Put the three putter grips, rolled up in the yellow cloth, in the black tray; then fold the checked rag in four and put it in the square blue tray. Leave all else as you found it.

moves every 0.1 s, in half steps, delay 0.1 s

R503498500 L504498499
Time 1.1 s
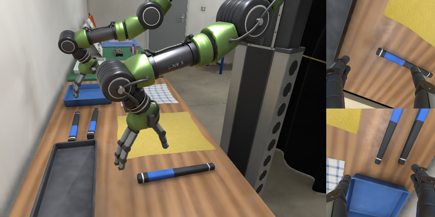C525 R423598497500600501420500441126t500425646i512574647m488574647e490516503 L491598382500600500580500559126t500575645i512426647m488426647e552511402

B502500495
B507502483
B513503467
B519504453
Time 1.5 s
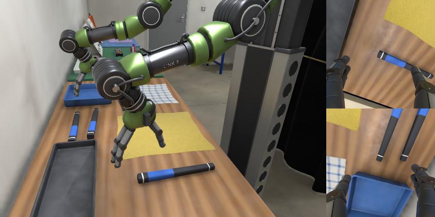C525 R422598504500600501416500445126t500425646i512574647m488574647e489515506 L485598385500600500584500555126t500575645i512426647m488426647e546511402

B523505442
B526506435
L501498502 B527506433
B525505436
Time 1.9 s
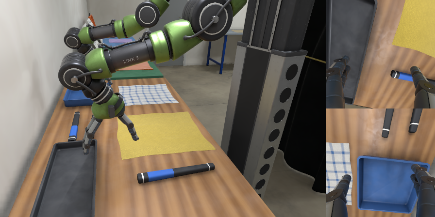C525 R421598524500600501409500460126t500425646i512574647m488574647e487515514 L463598396500600500591500540126t500575645i512426647m488426647e530510403

B522504443
B518504454
B513503468
B506501484
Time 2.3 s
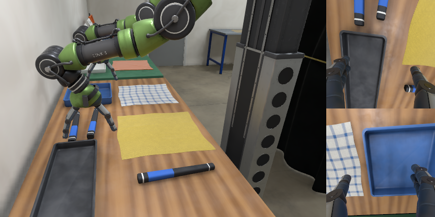C525 R424599545500600500403500475126t500425646i512574647m488574647e488516524 L445598412500600500597500525126t500575645i512426647m488426647e511511408

hold
hold
hold
hold
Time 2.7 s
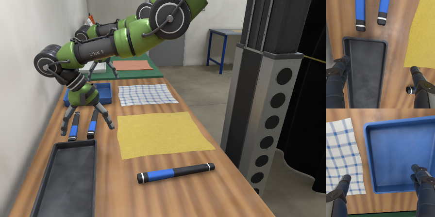C525 R425598547500600501403500476126t500425646i512574647m488574647e489516526 L444598414500600500597500524126t500575645i512426647m488426647e508511409

hold
R487500489500498507500t500501500i500499500m500499500 L493502497499502506500t500498500i500502500m500502500
R479496473499496516500t500510500i500490500m500490500 L489502495499504513500t500490500i500510500m500510500
R470488438497496524500t500512500i500488500m500488500 L493500493498512518500t500488500i500512500m500512500
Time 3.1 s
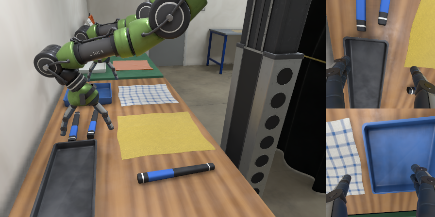C525 R422598545497600500403497475126t500428646i512571647m488571647e489516525 L442598413498600499597503523125t500572646i512429647m488429647e508511409

R464476401494496529500t500511499i500489499m500489499 L499498488499520523500t500489500i500511500m500511500
R465468368492498530500t500510499i500490499m500490499 L507494485497528524500t500489500i500511500m500511500
R468462351489498530500t500511500i500489500m500489500 L513492484497532524500t500489500i500511500m500511500
R474460342488498528500t500512500i500488500m500488500 L517488483495536523500t500489500i500511500m500511500
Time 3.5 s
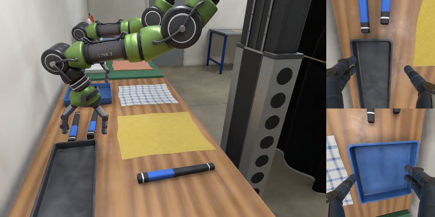C525 R415594525479598496406479474096t500443645i512556646m488556646e496521518 L442598411484599500598516508096t500557646i512444647m488444647e518519409

R478458341486498525500t500512500i500488500m500488500 L523486481493542522500t500489500i500511500m500511500
R487456340485500520500t500512500i500488500m500488500 L533484481491546519500t500489500i500511500m500511500
R494456340486500518500t500501500i500499500m500499500 L544480479489550515500t500489500i500511500m500511500
R501456340488500514500t500507500i500494500m500494500 L555478478485554510500t500489500i500511500m500511500
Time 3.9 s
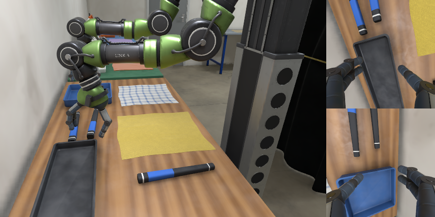C525 R412587500467594490409466476071t500455645i512544647m488544647e500523512 L446596408473596501595527484073t500545646i512456647m488456647e528524409

R506458339488498511500t500503500i500497500m500497500 L566476475485556506500t500493500i500506500m500506500
R512460344490498507500t500505500i500495500m500495500 L576474473484558502500t500493499i500505499m500505499
R514464355492498506500t500505500i500496500m500496500 L588472472483558497500t500497500i500503500m500503500
R514470385t500515498i500489499m500489499 L600470471481558494500t500494499i500505499m500505499
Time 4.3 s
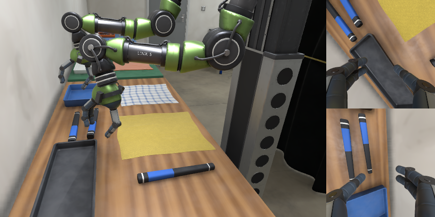C525 R412580472462591484412459477064t500459646i512540647m488540647e501523504 L457591404470595503583527451055t500536645i512464646m488464646e544530409

R510480421497498502500t500504500i500497500m500497500 L610470471481558491500t500485496i500512498m500512498
R505488459497498502500t500498500i500501500m500501500 L621468470482556486500t500496500i500503500m500503500
L634468471484554482500t500503501
L645466473487548478500i500496501m500496501
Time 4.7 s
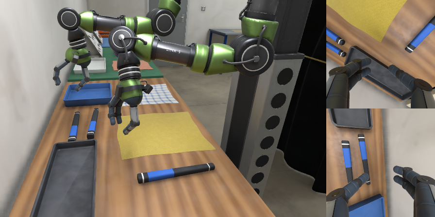C525 R414577458460590482413457478057t500463645i512537646m488537646e500522498 L480585398479598502558514420041t500529645i512470646m488470646e568533408

L651468474489544474500
L650470477493538473500
L641472481496532473500
L612478484496526481500
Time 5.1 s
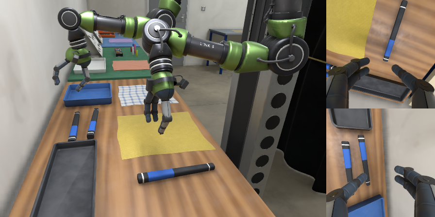C525 R414577458460590482413457478059t500461645i512538646m488538646e500522498 L503580394492600501540504409047t500533646i512468646m488468646e584532408

L578484489498520487500
L543492494498512494500
L518496497500506497500
hold
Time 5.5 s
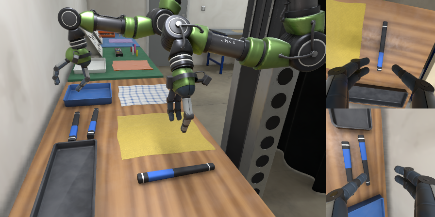C525 R414577458460590482413457478059t500461645i512538646m488538646e500522498 L516578392500600500530500405048t500533646i512468646m488468646e597529408

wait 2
R503498500
hold
R503498500 L502498503
R504496502 L504498502
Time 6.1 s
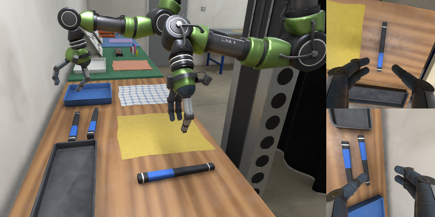C525 R414577458460590482413457478059t500461645i512538646m488538646e500522498 L516578392500600500529500404048t500533646i512468646m488468646e597529408

hold
R504498502
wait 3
R503502500 L501504502
R503512500e497512500 L501514502e499514498
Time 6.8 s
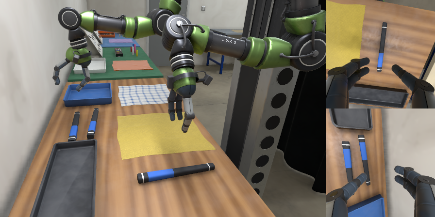C525 R414577458460590482413457478059t500461645i512538646m488538646e501522498 L517578392500600500529500404048t500533646i512468646m488468646e598529408

R503528500e497530500 L501530502e499532498
R501546502e497544500 L501546502e499546498
R500558500e497548500 L501558502e499550498
R500556500e497548500 L501556502e500550500
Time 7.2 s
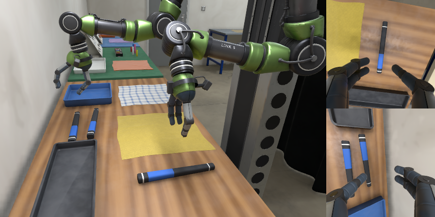C525 R414583458460590482413457477059t500461645i512538646m488538646e500528498 L516584392500600500529500404048t500533646i512468646m488468646e597535408

R503554500e497548500 L503554500e500550500
R503548500e499550498 L503550500e500550500
R504550502e499550498 L503550500e500550500
R501546502e497548500 L503546500e497550500
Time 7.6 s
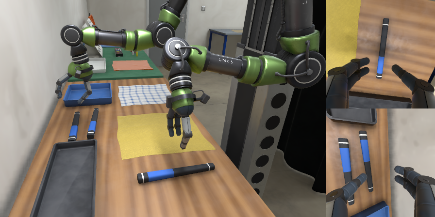C525 R414593458460590482413457477059t500461645i512538646m488538646e501537498 L516594392500600500529500404048t500533646i512468646m488468646e598544408

R501546502e497548500 L503546500e497550500
R501546502e497548500 L501548502e497550500
R503542500e499548498 L501544502e497550500
R503530500e497544500 L501530502e497546500
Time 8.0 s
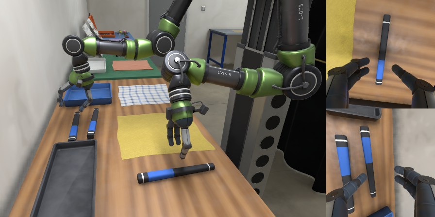C525 R414600458460590482413457477059t500461645i512538646m488538646e500543498 L517601392500600500529500404048t500533646i512468646m488468646e598550408

hold
hold
hold
hold
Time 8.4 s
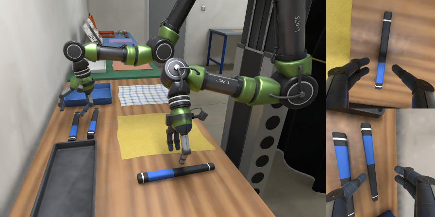C525 R414604458460590482413457478059t500461645i512538646m488538646e500549498 L516605392500600500529500404048t500533646i512468646m488468646e597556408

R500512500503502493500t500502500i500498500m500498500 L506516498498502501500t500497500i500502500m500502500
R497522500505504487500t500505500i500495500m500495500 L509532496t500495500i500505500m500505500
R497534500508504480500 L513558494500504500500t500495500
R497538500508504477500t500505500i500495500m500495500 L513574494500504500500t500495500i500505500m500505500
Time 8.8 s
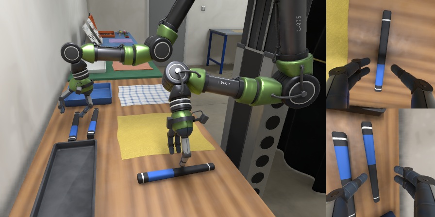C525 R414607458466593485410463478052t500465645i512535646m488535646e496546496 L517610391500600500528500404040t500529646i512472646m488472646e599555408

R500540500508504477500t500505500i500495500m500495500 L509572496t500495500i500504500m500504500
R500538500508502480500t500505500i500495500m500495500 L507556500t500495500i500504500m500504500
R503536500507502483500t500505500i500495500m500495500 L504532502t500495500i500504500m500504500
R503536500507500485500t500505500i500495500m500495500 Lt500495500i500504500m500504500
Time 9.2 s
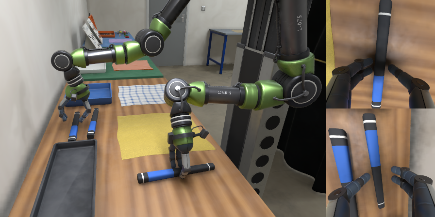C525 R414615458478597490405476478042t500471645i512529647m488529647e487540493 L519621391500600500527500404030t500523646i512476646m488476646e600555408

R503530500506500488500t500505500i500495500m500495500 L503502500t500495500i500504500m500504500
R501524502504500492500t500505500i500495500m500495500 Lt500495500i500504500m500504500
R501514502t500505500i500495500m500495500 Lt500495500i500504500m500504500
R501506502500500497500t500505500i500495500m500495500 Lt500499500i500501500m500501500
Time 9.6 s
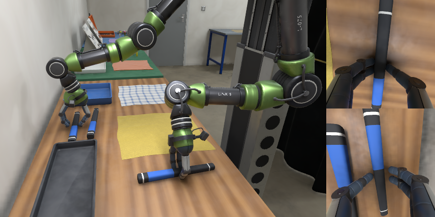C525 R414620458484598493404483477030t500476645i512524646m488524646e481534490 L519621391500600500527500404022t500519646i512479647m488479647e600555408

Rt500505500i500495500m500495500 Lt500492497i500506498m500506498
Rt500499500i500495500m500495500 Lt500484493i500512496m500512496
Rt500498500i500495500m500495500 Lt500479490i500516494m500516494
Rt500501500i500499500m500499500 Lt500481491
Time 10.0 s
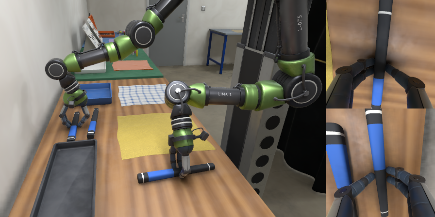C525 R413620458484599493404483477024t500478646i512519647m488519647e480533490 L519621391500600500527500404019t500516645i512480646m488480646e600555408

Rt500510497i500495498m500495498 Li500517494m500517494
Rt500518494i500489496m500490496
Rt500522491i500484494m500485494
R503496500m500485494 L501498502
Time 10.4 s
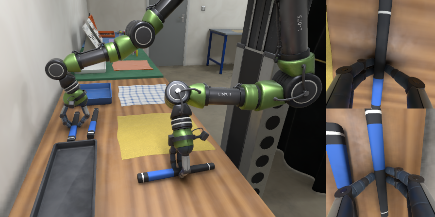C525 R414620458484599493404483477019t500482645i512518646m488518646e480533490 L519621391500600500527500404018t500515644i512481646m488481646e600555408

R503490500i500483494m500484494e500494500 L501490502e497494500
R503476500e500478500 L501476502e497480500
R503458500e500464500 L501460502e497464500
R503442500i500484494e503456500 L503444500e498454501
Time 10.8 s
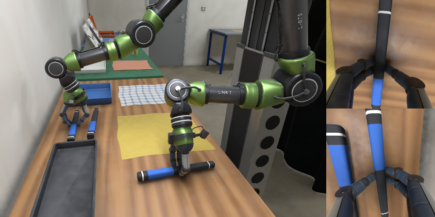C525 R414617458484599493404483477018t500482644i512517646m488517646e481530490 L519617391500600500527500404017t500515644i512481646m488481646e600552408

R504440502e503454500 L503442500e498450501
R504440502e501452502 L503442500e498450501
R501446502e497448500 L501446502e497450500
R501448502e496446498 L501450502e497452500
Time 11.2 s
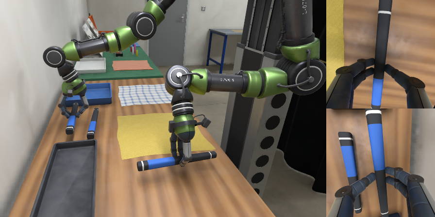C525 R414607458484599493404483477018t500482644i512517646m488517646e482525490 L519608391500600500527500404017t500515644i512481646m488481646e600546408

R501450502e497446500 L500450500e497452500
R501448502e497448500 L500450500e497452500
R503450500e497448500 L503450500e497452500
R503452500e497448500 L503452500e497452500
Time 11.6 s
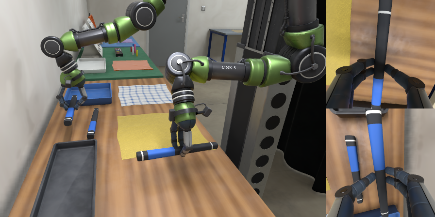C525 R414598458484599493404483477018t500482644i512517646m488517646e482514490 L518599391500600500527500404017t500515644i512481646m488481646e600535408

R503460500e493444497 L503460500e497452500
R501472502e492452496 L501476502e496464501
R501486502
L501496502
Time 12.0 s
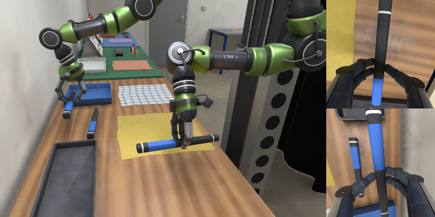C525 R414593458484599493404483477018t500482644i512517646m488517646e481507490 L519594391500600500527500404017t500515644i512481646m488481646e600529408

hold
hold
Lt500483493m500517493
hold
R514500500 L500500500498494501500
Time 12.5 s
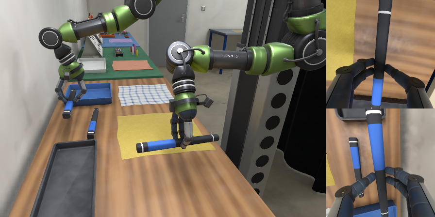C525 R414593458484599493404483477018t500482644i512517646m488517646e481506490 L519594391500600500527500404017t500515644i512481646m488481646e600528408

R528504497 L496502498498484504500
R550510494500500497500 L492506496499462508500
R565514491 L485512493499442513500
R581520486499502498500 L480516490499424516500
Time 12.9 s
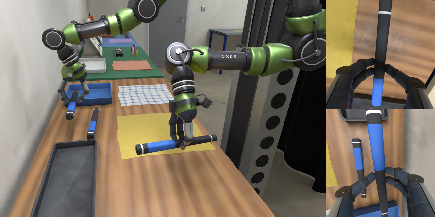C525 R419594457485599493404484477018t500482644i512517646m488517646e487512491 L517595390497600499540500408017t500516644i512481646m488481646e597529409

R592524481 L476516487501416519500
R606530476497502500500 L476518487502412520500
R620534471497502500500 L475518489503410522500
R635536473498504497500 L474518487506410523500
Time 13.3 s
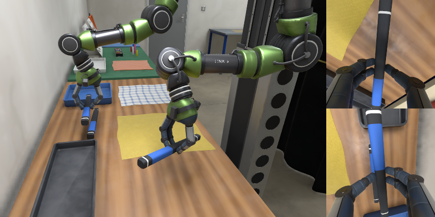C525 R435599454485599493404484479018t500482644i512517646m488517646e503522494 L513598388487599495579508440017t500516644i512481646m488481646e591531411

R645536473497504492500 L476518487510410525500
R645540480497502490500 L478518486512414524500
R638546487501500487500 L482516488513418522500
R618556500506498484500 L484512492513432518500
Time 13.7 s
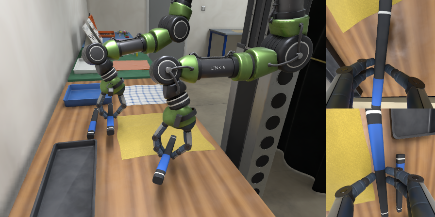C525 R460606449489599492403488481018t500482644i512517646m488517646e519529499 L508601386476597491597523490017t500516644i512481646m488481646e587531413

R590566509509496481500 L489510495510450515500
R558564513507496483500 L493506497507472510500
R530556511 L496502498503486505500
R512536506 L500498500501496502500
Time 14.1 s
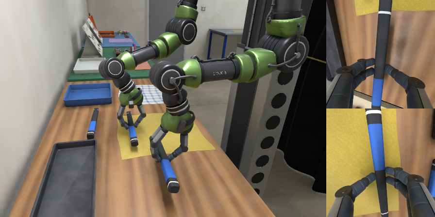C525 R475617450499600496402498479018t500482644i512517646m488517646e521529499 L506603384471595489593530519017t500516644i512481646m488481646e586531414

hold
R502504503500500500500 Lt500483493i500517493
hold
R501502502
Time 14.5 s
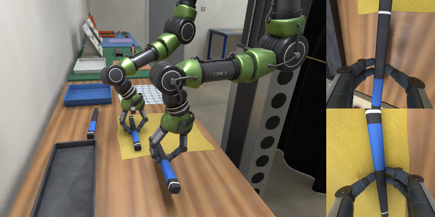C525 R476620451500600497402500478018t500482644i512517646m488517646e520529498 L506603384471595489593531520017t500516644i512481646m488481646e586531414

hold
hold
hold
L498498501
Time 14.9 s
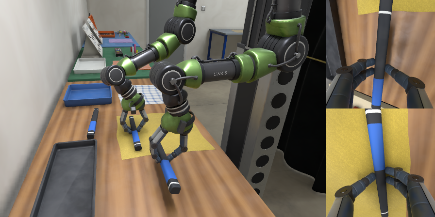C525 R476620451500600497402500478018t500482644i512517646m488517646e520529498 L506603384471595489593531520017t500516644i512481646m488481646e586531414

hold
hold
hold
hold
hold
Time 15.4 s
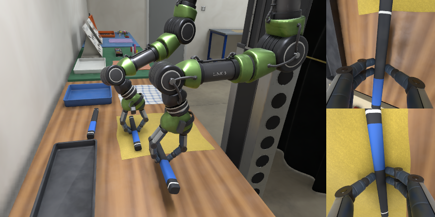C525 R476620451500600497402500478018t500482644i512517646m488517646e520529498 L505603384471595489593531520017t500516644i512481646m488481646e586532414

R501498502t500511496i500490496m500491497 L500500507
R500494500t500502500i500498500m500498500 L499500516
R497484500t500499500i500501500m500501500 L498500521500500497500
R493468497498500504500t500498500i500503500m500503500 L494500526
R480444490493504510500t500497499i500503499m500503499 L489500540502500496500
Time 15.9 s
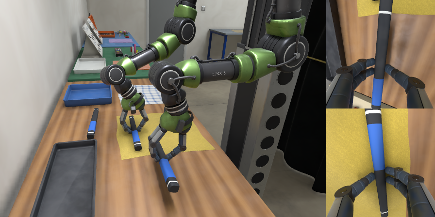C525 R476619450500600497402499478022t500479645i512519647m488518646e521529499 L505603387472595489593530520017t500516644i512481646m488481646e586532413

R465430486490506517500t500495500i500507500m500506500 L483500556503500498500
R430430501490506520500t500489500i500512500m500512500 L477502571503500498500
R395442525494506519500m500511501 L474504580505500497500
R370464556498504514500 L469506591505500497500
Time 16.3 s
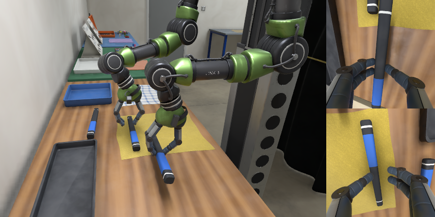C525 R469609449492599492402491481033t500474645i512525646m488524646e523530501 L502604395473596490594528520017t500516644i512481646m488481646e584532411

R361482574503502510500t500497500i500503500 L464506602507500495500
R367494582503502505500 L462506615508498494500
R378498580504502502500 L462506630510498490500
R405498563504502502500 L466506642511498487500
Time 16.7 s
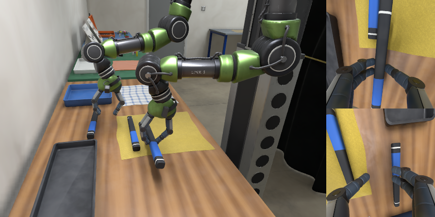C525 R443604461485599492403484483047t500468645i512531646m488531647e508525500 L495605415477597493594524522017t500516644i512481646m488481646e575533408

R434498542502502503500 L471508649511500485500
R466498522 L478512648510500480500
R486498508 L484518639509500479500
L494534612508502477500
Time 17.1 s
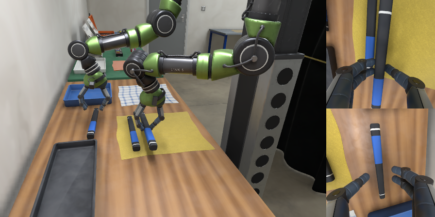C525 R431604468485599493403484484047t500467645i512532646m488532647e501522500 L490608440487599498596513524017t500516644i512481646m488481646e559533412

L502550579505504479500
L509560543503504483500
L508560519
L506542505
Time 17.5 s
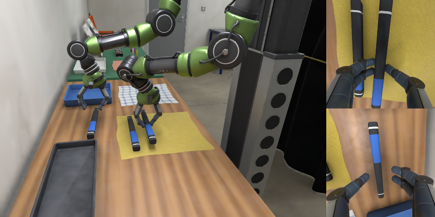C525 R431604469484598493403483484047t500467645i512532646m488532647e500522499 L490616454499600499598501522017t500516644i512481646m488481646e547530418

hold
L503504500500500500500
Lt500484494
hold
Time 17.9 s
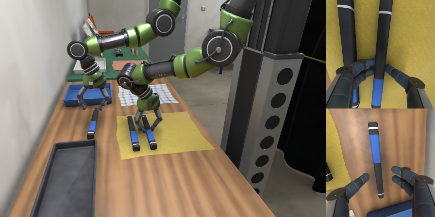C525 R431604468484598493403483484047t500467645i512532646m488532647e500522499 L491621454500600500598500522017t500516644i512481646m488481646e546530418

R501500502
R501508502 L502498499
R501520502
R500534500
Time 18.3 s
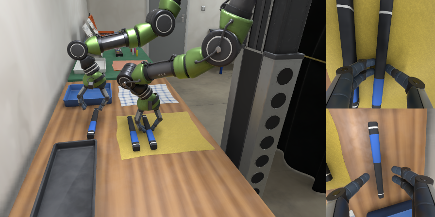C525 R431605469484598493403483484047t500467645i512532646m488532647e500522499 L491621454500600500598500522018t500517645i512482645m488482645e546530418

R500542500
R501540502501502502500
R500532503
R501520502
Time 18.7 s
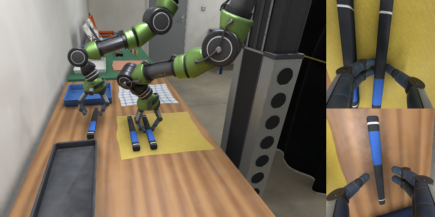C525 R431612469484599493403483484047t500467645i512532646m488532647e497520498 L491620454500600500598500522018t500517645i512482645m488482645e546530418

hold
hold
hold
hold
hold
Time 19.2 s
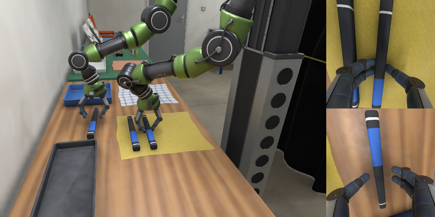C525 R430614469484598494403483485047t500467645i512532646m488532647e496519498 L491621454500600500598500522018t500517645i512482645m488482645e546530418

R502498499
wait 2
R502498499
hold
Lt500482493m500516494
hold
R503504500t500504501i500496501m500495500 Lt500491497i500508498m500508498
R503516500 L502496499t500500499i500501500m500501500
R502524499t500504500i500495500m500495500 L500486500t500501500i500499500m500499500
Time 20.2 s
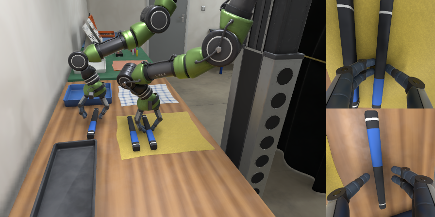C525 R430616469484598494403483485042t500470646i512529647m488529647e495518497 L491620454500600500598500522019t500518645i512481646m488481646e546530418

R502528499t500505500i500494500m500495500 L500474500t500502500i500497500m500497500
R502522499t500506500i500494500m500495500 L497458502502498503500t500503500i500496500m500496500
R503512500i500495500m500495500 L489438505503496508500t500510500i500492500m500492500
Rt500505500i500495500m500495500 L484426494503486510500t500514500i500489500m500489500
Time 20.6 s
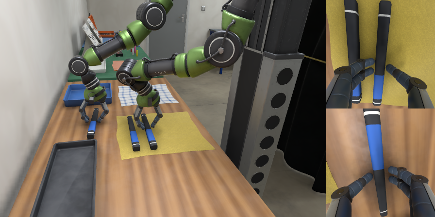C525 R430620469484598494403483485030t500476646i512523647m488523647e491516496 L489614455498600501597502523029t500523645i512477646m488477646e549531417

Rt500506500i500494500m500495500 L484426474503470508500t500511500i500492500m500492500
Rt500500499m500495500 L491442443502452503500i500495500
Rt500499500i500494500m500495500 L504464409502434496500
Rt500505499i500497499m500497499 L510482387500422493500
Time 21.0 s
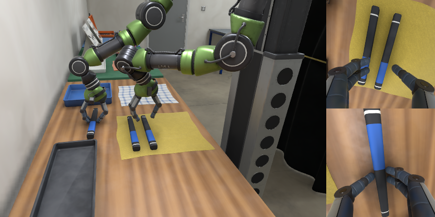C525 R430620469483598494403483485024t500478646i512519647m488519647e491515496 L487604449495600501591504542047t500533645i512469646m488469646e554532414

Rt500515495i500492497m500493497 L515490379499414491500m500499500
Rt500523491i500488495m500488495 L511492381500412493500
Rt500522490i500485494m500485494 L508494384499412496500
Rt500520491i500484493m500484494 L503494387499414498500
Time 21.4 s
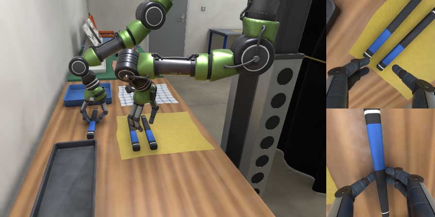C525 R430620469484598494403483485019t500482644i512518647m488518646e491515496 L489602428500600500558500581048t500533645i512469646m488468646e563533409

Rt500519492i500483493 L502496388500414500500
L499496392498414501500
L497496396498418501500
L499496412497430500500
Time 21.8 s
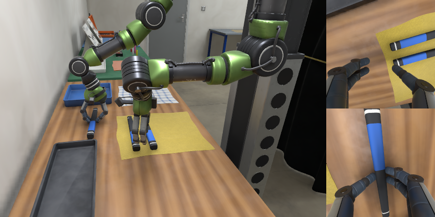C525 R430620469484598494403483485018t500482644i512517646m488518646e490515496 L489601408500600501509499600048t500533645i512469646m488468646e570533409

L500496434498448501500
L499498461498468501500
L500500483
L501500494
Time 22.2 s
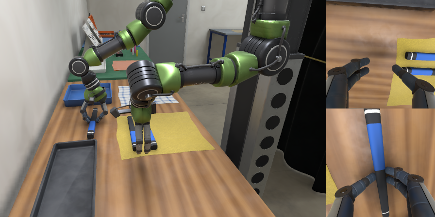C525 R430620469484598494403483485018t500482644i512517646m488518646e490515496 L488601397500600501479499598048t500533645i512469646m488468646e572533410

hold
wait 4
R504496502 L503498500
hold
hold
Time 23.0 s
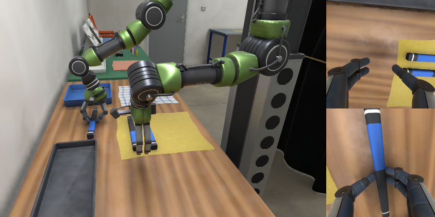C525 R430620469484598494403483485018t500482644i512517646m488518646e491516496 L488601397500600500479500598048t500533645i512469646m488468646e573533410

hold
R501498502
hold
R501496502
R500488500
R503476500
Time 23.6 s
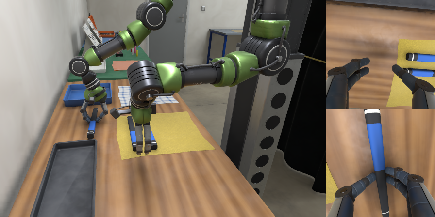C525 R430620469484598494403483485018t500482644i512517646m488518646e491516496 L489601397500600500479500598048t500533645i512469646m488468646e573533410

R503464500
R506454501
R507446500498500501500t500518493m500484493
R516446498
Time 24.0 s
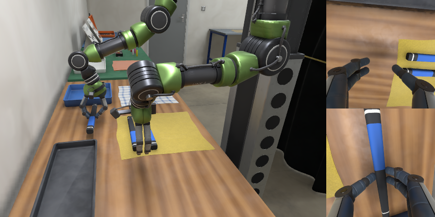C525 R431613469483598494403483485018t500482644i512517646m488518646e495519498 L489601397500600500479500598048t500533645i512469646m488468646e573533410

R530452494
R546462489
R570478485
R593492478497498500500
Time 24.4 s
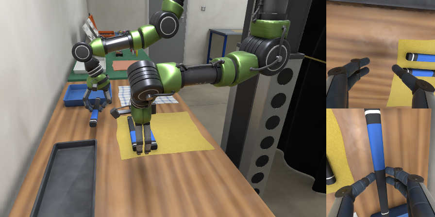C525 R436606467483598493403482485018t500482645i512517646m488517646e504524500 L489601397500600500479500598048t500533645i512469646m488468646e573533410

R617502471
R634506468496498498500
R648508466497498495500
R653508467495498493500
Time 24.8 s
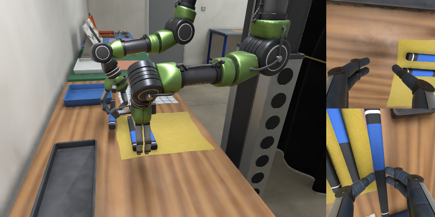C525 R457606462483598492403482484018t500482645i512517646m488517646e520530504 L489601397500600500479500598048t500533645i512469646m488468646e573533410

R656506470499498491500
R655506473499498488500
R653510480501496484500
R646518487503494483500
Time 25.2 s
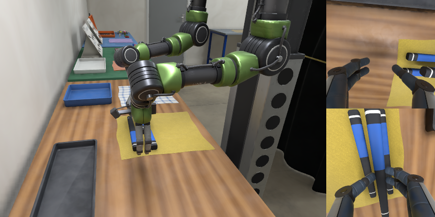C525 R487607456490599491402488483018t500482645i512517646m488517645e540533514 L489601397500600500479500598048t500533645i512469646m488468646e572533410

R619540499506494484500
R587560509508494484500
R551564510506494488500
R523554508504496492500
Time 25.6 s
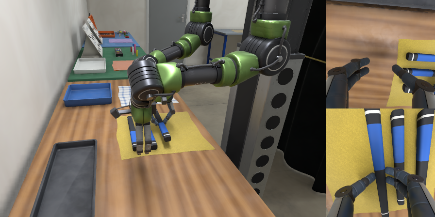C525 R504615457498600495402497479018t500482645i512517646m488517645e543533517 L489601397500600500479500598048t500533645i512469646m488468646e572533410

R508532504
hold
R504504502
hold
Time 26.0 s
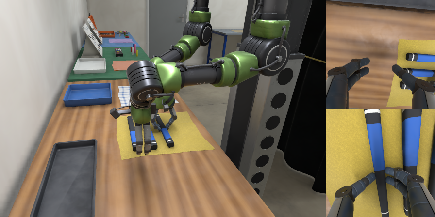C525 R505620457500600496402500478018t500482645i512517646m488517645e542533515 L488601396500600500479500598048t500533645i512469646m488468646e572533410

hold
hold
R500498500t500516494i500487495m500488496 L498500504t500503500i500497500m500497500
R500494500t500507498i500494498m500495499 L497500507t500504500i500496500m500496500
R500484500t500499500i500501500m500501500 L494500509
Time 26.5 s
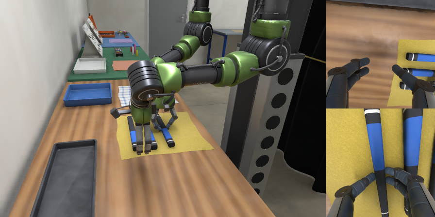C525 R506620457500600496402500478018t500482645i512517646m488517645e542533515 L489601397500600500479500598049t500534645i512468646m488468646e572533410

R499468498498502501500t500498500i500502500m500502500 L495500511
R489444491495506506500t500498500i500503500m500503500 L494500512
R476424487491514509500t500497500i500503500m500503500 L495500513
R457424501495534506500t500490500i500511500m500511500 L492502516
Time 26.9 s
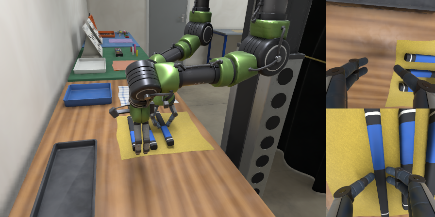C525 R504614456498600494402497480024t500479645i512520646m488520646e544533518 L487601398500600500479500598055t500537645i512465646m488465646e572533409

R439440521498556501500t500485500i500515500m500515500 L488502518
R427464542503572493500i500513500 L481504526
R424484552505580489500i500508500m500508500 L474506536
R421496554506584491500 L471508543
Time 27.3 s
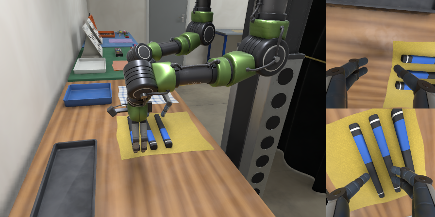C525 R493604460497600495401498514051t500465645i512533646m488533646e545533517 L484602402500600500479500598055t500537645i512465646m488464646e570533409

R420502550505586494500 L469508546
R418502546505586497500 L468512548
R416502545503586498500 L468518548
R414502541502586499500 L468524548
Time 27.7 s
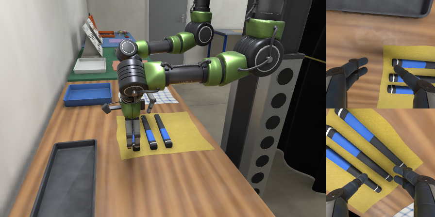C525 R481604468500600498418501557054t500463645i512535646m488535646e543533516 L479603409500600500479500598055t500537645i512465646m488464646e567533408

R413506540503586500500 L468526545
R419520538503582500500 L475528537
R427534532503572500500 L483528527
R450544523501548502500 L492528516
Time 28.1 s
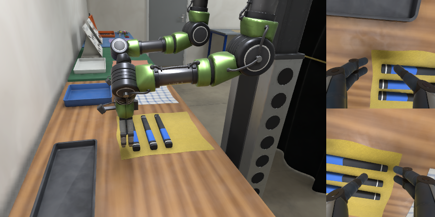C525 R464606476501600499462501593054t500463645i512535646m488535646e538533514 L473609417500600500479500598055t500537645i512465646m488464646e560533408

R475542513502526503500 L496526508
R493528505 L500518503
hold
hold
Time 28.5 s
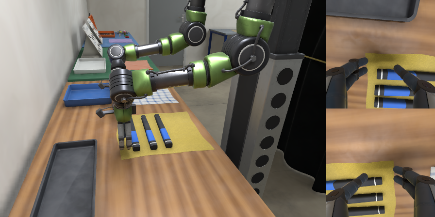C525 R459613478500600500478500598054t500463645i512535646m488535646e536533514 L472613419500600500479500598055t500537645i512465646m488464646e559533408

hold
R503500500
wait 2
R502500499
R502502499
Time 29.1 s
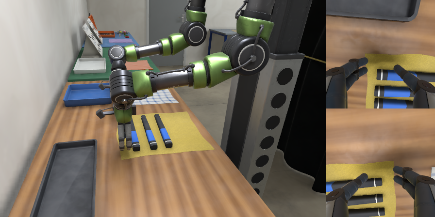C525 R459613478500600501478499598054t500463645i512535646m488535646e536533514 L472613419500600500479500598055t500537645i512465646m488464646e559533408

hold
hold
hold
R498516501497500500500t500504500i500496500m500496500 L497518502t500496500i500504500m500504500
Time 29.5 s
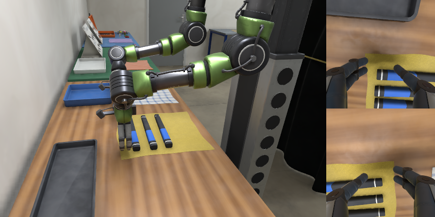C525 R459614478500600501478499598054t500463645i512535646m488535646e536533514 L472613419500600500479500598055t500537645i512465646m488464646e559533408

R496534501t500505500i500495500 L491536504t500495500
R496544501m500496500 L490544503t500495500i500504500m500504500
R496538501t500505500i500495500m500496500 L491538501t500495500i500504500m500504500
R500524500t500505500i500496500m500496500 L498524501t500495500i500504500m500504500
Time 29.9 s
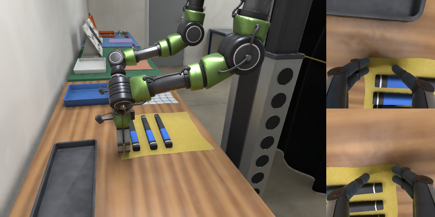C525 R458619478500600499478501598046t500468645i512531646m488532646e533533514 L470619419500600500479500598047t500533645i512468646m488468646e555532407

Ri500496500m500496500 L501510502t500495500i500504500m500504500
Rt500504500i500496500m500496500 Lt500495500i500504500m500504500
R503502498t500504500i500496500m500496500 L504500502t500495500i500504500m500504500
Rt500504500i500496500 L501500502t500495500i500504500m500504500
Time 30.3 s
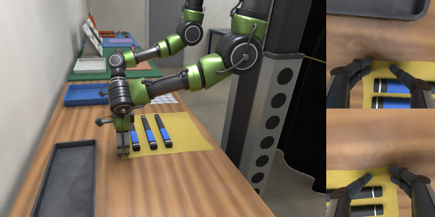C525 R458621478500600500478500598037t500473645i512526646m488528646e532533513 L470621420500600500479500598037t500527645i512473646m488472646e554532407

Rt500504500i500496500m500496500 Lt500495500i500504500m500504500
Rt500505500i500496500 Lt500495500i500504501m500504501
R503502498i500496501m500497501 L501502502t500495500i500504501m500504501
Rt500505500i500496501m500497501 L501502502500500500500t500494500i500504500m500504500
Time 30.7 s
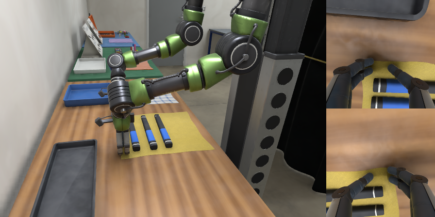C525 R458621477500600499478501598030t500476646i512522646m488524646e532533513 L470621420500600500479500598029t500524646i512477647m488477647e554532407

Rt500505500i500496501m500496501 Lt500494500i500505500m500506500
Rt500505500i500495500m500496500 L501502502t500494500i500506500m500506500
R503502498t500505500i500495500m500495500 Lt500494500m500505500
Rt500505500i500495500m500495500 Lt500494500i500505500m500505500
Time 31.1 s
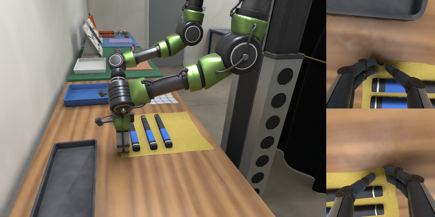C525 R458621477500600499478500598019t500482646i512517647m488520646e532533513 L470621420500600501479499598017t500518646i512484647m488483647e553532407

R503502498t500506500i500495500 L503502500t500493500i500505500m500506500
R503502498t500506500i500495500m500496500 Lt500499499i500506500
Rt500501499i500495500m500495500 Li500506500m500506500
Rt500500499i500495500 Li500506500m500506500
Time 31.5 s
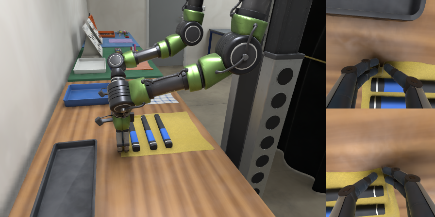C525 R458621477500600499478501598011t500485646i512512647m488515646e532533513 L470621421500600501479499598010t500516646i512489647m488488647e553532407

Ri500495500m500495500 Li500506500m500506500
Ri500495500m500496500 Li500506500m500506500
R503502500i500495500m500496500 Li500506500m500506500
Ri500495500m500496500 Li500505500m500506500
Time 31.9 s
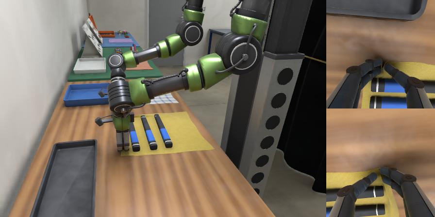C525 R458621477500600499478501598006t500484645i512505647m488509646e532533513 L470621421500600501479499598004t500517646i512496647m488496647e553532407

Ri500495500m500496500 Lt500490497i500507497m500506497
Rm500496500 Lt500481492i500513493m500512493
Rm500496500 Lt500474487i500517489m500516490
Rm500496500 L500500500i500515491
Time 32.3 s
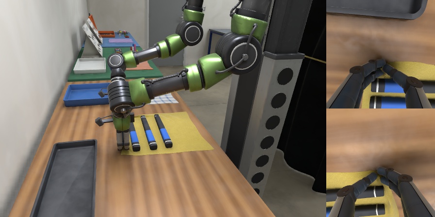C525 R458621477500600499478501598002t500483645i512501646m488505646e532533513 L470621421500600501479499598000t500512644i512502645m488501645e553532407

Rt500501500m500496500
Rt500503499i500498499m500499499 Lt500479489i500513492
Rt500512495i500491496m500493496
Rt500521491i500485492m500487493
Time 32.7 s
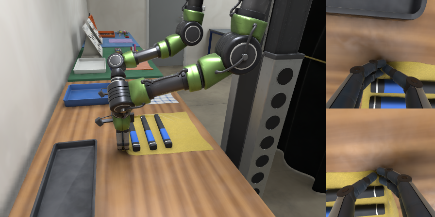C525 R458621477500600499478501598000t500484645i512500646m488502646e532533513 L470621421500600501479499598000t500512644i512503644m488501645e553532408

Rt500522489i500484491m500485492
hold
hold
R507484500 L507482503
R513468498501500502500m500489494 L512466506498500501500
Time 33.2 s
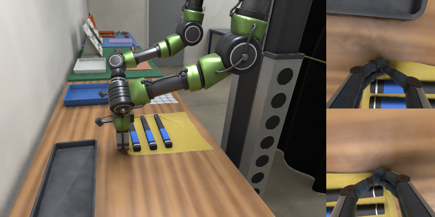C525 R458621477500600499478501598000t500492642i512496645m488497643e532533513 L470621421500600500479500598000t500512644i512503644m488501645e553532407

R524452500500500507500 L521452512499500506500
R537446501500500510500 L532448514497500510500
R547452504498500514500 L544452513496500515500
R552460507496500518500 L551460513496500518500
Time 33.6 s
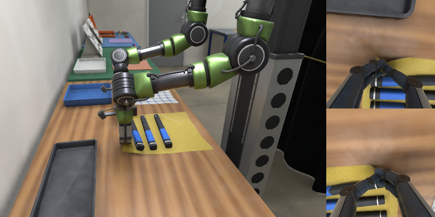C525 R461615477497600499478500598000t500492642i512496644m488497643e539533515 L473615422497600500479500598000t500512644i512503644m488501645e561533408

R560470511495500523500 L559470514495500523500
R566476514494500529500 L568476516494500526500
R578486516493500532500i500490492 L577484519493500532500
R583492517493500535500 L583490520493500535500
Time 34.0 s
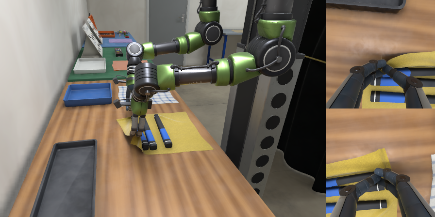C525 R472608479481598496478500598000t500492642i512496644m488497643e562531521 L484608425482598496479500598000t500512644i512503644m488501645e584532408

R579498518492500533500i500490493 L579498518493500535500
R570504516492500530500t500513494i500491495m500491496 L571504513495500531500
R573512517492500530500t500506497i500496497m500496498 L573514517495500531500i500513493
R579522518493500532500t500500501i500501500m500501500 L579522518493500532500
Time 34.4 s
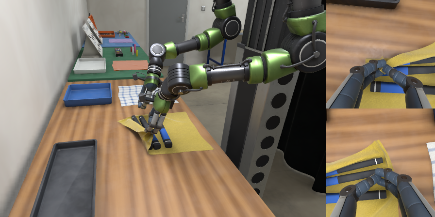C525 R485608481463592491478500598000t500493642i512497644m488497644e581524527 L497608428463592492478500598000t500511644i512503644m488501645e603527402

R579526518495500531500t500494502i500505502m500505502 L580526516494500529500
R570526516496502525500i500505502 L573526512495500523500
R556524514497502520500 L556522509497500520500
R541520513498500514500t500502499i500499499m500499499 L542518507498500514500
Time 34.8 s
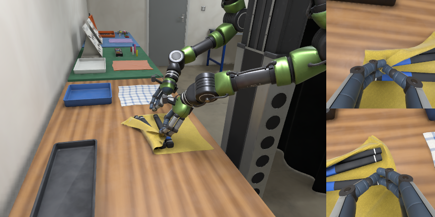C525 R497612484449585488478500598000t500489643i512501645m488501645e589519534 L508611431449585488478500598000t500511644i512503644m488501645e610522391

R523514508t500512495i500491496m500491496 L523512505499500508500
R510506503t500500502i500502501m500503501
Rt500499503m500504502
Rt500499503
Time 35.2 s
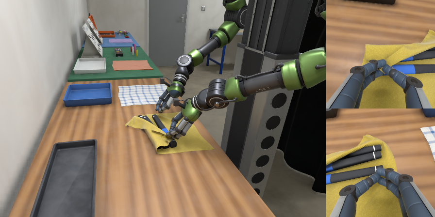C525 R502614485443582487478500598000t500491643i512500645m488500645e591516540 L514614431444582487478500598000t500511644i512503644m488501645e608520382

Rt500503501
Rt500505500
Rt500503499i500498500m500499500
Rt500511494i500491496m500491496 L498500501
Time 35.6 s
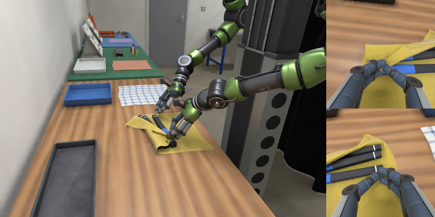C525 R502614485444582487478500598000t500492646i512504647m488504646e591516540 L514614432444582487478500598000t500511644i512503644m488501645e608520382

R497500500t500518489i500485492m500485492
Rt500519489i500485492m500485492
Rt500511494i500491495m500491495
Rt500503499i500497499m500497499
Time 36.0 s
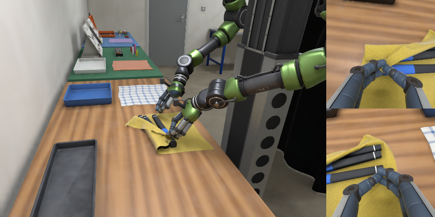C525 R502614485444582487478500598000t500497643i512501645m488501645e591516540 L513614432444582487478500598000t500511644i512503644m488501645e608520382

Rt500497502i500502501m500502501 L499500498
Rt500498501
R492498496500500497500t500497501i500503501m500503501
R481494491503498490500t500489501i500512501m500512501
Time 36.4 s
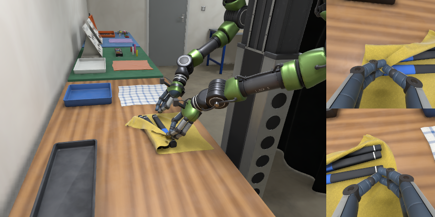C525 R502614485444582488478500598000t500494644i512503646m488503646e591516539 L513614431444582487478500598000t500511644i512503644m488501645e608520382

R461486479506496481500t500481501i500522501m500517501
R439480470510494469500t500479501i500519500m500523501
R424480466514492461500i500517500m500517500
R418484465514492458500t500493500i500509500
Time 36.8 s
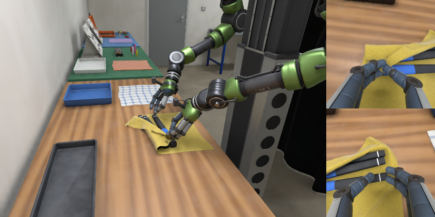C525 R493612480458590490474499597033t500473646i512523647m488524647e583522533 L513614431444582487478500598000t500511644i512503644m488501645e608520382

R420490466514492458500i500505500
R425496467514492461500
R428500468511492463500 L501500502
R432506470509492464500
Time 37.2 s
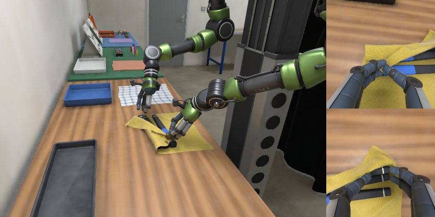C525 R482611475478597495470498595040t500471645i512528647m488528647e568529526 L513614431444582487478500598000t500511644i512503644m488501645e608520382

R439506472508492467500
R449506477507492473500
R466504483504494482500
R483502490
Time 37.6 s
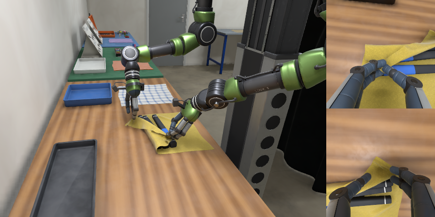C525 R471612470498600500465499594040t500471645i512528647m488528647e544533516 L513614431444582487478500598000t500511644i512503644m488501645e608520382

hold
hold
hold
hold
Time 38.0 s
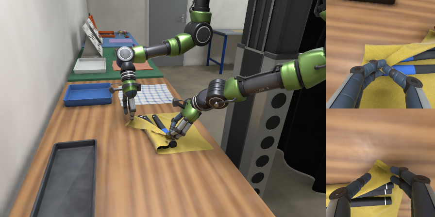C525 R470612469499600500464500593040t500471645i512528647m488528647e542533516 L513614431444582487478500598000t500511644i512503644m488501645e608520382

hold
R501522504499510498500t500504500i500495500m500496500
R500542507499520498500t500505500i500494500m500495500
R502552506499520498500t500505500m500495500
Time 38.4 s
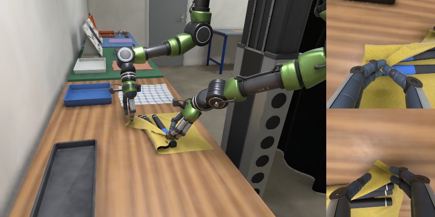C525 R470616470500600500469500595034t500474645i512525647m488525647e542533515 L513614431444582487478500598000t500511644i512503644m488501645e608520382

R501546504t500505500i500494500m500495500
R501528502498506501500t500505500i500494500m500495500
R501512502t500505500i500494500m500495500
Rt500505500i500495500m500495500
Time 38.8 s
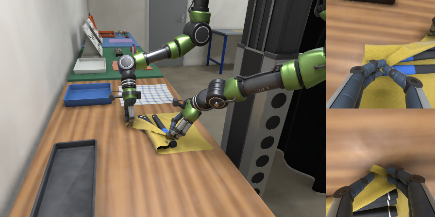C525 R470621470500600499475501597023t500479645i512519647m488520646e541533515 L513614431444582487478500598000t500511644i512503644m488501645e608520382

Rt500505500i500494500m500496500
Rt500505500i500494500m500496500
Rt500505500i500495500m500496500
Rt500505500i500494500m500496500
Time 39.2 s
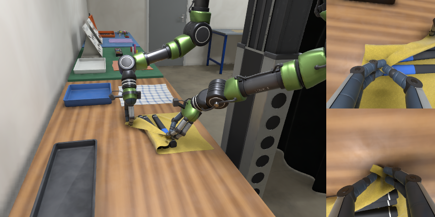C525 R470621470500600499475501597013t500484645i512514647m488516646e541533515 L513614431444582487478500598000t500511644i512503644m488501645e608520382

Rt500504500i500495500m500496500
Rt500504500i500495500m500496500
Rt500505500i500494499m500496500
Ri500494500m500496500
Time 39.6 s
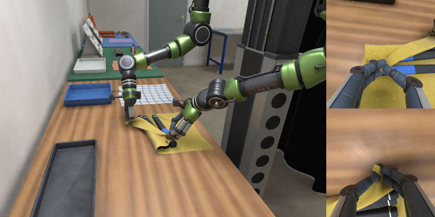C525 R470621470500600499475501597002t500489645i512507647m488511646e541533515 L513614431444582487478500598000t500511644i512503644m488501645e608520382

Rt500505500i500495500m500496500
Rt500499500i500495500m500496500
Rm500496501
Rm500496500
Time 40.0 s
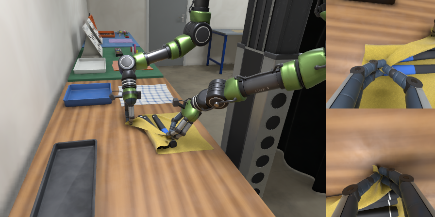C525 R470621470500600499475501597000t500490645i512503647m488506647e541533515 L513614431444582487478500598000t500511644i512503644m488501645e608520382

R501496502m500495500
R501488502i500499499m500497500
R501476502t500510496i500492496m500493497
R503472500t500519490i500485492m500487492
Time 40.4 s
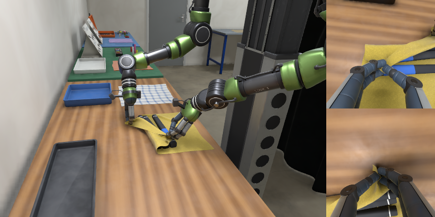C525 R470620470500600499475501597000t500489646i512502647m488503647e541533515 L513614431444582487478500598000t500511644i512503644m488501645e608520382

R503478500t500524486i500481489m500483489
Rm500483491
hold
Ri500481490
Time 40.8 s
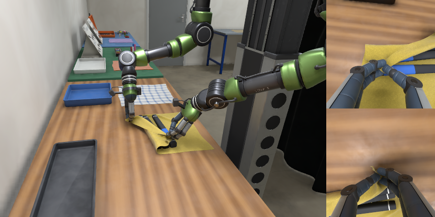C525 R471617470500600499475501597000t500491644i512501646m488503646e543533516 L513614431444582487478500598000t500511644i512503644m488501645e608520382

hold
hold
hold
hold
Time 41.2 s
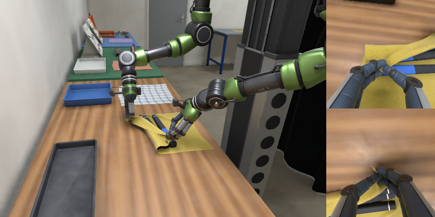C525 R471617470500600499475501597000t500491644i512501646m488502646e543533516 L513614431444582487478500598000t500511644i512503644m488501645e608520382

R508484504501500502500
R517468510501502504500
R530456518498504511500
R542452524496504518500
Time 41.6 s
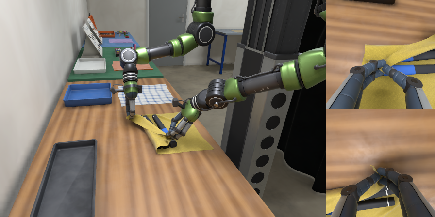C525 R473613472497600499476500597000t500491644i512501646m488502646e548533518 L513614431444582487478500598000t500511644i512503644m488501645e608520382

R544460528496504525500
R545470529494502529500
R550484533493502535500
R557492535492502540500
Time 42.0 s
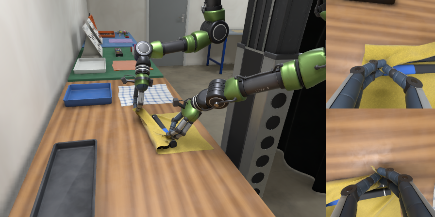C525 R480607477480598495477500597000t500491644i512501646m488502646e566530524 L513614432444582487478500598000t500511644i512503644m488501645e608520382

R557502535492502540500
R555510532492502537500
R565526532491500536500
R576538534491500539500
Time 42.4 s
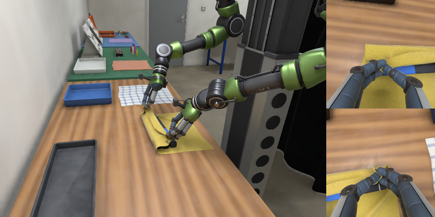C525 R488607481461592491478500598000t500491644i512501646m488503646e580524528 L513614432444582487478500598000t500511644i512503644m488501645e608520382

R573540534493500532500
R559532527496502525500
R534520517
R517510507
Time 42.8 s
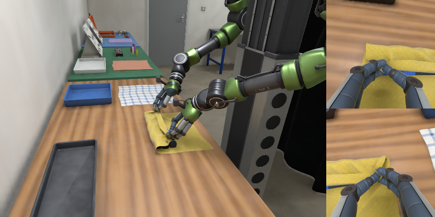C525 R500614487445583488478500598000t500491644i512501646m488503646e592517531 L514614432444582487478500598000t500511644i512503644m488501645e608520382

hold
hold
hold
hold
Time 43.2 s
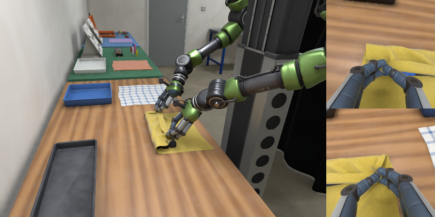C525 R501614487444582488478500598000t500491645i512501646m488502646e594516532 L513614432444582487478500598000t500511644i512503644m488501645e608520382

hold
hold
R513494505503500493500t500522488i500482490m500484491 L514494502501500492500t500480490i500512493m500514492
R534488510504500482500t500511494i500494496m500495496 L535488504503500480500t500490495i500500498m500503497
R570484516509498461500t500489500i500516501m500517501 L573482509509500461500t500510501i500484502m500487501
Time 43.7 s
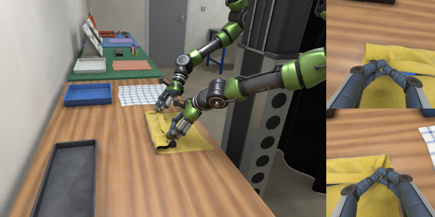C525 R502614488446583488478500598000t500491645i512501646m488503646e595515532 L515613432446583488478500598000t500511644i512503644m488500645e609520381

R602484523511500443500t500478501i500531501m500526501 L605484513512500445500t500524502i500463503m500466502
R622494531516500432500t500472502i500530501m500533501 L628494517516500432500t500527502i500464502m500466502
R626506533516500430500i500523500m500523500 L629504519515500431500t500519501i500475501
R603512527513500442500i500512499 L605510516513500442500t500508500i500488500
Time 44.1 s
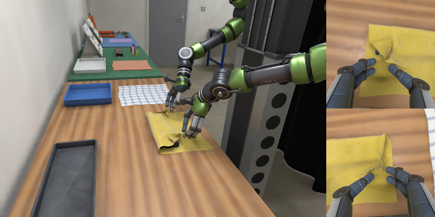C525 R518612491470595493478500598034t500473645i512524647m488524647e599512532 L531612434471595493478500598037t500530646i512476647m488476647e613517378

R570512519510500459500t500497500m500504500 L573510512510500459500t500502500
R537508511505500477500 L540506508507500475500i500498500
Ri500501500
hold
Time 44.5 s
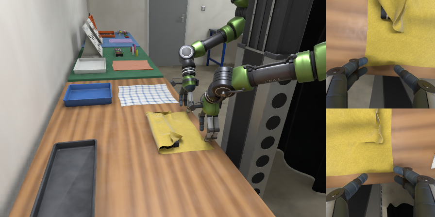C525 R533614495498600500478500598056t500463646i512536646m488536647e600512531 L547613436499600500478500598056t500537645i512464647m488464647e615516380

R500500500
hold
hold
R492518496t500505500i500495500m500495500 L492520496t500495500i500505500m500505500
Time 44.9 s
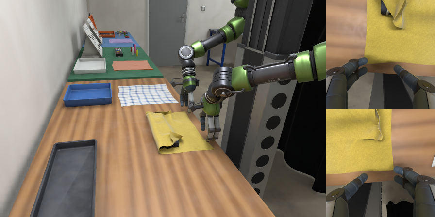C525 R534614495499600500478500598056t500463646i512536646m488536647e600512531 L547613436500600500478500598056t500537645i512464647m488464647e615516380

R486536490499500498500 L488538494
R484546492t500505500i500495500m500495500 L488546494501500502500t500495500i500505500m500505500
R489540495t500505500i500495500m500495500 L490538497t500495500i500506500m500505500
R496526498t500505500i500495500m500495500 L496524498t500495500i500506500m500505500
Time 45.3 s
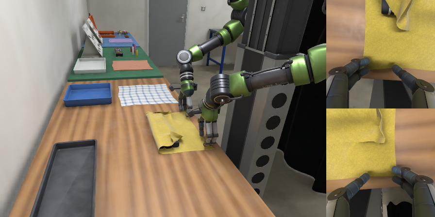C525 R532621494500600500478500598045t500469646i512531647m488531647e595515531 L545620435500600500478499598045t500532646i512469647m488469647e614518386

Rt500506500i500495500m500495500 L497512500t500495500i500506500m500505500
Rt500506500i500496500m500501500 Lt500495500i500506500m500505500
R500506497t500506499i500496500m500501500 L500504503t500495500i500505500m500505500
R500506497t500506499i500496500 Lt500495500i500505500m500505500
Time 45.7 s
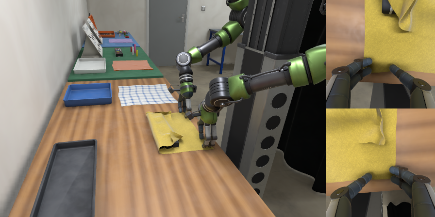C525 R531621494500600500478500598037t500473646i512526646m488530646e594516532 L545621435499600500478500598035t500527646i512475647m488475646e614518386

Ri500496500 Lt500494500i500505500m500505500
R502506499t500505500 L500504503t500494500i500505500m500504500
R502506499t500501500i500496501 Lt500499499i500505500m500504500
Ri500496501 Li500505500m500504500
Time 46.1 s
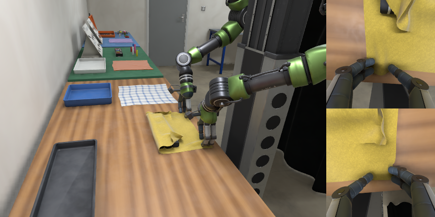C525 R532621493500600500478500598034t500476646i512524646m488530646e594516533 L545621436499600501478499598027t500524646i512481647m488480646e613519385

R502506499 L500504500i500505500m500504500
R500506497i500495500 Li500504500m500504500
Ri500495500 L500504503t500501500i500504500m500504500
R500506497 Li500504500
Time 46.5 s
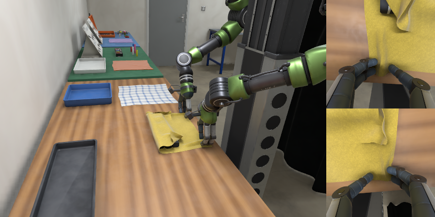C525 R532621493500600500478500598032t500476646i512521646m488529646e594516534 L545621436499600501478499598023t500525645i512485646m488484646e613519385

Ri500496500 L500504503i500504501m500503501
Rt500499500i500496500 Li500504501m500503501
R502506499i500496500 Li500504501m500503501
Li500504500m500504500
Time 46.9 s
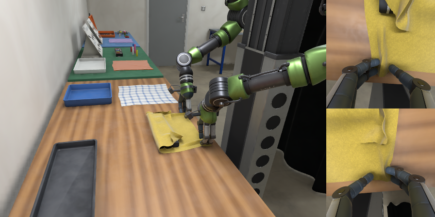C525 R532621493500600500478500598030t500476645i512518646m488529646e593516535 L545621436499600500478499598019t500526645i512491646m488488646e613519385

Rt500509498i500495499m500495500 L498504501i500504500m500504500
Rt500518494i500488496m500488498 Li500504500
Rt500524489i500483493m500482495 Li500504501m500503501
Rt500520491i500484494m500484496 Li500504501m500503501
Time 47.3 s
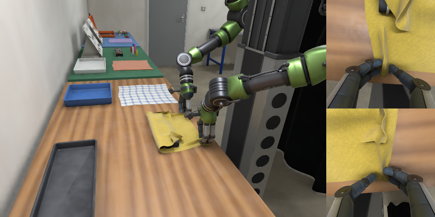C525 R532622493500600500478500598012t500487642i512511644m488521645e593516535 L545621436499600501478499598015t500526645i512495646m488492646e613519385

Rt500514494i500488496m500488497 Li500504501m500503501
Rt500508498 Lm500504500
Rt500508498i500489497m500495499 Li500501500m500504500
Rt500509497i500488496m500494499 Lt500497500i500502500m500501500
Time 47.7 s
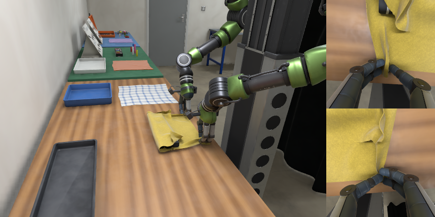C525 R532622493500600500478500598000t500497639i512506643m488510642e593516535 L545621436499600501478499598010t500527645i512501646m488498646e613519385

Rt500510496i500487495m500493498 Lt500488497i500508496m500507497
R500498500t500511495i500486495 L500500500t500479492i500514492m500512493
R500492500t500512494i500485494m500492497 L500494500t500477490i500516490m500516491
R500484500 L500484500t500482492i500512492
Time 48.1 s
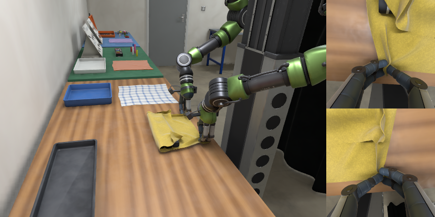C525 R532622493500600500478500598000t500497640i512506644m488509643e593516535 L545621436499600501478499598000t500517643i512506644m488504643e613519385

R500478500t500513494i500485493m500492497 L502478499i500512493m500511495
R500480500m500492497 L502480499
Rm500491496 L500486500
Rt500514493i500484492 Lt500483493m500510494
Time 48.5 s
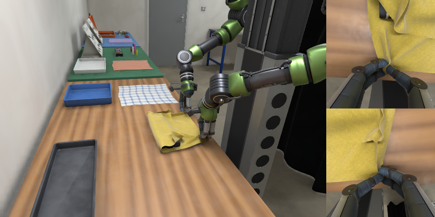C525 R532618493500600500478500598000t500497641i512506645m488509643e595515536 L545618436499600501478499598000t500517642i512506644m488505643e614518384

R498498501i500483492
hold
Rm500490496
Rt500514492
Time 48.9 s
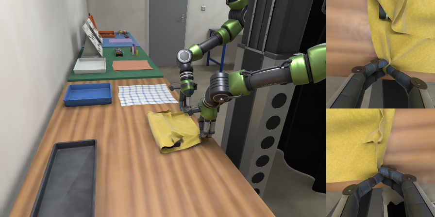C525 R532618493500600500478500598000t500497641i512506645m488509644e595515535 L545618436499600501478499598000t500517643i512506644m488505643e614518384

hold
Ri500482492
hold
R499498498 L497498500
R494488495t500515492m500490495 L491486501499500498500
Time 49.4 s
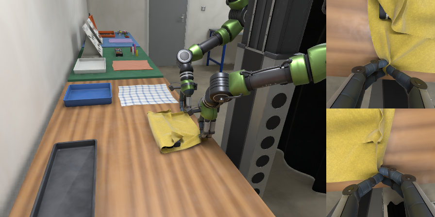C525 R532618493500600500478500598000t500497641i512505646m488508644e595515536 L545618436499600501478499598000t500517643i512506644m488505643e614518384

R485472489 L483472504500500497500
R470454485501500494500 L466454504500500493500
R456444482503500490500i500482491m500489495 L451444500502500489500
R450448484504500488500 L447448494501500487500
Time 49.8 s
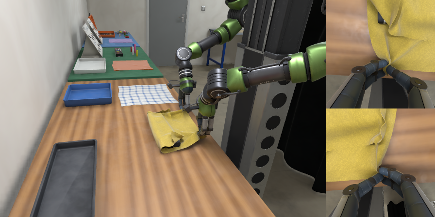C525 R529612491502600500478501598000t500497641i512505646m488508644e593516536 L541612437502600501478500598000t500517643i512506644m488505643e615519389

R451460486505500487500 L450458492502500486500
R441466486504500482500 L440466489503500480500
R427468483505500477500 L427468483505500477500
R422474484506500474500 L421476482504500475500
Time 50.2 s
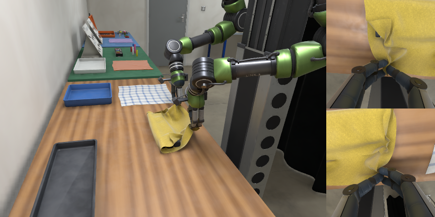C525 R519605488511599502478500598000t500497641i512505646m488508644e584522530 L532605435511599503478500598000t500517643i512506644m488505643e608525401

R425484485507500475500 L424486483504500475500
R431496485505500477500 L430496484504500478500
R431502485505500477500 L432502484504500478500
R431510485505500477500 L432510484505500477500
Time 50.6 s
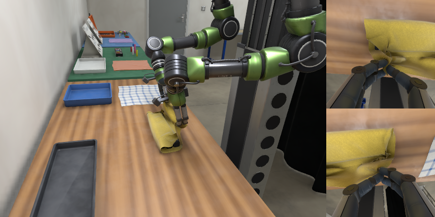C525 R508603486524597506478500598000t500497641i512505646m488508644e571528525 L520602433524597505478500598000t500517643i512505644m488505643e595530406

R432516484505500477500 L432516484505500477500
R442522487505500479500 L441522486505500479500
R450526489503500483500 L450524489503500483500
R459530490502500486500 L457530491502500486500
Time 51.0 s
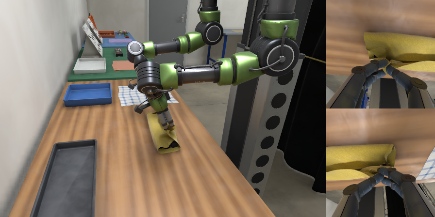C525 R497605483537592509478500598000t500498641i512505646m488508644e552533518 L509605430538592509478500598000t500516643i512505644m488505643e576533408

R460534492504500488500 L460534492502500489500
R461536491503500490500 L461538491502500489500
R461538491501500492500 L461538491501500492500
R465536493501500494500 L465536493501500492500
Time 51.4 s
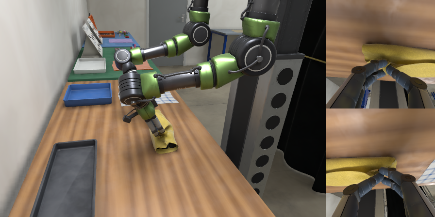C525 R489611481545589510478500598000t500498641i512505646m488508644e539533515 L501611428545589510478500598000t500516643i512505644m488505643e562533408

R471530494501500494500 L471530494
R483520497 L485522496
hold
Rt500512494i500483492m500491497 Lm500511494
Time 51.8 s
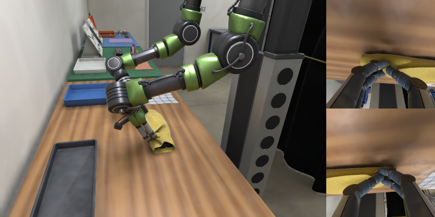C525 R484617480549586511478500598000t500498641i512505646m488508643e528532512 L495615427549586511478500598000t500516642i512505644m488505643e550532407

Rt500506498i500488495m500496499
Rt500502500i500492496m500499500
Rt500503500i500491496
Rt500503499
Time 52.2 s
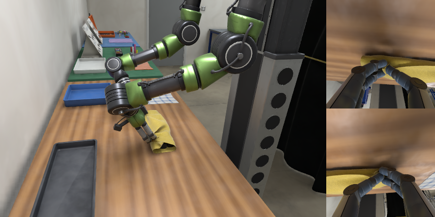C525 R484617480549587511478500598000t500498642i512506647m488509644e528532512 L495616427549587511478500598000t500516642i512505644m488505643e550532407

R502498499t500499500i500495497m500501500 Lt500490498i500506497m500504498
R502494499t500480505i500515501m500517503 L507502500t500516508i500473509m500474509
R500488500500500503500t500461505i500535501m500527504 L507496500498500501500t500545508i500435507m500444510
R497478500499500506500t500457503i500540500m500532502 L504484499498500504500t500555503i500429503m500425503
R496464498497500510500t500468500m500527500 L509474499497502510500t500552494i500442496m500427494
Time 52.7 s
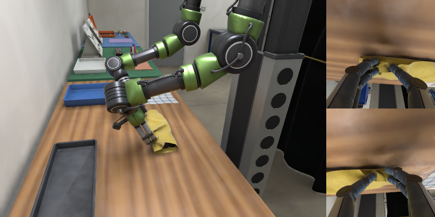C525 R483615480548587511478500598049t500466647i512532649m488532648e529532512 L495615427548587511478500598074t500551651i512456654m488463654e552532408

R496448501496498515500t500483498i500518498m500518498 L498450501499504516500t500526494i500469492m500450486
R499444508493490517500m500510499 L500444507502514520500t500510497i500486495m500484494
R500452524486476522500 L501452519509530523500i500494498m500501500
R499470540481460526500t500499500 L506470533514548527500t500499500m500507503
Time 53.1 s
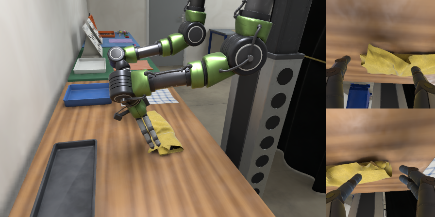C525 R482607481537592509472502596083t500449645i512549647m488549647e537533514 L495606428539592509486497599126t500576645i512426647m488421644e559533408

R498490556479446532500 L509488543521566529500
R495502565481436536500 L512500548522576531500t500499500
R493508569485432540500 L513504552521580529500
R490508569490430541500 L515504553516582530500
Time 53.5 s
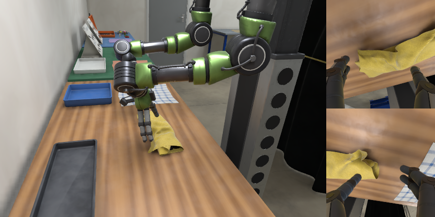C525 R481606491518598507444504583084t500449645i512550647m488550647e543533516 L495605435526596506524487596126t500575645i512425647m488425646e560533409

R493506569496428540500 L515506553514584530500
R495504570502426538500 L514506551511584529500
R504500571506424533500 L514506551508584529500
R515498570510422527500 L514506551505582528500
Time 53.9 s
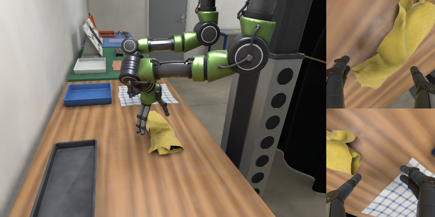C525 R478607505488599505412487546084t500449645i512550647m488550647e554533516 L498607445509600504575491566126t500575645i512425647m488425646e561533410

R528494571512422521500 L515506548501580526500
R545492571514422512500 L512504541499568523500
R562490569515426504500 L509502530499550516500
R565492560515436497500 L506502518500532510500
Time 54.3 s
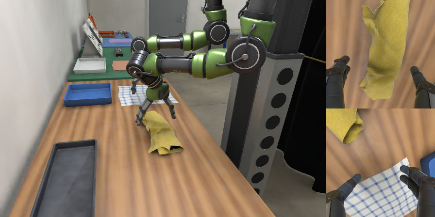C525 R483606516477597503403477506084t500449645i512550647m488550647e562531516 L499608452497600503595502531126t500575645i512425647m488425646e561533411

R556494544511454495500
R539496527508472497500
R519498513
R509500506
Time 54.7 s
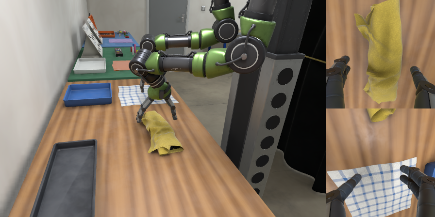C525 R492605523479598502404480478084t500449645i512550647m488550647e571529514 L499608454494600504598505522126t500575645i512425647m488425646e561533412

R503500500502500499500
L503498500
hold
hold
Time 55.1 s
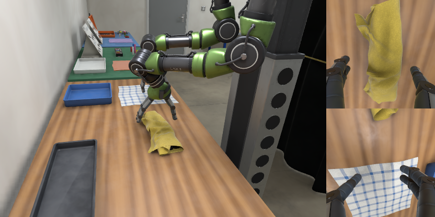C525 R492605523479598503404481478084t500449645i512550647m488550647e571529514 L499608454494600504597505522126t500575645i512425647m488425646e561533412

hold
hold
L503500498
R503498500
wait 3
L513530498495490496500t500495500i500505500m500505500
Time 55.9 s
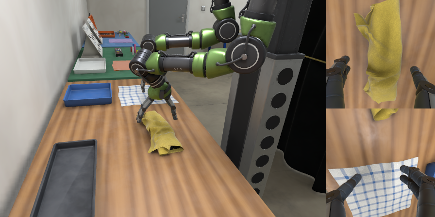C525 R493605523479598503404481478084t500449645i512550647m488550647e572529514 L500608454494600504597505522126t500575645i512425647m488425646e562533411

R502500499 L522560499493482493500t500487500i500513500m500513500
L522572499493482493500m500512500
L513562498t500488500i500510499m500511500
L506538498499496498500t500488500i500510499m500512500
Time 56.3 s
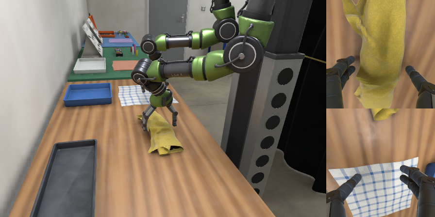C525 R493605523479598503404481478084t500449645i512550647m488550647e572529514 L502617454498600500595502530108t500563646i512438647m488438647e560533412

Lt500488500i500511500m500512500
Lt500488500i500512500m500512500
Lt500488500i500512500m500512500
Lt500488500i500512500m500512500
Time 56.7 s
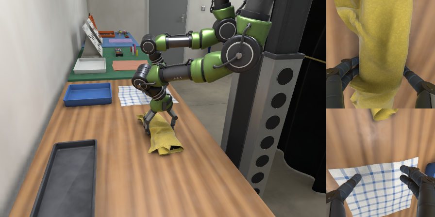C525 R493605523479598503404481478084t500449645i512550647m488550647e571529514 L503621453498600499595502531078t500547646i512452647m488452647e559533413

Lt500488500i500512500m500512500
Lt500501500i500512500m500499500
Lt500497500i500502500m500502500
Lt500490499i500506499m500506499
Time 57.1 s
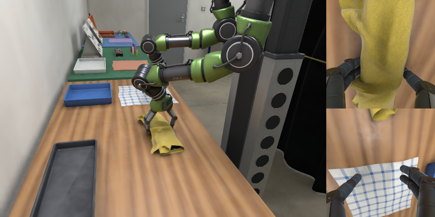C525 R493605523479598503404481478084t500449645i512550647m488550647e571529514 L503621453498600499595502531075t500548646i512456647m488455647e559533413

Lt500483498i500510499m500511499
Lt500482498i500512499m500512499
Li500512499
Lt500484498i500513499m500513499
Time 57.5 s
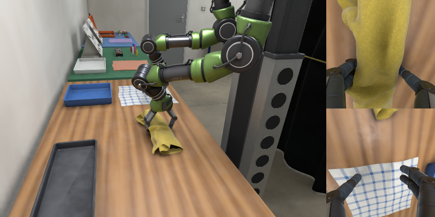C525 R493605523479598503404481478084t500449645i512550647m488550647e571529514 L503621453498600500595502531054t500534644i512464646m488462646e559533413

Lt500487498i500512499m500513499
Lt500487498i500512499m500512499
hold
Li500512498m500512498
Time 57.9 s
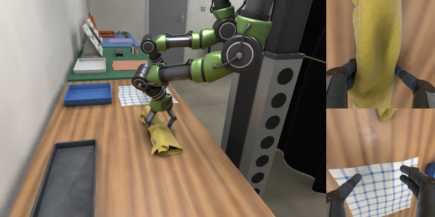C525 R493605523479598503404481478084t500449645i512550647m488550647e571529514 L503621453498600500595502531051t500533645i512466646m488465646e559533413

Lt500486497
hold
hold
L503498500
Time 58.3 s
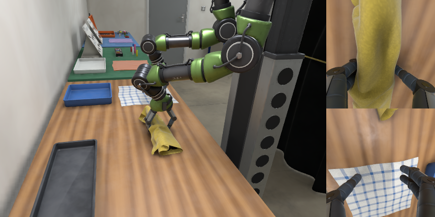C525 R493605523479598503404481478084t500449645i512550647m488550647e571529514 L503621453498600500595502531050t500533645i512466646m488466646e559533413

L503486500
L502470499
L502460499
L502460499i500512498m500512498
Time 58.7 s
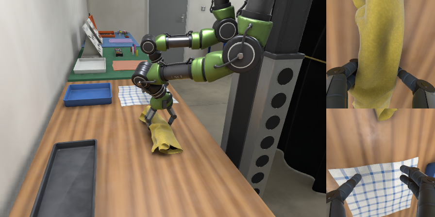C525 R493605523479598503404481478084t500449645i512550647m488550647e571529514 L503617453498600500595502531037t500526643i512471645m488471645e560533412

L503472500t500490498i500510499m500510499
Lt500492499i500508499m500508499
Lt500493499i500507499m500508499
Lt500492499i500507499m500509499
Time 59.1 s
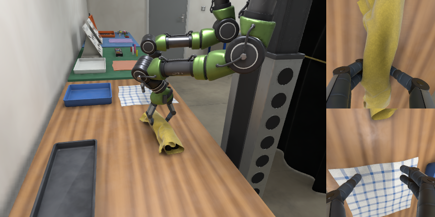C525 R493605523479598503404481478084t500449645i512550647m488550647e571529514 L503613453498600500595502531024t500519643i512479645m488477645e561533412

Li500507499
Lt500491497i500508498m500509498
Lt500490497i500509498m500510498
hold
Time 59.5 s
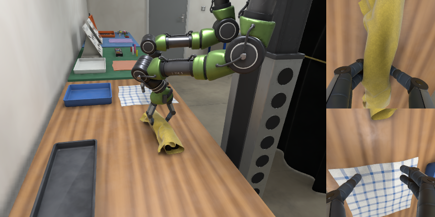C525 R493605523479598503404481478084t500449645i512550647m488550647e571529514 L503613454498600499595502531023t500519643i512479646m488478646e561533412

L502500499
Lt500489497m500510497
Li500509498
hold
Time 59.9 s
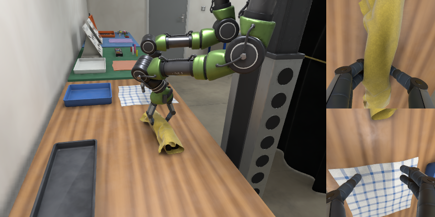C525 R493605523479598503404481478084t500449645i512550647m488550647e571529514 L503613454498600500595502531023t500519644i512480646m488478646e561533412

Lm500511497
Li500510497
hold
Lt500489496
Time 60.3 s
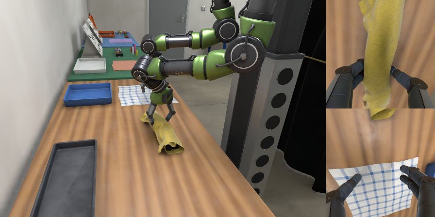C525 R493605523479598503404481478084t500449645i512550647m488550647e571529514 L503613454498600500595502531023t500519644i512480646m488479646e561533412

hold
hold
hold
hold
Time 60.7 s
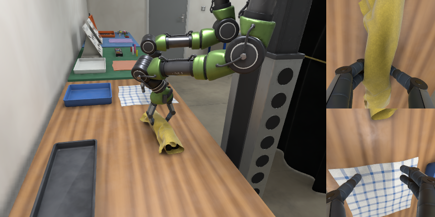C525 R493605523479598503404481478084t500449645i512550647m488550647e571529514 L503613454498600500595502531023t500519644i512480646m488479646e561533412

hold
hold
hold
hold
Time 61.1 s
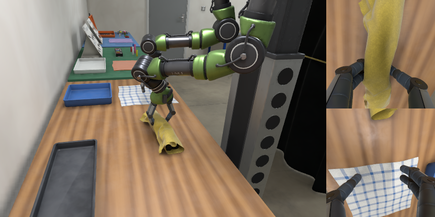C525 R493605523479598503404481478084t500449645i512550647m488550647e571529514 L503613454498600500595502531023t500519644i512480646m488479646e561533412

hold
hold
hold
hold
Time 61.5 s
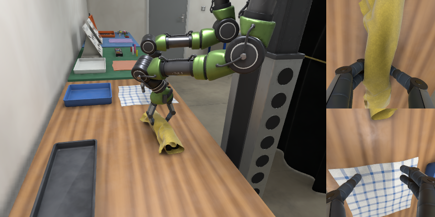C525 R493605523479598503404481478084t500449645i512550647m488550647e571529514 L503613454498600499595502531023t500519644i512480646m488479646e561533412

hold
hold
hold
hold
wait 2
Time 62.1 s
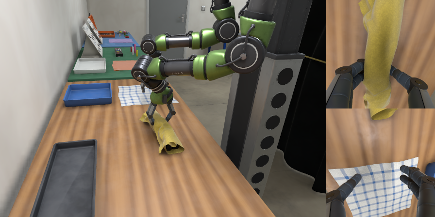C525 R493605523479598503404481478084t500449645i512550647m488550647e571529514 L503613454498600500595502531023t500519644i512480646m488479646e561533412

hold
hold
hold
hold
hold
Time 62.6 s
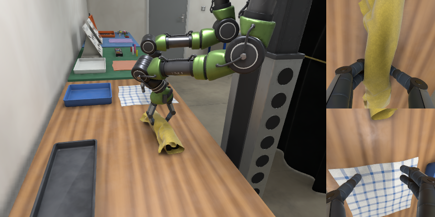C525 R493605523479598503404481478084t500449645i512550647m488550647e571529514 L503613454498600499595502531023t500519644i512480646m488479646e561533412

L502506499
L502510499
L502514499
L502498499
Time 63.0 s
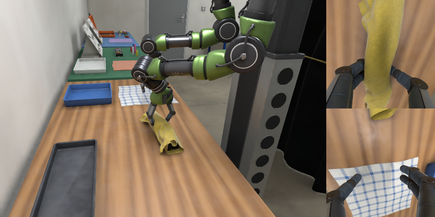C525 R493605523479598503404481478084t500449645i512550647m488550647e571529514 L503614454498600500595502531025t500520644i512479646m488478647e561533412

hold
Lt500487496
hold
hold
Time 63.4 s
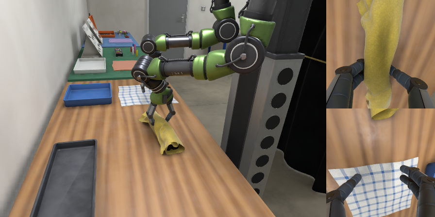C525 R493605523479598503404481478084t500449645i512550647m488550647e571529514 L503613453498600500595502531022t500519644i512480646m488480646e561533412

hold
Lt500494498i500506498m500506498
Lt500498500i500503499m500503499
Rt500496500i500504500m500504500
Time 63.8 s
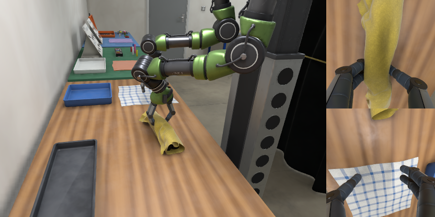C525 R493605523479598503404481478084t500449645i512550647m488550647e571529514 L503613453498600499595502531022t500519644i512480646m488480646e561533412

R498500497t500488500i500512500m500512500 Lt500507503i500493502m500493502
R494500492t500485500i500516500m500516500 Lt500528504i500472504m500475503
R491500487t500488500 L503498500t500540501i500461501m500464501
R490500485498498501500 Lt500539498i500463498m500463498
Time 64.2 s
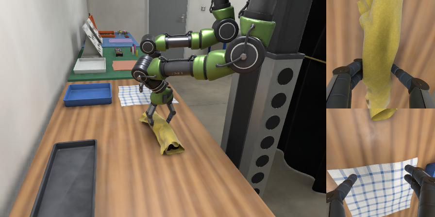C525 R492605523479598503404480478108t500437646i512563647m488562647e571529515 L503613453498600499595502531052t500535648i512465650m488466649e561533412

R488500479 Li500476497m500474497
R486500473496498501500 L502498499i500488498
R485500462496498501500
R487500450494496502500 L502496499
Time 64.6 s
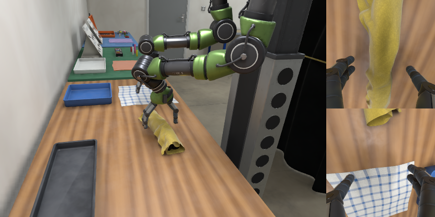C525 R489606518479598501405480477116t500433646i512566647m488566647e568530517 L503613453498600499595502531114t500566645i512435647m488435647e562533412

R499502440494496502500 L502484496t500501500
R514502434493496500500 L504472492
R528502429492494499500 L515468470503500505500
R534502424490494497500 L527472444504500509500
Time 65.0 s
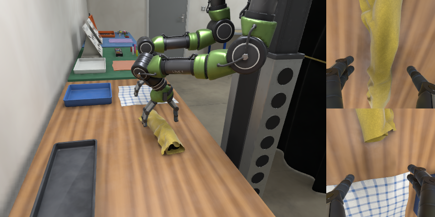C525 R490606506479598497405479475116t500433646i512566647m488566647e568530521 L503609452497600500595502531116t500567645i512434647m488434646e564533410

R531502416490494497500 L535482421506500513500
R527502410492494496500 L539490413508500514500
R521502402491492494500 L535496421506500513500
R517502400490492493500 L527498441504500509500
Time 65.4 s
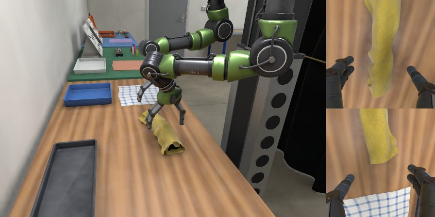C525 R494607493480598493406479473116t500433646i512566647m488566647e566530525 L509607439491599504595507531116t500567645i512434647m488434646e575533406

R512502413489494495500 L514500465
R507502434490496497500
R505502462
hold
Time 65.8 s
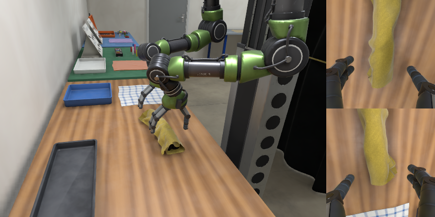C525 R496607479483598488406480471116t500433646i512566647m488566647e560531527 L511607433488599506595510531116t500567645i512434647m488434646e583532405

hold
hold
hold
R500508500503500498500t500505500i500496500m500496500 L502506499499500498500t500495500i500504500m500505500
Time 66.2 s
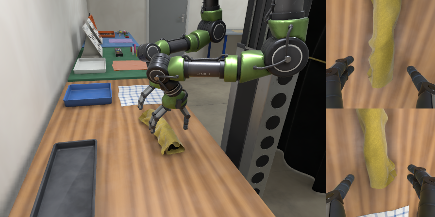C525 R496607477484598487406480471116t500433646i512566647m488566647e559531527 L511607434488599505595510531116t500567645i512434647m488434646e583532405

R499518498504500495500 L502514499497500495500
R497528500507500493500i500496500m500496500 L502522499496500491500t500495500i500504500m500505500
R496532498507500493500t500504500i500496500m500496500 L502526499495500489500t500495500i500504500m500505500
R497532500507500493500t500504500i500496500m500496500 L500526500495498489500t500495500i500504500m500505500
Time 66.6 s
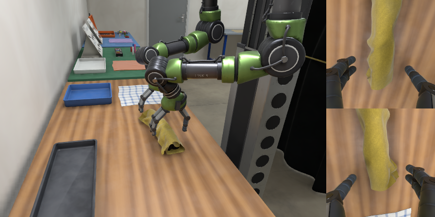C525 R496611477487599490406485470106t500438646i512561647m488561647e555532525 L511610433492600503595506531104t500561645i512439647m488440646e580533405

R499528498505500494500t500504500i500496500m500496500 L500524500495498489500t500495500i500504500m500505500
R502522499505500494500t500504500i500496500m500496500 L501522502495500489500t500495500i500504500m500505500
R503518500t500504500i500496500m500496500 L501516502496500491500t500495500i500504500m500506500
Rt500504500i500496500m500496500 L503510500498500494500t500495500i500504500m500506500
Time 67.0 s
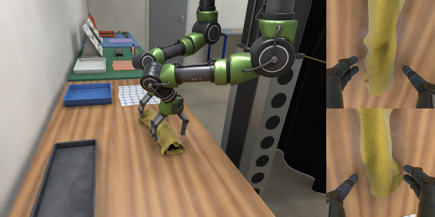C525 R496616477491599493405489470097t500443646i512557647m488557647e552533523 L511614433498600500595502531094t500556645i512443647m488445646e576533406

Rt500504500i500496500m500496500 Lt500495500i500504500m500506500
Rt500504500i500496500m500496500 Lt500495500i500504500m500506500
Rt500505500i500496500m500496500 Lt500495500i500504500m500506500
Rt500505500i500496500m500496500 Lt500495500i500504500m500505500
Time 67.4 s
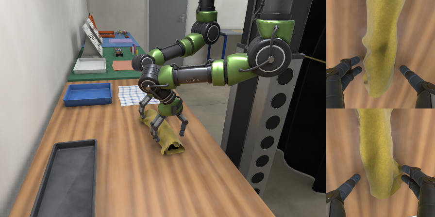C525 R496617477491599493405490470087t500448646i512552647m488552647e552533522 L511615433500600500595500531081t500549645i512448647m488453646e574533407

Rt500505500i500496500m500496500 Lt500495500i500504500m500505500
Rt500505500i500495500m500496500 Lt500495500i500505500m500505500
Rt500505500i500495500m500496500 Lt500495500i500505500m500505500
Rt500505500i500495500m500496500 Lt500495500i500505500m500505500
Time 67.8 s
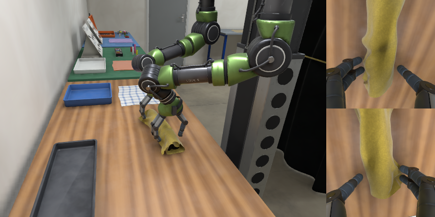C525 R496617477491599493405490470076t500454646i512547647m488547647e552533522 L511615433500600500595500531070t500543645i512453647m488459646e574533407

Rt500505500i500495500m500495500 Lt500495500i500505500m500505500
Rt500505500i500495500m500495500 Lt500495500i500505500m500505500
Rt500505500i500495500m500495500 Lt500495500i500505500m500505500
Rt500505500i500495500m500495500 Lt500495500i500505500m500505500
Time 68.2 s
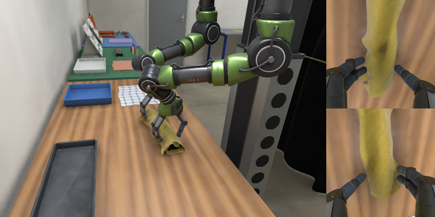C525 R496617477491599493405490470066t500459646i512542647m488543647e552533522 L511615433500600500595500531060t500538645i512458647m488464646e574533407

Rt500505500i500495500m500495500 Lt500495500i500505500m500505500
Rt500505500i500495500m500495500 Lt500495500i500505500m500505500
Rt500505500i500495500m500495500 Lt500495500i500505500m500505500
Rt500505500i500495500m500495500 Lt500495500i500505500m500505500
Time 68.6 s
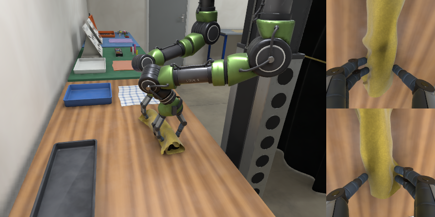C525 R496617477491599493405490470054t500465646i512536647m488537647e552533522 L511615433500600500595500531048t500532645i512464647m488470646e574533407

Rt500505500i500495500m500495500 Lt500495500i500505500m500505500
Rt500505500i500495500m500495500 Lt500495500i500505500m500505500
Rt500505500i500495500m500495500 Lt500495500i500505500m500505500
Rt500506500i500495500m500495500 Lt500495500i500505500m500505500
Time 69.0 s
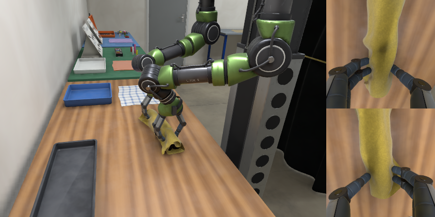C525 R496617477491599493405490470042t500471646i512530647m488531647e552533522 L511615433500600500595500531037t500526646i512470647m488474647e574533407

Rt500506500i500494500m500494500 Lt500495500i500506500m500505500
Rt500506500i500494500m500494500 Lt500495500i500506500m500505500
Rt500506500i500494500m500494500 Lt500495500i500506500m500506500
Rt500506500i500494500m500494500 Lt500494500i500506500m500506500
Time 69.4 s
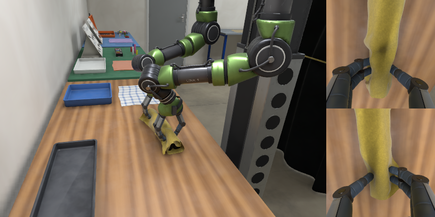C525 R496616477491599493405490470031t500477646i512525647m488526647e552533522 L511615433500600500595500531030t500523646i512475647m488476647e574533407

Rt500506500i500494500m500494500 Lt500499499i500506499m500507499
Rt500506500i500494500m500494500 Li500507499m500502499
Rt500501499i500493499m500493499 Li500507499
Ri500492499m500492499 Li500507499
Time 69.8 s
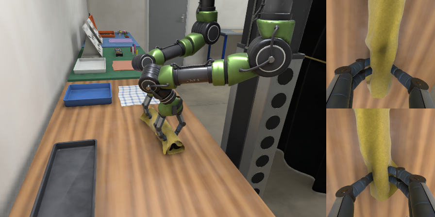C525 R496616477491599493405490470026t500480647i512522648m488523648e552533522 L511615433500600500595500531030t500525646i512477647m488478647e574533407

Ri500492499m500492499 Lt500496499i500504499m500504499
Ri500495499m500492499 Lt500487496i500510496m500510497
Rt500502499m500497499 Lt500479492i500516494m500516495
Rt500510497i500492497m500492497 Lt500477491i500518494m500518494
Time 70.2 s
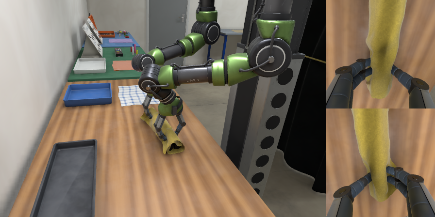C525 R496616477491599493405489470025t500477646i512519648m488520648e552533522 L511615433500600500595500532026t500523645i512479647m488480646e574533407

Rt500516494i500487495m500488495 Li500517494m500517494
Rt500516494m500488495
Rt500517494i500487495m500487495
R504504502502500499500t500512497i500486496m500486497 L502502499t500480493m500516495
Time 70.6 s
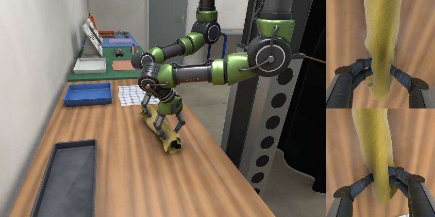C525 R495614477490599492406488469020t500482644i512519647m488519646e552532522 L511614433500600500595500532021t500520644i512481646m488482645e574533407

R495496496t500511496
Ri500489496m500489497 Lm500515495
Rt500512496i500489496 Li500515495
Rt500513495i500488496m500488496 Lm500515495
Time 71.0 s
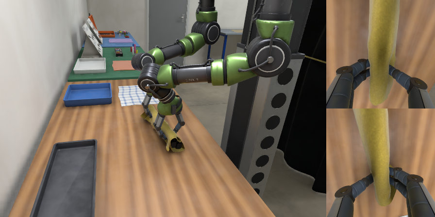C525 R495615477490599493405489470016t500483644i512516646m488516646e552533522 L511614433500600500595500532019t500518643i512482646m488482646e574533407

Rt500514495
Rt500515494i500487495m500487495
Ri500486495
Rt500516493i500486494m500486495
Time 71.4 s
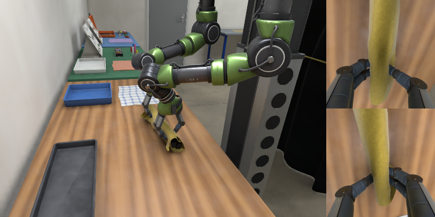C525 R495615477490599493405489470015t500484644i512515646m488516646e552533522 L511614433500600500595500532019t500518643i512482646m488482646e574533407

Rt500517493i500485494
Rm500485495
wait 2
R500490500500500503500t500518492i500485494m500485494 L503492500500500503500
R500480500499500506500 L501480502499500508500
R500470500501502509500 L500470500496500512500
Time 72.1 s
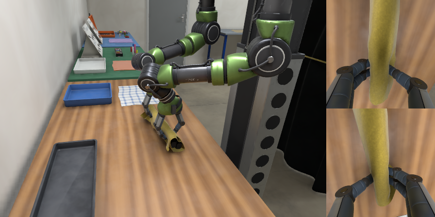C525 R495615477490599493405488470014t500484644i512515646m488515646e552533522 L511614433500600500595500532019t500518643i512482646m488482646e574533407

R502464499501502512500 L500464500495500513500
R502464499501502512500 L502464499495500513500
R502466499500500510500 L500466500496500512500
R499476498500500507500 L500476500497500510500
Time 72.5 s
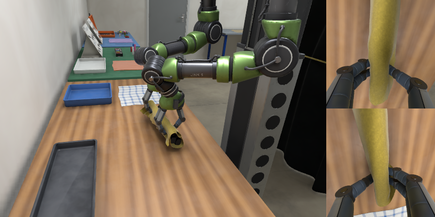C525 R495608477483598494406482470014t500484644i512515646m488515646e555532526 L510608433492600497594509532019t500518643i512482646m488482646e580533405

L500486500
hold
hold
Lt500483493
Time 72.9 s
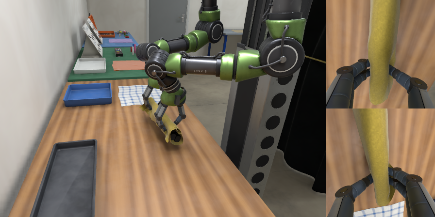C525 R494606477480598494407479470014t500484644i512514646m488515646e556532526 L510605433489599496594512532019t500518643i512482646m488482646e581532404

hold
hold
hold
L501500502
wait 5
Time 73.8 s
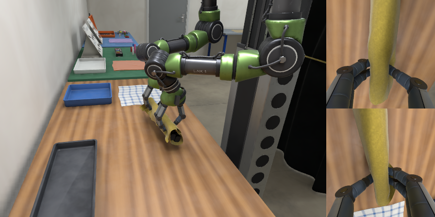C525 R494606477480598494407479470014t500484644i512514646m488515646e556532526 L510606433489599496594512532019t500518643i512482646m488482646e581532405

hold
hold
hold
hold
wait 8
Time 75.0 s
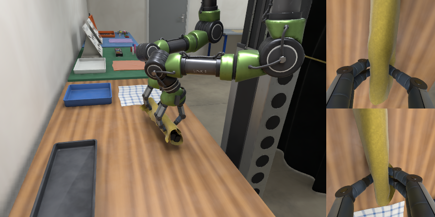C525 R494606477480598494407479470014t500484644i512515646m488515646e556532526 L510606433489599496594512532019t500518643i512482646m488482646e581532405

hold
hold
hold
hold
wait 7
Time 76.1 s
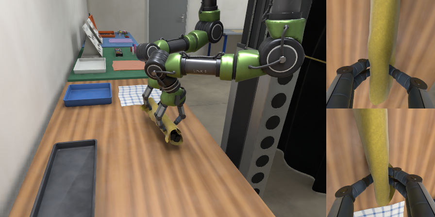C525 R494606477480598494407479470014t500484644i512515646m488515646e556532526 L510606433489599496594512532019t500518643i512482646m488482646e581532405

hold
hold
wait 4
B500501502
B500503504
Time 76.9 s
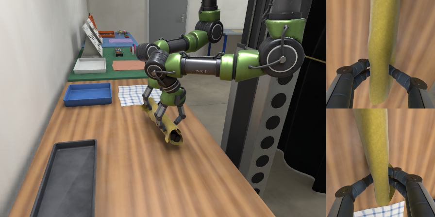C525 R494606476480598494407479470014t500484644i512515646m488515646e556532526 L510606433489599496594512532019t500518643i512482646m488482646e581532404

B501504505
R503498498 B501505507
B501506509
B501508510
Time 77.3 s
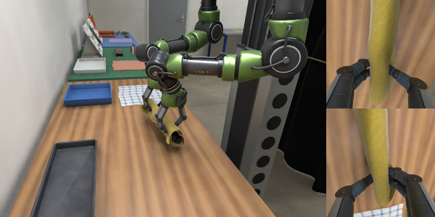C525 R494606472481598493408479468014t500484644i512515646m488515646e555532523 L511606429489599496593512534019t500518643i512482646m488482646e582532402

B501509512
B501509513
B501509513
B501510514
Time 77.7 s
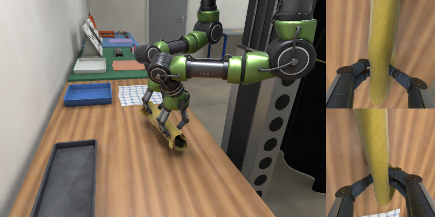C525 R495606466481598493409479465014t500484644i512515646m488515646e554532520 L513606424489599496592512537019t500518643i512482646m488482646e585532400

B501510514
B502510514
B502510514
B501509513
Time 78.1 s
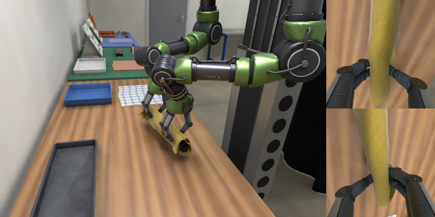C525 R495606457481598492410479461014t500484644i512515646m488515646e551532513 L515606416489599495590512541019t500518643i512482646m488482646e589532395

B501509512
L501498502 B501508512
B501507510
B501506508
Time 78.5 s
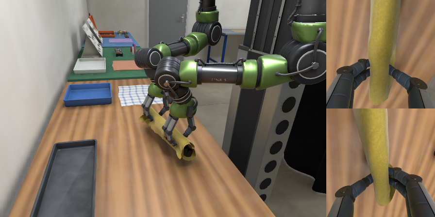C525 R496606451481598491412479457014t500484644i512515646m488515646e550532509 L518606410489599495589512544019t500518643i512482646m488482646e592532392

B501505507
B500504506
hold
hold
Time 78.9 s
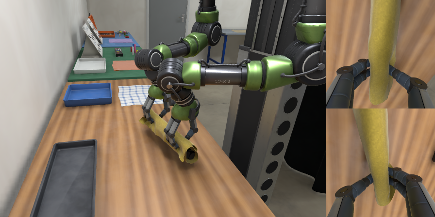C525 R497606448482598491413480456014t500484644i512515646m488515646e550532507 L519606407490599495588512546019t500518643i512482646m488482646e593532390

hold
hold
hold
hold
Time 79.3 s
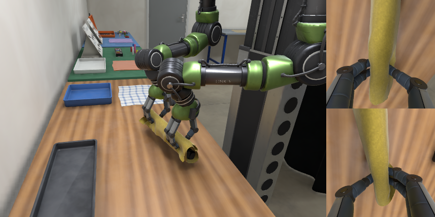C525 R497606448482598491413479456014t500484644i512515646m488515646e550532507 L519606408489599495588512546019t500518643i512482646m488482646e593532390

hold
R491494491500502503500 L490494490498502504500
R477490482 L476490480497502507500
R458484466497504507500 L452484463494504512500
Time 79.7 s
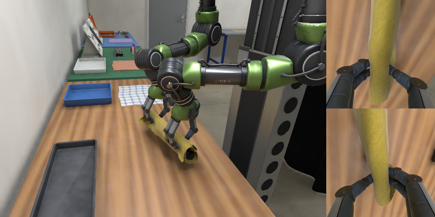C525 R496606447481598491412479457014t500483644i512515646m488515646e550532506 L518605407488599494588513545019t500518643i512482646m488482646e593532390

R442480453496504508500 L435480450492506516500
R431478444495506511500 L423478440492508516500m500516494
R427478442497506510500 L419478438492508516500
R428482441497506507500 L418482436493508515500
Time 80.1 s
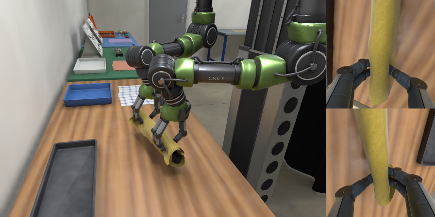C525 R484602438475596489412473460014t500483644i512515646m488515646e542533498 L504602396479597491588523541018t500518643i512482646m488482646e586533392

R428484441497508507500 L418486436494508512500
R428488441498508504500 L416488434496508508500
R428492441498508504500 L416490434496510505500
R428494441498508501500 L415492435498510504500
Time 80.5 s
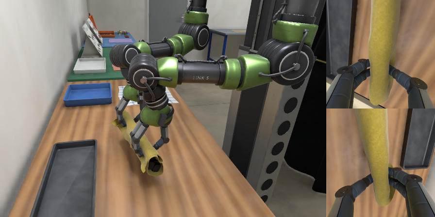C525 R470600427472595489412470465014t500483644i512514646m488515646e531533488 L489600385473596490589528536018t500518643i512482646m488482646e574533392

R428494441500508500500 L415494435498508501500
R428494441500508497500 L415494435499508498500
R429496442500508497500 L419496438499508496500
R435498446500508497500 L424496441499508496500
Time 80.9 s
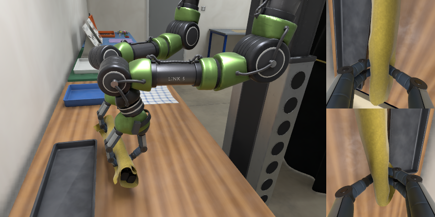C525 R459600418472595490410470469014t500483644i512514646m488515646e522531479 L475599375474596491591528531018t500518643i512483646m488482646e561531389

R440498450502508496500 L429498445499506496500t500499500i500504499m500504499
R444498456502506496500 L435496450501506494500t500491497i500510497m500510497
R449496460501506494500 L441496456501506494500t500483493i500516494m500515494
R454496464 L447496459502506496500
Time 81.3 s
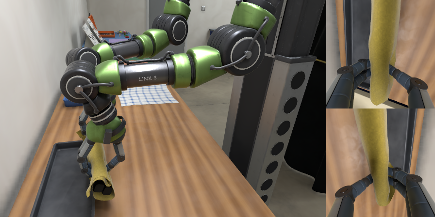C525 R448600409474596492408473472014t500483644i512514646m488515646e510525467 L463599365477597493593524528019t500519644i512483646m488482646e544526384

R458496466500504497500 L451498462500504497500m500515494
R462498468500504497500 L456498465500504497500
R466498473500504497500 L459496470500504497500
R470498475500504497500 L464496474500504497500
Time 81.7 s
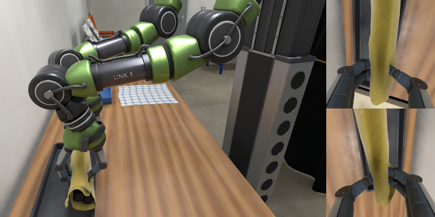C525 R439600402476597494407475475014t500483644i512514646m488515646e498516457 L453600357480598495595521525018t500518643i512483646m488483646e528516378

R473496480500504497500 L469496478
R478496483 L476496483499502498500
R486496488 L484496487
R494496495 L493496493
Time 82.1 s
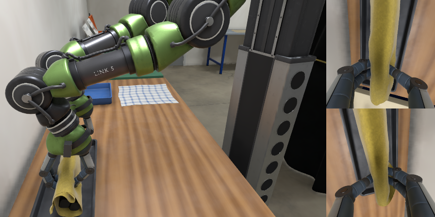C525 R435600398477597494406476476014t500483644i512514646m488515646e491509451 L447600354481598495595519523018t500518643i512483646m488483646e518508374

L499496498500500500500
hold
hold
hold
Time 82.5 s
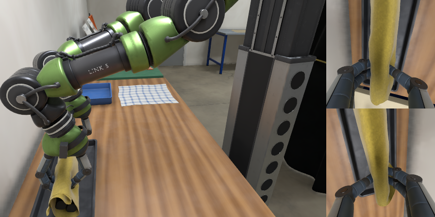C525 R434600398477597494406476476014t500483644i512514646m488515646e490508451 L447600353481598495595519523018t500518643i512483646m488483646e517506374

hold
hold
L504494502
R503496505
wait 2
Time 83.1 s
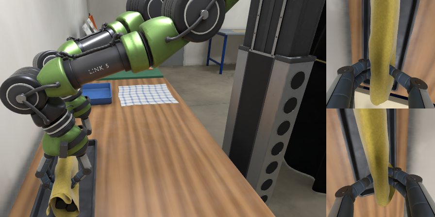C525 R434600398477597494406476476014t500483644i512514646m488515646e490508451 L447599353481598495595519523018t500518643i512483646m488483646e517507374

R503496505502502499500
hold
hold
hold
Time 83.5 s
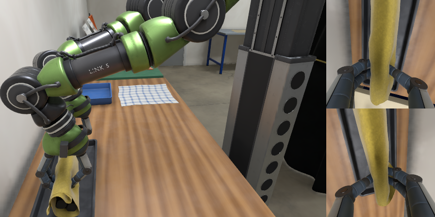C525 R435600398477597495406477477014t500483644i512514646m488515646e490508451 L447599353481598495595519523018t500518643i512483646m488483646e517507374

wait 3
R504498502
L503498500
R502500503 L503500500
R502502503e496502498 L504500502e493498497
R502502503e496504498 L504502502e496502498
R503504505e497506500 L504502502e496504498
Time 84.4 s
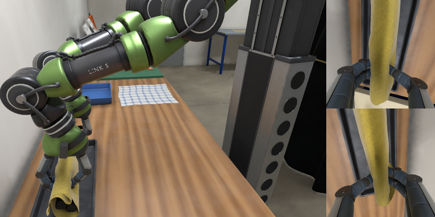C525 R435601398477597495406476477014t500483644i512514646m488515646e490508450 L447600353482598495595519523018t500518643i512483646m488483646e517506374

R502504503e495502496 L504502502e493500497
R502504503e493502497 L506504501e493500497
R502506503e493502497 L504506499e493502497
R502506503e495502496 L503506500e493502497
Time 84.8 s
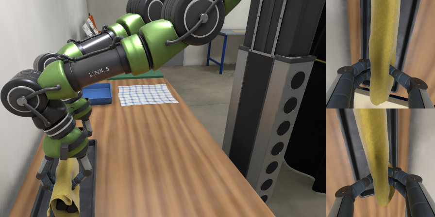C525 R435602398477597495406476477014t500483644i512514646m488515646e490510451 L447601353482598496595519523018t500518643i512483646m488483646e517508374

R502508503e495504496 L503506500e493502497
R502506503e495504496 L503506500e493504497
R502508503e495504496 L504506502e493504497
R502508503e495506496 L504508502e493504497
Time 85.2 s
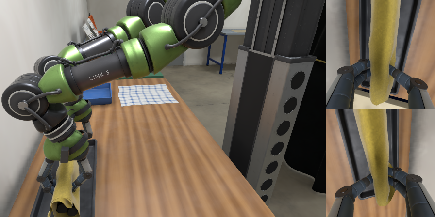C525 R435604398477597495406476477014t500483644i512514646m488515646e490512451 L447603353482598496595519523018t500518643i512483646m488483646e517511374

R502510503e495506496 L504508502e493506497
R502510503e495506496 L503508500e493506497
R502510503e495506496 L503508500e493506497
R502510503e495506496 L504510499e493506497
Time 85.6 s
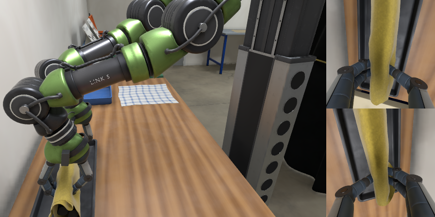C525 R435606398477597495406476477014t500483644i512514646m488515646e490514451 L447605353482598495595519523018t500518643i512483646m488483646e517513374

R502510503e495506496 L504510499e493506497
R502510503e495506496 L504510499e493506497
R502510503e495506496 L504508502e493506497
R502508503500500500500e495506496 L504508502e493506497
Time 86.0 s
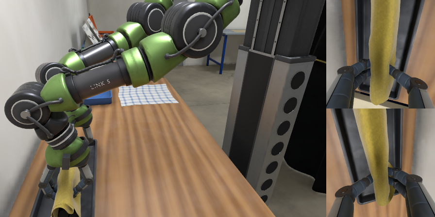C525 R435608398477597495406476477014t500483644i512514646m488515646e490517451 L447608353482598496595519523018t500518643i512483646m488483646e517515374

R502508503e495506496 L503508500e493504497
R502508503e495504496 L503508500e493504497
R502510503e494504495 L503508500e493504497
R502508503e494504495 L506508501e493504497
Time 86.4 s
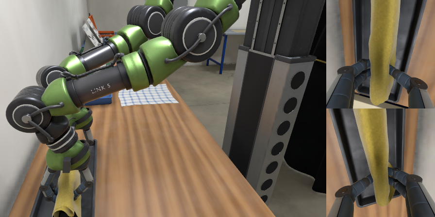C525 R435610398477597495406476477014t500483644i512514646m488515646e490518451 L447610353481598495595519523018t500518643i512483646m488483646e517517374

R502508503e494504495 L506506501e493504497
R504506502e495504496 L503506500e493504497
R504506502e495502496 L503504500e493502497
R502504503e495502496 L503504500e493502497
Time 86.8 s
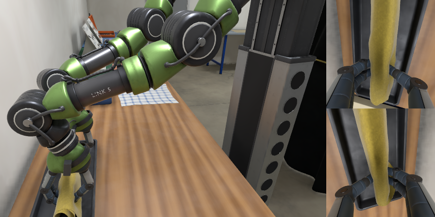C525 R435612398477597495406476477014t500483644i512514646m488515646e490520451 L447611353482598496595519523018t500518643i512483646m488483646e517519374

R502504503e492500496 L504502502e493500497
R502504503e492500496 L504504502e493500497
Re492498496 L506504501e493498497
R501502502 L506504501e493500497
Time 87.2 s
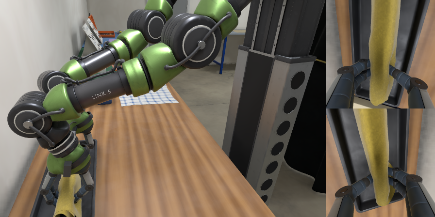C525 R435613398477597495406476477014t500483644i512514646m488515646e490521451 L447612353481598495595519523018t500518643i512483646m488482646e517520374

R501498502 L503496500e493492497
Le493492497
R504496502
hold
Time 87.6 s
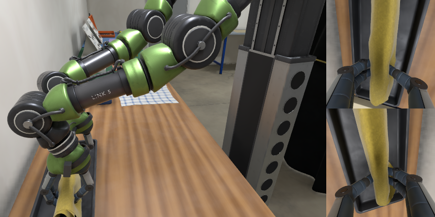C525 R434614398477597494406476477014t500483644i512514646m488515646e490521450 L447612353482598495595519523018t500518643i512483646m488482646e517520374

L504498502
hold
hold
Rt500513495i500490496m500491496 Lt500488496i500511496m500511496
Rt500496500i500507500m500507500 Lt500504501i500495500m500495500
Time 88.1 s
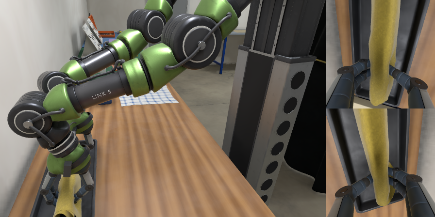C525 R435614398477597495406476477014t500483644i512514646m488515646e490521451 L447612353481598495595519523018t500518643i512483646m488482646e517520374

Rt500477502i500524501m500524501 Lt500522503i500478501m500479501
Rt500472502i500526501m500526501 Lt500526502i500474500m500475500
Rt500475501i500524500m500524500 Lt500524501i500477500m500478500
Rt500488500i500513500m500512500 Lt500511499i500488499
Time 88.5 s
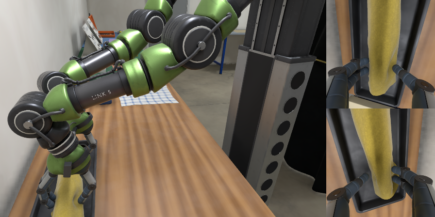C525 R435614398477597495406476477063t500459646i512538647m488539647e490521451 L447612353481598495595519523064t500542646i512460647m488460647e517520374

Ri500506500 Lt500504500i500496500m500495500
Lm500499500
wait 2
R502496503
hold
L504496502
L504494502
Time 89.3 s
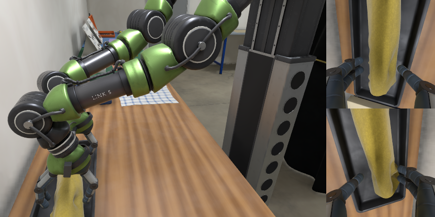C525 R435613398477597495406477477072t500455646i512544647m488544647e490521451 L447612353481598495595519523073t500546646i512456647m488456646e518520374

R504496502
R504494502 L501494502
L501494502
R501494502
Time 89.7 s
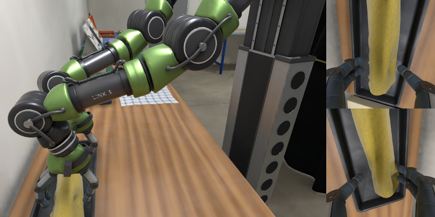C525 R435613398477597495406477477072t500455646i512544647m488544647e490522451 L447612353481598495595519523073t500546646i512456647m488456646e518520374

R501492502 L504492502
R501490502 L504492502
L504492502
hold
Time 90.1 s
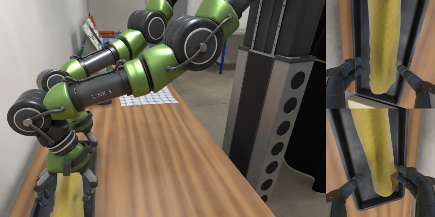C525 R435612398477597495406476477072t500455646i512544647m488544647e491522451 L447611353481598495595519523073t500546646i512456647m488456646e518521374

hold
hold
R502496503 L501496502
R502486503e496486498 L503486500e490480497
R504470502e496468498 L503468500e490464497
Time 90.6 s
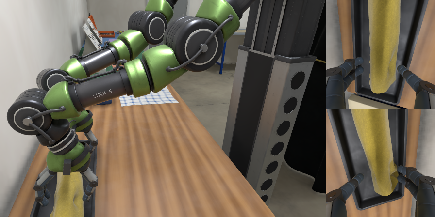C525 R435611398477597495406477477072t500455646i512544647m488544647e491522452 L447610353481598495595519523073t500546646i512456647m488456646e519521374

R504452502e496452498 L503450500e493450497
R504442502e497446500 L504440502e496444498
R502440503e496444498 L504440502e494442499
R501450502e492440496 L504450502e490438497
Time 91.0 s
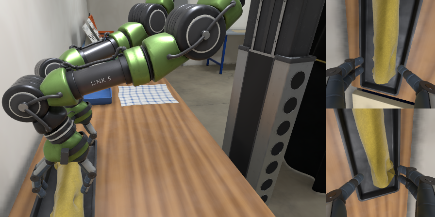C525 R435604398477597495406476477072t500455646i512544647m488544647e491516452 L447602353481598495595519523073t500546646i512456647m488456646e519515374

R501468502e491452494 L504468502e488450496
R501484502
hold
hold
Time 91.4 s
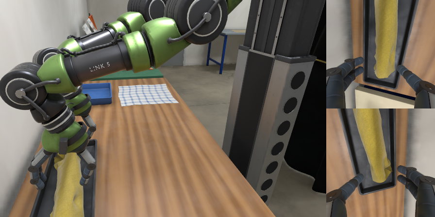C525 R435599398477597495406477477072t500455646i512544647m488544647e491509451 L447597353481598495595519523073t500546646i512456647m488456646e519508374

hold
hold
R508498511498500501500t500504500i500495500m500496500 L507496510t500495500i500505500m500505500
R514496520t500502500i500499500m500499500 L513496518501500502500t500490500i500510500
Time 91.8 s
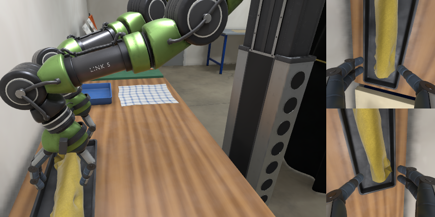C525 R435599398477597495406476477072t500455646i512544647m488544647e491509451 L447597353481598495595519523072t500545646i512456647m488456646e519508374

R519496530500498503500t500506499i500495499m500496499 L521496529501500504500i500505500m500505500
R522494538498498504500t500503500i500497500 L527496535501498504500t500495500i500505500m500505500
R525496546498498504500t500505500i500495500m500495500 L532496541501498504500t500497500i500504500m500505500
R528496554498498504500t500505500i500495500m500495500 L534496544501498504500t500499500i500501500m500501500
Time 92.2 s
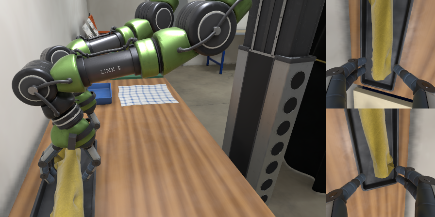C525 R438598404475597493406474476062t500460646i512539647m488539646e498517459 L451597359479598496595521524056t500536646i512464647m488463647e527515378

R531498557499498506500t500505500i500495500m500495500 L538498549502498506500t500494499i500504499m500503500
R532498563499498506500t500506499i500495499m500496499 L538498554501498509500t500499500i500501500
R536496568497496507500t500514497i500489498m500489498 L543500560501498509500
R539496573497496507500t500503500i500497500m500498500 L546498565501498509500t500502500
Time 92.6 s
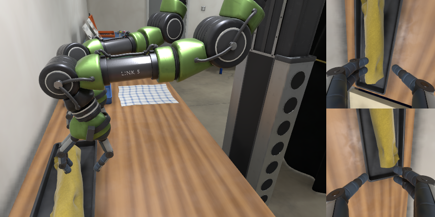C525 R443598415472596492407471475047t500468645i512532646m488533646e508525470 L457597368475597496593525525051t500534646i512466647m488465647e538523383

R544496579497496507500t500497501i500502501m500501501 L551498572503496508500
R548498588499496506500 L557500580503496508500
R553502602499496506500 L563502592503496505500
R558504616501496504500t500498500 L571506607504496502500
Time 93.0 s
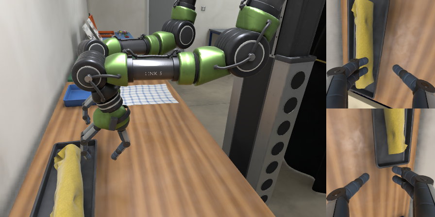C525 R451597430469595489409467473050t500466646i512533647m488533647e522531482 L466597382471596496591529528052t500535645i512466647m488465647e552529389

R564508628502496503500 L576510618505494497500
R569512638506496501500 L580514627507494493500
R571518641507496500500 L584516632508494487500
R571520641509494496500 L587518632507494483500
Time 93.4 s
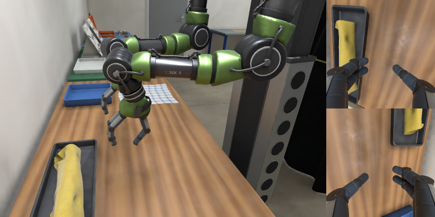C525 R461599450469594490410467471051t500465645i512534647m488533647e535533492 L478599401473596498591526532052t500535645i512466647m488465647e562531393

R571520641511494495500 L589520628507494478500
R573520640511494492500 L590520623507494475500
R574518631512496489500 L588518614506496474500
R573516620511496487500 L583514603504496475500
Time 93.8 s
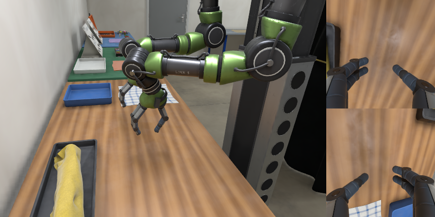C525 R473603475473596494410472466051t500465645i512534647m488533647e552532499 L494602423486599500592514536052t500535645i512466647m488466647e568532395

R558512591510498490500 L566510578503498480500
R542508563509498491500 L545508554504498488500
R523504533 L525504529
L511502512502500496500
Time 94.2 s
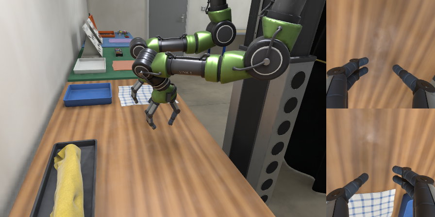C525 R483605492479598498409480463051t500465645i512534647m488533647e563530497 L505604437496600501593503537052t500535645i512466647m488466647e569533397

hold
hold
hold
hold
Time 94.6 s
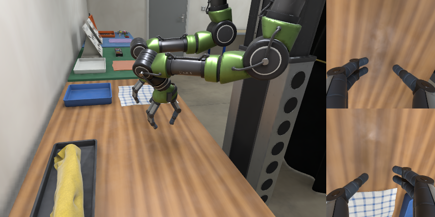C525 R484605492479598499409480463051t500465645i512534647m488533647e563530498 L505604438497600502593502537052t500535645i512466647m488466647e569532397

hold
R502500499 L502500499
L500500497
hold
hold
R502500499
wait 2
B500498499
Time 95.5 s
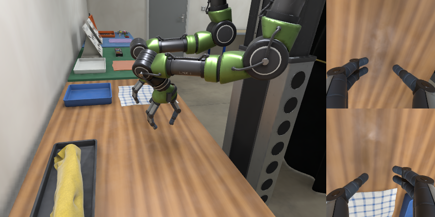C525 R484605492479598499409480463051t500465645i512534647m488533647e563530498 L505604437497600502593502537052t500535645i512466647m488466647e569532397

B499491497
B498482495
R499500506 B497472493
B495463490
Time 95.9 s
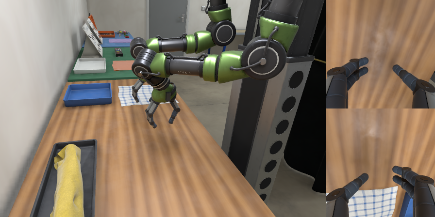C525 R483605497479598500409480463051t500465645i512534647m488533647e561530505 L504604442497600502593502536052t500535645i512466647m488466647e566532404

B494456487
B494450485
B493445485
B493442484
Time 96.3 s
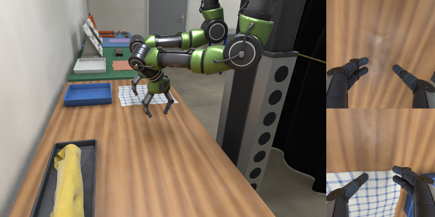C525 R479605522479598500408480467051t500465645i512534647m488533647e558530527 L498604466497600502595502532052t500535645i512466647m488466647e558532426

B493441483
B492441483
B492442483
B493444484
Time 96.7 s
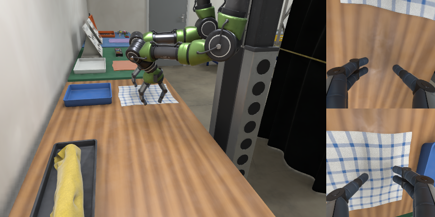C525 R476605548479598501406480471051t500465645i512534647m488533647e556530547 L492604492498600502596502528052t500535645i512466647m488466647e552532446

B494448485
B494455487
B495462489
B496470491
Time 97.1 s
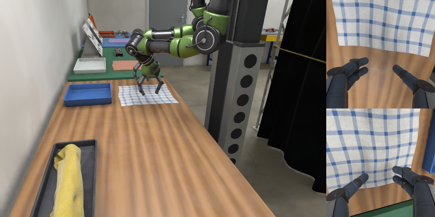C525 R475605576479598502405480476051t500465645i512534647m488533647e554530570 L488604519498600502597502524052t500535645i512466647m488466647e546532470

B498479494
B499489497
hold
hold
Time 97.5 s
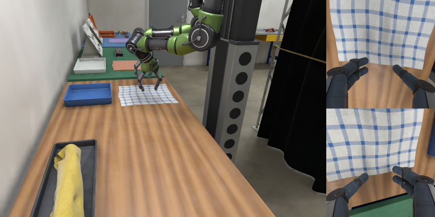C525 R475605587479598502405480478051t500465645i512534647m488533647e554530580 L487604530498600502598502522052t500535645i512466647m488466647e544533480

hold
hold
hold
R498538511499500488500t500503500i500496500m500497500 L501540512498498497500t500497500i500504500m500503500
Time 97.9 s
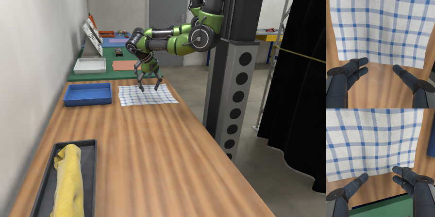C525 R475605586479598502405480478051t500465645i512534647m488533647e554530580 L487604529498600502598502522052t500535645i512466647m488466647e543532480

R494574519497498475500t500505500i500495500m500495500 L501578519497498495500t500495500i500505500m500505500
R493590517496498466500i500495500 L502594516497498495500i500505500m500505500
R494578512497500468500t500505500i500495500m500495500 L500582510t500495500i500506500m500505500
R498548504498500477500t500505500i500495500m500495500 L500552503499500498500t500495500i500506500m500505500
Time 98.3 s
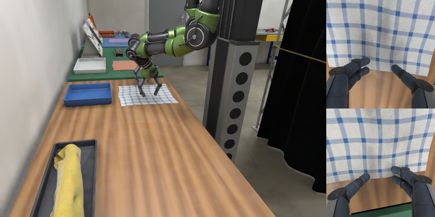C525 R474615589491600501403491477044t500469645i512530647m488530647e544532579 L487615532500600500597500523045t500531645i512470647m488469647e539531483

R501522502t500505500i500495500m500495500 L503524500t500495500i500506500m500505500
Rt500505500i500495500m500495500 Lt500495500i500506500m500505500
Rt500505500i500495500m500495500 Lt500495500i500505500m500505500
Rt500505500i500495500 Lt500495500i500505500m500505500
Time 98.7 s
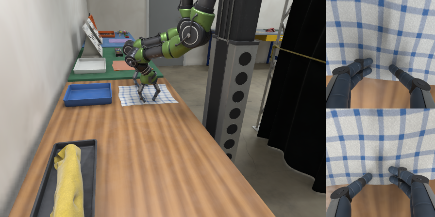C525 R474621590501600500403501477032t500475645i512524647m488524646e536533580 L487621533500600500597500523032t500525645i512476647m488475646e536531485

Rt500505500i500495500m500496500 Lt500495500i500505500m500505500
Rt500505500i500495500m500496500 L500504497t500495500i500505500m500504500
Rt500505500i500495500m500496500 Lt500495500i500505500m500504500
Rt500505500i500495500m500496500 Lt500495500i500505500m500504500
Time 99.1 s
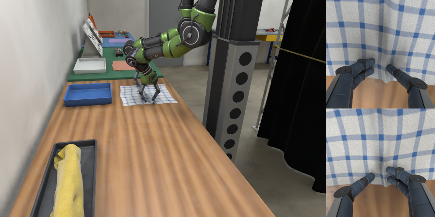C525 R474621590501600500403501477023t500479645i512519646m488520646e536533580 L487621533501600500597499523023t500520645i512481646m488480646e536531485

Rt500505500i500495500m500496501 Lt500495500i500505500m500504500
Rt500505500i500495500 Lt500495500i500505500m500504500
Rt500505500i500495500m500496501 Lt500496500i500505500m500504500
Rt500505500i500496500m500496500 Lt500496500i500505500m500504500
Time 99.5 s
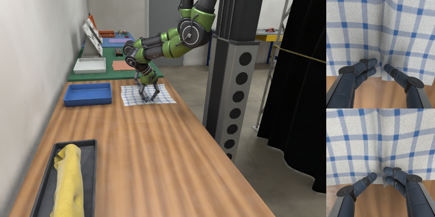C525 R474621590501600500403501477014t500484645i512514646m488516646e536533580 L487621533501600500597499523013t500515645i512485646m488484646e535531485

Rt500505500i500495500m500496500 Lt500496500i500504500m500504500
Rt500505500i500495500m500496500 Lt500496500i500504500m500504500
Rt500505500i500495500m500496500 Lt500496500i500504500
Rt500499500i500494500m500496500 Lt500496500i500505500m500504500
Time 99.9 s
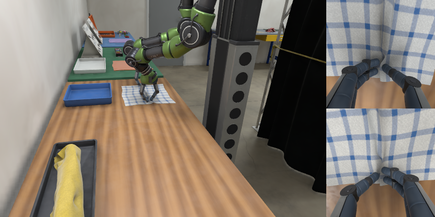C525 R474621590501600500403501477005t500489646i512510647m488512646e536533580 L487621533501600500597499523005t500511645i512489646m488488646e535531485

Rt500499500i500496500m500495500 Lt500501500i500505500m500504500
Ri500499499m500495500 Li500505500m500504500
Rm500495500 Li500501500m500505500
R504502499501500502500m500494500 Lm500505500
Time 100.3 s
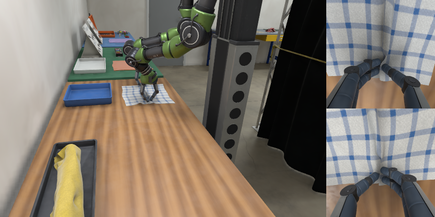C525 R474621590501600500403501477003t500488646i512508647m488508647e535533580 L487621533501600500597499523002t500511646i512492647m488491647e535531485

R504496499501500504500t500502499i500498499m500498499 L506498498m500505500
R506490501501500509500t500512495i500490496m500492496 L506490498m500506500
R506480501501500512500t500520490i500484493m500486492 L506480498t500494498i500506498m500504498
R504474499503500510500t500522487i500482491m500483491 L503474498t500485493i500513494m500510494
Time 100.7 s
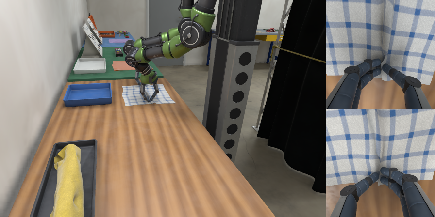C525 R474620590498600500403498477000t500492644i512505645m488504646e539533580 L487620532501600500597499523000t500512645i512492647m488496647e536531485

R503478498 L503480498t500477488i500519491m500515491
Rt500519489m500485492 Lt500480489i500516492m500515492
Lt500483490
hold
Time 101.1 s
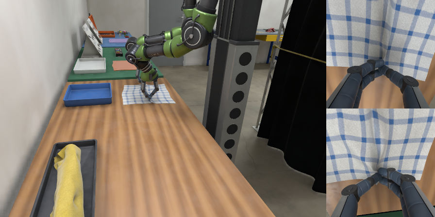C525 R474617590494600501403495477000t500493643i512503645m488503645e541533579 L487617532501600500597499523000t500503642i512500644m488500644e537531484

hold
R493486497499500508500 L496484501501500504500
R487470495498500514500 L489468498499500508500
R477446492496500522500 L478444496497500517500
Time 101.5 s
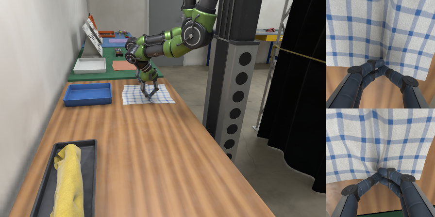C525 R473616590492600501403493477000t500493643i512503645m488503645e543532579 L487616532500600500597500523000t500503642i512500644m488500644e538531484

R467428489494500526500 L468426493495500523500t500489494i500509495m500509495
R455412485493500532500 L454412491493500532500t500496498i500504498m500504498
R443404482491500536500 L439406487491500539500t500502501i500499501m500499501
R427402481489500540500i500486493 L427404483490500544500t500504501i500497501m500497501
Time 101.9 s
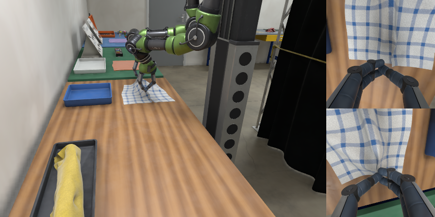C525 R466603587476597497405476478000t500493643i512503645m488503645e548531579 L480603531485599497596516522000t500505643i512499644m488499645e542532481

R413404478487498541500 L417404480488500548500t500503501i500497501
R403408481489498540500 L414408480487500551500
R401420482492500540500 L418420482487500551500
R421460485501502536500 L444460486489500543500t500497499i500503499m500503499
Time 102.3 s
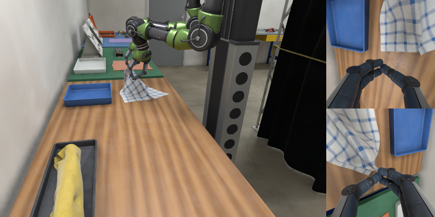C525 R450586584454588491414453480000t500493643i512503644m488503645e546532579 L464586528457590490588544520000t500508644i512496646m488497646e543532480

R450504489512504531500 L473502493492500533500t500488494i500510495m500510495
R484538494518506522500 L506538498495500521500t500480489i500516492m500516492
R509554499519506516500 L530556504498500511500t500487493i500511495m500511495
R541566505518506512500 L554566511499500506500t500495498i500505498m500505498
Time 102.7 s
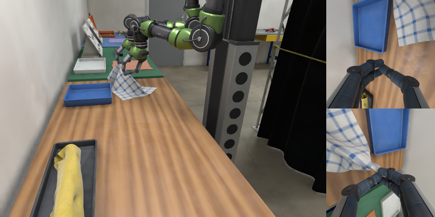C525 R441587582439580498423440478000t500493643i512503644m488503645e548531581 L459587527442580486578560518000t500503642i512499644m488499645e547533478

R566570510516506508500 L572572515t500502501i500499500m500499500
R586568515513506505500 L582568518t500505502i500497501m500497501
R595562516511504505500 L587562519501500502500
R597556519510504503500 L589554518
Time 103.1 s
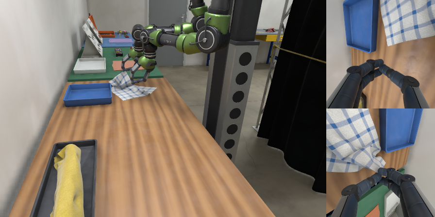C525 R452599585436576507425439475000t500493643i512503644m488503645e560528583 L471599530440579485577562518000t500506643i512497645m488497645e553533474

R599554518507502503500 L589554518
R597554519507502503500 L589554518t500492496i500506497m500506497
R596556518506502501500 L584556519t500484491i500513493m500513493
R593558517506502501500 L579558518t500480489i500516492m500516492
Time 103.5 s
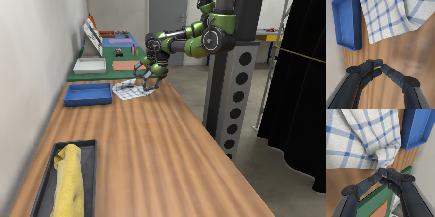C525 R468609588435575511425439473000t500493643i512503645m488503645e572523584 L486608533440578485576562518000t500506643i512498645m488498645e556533470

R589554518506502501500 L568556516t500488494i500510495m500510495
R576546514 L551546510t500496498i500504498m500504498
R559532510 L533532506t500502502i500499501m500499501
R532518504 L517518503t500505502i500497501m500497501
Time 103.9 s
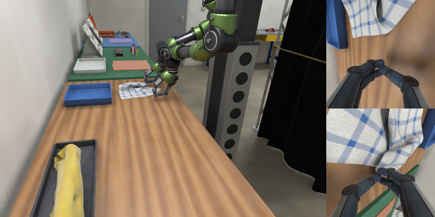C525 R483618591434574514426439472000t500493643i512503645m488503645e579519585 L498618535439578485576562518000t500504642i512499644m488499645e556533469

Li500497501m500498501
R503502500 Li500498501
hold
Lt500492496i500506497m500506497
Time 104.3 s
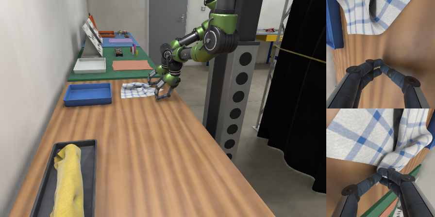C525 R486619592434574514425439472000t500493643i512503645m488503645e580518584 L499619536440579486576562518000t500508644i512496646m488497646e556533469

Lt500484491i500514493m500513493
Lt500481489i500516491m500516491
Rt500518490m500486493 Lt500487493i500511494m500511494
R502496499t500508495i500497497m500496497 L503498500t500498498i500500498m500500498
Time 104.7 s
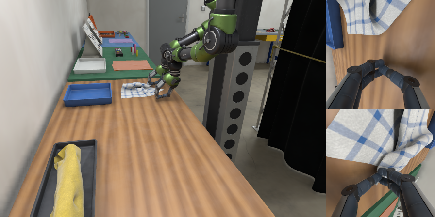C525 R486619592434574514425439472000t500493643i512503645m488503645e580518584 L499619536440579486577562518000t500503641i512500644m488500644e556533469

R502494499t500488501i500514501m500514501 L506494501t500518504i500480503m500480503
R493484497500500497500t500475502i500529502m500529502 L506484501500500497500t500526504i500474503m500474503
R483472497501502494500t500471503i500529502m500529502 L506472501501500494500t500530504i500470503m500469503
R483450497500504490500m500521501 L508452501505496489500i500479501
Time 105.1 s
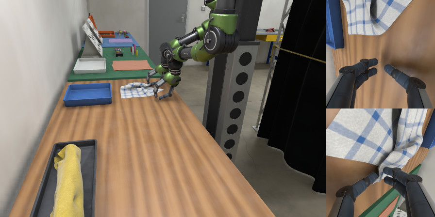C525 R485617591436575515425440472034t500474645i512525646m488525647e580518585 L500617536441579486577561518032t500526645i512477647m488477647e557533469

R488436496498512487500t500491500 L512436504511490487500
R476446490488528484500m500503500 L507446507521474485500
R457468481480548482500 L499468508531456485500
R439488472477562482500 L490490510537442483500t500500501i500500499m500500499
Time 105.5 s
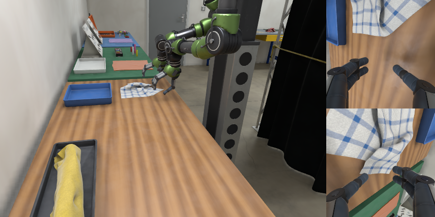C525 R481608590445581519416446488052t500465645i512534646m488534647e576520585 L501608537450586488578551535053t500536645i512465647m488465647e559533466

R429496469474570481500 L488498511539434482500
R423500471473572480500 L486500512538432481500t500499500
R423500474471574479500 L486500512536430482500
R442498477467572477500 L488500511533430481500
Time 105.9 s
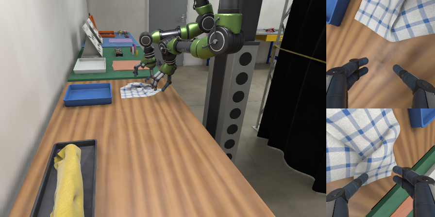C525 R469608585465590526416458533052t500465645i512534646m488534647e557529582 L499608539465593491560530574052t500535646i512466646m488466646e560533465

R469498480463570475500 L488500511529430482500
R488498479460570472500 L491500511526430481500
R490500475462570471500 L490500517523430481500
R489502457467572472500 L487504534520430483500
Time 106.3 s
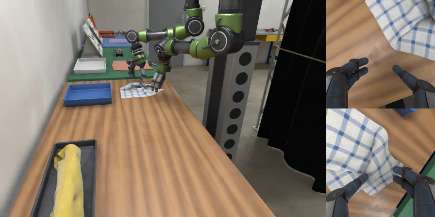C525 R465608581490599514435483574052t500465645i512534646m488534647e543532579 L498608542480598494525511596052t500535645i512466646m488466646e561533465

R488508435474570474500 L480510558517432486500
R497514409483562480500 L477516585512440489500
R509518395489552488500 L476518601510450493500
R517516407497536495500 L481514590506464498500
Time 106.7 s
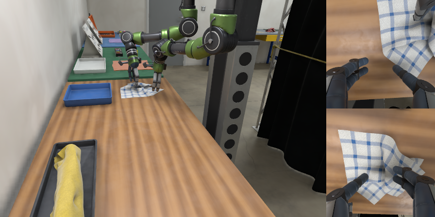C525 R464611567506600503467499594052t500465645i512534646m488534647e538533580 L493611555489599496488502599052t500535645i512466646m488466646e554533474

R519512430497524500500 L487510568506478501500
R514506461498512501500 L497506537504488502500
L500502514
hold
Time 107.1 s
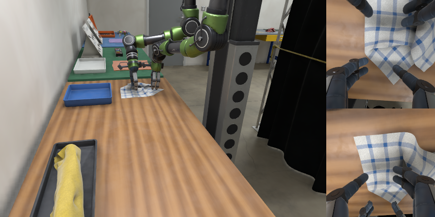C525 R466612558507600501477500597052t500465645i512534646m488534647e541533581 L492613564489599497477500597052t500535645i512466646m488466646e549533480

L500498500500500500500
hold
hold
R500496510500498503500 L504496482
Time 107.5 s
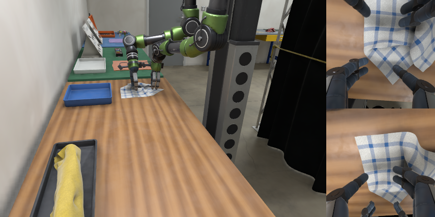C525 R466612558507600501477500597052t500465645i512534646m488534647e541533581 L492612564489599497477500597052t500535645i512466646m488466646e549533480

R499492526500496503500 L508494463500500497500
R495484548499494506500 L513488432501500494500
R496480567499490508500 L512484410503500493500
R503478576501480509500 L500482397503500493500
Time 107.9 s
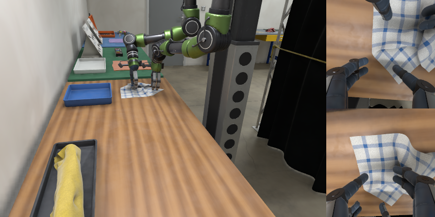C525 R465611563505600500475501597052t500465645i512534646m488534647e541532581 L493611556491600498477500597052t500535645i512466646m488466646e552533476

R515480573503472508500 L479484397503500493500
R531486557505460504500 L446488418500500493500
R546494541508452501500 L417492442500500493500
R555500525512446499500 L395496462
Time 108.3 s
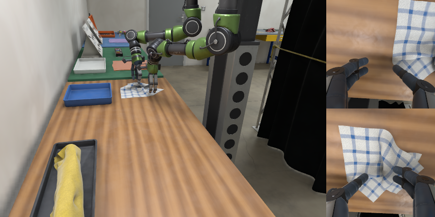C525 R469608576500600503454498589052t500465645i512534646m488534647e544532578 L485608539496600499477500597052t500535645i512466646m488466646e557533470

R558504515512446499500 L388500474499500496500
R559510510510446497500 L389504488499500496500
R559514507510446497500 L394506507
R557520504508450497500 L412512528500500497500
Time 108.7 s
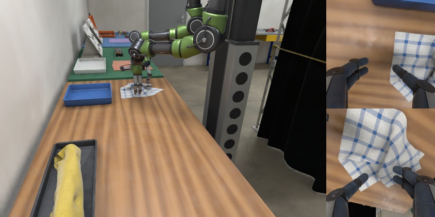C525 R479609579499600509427493568052t500465645i512534646m488534647e550531578 L466609536500600500477500597052t500535645i512466646m488466646e543533479

R552522500505456497500 L429516545
R558524498501462494500 L447520560
R562524498500466493500 L459522563
R561520496498472494500 L470518558
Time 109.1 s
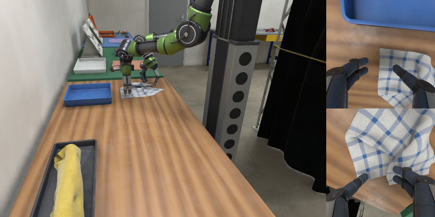C525 R489614579499599510412494548052t500465645i512534646m488534647e556529580 L454613546501600500477501597052t500535645i512466646m488466646e529529488

R551514496498478494500 L478514545
R532508497 L489506525
L495502511
L501500502
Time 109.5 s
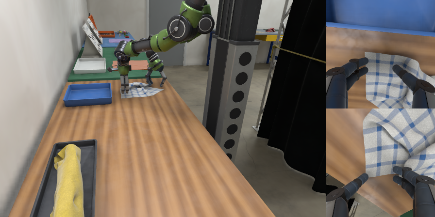C525 R495616578501600509408497539052t500465645i512534646m488534647e559528580 L451615552500600499477501597052t500535645i512466646m488466646e523526492

hold
R502498499
R502500499t500504500i500496500m500496500 L502500499t500496500i500504500m500504500
R500512500502500499500t500505500i500495500m500495500 L500514497t500495500m500505500
R498524501502500496500m500495500 L499528498501500502500i500505500
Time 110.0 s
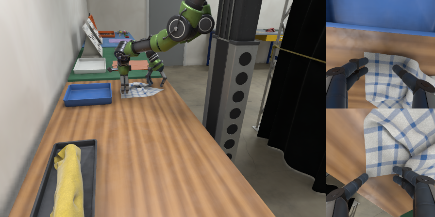C525 R495616578501600509408497539051t500465645i512534646m488533647e559528580 L451615552500600500477500597051t500534645i512466646m488466646e523526493

R497530500t500505500i500495500m500495500 L499534498t500495500i500504500m500505500
R500528500t500505500i500495500m500495500 L499532498t500495500i500504500m500505500
R502518499502500499500m500495500 L500520497t500495500i500504500m500505500
Rt500505500i500495500m500495500 Lt500495500i500504500m500505500
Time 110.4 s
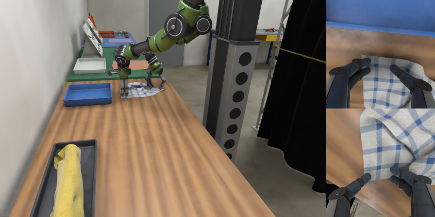C525 R495621579503599510408499539037t500472645i512527646m488526647e555529581 L450621552500600500477500597038t500527645i512472646m488473646e519524495

Rm500495500 Lt500495500i500504500m500504500
Rt500504500i500496500m500495500 Lt500495500i500504500m500504500
Rt500504500i500496500m500495500 Lt500495500i500504500m500504500
Rt500504500i500496500m500495500 Lt500496500i500504500m500504500
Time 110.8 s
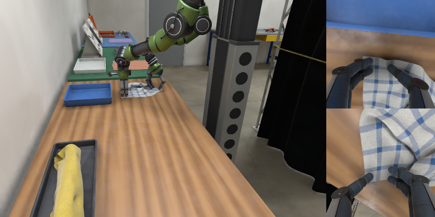C525 R495621578503599511408499539030t500476645i512524646m488521647e555530581 L450621552499600500477500597029t500522645i512476646m488477646e519524495

Rt500504500i500496500m500495500 Lt500496500i500504500
Rt500504501i500496501m500495500 Lt500496500i500504500m500504500
Rt500504501i500496501m500495500 Lt500496500i500504500
Rt500504500i500496500m500495500 Lt500496500i500504500m500504500
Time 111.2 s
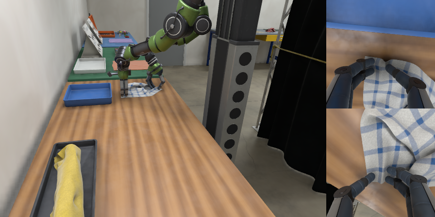C525 R495621578503599511408499539021t500480645i512521646m488516647e555530581 L450621552499600500477499597022t500518645i512479646m488480646e519524494

Rt500505500i500495500m500495500 Lt500495500i500504500m500504500
Rt500505500i500495500m500495500 Lt500495500i500504500
Rt500505500i500495500m500494500 Lt500495500i500504500m500504500
Rt500505500i500495500m500494500 Lt500495500i500504500m500504500
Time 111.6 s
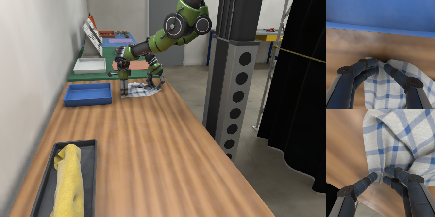C525 R495621578503599511408499539011t500485645i512517647m488510647e555530581 L450621552499600500477499597013t500514645i512483646m488484646e519524494

Rt500505500i500495500m500494500 Lt500496500i500504500m500504500
Rt500505500i500495500m500494499 Lt500496500i500504500m500504500
Rt500505500i500495500m500494499 Lt500496500i500505500m500504500
Rt500500499i500495500 Lt500496500i500505500m500504500
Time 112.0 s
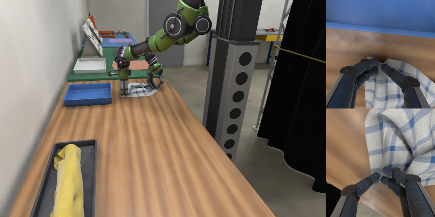C525 R495621578503599511408499539002t500490646i512513647m488506648e555530581 L450621552499600500477499597004t500509645i512487647m488488646e519524494

Ri500494500m500497499 Lt500495500i500505500m500504500
Rt500500499i500494499 Lt500495500i500506500m500504500
Ri500494500 L504504499t500500499i500501500m500504501
R504494499t500501500i500494500 L506496498t500501499i500501499m500505500
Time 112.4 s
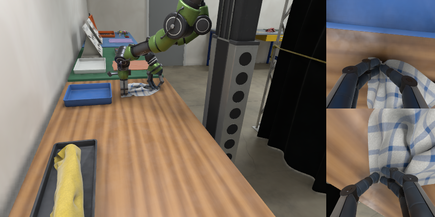C525 R494621578503599511408498539001t500488646i512509647m488504648e555530581 L450621552499600500477499597000t500506646i512489648m488491647e519524494

R504484499 L505486497m500506500
R504472499500500503500i500493499 L503474498m500506499
R504466499500500507500t500506497i500495497m500494497 L502464499t500495498i500505498m500504498
R504474499t500516493i500489494m500486494 L504472499t500486493i500512495m500510494
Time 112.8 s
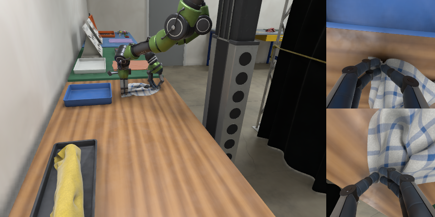C525 R495619579503599511408498539000t500488646i512505648m488504648e556529581 L451619551500600500477500597000t500508646i512489647m488495648e521525493

R504486499t500524487i500483490m500480489 Lt500478488i500518492m500516491
Rt500523487i500482490m500481490 Lt500477487i500518492m500518490
Lt500480488
Ri500483491m500485491 Lm500519490
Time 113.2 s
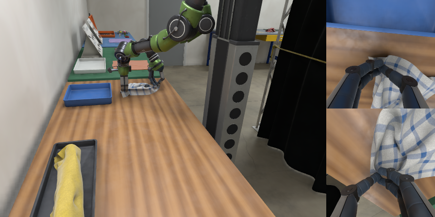C525 R495615579500599511408496539000t500491644i512503646m488499645e559528581 L451616551500600500477500597000t500503643i512498643m488495647e523526492

hold
L502498499
hold
hold
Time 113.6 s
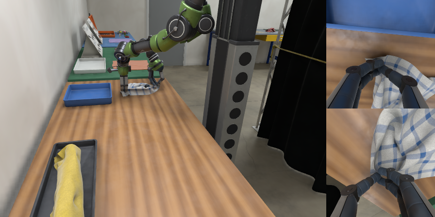C525 R495615579500599511408496539000t500491644i512503646m488499645e559528581 L451616551500600500477500597000t500503643i512498643m488495647e523526492

R489494498500498503500 L503494493500498500500
R477488495499498506500 L504488485500496500500
R464476491497498510500 L506476471500490500500
R462466488498498514500 L508466460500486500500
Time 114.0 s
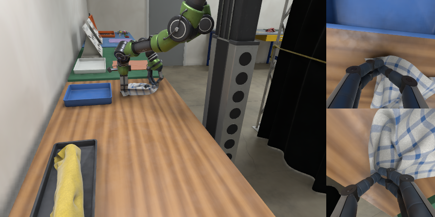C525 R492614578498599510408494538000t500491644i512503646m488499645e558529581 L451614550500600500476500597000t500503643i512498643m488495647e523526492

R465458486497496517500 L511458450500484500500
R476456483497496520500 L513454446500482500500
R497452485497496520500 L514452444500480500500
R521454488497496520500 L512452445499480498500
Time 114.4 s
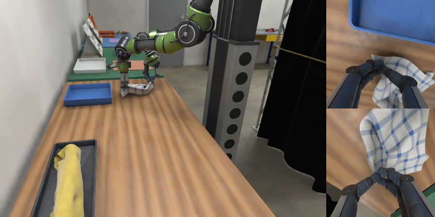C525 R486607576488599508408486537000t500491644i512503646m488499645e559528582 L452607542500600500466500594000t500503643i512498643m488495647e531530486

R533460491497496517500 L510458451497482500500
R534468493498498514500 L508468463497486500500
R522480497 L505482477
hold
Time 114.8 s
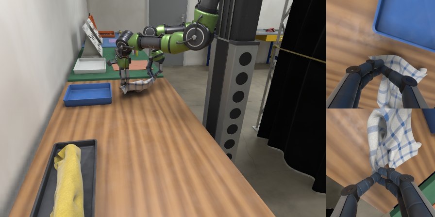C525 R490600574478597506409478535000t500491644i512503646m488499645e569524583 L454600534500600500456500590000t500503643i512498643m488495647e538532481

R504498499 L500498497500500500500
L500498500
hold
hold
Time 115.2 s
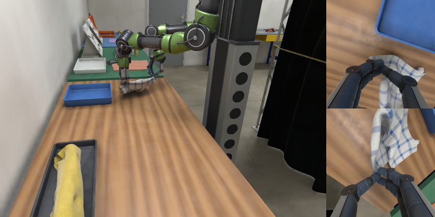C525 R491600574478597506409477535000t500491644i512503646m488499645e572523584 L454600533500600499456500590000t500503643i512498643m488495647e539532480

hold
hold
R498488494498498504500 L505488487500496500500
R495476489495498506500 L509476471500492500500
R489456481490498510500 L518458450500484500500
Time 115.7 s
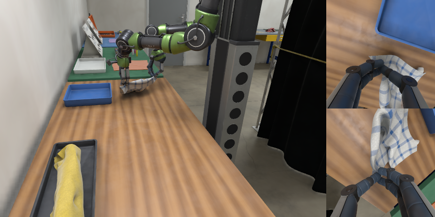C525 R491599574476597505409476535000t500491644i512503646m488499645e572523584 L454599532500600499455500589000t500503643i512498643m488495647e540532479

R486442473486498512500 L524442434500480500500
R483432466484498516500 L529432423500476500500
R482428464483498517500 L531426416500474500500
R478428459482496516500 L532426414500474500500
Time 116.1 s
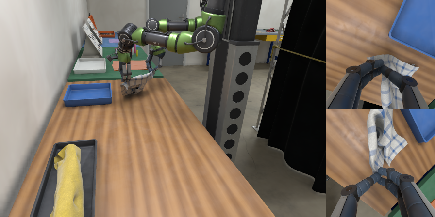C525 R488591570470596498411473536000t500491644i512503646m488499645e574522584 L457590522500600500446500584000t500503643i512498643m488495647e547533476

R476428456482496516500 L531428412500474500500
R471430449480496514500 L531430412499474498500
R471432445479496512500 L532432411497472500500
R469434439481494511500 L533434408497472500500
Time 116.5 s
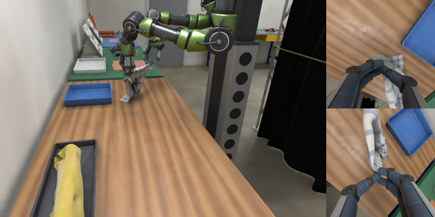C525 R484578562462592487413469537000t500491644i512503646m488499645e575521586 L463577507500600501433499574000t500503643i512498643m488495647e557533472

R468436434480494509500 L534436407497472500500
R465438429481492508500 L530438405499472498500
R459440426481492508500 L525440404499474498500
R453446420483494507500 L515446401499474498500
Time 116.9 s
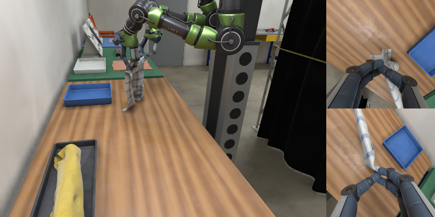C525 R477565548457586474413468538000t500491644i512503646m488499645e566525590 L469565488500600500420500560000t500502643i512498644m488495647e566533472

R447450415486494505500 L507450399497476500500
R439458411488494504500 L495458400497478500500
R436466410491494501500 L485466403497480500500
R432472411494496502500 L476472407499480498500
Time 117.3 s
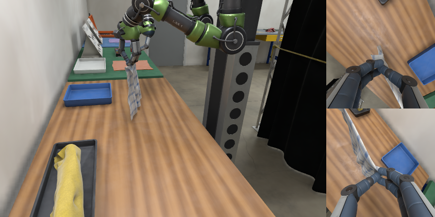C525 R468557535455583467413468537000t500491644i512503646m488499645e555529591 L470557473500600500413500549000t500502643i512498644m488496646e565533474

R427474415496496501500 L469474412499482498500
R419478420 L458478417497484500500
R413484429498496501500 L447484425497484500500
R405490440501496502500 L432490435498486501500
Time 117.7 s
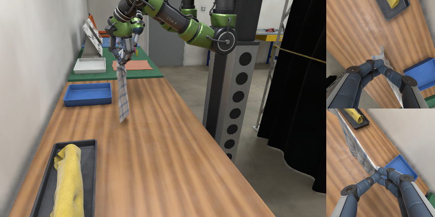C525 R455553519456582463412469536000t500491644i512503646m488499645e535533584 L464552457500600500408500539000t500502643i512498644m488496646e555533473

R400494449504498502500 L421494444498488501500
R394498458507498503500 L410498453498490501500
R394502465510498503500 L408500460498492501500
R411502475 L422500470498494501500
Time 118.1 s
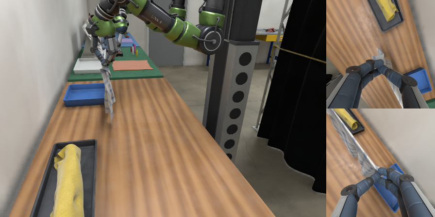C525 R435552507456582464412467533000t500491644i512503646m488499645e512532571 L449551446501600500405501531000t500502643i512498643m488496646e537532467

R435500485 L442500477498496501500
R465500496504502502500 L469498488
hold
hold
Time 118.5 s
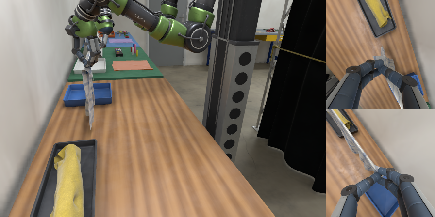C525 R425552504455583466412466532000t500491644i512503646m488499645e505530568 L439552442501600500404501529000t500502643i512498643m488496646e531530464

hold
R500502507500500500500
hold
hold
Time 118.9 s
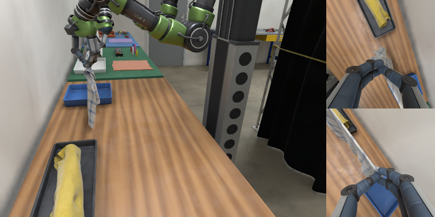C525 R425552503455583466412465532000t500491644i512503646m488499645e505529567 L439551442500600499404500529000t500502643i512498643m488496646e530530464

hold
hold
R501500509
hold
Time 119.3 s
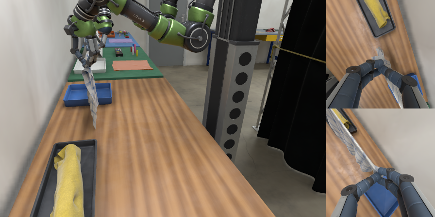C525 R424552503455583466412465532000t500491644i512503646m488499645e505529567 L439552442500600499404500529000t500502643i512498643m488496646e530530464

hold
hold
hold
hold
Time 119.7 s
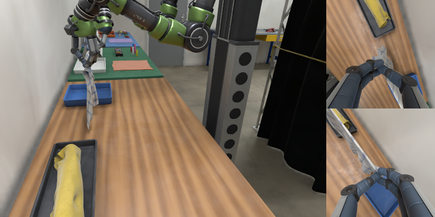C525 R424552503455583466412465532000t500491644i512503646m488499645e505529567 L439551442500600499404500529000t500502643i512498643m488496646e530530464

hold
hold
hold
hold
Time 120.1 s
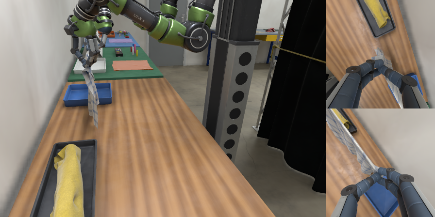C525 R424552503455583466412465532000t500491644i512503646m488499645e505529567 L439551442500600499404500529000t500502643i512498643m488496646e530530464

hold
hold
hold
hold
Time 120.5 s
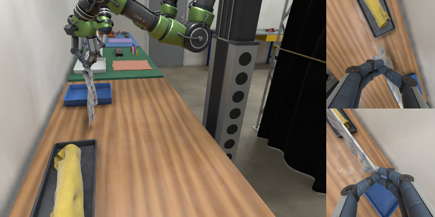C525 R424552503455583466412465532000t500491644i512503646m488499645e505529567 L439551442500600499404500529000t500502643i512498643m488496646e530530464

hold
hold
hold
hold
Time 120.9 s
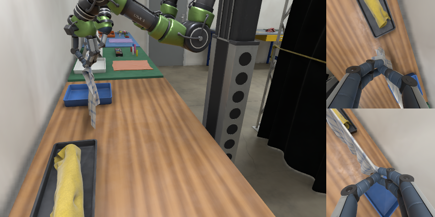C525 R424552503455583466412465532000t500491644i512503646m488499645e505529567 L439551442500600499404500529000t500502643i512498643m488496646e530530464

hold
hold
hold
hold
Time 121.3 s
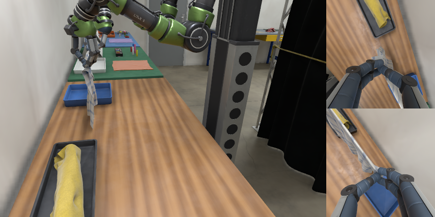C525 R424552503455583466412465532000t500491644i512503646m488499645e505529567 L439551442500600499404500529000t500502643i512498643m488496646e530530464

hold
hold
hold
hold
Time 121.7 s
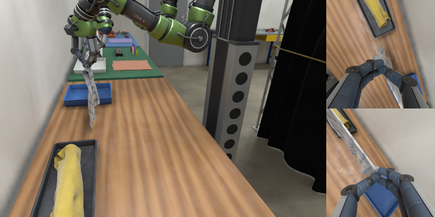C525 R424552503455583466412465532000t500491644i512503646m488499645e505529567 L439551442500600499404500529000t500502643i512498643m488496646e530530464

hold
hold
R514514510503500498500 L515512504
R528528512504500495500 L530526508
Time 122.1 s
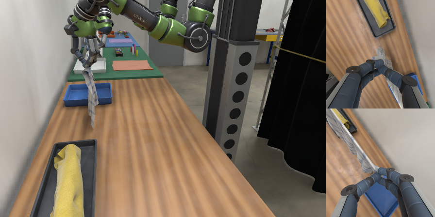C525 R424552503455583466412465532000t500491644i512503646m488499645e505529567 L439552442500600499404500529000t500502643i512498643m488496646e531530464

R549544517506498491500 L549544514
R563556519507498490500 L564556518
R574564521508496487500 L576564520500502500500
R578570520510496486500 L581568521
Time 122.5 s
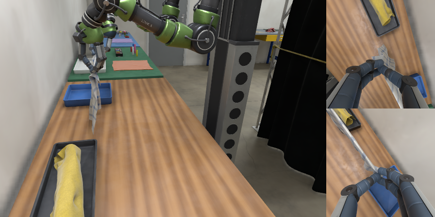C525 R431558505459586468410468530000t500491644i512503646m488499645e510531569 L445558444500600499404500529000t500502643i512498643m488496646e538532467

R581572524511496485500 L584570521500504500500
R581572524511494485500 L582570522497506500500
R581572524511494485500 L584570521497506500500
R581570524513494484500 L585570523494506499500
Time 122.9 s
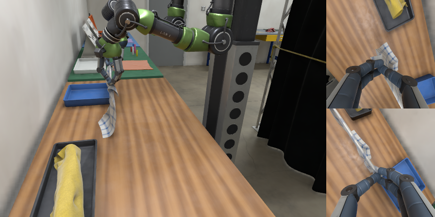C525 R445570508468590472407474526000t500491644i512503646m488499645e518532573 L459570447500600499405501531000t500502643i512498644m488496646e554533473

R583570524514494482500 L587570522492508499500
R583570524514492482500 L587568522490510497500
R585570523516492484500 L585568523488510496500
R585570523517492483500 L584568521488510496500
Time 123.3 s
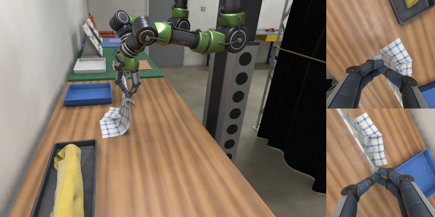C525 R461584512479595479403483519000t500491644i512503646m488499645e526533578 L475584451501600494407503536000t500502643i512498643m488496646e573531480

R583568524517492483500 L584566521488510496500
R583566524516490484500 L583564520488510496500
R582564522514490485500 L583560520489510495500
R582564522514490488500 L583560520489510495500
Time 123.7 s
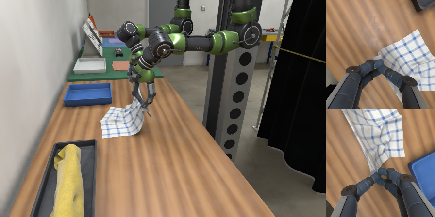C525 R475595515489599488401491513000t500492644i512503646m488497644e529533581 L490596454503599486409508541000t500502643i512498643m488496646e586527484

R581560524512492489500 L581558521490512497500
R581560524511492492500 L580556519490512497500
R581558524511490492500 L580554519490510497500
R579558522511490492500 L577554519492510496500
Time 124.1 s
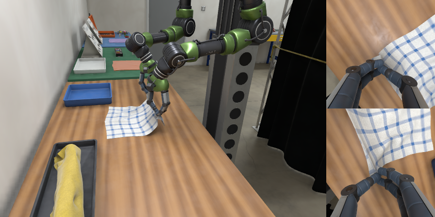C525 R489606518495600494400496507000t500492644i512503646m488497644e533533585 L504606458504598481412513547000t500502643i512498643m488496646e596522487

R567558521509490491500 L565554515492508496500
R549556517507490493500 L547554511495508496500
R525548511505492497500 L526546506
R510538507502492499500 L508536501
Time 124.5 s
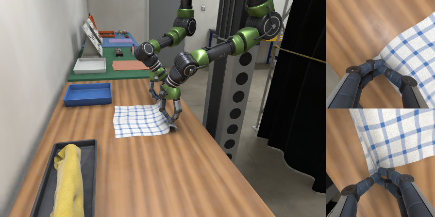C525 R499614520499600499400499501000t500492644i512503646m488497644e533533586 L514614460505597476415517550000t500502643i512498644m488496646e600520487

R502524506 L497522500
hold
hold
hold
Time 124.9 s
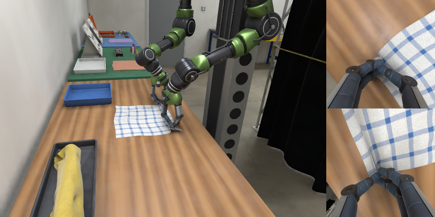C525 R500619521500600499400500498000t500492644i512503646m488497644e532533585 L515619460506597476416517551000t500502643i512498643m488496646e599521486

hold
Rt500517491i500487493m500492495 Lt500487492i500507496m500514492
R499502506t500498498i500506499m500511501 Lt500506500i500490502m500495499
Rt500481502i500528501m500528503 Lt500528503i500472503m500479500
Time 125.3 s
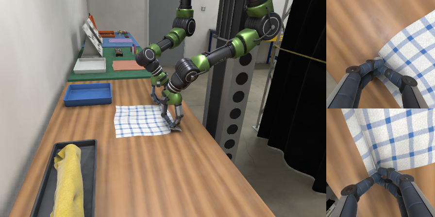C525 R501619521500600499400500498000t500492644i512503646m488497644e532533585 L515619460506597476416517551000t500503642i512498644m488496646e599521486

Rt500474502i500534501m500534503 Lt500534503i500467503m500472501
Rt500471502i500530501m500528502 Lt500530502m500476501
R502500503i500516500m500521500 L500498500i500484500m500481500
Rt500491500
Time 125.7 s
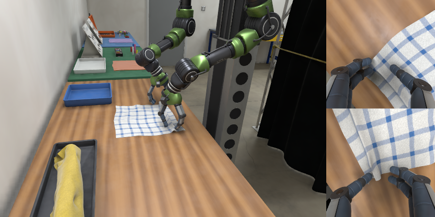C525 R500619521500600499400500498049t500466645i512535647m488530647e532533585 L515619460506597476416517551050t500535645i512467647m488470647e599521486

hold
Lm500497500
hold
L501498502
R500498500 L501496502
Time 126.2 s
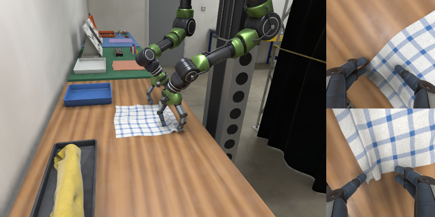C525 R500619521500600500400500498061t500460645i512538647m488539647e532533585 L515619460506597476416517551060t500539645i512462647m488462647e599521486

R500492500 L494492499
R497486500 L485486496
R496472501 L478474493
R490456500 L477456495500502500500
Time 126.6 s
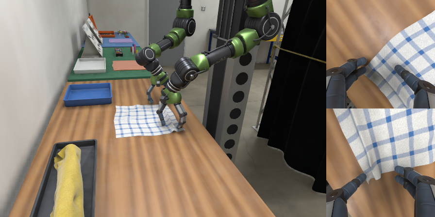C525 R500618521500600500400500498061t500460645i512538647m488539647e532533585 L514618460506597476416517551060t500539645i512462647m488462647e599521486

R487450495 L467450492500518497500
R483458493498498501500 L455458485503542493500
R483474493498494501500 L447472481503564490500
R481486491498494501500 L450484482502576489500
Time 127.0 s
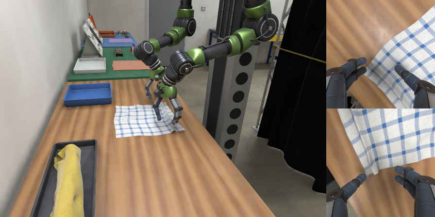C525 R498610520499600499400499497061t500460645i512538647m488539647e533533585 L507610458504597476425519563060t500539645i512462647m488462647e593524487

R482492488498494501500 L460492485501582487500
R483496490497494502500 L469496490501584487500
R484496492497494502500 L479496495500584486500
R484496492497494502500 L488496501500584486500
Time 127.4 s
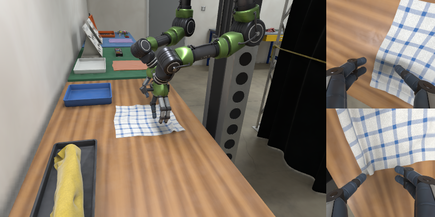C525 R494609518499600497400499493061t500460645i512538647m488539647e531533583 L500609455499597475466523591060t500539645i512462647m488462647e582528485

R483496490497494502500 L493496505500584486500
R484498492498494501500 L496498505500584486500
R484500492498494501500 L500498507501584487500
R483500490500494503500 L507500507502584489500
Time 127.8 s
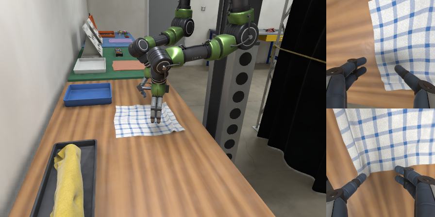C525 R492608517498600496401498490061t500460645i512538647m488539647e530533582 L498608456495597476511524596060t500539645i512462647m488462647e578530482

R485502489501494502500 L509502506503582490500
R485504489500492500500 L508504504503584493500
R486506490502492499500 L502506503504584495500
R484506492 L493506500503584498500
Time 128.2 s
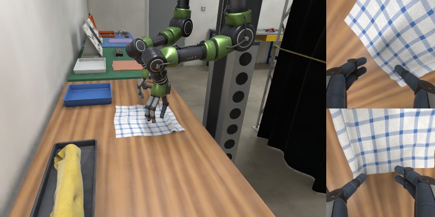C525 R488609515498600496401497486061t500460645i512538647m488539647e526533578 L499609457488598482563521574060t500539645i512462647m488462647e574531479

R484506492503494500500 L486506498502582499500
R484504492 L485504496500578500500
R487504492500494500500 L488504496500566500500
R492502496 L492502499500548503500
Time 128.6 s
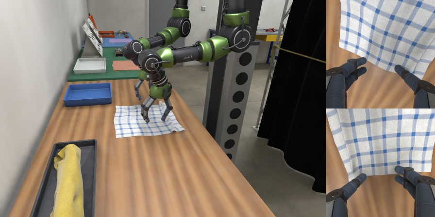C525 R485610513498600497402497482061t500460645i512538647m488539647e524533575 L497610456482598491591520536060t500539645i512462647m488462647e571532478

R496502498 L496502501500530503500
L498500501
hold
hold
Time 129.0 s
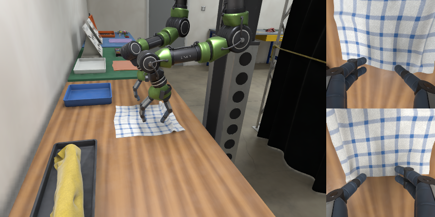C525 R484610512498600497402498481061t500460645i512538647m488539647e523533574 L496610456480598494596521519060t500539645i512462647m488462647e571532477

hold
R497516500502498499500t500503500i500497500m500497500 L501516502501498492500t500497500i500503500m500503500
R494534499503496498500t500506499i500496499m500496499 L498534501504496485500t500495500i500504500m500504500
R492548499505496497500t500503500i500497500m500497500 L498546501505496479500t500498500i500503500m500502500
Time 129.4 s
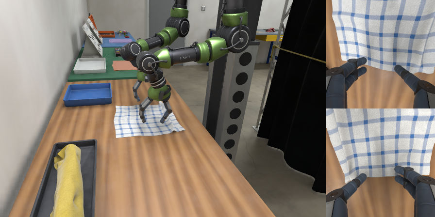C525 R484613512499600497402498480057t500463645i512536647m488537647e522533572 L496613456484599495597517520056t500537645i512463647m488464647e568532476

R492546499506496498500t500507499i500495499m500495499 L496546501506496481500t500494499i500505499m500505499
R494532499t500499500i500500501m500500501 L498532501505498487500t500501500i500501500m500500499
Ri500501500m500501500 Li500499500m500499500
hold
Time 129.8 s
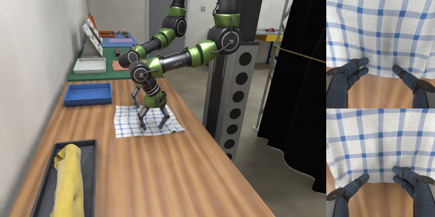C525 R482619512500600500402500478053t500465645i512535647m488535647e518532568 L495619456493600498597507522053t500535645i512466646m488466646e561533475

hold
L501498502
R501500502
hold
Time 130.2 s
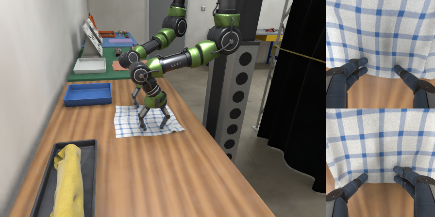C525 R483619512500600500402500478055t500464645i512535646m488536646e518532569 L495619456493600498597507522055t500537645i512465646m488464647e561533475

R498500501 L498500501
R498500501 L498500501
hold
R501500502
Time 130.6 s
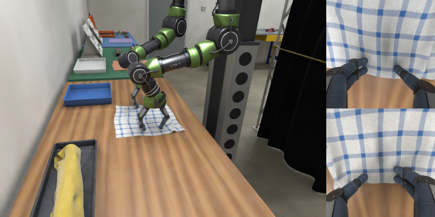C525 R482620512500600500402500478055t500464645i512536646m488536646e518532568 L495619456493600498597507522055t500537645i512465646m488464647e560533474

hold
hold
R501504502499500498500t500504500i500495500m500495500 L501504502500500497500t500495500i500505500m500505500
R501508502 L500510500501500492500
R501510502t500505500 L500512500504500488500t500495500m500505500
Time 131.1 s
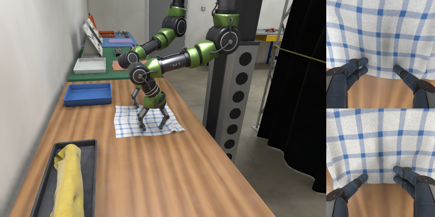C525 R482620512500600500402500478050t500466645i512533646m488533646e518532568 L495620456495600498597505522049t500533645i512467646m488467647e559533474

R500510500t500504500i500495500m500495500 L500510500504500488500t500495500i500505500m500505500
Rt500504500i500495500m500495500 Lt500495500i500505500m500505500
R503504500t500504500i500495500 Li500505500m500505500
Rt500504500i500495500m500496500 L503504500500500497500t500496500i500505500m500505500
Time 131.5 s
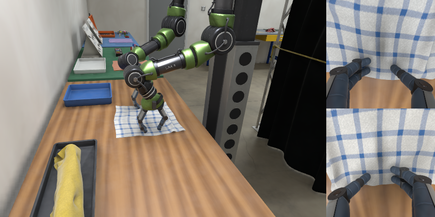C525 R482621512500600500402500478041t500471645i512528646m488529646e517532568 L494621456500600500598500522039t500528645i512472646m488472646e555533473

Rt500504500i500495500m500496500 Lt500496500i500505500m500505500
Rt500504500i500495500m500496500 Lt500496500m500505500
Rt500504500i500495500m500496500 Lt500496500i500504500m500505500
Rt500504500i500495500 Lt500496500i500504500
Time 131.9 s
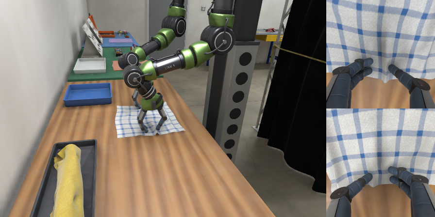C525 R482621512500600500402500478032t500475645i512523646m488526646e517532568 L494621456501600500598499522031t500524645i512476646m488476646e554533473

Rt500504500i500495500m500496500 Lt500496500i500504500m500504500
Rt500504500i500495500 L504502502t500496500i500504500m500504500
Rt500504500i500496500m500497500 Lt500496500i500504500m500504500
Rt500504501i500496501m500497501 Lt500496500m500504500
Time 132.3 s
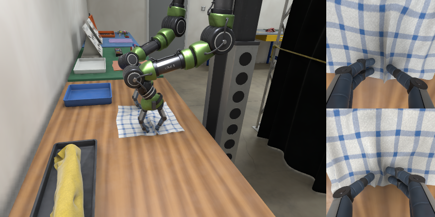C525 R482621512500600500402500478025t500479645i512519646m488522646e517532568 L494621456501600500598499522023t500520645i512480646m488480646e554533473

Rt500504501i500496501m500497501 Lt500496500i500504500m500504500
Rt500504500i500495500m500497501 Lt500496501m500504501
Rt500505500i500494500m500496500 Lt500496501i500504501m500504501
Rt500505500i500494500m500495500 Lt500496500m500504500
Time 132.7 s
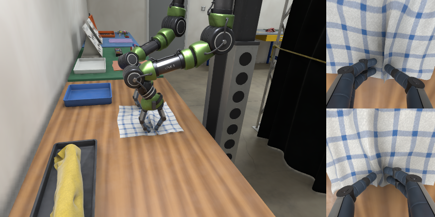C525 R482621512500600500402500478015t500484645i512514647m488519646e517532568 L495621456501600500598499522014t500516646i512484646m488485647e554533473

Rt500505500i500494500 Lt500494500i500504500m500505500
Rt500505500i500494500m500496500 Lt500494500i500505500m500505500
Rt500505500i500494499m500496500 Lt500495500i500505500m500505500
Rt500505500i500494499m500496500 Lt500495500i500505500m500505500
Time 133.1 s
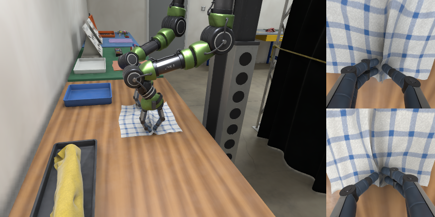C525 R482621512501600500402500478006t500488646i512509647m488514646e517532568 L494621456501600500598499522004t500510646i512489647m488489647e554533473

Rt500500499i500498499m500496500 Lt500494500i500505500m500505500
R501504502m500495500 L503504500500500503500t500499500i500505500m500506500
R501496502t500499500m500495500 L503496500497500510500i500506499m500507499
R501484502 L504488502496500515500i500507499m500508499
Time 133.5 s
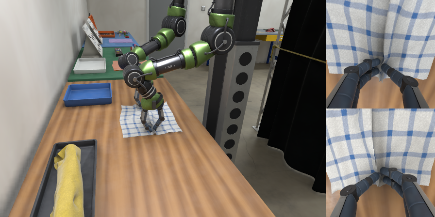C525 R482621512501600500402500478003t500488645i512508647m488509646e517532568 L494621456500600500598500522001t500511647i512492647m488492648e555533473

R501472502t500499500m500495500 L504474502495500521500i500507499m500508499
R504466502m500495500 L507466503495500521500i500506500m500506499
R504474502m500495500 L504472502496500515500t500490496i500505498m500506497
Rm500495500 L504484502t500480491i500512494m500513493
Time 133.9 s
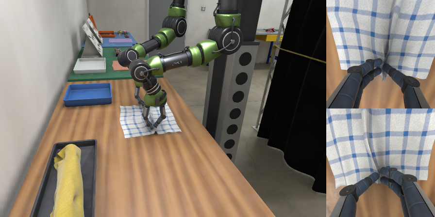C525 R482617512500600500402500478001t500488645i512507646m488505647e519532569 L495617456489599497597511522000t500513647i512495648m488496648e562533475

Rt500504499i500497499m500497499 Lt500472485i500518489m500520489
Rt500513494i500490495m500491495 L500500500498500501500t500471483i500520488m500521488
Rt500521489i500483492m500486491 L500500500i500520489
R501498502t500520489i500484492m500485491
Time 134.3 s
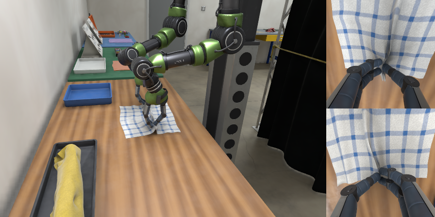C525 R482616512501600500402501478000t500494642i512501644m488500645e519532569 L495616456488599496597513521000t500511647i512495647m488496648e564533476

Rt500514492i500489495m500488493
Rt500507497i500495498m500493497
Rt500501500i500500501m500499499 L504500502
Rt500495502i500505502m500503501 L504500502
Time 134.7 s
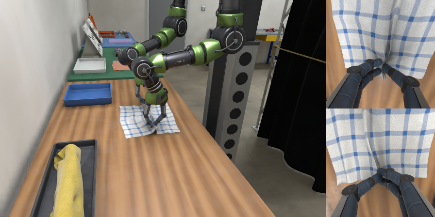C525 R482616512501600500402500478000t500495642i512501644m488500645e519532570 L495615456487599496597513521000t500511647i512495647m488496647e565533476

Rm500503501 L504500502t500472484
Ri500503501
hold
Rt500506498i500494498m500495498
Rt500515493i500488494m500488494
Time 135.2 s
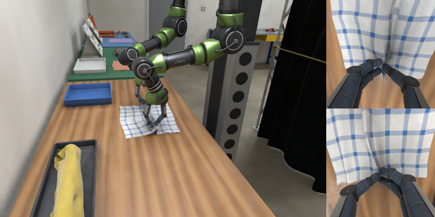C525 R482616512501600500402501478000t500491644i512505646m488503646e519532569 L495616456487599496597513521000t500511647i512495647m488496647e565533476

R500494500t500519489i500484491m500484491 L498492501500500503500
R494482499499500506500t500512493i500490495m500489494 L493480500499500506500
R488464496496500512500t500504498i500496499m500495498 L486464500498500511500
R481448494492500520500t500497501i500502501m500501500 L477448499497500517500
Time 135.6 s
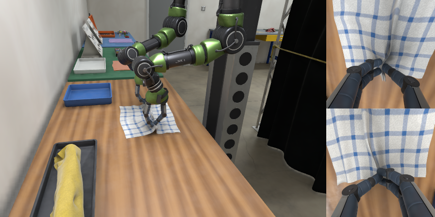C525 R481614512499600499402499478000t500496641i512501644m488500644e520532571 L494614456485599496596515521000t500511647i512495647m488496647e566533476

R477440492491500521500t500494503i500504502m500503502 L474440499497500520500
R481446494492500520500t500496502m500503501 L480444500496500518500
R485460496496500515500m500502501 L487460499496500512500
R493478497t500502499i500499499m500499499 L493478500
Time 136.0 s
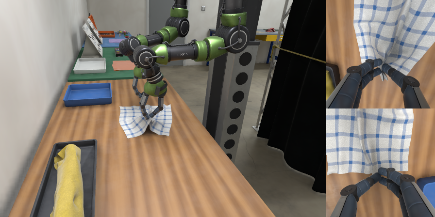C525 R477604510487599495403486478000t500491644i512504646m488503646e523533574 L490604456475597494594526521000t500511647i512495647m488496647e570532477

Rt500511495i500491496m500491496
R500498500t500519490i500485492m500484492
Rt500516491i500487493m500486492
Rt500508496i500494497m500492496
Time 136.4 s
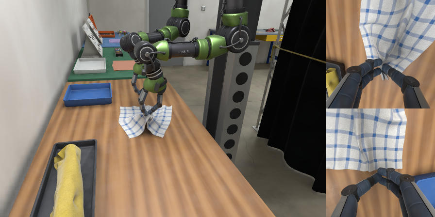C525 R476603510485599494404484478000t500495642i512501644m488500645e524533574 L489602456473596493594527521000t500511647i512495647m488496647e570532477

Rt500501500i500499500m500498499
Rt500494502i500504501m500503501
R504498502i500504501m500503501
Ri500503501
Rt500498501
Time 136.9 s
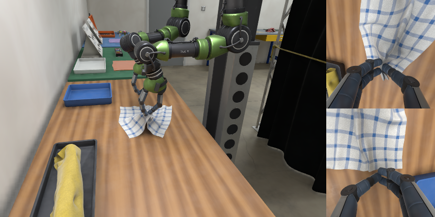C525 R476603510485599494404484478000t500492643i512503645m488502645e524533574 L489602456473596493594527521000t500511647i512495647m488496647e570532477

Rt500507498i500495498m500495498
Rt500497502i500500501m500502501
Rt500500502
Rt500494502i500509501m500510501
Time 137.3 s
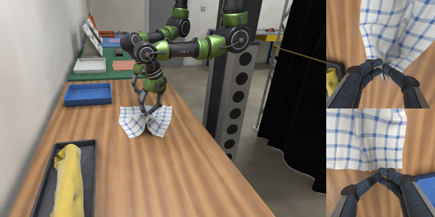C525 R477602510485599494404484478000t500491644i512503646m488503646e524533575 L489602456473596493594527521000t500511647i512495647m488496647e570532477

R503500500t500488501i500516501m500517501
R504502499499502498500t500481500i500523500m500519500
R506504501t500475500i500525500m500524500
R506504501500502497500t500480500i500522500m500522500
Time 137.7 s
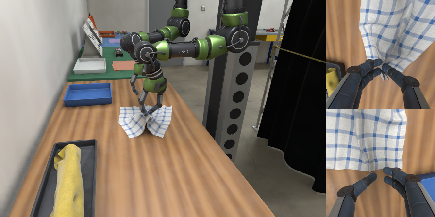C525 R477603510485599494404484479026t500477646i512521647m488519647e524533575 L489602456473596493594527521000t500511647i512495647m488496647e570532477

R508506501t500487500
R509506499502502496500m500509500
R510508500
R510508500501502494500
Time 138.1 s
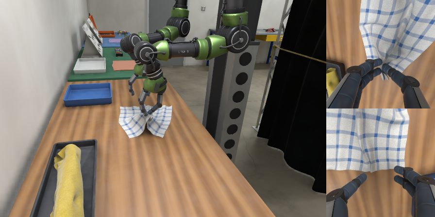C525 R478604510486599495403486480060t500461646i512538647m488537647e524533574 L489602456473596493594527521000t500511647i512495647m488496647e570532477

R514512500503502493500
R517518500503504490500
R522522499503504490500
R522524499502506489500
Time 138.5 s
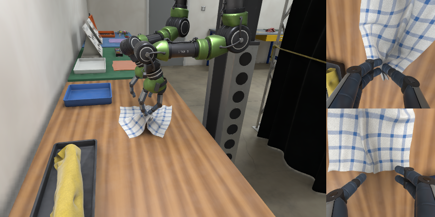C525 R480606510490599497402490481061t500460646i512539647m488539647e523533573 L489602456473596493594527521000t500511647i512495647m488496647e570532477

R520526498502504489500
R517528500503504490500
R514530500503504493500
R513532501501502494500
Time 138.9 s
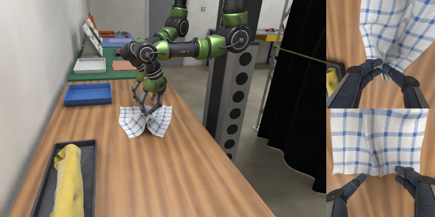C525 R483611509497600499401497483061t500460646i512539647m488539647e521533571 L489602456473596493594527521000t500511647i512495647m488496647e570532477

R510530500502502496500
R507526500
R503522500
R503520500
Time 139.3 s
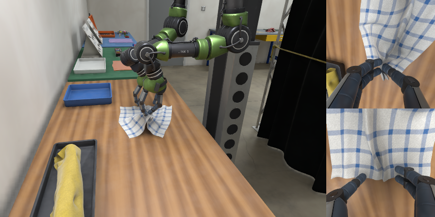C525 R485617509500600500401500485061t500460646i512539647m488539647e519532569 L489602456473596493594527521000t500511647i512495647m488496647e570532477

R501514502
hold
hold
hold
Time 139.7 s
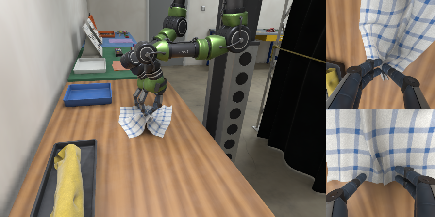C525 R485619509500600500401500485061t500460646i512539647m488539647e519532569 L489602456473596493594527521000t500511647i512495647m488496647e570532477

R503504500499500498500t500503500i500497500m500497500
R503508500t500505500i500495500m500495500
R501512502t500505500
R501510502t500505500i500495500m500495500
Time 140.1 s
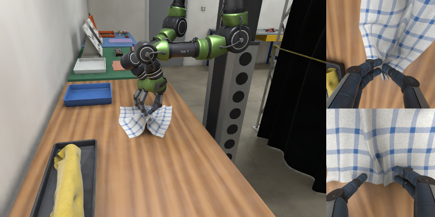C525 R485620509500600500401500485055t500463646i512536647m488536647e519532568 L489602456473596493594527521000t500511647i512495647m488496647e570532477

R500506500t500505500i500495500m500495500
Rt500505500i500495500m500495500
Rt500505500i500495500m500495500
Rt500505500i500495500m500495500
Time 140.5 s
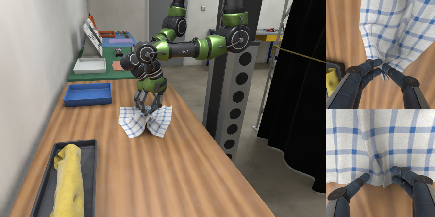C525 R485621509500600500401500485045t500469646i512531647m488532647e518532568 L489602456473596493594527521000t500511647i512495647m488496647e570532477

R504502502500500497500t500505500i500495500m500495500
Rt500506500i500495500m500495500
Rt500505500i500495500m500495500
Rt500506500i500495500m500495500
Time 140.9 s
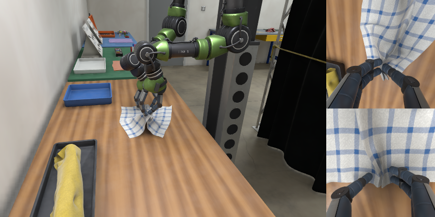C525 R485621509501600500401501485034t500475646i512525647m488527646e518532568 L489602456473596493594527521000t500511647i512495647m488496647e570532477

R502502503t500506500i500495500
Rt500506500i500495500m500496500
Rt500506500i500495500m500496501
Rt500506500i500495500m500496501
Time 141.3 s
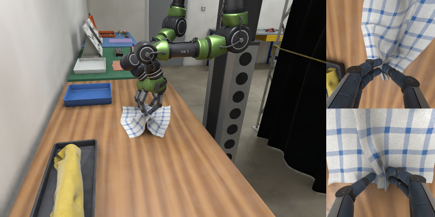C525 R485621509501600500401501485021t500482646i512520647m488522646e518532568 L489602456473596493594527521000t500511647i512495647m488496647e570532477

Rt500506500i500495500m500496500
Rt500506500i500495500m500495500
Rt500506500i500495500m500495500
Rt500506500i500495500
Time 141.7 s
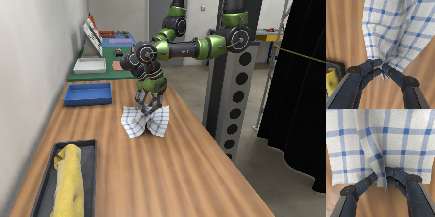C525 R485621509501600500401501485009t500489646i512514647m488517646e518532568 L489602456473596493594527521000t500511647i512495647m488496647e570532477

Rt500506500i500495500m500496501
Rt500506500i500494500m500496501
Rt500506499m500495500
Rt500505499i500493499m500494500
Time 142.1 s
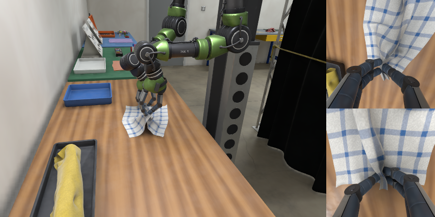C525 R485621509501600500401501485001t500494646i512511648m488514647e518532568 L489602456473596493594527521000t500511647i512495647m488496647e570532477

Rt500502499i500497499m500494500
Rm500494500
Rt500504498i500496498m500498499
Rt500512494i500490496m500492496
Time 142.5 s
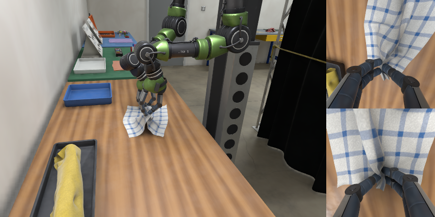C525 R485621509501600500401501485000t500494646i512510647m488510647e518532568 L489602456473596493594527521000t500511647i512495647m488496647e570532477

R504504502t500520489i500484493m500486493
Rt500525484i500479490m500481491
Ri500480490
Rm500482492
Rt500524486
R500496503498498501500
R495484503497496502500
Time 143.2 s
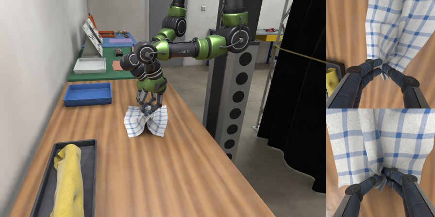C525 R485621509501600500401501485000t500496645i512508646m488509646e518532568 L489602456473596493594527521000t500511647i512495647m488496647e570532477

R490472503496494505500
R487460502495494506500
R486458505495492506500
R486458505493492505500
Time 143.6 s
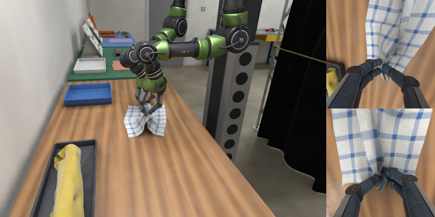C525 R483617509499600498402499482000t500497645i512508646m488510646e519532569 L489602456473596493594527521000t500511647i512495647m488496647e570532477

R488468504493494505500
R494480502
hold
hold
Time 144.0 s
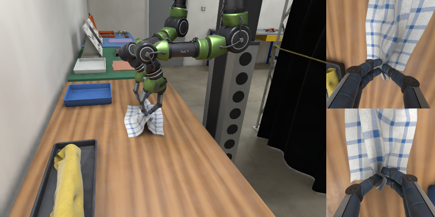C525 R481611510496600494402495479000t500497645i512508646m488510646e521533572 L489602456473596493594527521000t500511647i512495647m488496647e570532477

hold
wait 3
R493488500500500507500 L494490499499500506500
R482472498499500513500 L483478497499500508500
R464448494497500524500 L469460495496500515500
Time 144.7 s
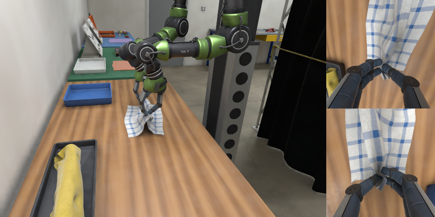C525 R481611510495600494402494479000t500497645i512508646m488510646e521533572 L489602456473596493594528521000t500511647i512495647m488496647e570532477

R450428492496500535500 L457446491495500521500
R437412491494500543500 L447434488494500526500
R431402490493502549500 L439426487494500529500
R426398489493502552500 L436424486493500532500
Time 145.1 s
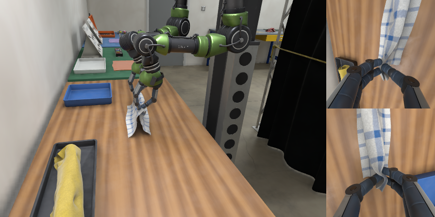C525 R472599508477597492405476479000t500497645i512508646m488510646e524533575 L481594454462592491590539520000t500511647i512495647m488496647e570532477

R429406489492502555500 L439430487493500532500
R448444493494502546500 L458466493495500528500
R476490497496500535500 L483506497496500522500
R505528504498500521500 L508538501496500515500
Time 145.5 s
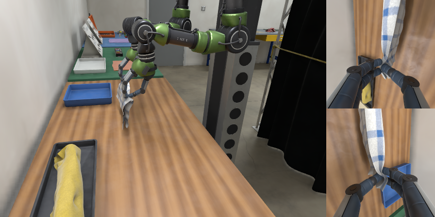C525 R459584506449585488417447482000t500497645i512508647m488510646e526533577 L470582452446583488581555518000t500510646i512495647m488496647e570532477

R526548509498500511500 L526552506497500510500
R550562511497500507500 L548562512
R570572516 L568570516500500503500
R583570520 L579568518
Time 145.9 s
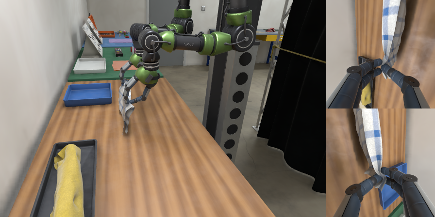C525 R463592507440579487423439483000t500497645i512508647m488510646e531533584 L475592453441579486577561517000t500510646i512495647m488496647e579530479

R588562521 L584562519
R591558521500500500500 L586558520
R591556521 L584556519
R588556521 L582556518
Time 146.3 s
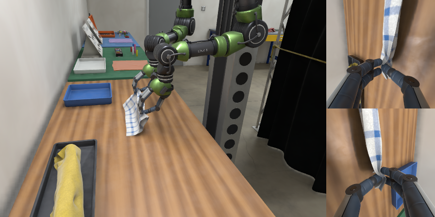C525 R478603510440579487423438483000t500497645i512508647m488510646e534532592 L489603456440579486577561517000t500510646i512495647m488496647e591526483

R586556520 L579556518
R580558519 L579558518
R570556516 L573556517
R552548514 L562546515
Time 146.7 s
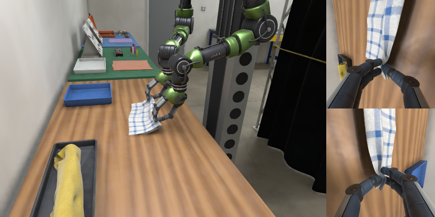C525 R491612513439578487423438483000t500497645i512508647m488510646e533532597 L501612458440579486577561517000t500510646i512495647m488496647e597522485

R533534508 L548532512
R516518506 L530518508
hold
R503502500
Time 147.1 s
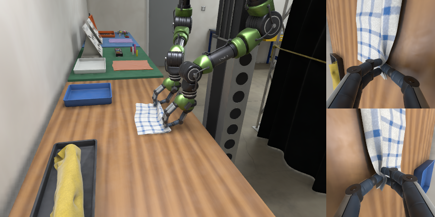C525 R498619515440579486423438483000t500497645i512508647m488510646e532532598 L511619461440579486577562517000t500510646i512495647m488496647e601520488

hold
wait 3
R497500500 L499500498
L497500500
hold
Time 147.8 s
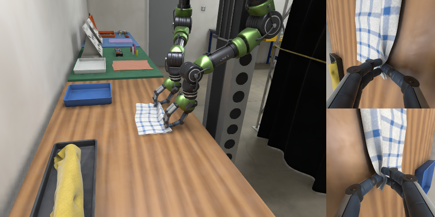C525 R499619515440579486423438483000t500497645i512508647m488510646e532532598 L511619461440579486577561517000t500510646i512495647m488496647e601520488

hold
hold
hold
R502496499t500523486i500481491m500483492 L502498499t500473485i500519490m500520489
R504492499t500510493i500492495m500493496 L502494499t500485492i500508495m500508495
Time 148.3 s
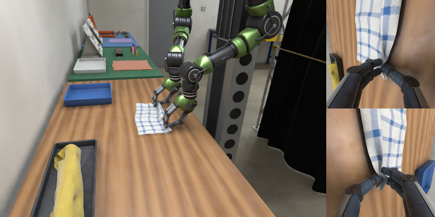C525 R498619515440579486423438483000t500497645i512508647m488510646e532532598 L511619461440579486577561517000t500510646i512495647m488496647e601520488

R506484501500500497500t500484500i500513500m500513500 L493484497t500510499i500485500m500484500
R506474501501500494500t500470501i500524501m500526501 L484472494502500496500t500522500i500474500m500468500
R506452501500504490500t500469502i500525501m500529501 L484450494504498492500t500531500i500467500m500468500
R506436501498510484500t500475500i500521500m500520500 L490436497508492487500t500523500i500476500
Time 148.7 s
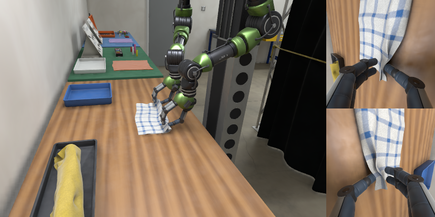C525 R500615515442581487421441483038t500473646i512527647m488529647e532531599 L509614460442580487578560518038t500528646i512474647m488472647e600520488

R493446497490524475500t500488499 L491446501516476484500t500511499i500488499
R477468492482540468500m500502500 L489470505523462484500t500503500i500496500
R462488485477554465500 L483488507527450483500m500499500
R453494482476562463500 L483498510530442484500
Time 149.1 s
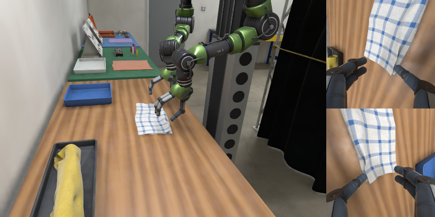C525 R498608514453588490412453500059t500461645i512538646m488538646e535531600 L508608460451586487579551536060t500539645i512462647m488462647e599521488

R450498482479568461500 L477500509530438484500
R447498481481572460500 L474502509530434484500
R447500481485574459500 L469500505530432484500
R446500482489576461500 L467500502532432482500
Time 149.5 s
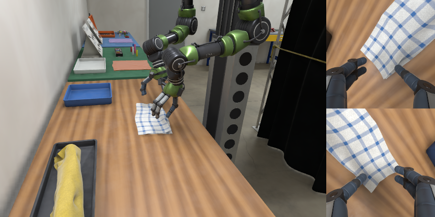C525 R489608511475597495414481548060t500461645i512538646m488538647e536532591 L503608462467593487558531575060t500539646i512462647m488462647e588526486

R447500484493576463500 L468500500532432482500
R449500480498578462500 L472500505532430482500
R456504465501578467500 L485504530527430483500
R465508447504574470500 L501508560524432485500
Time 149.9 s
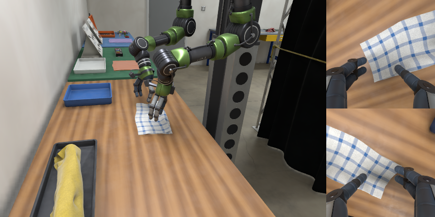C525 R481608508494600499439498579060t500461645i512538646m488538647e532533584 L499608463480598493528513595060t500539646i512462647m488462647e581529485

R481510435505562479500 L521510588517444490500
R495510427504546488500 L536512599513456494500
R506510429502534496500 L538512595508468497500
R510510431500526500500 L531512586504476499500
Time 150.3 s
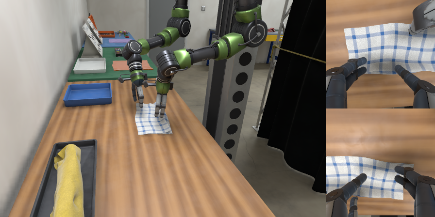C525 R477610496507600501471501596060t500461645i512538646m488538647e525533576 L502610477489599497495502600060t500539646i512462647m488462647e587527482

R510510441500518500500 L519510568504482502500
R508508453500514500500 L510508552502486503500
R505504472 L503504532
L502502516501496502500
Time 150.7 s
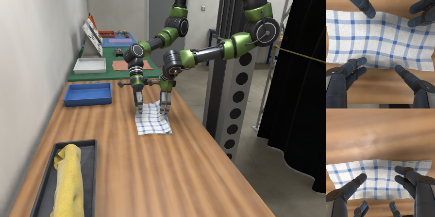C525 R479612486507600501482500598060t500461645i512538646m488538647e521532570 L505612489489599498484501599060t500539646i512462647m488462647e594525474

hold
hold
hold
hold
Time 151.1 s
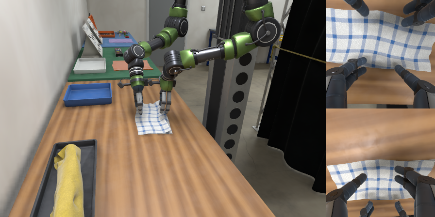C525 R479612485507600501483500599060t500461645i512538646m488538647e521532569 L505612490489599498483500599060t500539646i512462647m488462647e594525472

hold
R501512502500506500500 L500512497500506500500
R501524504500512500500 L501524494500512500500
R501534504500516500500 L501532492500516500500
R501532504500516500500 L503532490500516500500
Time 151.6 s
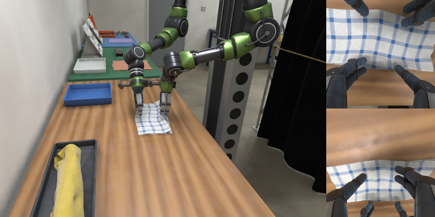C525 R479615486507600501487500599060t500461645i512538646m488538647e521532569 L505615489489599499487500599060t500539646i512462647m488462647e592525474

R501522504 L501522492500512500500
hold
hold
L501500502
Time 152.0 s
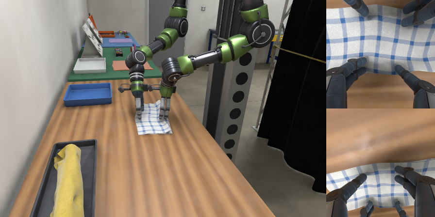C525 R479619486507600501493500600060t500461645i512538646m488538647e521532569 L505619488489599499494500600060t500539646i512462647m488462647e590526475

hold
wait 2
R500506500t500505500i500495500m500495500 L501506502497500500500t500495500i500505500m500505500
R500512500 L501512502
R500514500i500495500m500495500 L501514502t500495500i500505500m500505500
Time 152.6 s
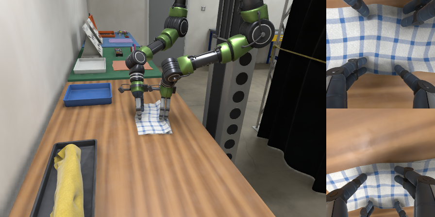C525 R479620486507600500493500600054t500464645i512535646m488535647e520532569 L505620488489599498494501600054t500536646i512465647m488465647e590526474

R501510502t500505500i500495500m500495500 L501512502t500495500i500505500m500505500
R501506502501502502500t500505500i500495500m500495500 Lt500495500i500505500m500505500
Ri500495500m500495500 Lt500495500i500505500m500505500
R503504500t500504500i500495500m500495500 Lt500494500i500506500
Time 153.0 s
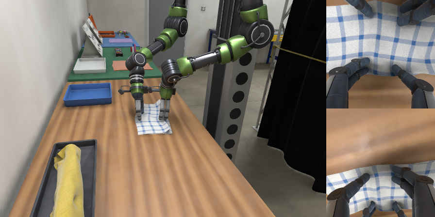C525 R479621486507600501494499600044t500469645i512531646m488530647e520532568 L505621488489599498494501600045t500531646i512470647m488468647e589527474

Rt500505500i500495500m500495500 Lt500494500i500506500m500505500
Rm500495500 Lt500494500i500506500m500505500
R501502502t500504500i500496500m500495500 Lt500494500i500506500
Rt500504500i500496500m500495500 Lt500494500i500506500
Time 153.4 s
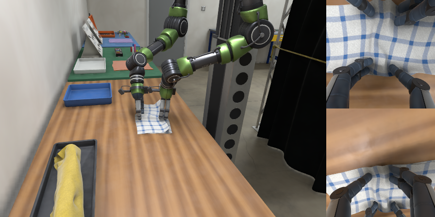C525 R479621486506600501494499600035t500474645i512528646m488524647e520532568 L505621488489599498494502600034t500524646i512477647m488470646e589527474

Rt500504500i500496500m500495500 Lt500494500i500506500m500505501
Rt500504500i500496500m500495500 Lt500494500i500506500
Rt500504501i500496501m500495500 Lt500494499i500506499m500499500
Rt500504501i500496501m500495500 Lt500494500i500506500
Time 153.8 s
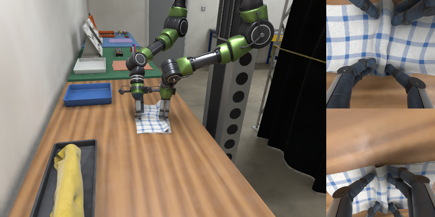C525 R479621486506600501494499600027t500478645i512525646m488519647e520532568 L505621488489599498494502600024t500518646i512482647m488472647e589527474

Rt500505500i500496501m500495500 Lt500494500i500506500
Rt500506500i500495500m500495500 Lt500495500i500505500
Rt500506500i500495500m500495500 L502504499t500494500i500506500
Rt500506500i500495500m500494500 Lt500494500i500506500
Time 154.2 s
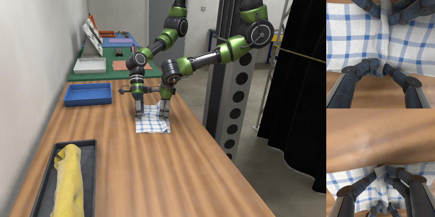C525 R479621486506600501494499600015t500484646i512521646m488513647e520532568 L505621488489599498494501600015t500512646i512489647m488471646e589527474

Rt500506500i500495500m500494500 Lt500494500i500506500
Rt500506499i500496500m500494499 Lt500494499i500507499
Rt500507499i500495500m500494499 Li500508499
Rt500507499m500493499 Lt500497498i500504498
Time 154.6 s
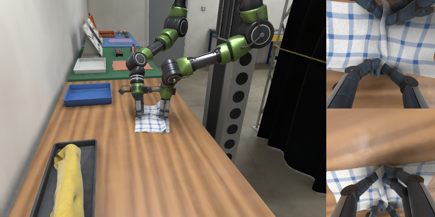C525 R479621486506600501494499600006t500489646i512517646m488509647e520532568 L505621488489599498494501600010t500508646i512491648m488471646e589527474

Rt500501499i500495500 Lt500489495i500511495m500507499
Rt500501499i500495500m500498499 Lt500480489i500517491m500515497
Ri500495500 Lt500475486i500522489m500519495
Ri500495500 Lt500478487
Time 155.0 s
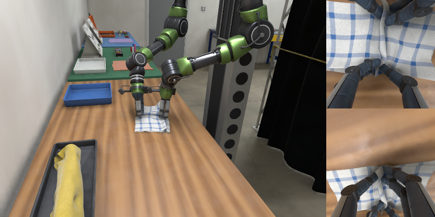C525 R479621486507600501494499600005t500488646i512514647m488508647e520532568 L505621488489599498494501600001t500504644i512492647m488479645e589527474

Ri500495500
Ri500494500 Lt500479487i500523489
hold
Ri500499499
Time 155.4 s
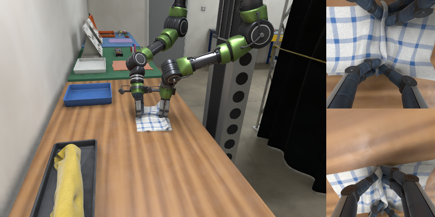C525 R479621486507600501494499600003t500489646i512510647m488508647e520532568 L505621488488599498494501600000t500503644i512492647m488482644e589527474

Rt500509496i500495497m500493497
Rt500517492i500488495m500486494
Rt500525486i500482492m500480490
Ri500482492
hold
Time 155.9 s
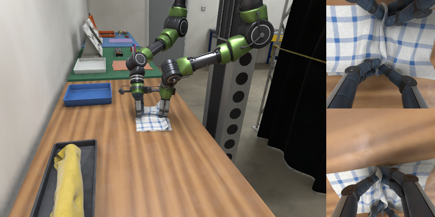C525 R479621486507600501494499600000t500491645i512508646m488507647e520532568 L505621488489599498494501600000t500504644i512492647m488482644e589527474

hold
R501488502 L506492501
R501474502 L506476501
R501458502 L504460502
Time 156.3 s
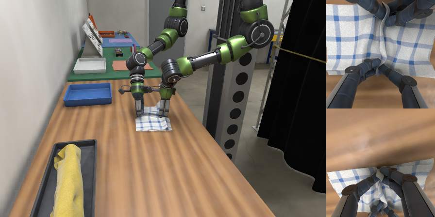C525 R479620486507600501494499600000t500492644i512506645m488507647e520532568 L505620488489599498494501600000t500503644i512492648m488483643e589527474

R501448502 L503450500t500480488
R501448502 L501450502i500524488
R503456500499500498500 L501458502503500500500
R500472500 L501472502
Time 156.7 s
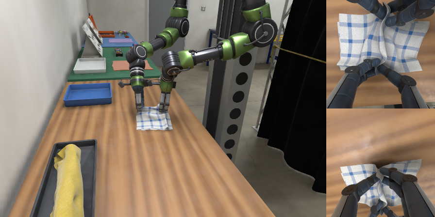C525 R479612486507600501494500600000t500492644i512506645m488507647e522533571 L505612488489599498494501600000t500501643i512491648m488485643e592525475

R500486500
hold
hold
hold
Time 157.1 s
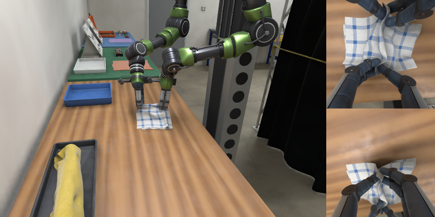C525 R479609486508600500494500600000t500492644i512506645m488507647e523533572 L505609488489599500494500600000t500501643i512491648m488485643e593525475

hold
hold
L504500502
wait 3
R498482504 L499482506
R493462507 L494462509
R483432514 L484432516
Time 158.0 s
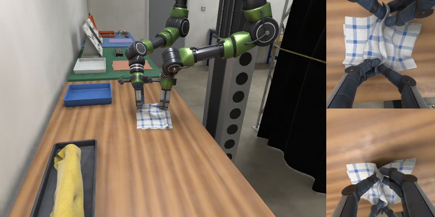C525 R479608486507600500494500600000t500492644i512506645m488507647e523533572 L505608488489599499494500600000t500501643i512491648m488485643e594525475

R475408523501498502500 L473410524500498500500
R459398536 L458398537
R446402545503496500500 L448402547502496499500
R445422547 L446422548
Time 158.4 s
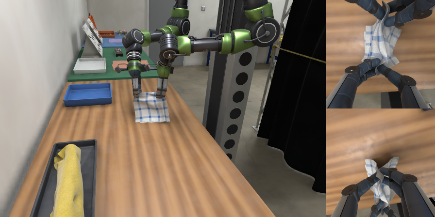C525 R475595489507600500493500600000t500492644i512506645m488507647e524533574 L500595492488599499493500600000t500501643i512491648m488485643e593525472

R447442543503496500500 L449442546503498500500
R449456542 L451458545503498500500
R445462547504496499500 L446464548503496500500
R430464560506496501500 L431466562506496501500
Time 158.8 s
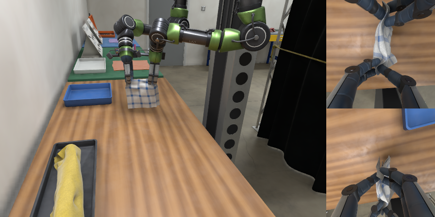C525 R465583497507600501491499600000t500492644i512506645m488507647e522533574 L491583500489599500491499600000t500501643i512491648m488485643e584528468

R412466573506496501500 L414466576506496501500
R400474581506496501500 L401474585506496501500
R395482587504494499500 L396482589503494500500
R393490588504494502500 L396488591503494500500
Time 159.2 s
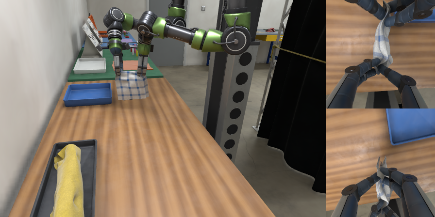C525 R449577510506600505488496599000t500492644i512506645m488507647e514532571 L474577513488599503488496599000t500501643i512491648m488485643e562533470

R395492587504494502500 L396492591504494502500
R398494585503494505500 L399494589505496507500
R402494582503494508500 L404496586504496509500
R406496579503494510500 L409498582503496515500
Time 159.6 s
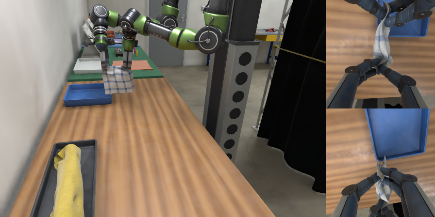C525 R432576523506600506485495599000t500492644i512506645m488507647e506530571 L457576528488599503485495599000t500501643i512491648m488485643e547533476

R411496575500494514500 L411498578502494520500
R415498573500496517500 L414498576501494526500
R417498569500496520500 L417498574502494530500m500506499
R418498568501496522500 L421498571503496532500
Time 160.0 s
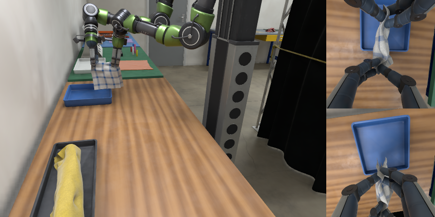C525 R414576539497600506482493598000t500492644i512506645m488507647e495527573 L439576544476597504482492598000t500501643i512491648m488485643e531530485

R420496567499494523500 L421500571503496532500i500525488
R420498567499494523500 L421500568502496533500
R422500566499496523500 L423502567500496532500m500506498
R430512557502496520500 L430514560504496529500t500481489
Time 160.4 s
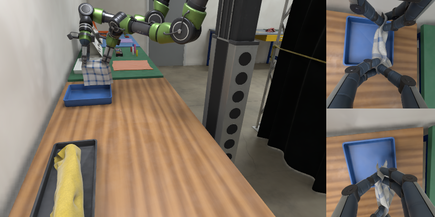C525 R398576551484599505479492598000t500492644i512506645m488507646e489525576 L424576556458591504482487598000t500501643i512491648m488486643e523526493

R442526546506498518500 L443528548503498525500
R465540527509498513500 L465542527504498519500
R486548508510500510500 L486550508504500512500t500481488i500526487
R504558488512500506500 L502562486505500507500
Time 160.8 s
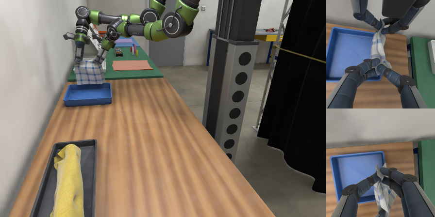C525 R388581559475596508479487597000t500492644i512506645m488507646e486523577 L414581565446584504482483597000t500500643i512490649m488485644e518522498

R512568472512502504500 L512572469505502504500
R515572455512502504500 L517576451507502503500
R517572441510502503500 L519574437507502503500
R519566430508500504500 L521568426507502503500
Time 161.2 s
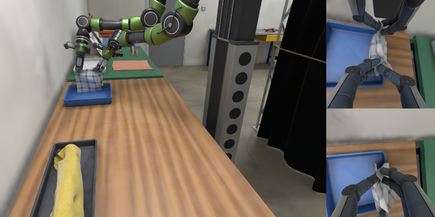C525 R390593554473595515480479596000t500493644i512506645m488507646e487523574 L415593560445583508483480597000t500500643i512490649m488485644e519524494

R522562423507500503500 L522564421
R522560421505500504500 L522562421506500501500
R520560422505502504500 L522560423506500501500
R519558427 L521558426504502502500
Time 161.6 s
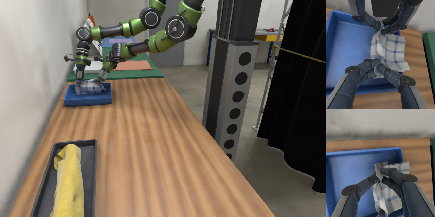C525 R393604542471594519480475595000t500493644i512506645m488507646e486522569 L418604548444582511484477596000t500500643i512490649m488485644e522526489

R517554434503500500500 L518554433504502502500
R516546447 L515546445
R511534460 L511536460
R508520477 L508522477
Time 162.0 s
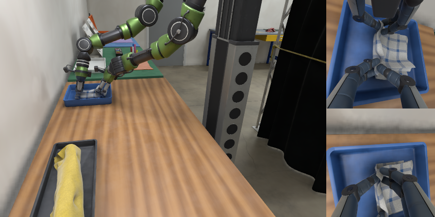C525 R396615530471593521481473594000t500493644i512506645m488507646e480518562 L421615536444582514485474595000t500500643i512490649m488485644e523527485

hold
R503500498
hold
hold
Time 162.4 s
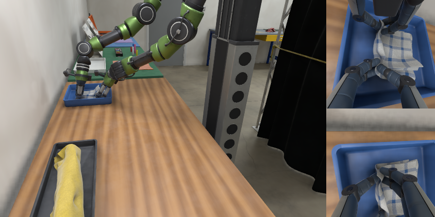C525 R396616528471593521481473594000t500493644i512506645m488507646e479517561 L421617534444582513485474595000t500500643i512490649m488485644e523527485

hold
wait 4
Rt500519489i500487493m500482491 Lt500483490i500524489m500506498
Rt500507495i500497497m500494496 Lt500497496i500511493m500501500
Rt500489500i500512500m500511499 L503496500t500516501i500492498m500492502
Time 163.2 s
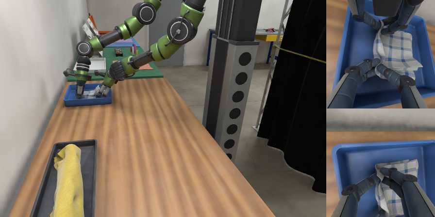C525 R396616528471593521481473594000t500492644i512507645m488507646e479517561 L421617534444582513485474595000t500501643i512490649m488485644e523527485

Rt500481502i500519502m500519501 Lt500522502i500484498m500489503
Rt500479502i500520502m500520501 Lt500528503i500481499m500489503
Rt500487502i500512502m500513501 Lt500517502i500487500
Rt500495500i500505500m500505500 Lt500507501i500495500
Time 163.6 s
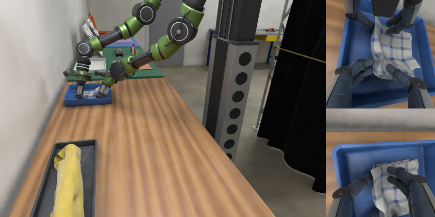C525 R396617528471593521481473594035t500473645i512526647m488525647e479517561 L421616534444582513485474595035t500526645i512475646m488475647e523527485

Ri500501500 Lt500501500m500499500
R503496500t500501500
R503494500 L502496499
R503490500 L503490498
R506484501 L504482499
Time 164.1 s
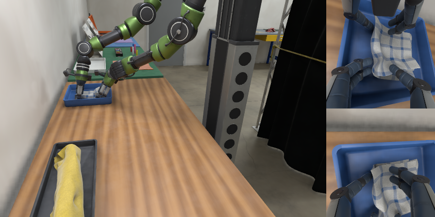C525 R396616528471593521481473594036t500473645i512526647m488526647e480517561 L421616534444582513485474595036t500527645i512474647m488474647e523527484

R507472500 L508474501
R510458500 L511460502
R513448505 L513448501
R513438511 L515440497
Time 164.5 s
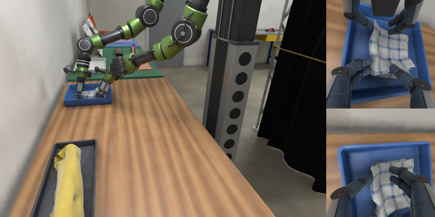C525 R397610528471593520481473594036t500473645i512526647m488526647e485521563 L423610534444582513485474595036t500527645i512474647m488474647e529529483

R508436529 L517436486
R497440561 L519438464
R485446596 L521444441
R477452627 L524452419
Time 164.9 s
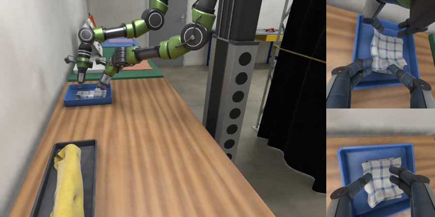C525 R397599537471593520481473594036t500473645i512526647m488526647e491524568 L425599529444582514485474595036t500527645i512474647m488474647e538532478

R486458645497500500500 L529458410497498500500
R508464656492500499500 L535466411492496499500
R541472655486498498500 L541472419483496497500
R573480644479498495500 L546480433477494495500
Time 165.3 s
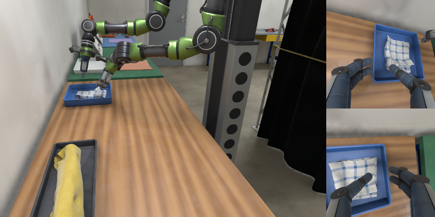C525 R396593560471594517480477595036t500473645i512526647m488526647e493526575 L430594515444582511484477596036t500527645i512474647m488474647e546533475

R596488631474496494500 L549488445474492494500
R604494618473496493500 L548492454473492493500
R594496600475498493500 L544496461474492494500
R573498575482498496500 L532496470479494495500
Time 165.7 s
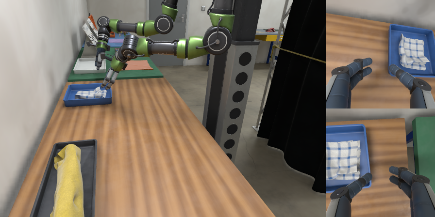C525 R414591585475597499478495597036t500473645i512526647m488526647e508531585 L439591504448585494479494598036t500527645i512474647m488474647e556533473

R548498550488498496500 L520498481488496496500
R525498524
L504500495497498500500
L503498498
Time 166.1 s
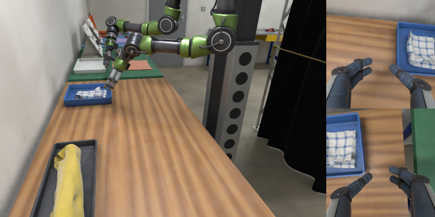C525 R420591591476597494477501597036t500473645i512526647m488526647e511531586 L442591502449585488477500597036t500527645i512474647m488474647e558533472

hold
hold
hold
hold
R503498498
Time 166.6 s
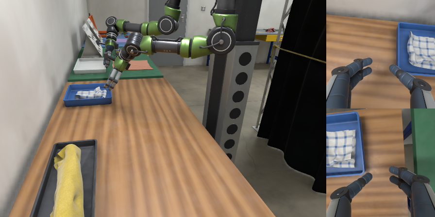C525 R420591591476597494477500597036t500473645i512526647m488526647e511532586 L442591501449585487477501597036t500527645i512474647m488474647e558533472

hold
R504498499
hold
hold
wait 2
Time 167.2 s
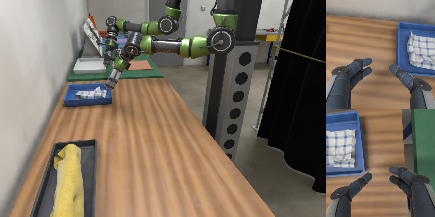C525 R420591591476597494477500597036t500473645i512526647m488526647e511532586 L442591501449585487477501597036t500527645i512474647m488474647e558533472

hold
hold
hold
hold
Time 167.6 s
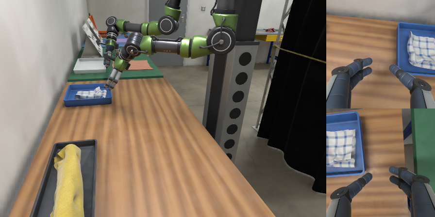C525 R420591591476597494477500597036t500473645i512526647m488526647e511532586 L442591501449585487477501597036t500527645i512474647m488474647e558533472

hold
hold
hold
hold
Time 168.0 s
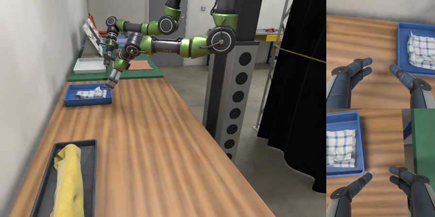C525 R420591591476597494477500597036t500473645i512526647m488526647e511532586 L442591501449585487477501597036t500527645i512474647m488474647e558533472

done
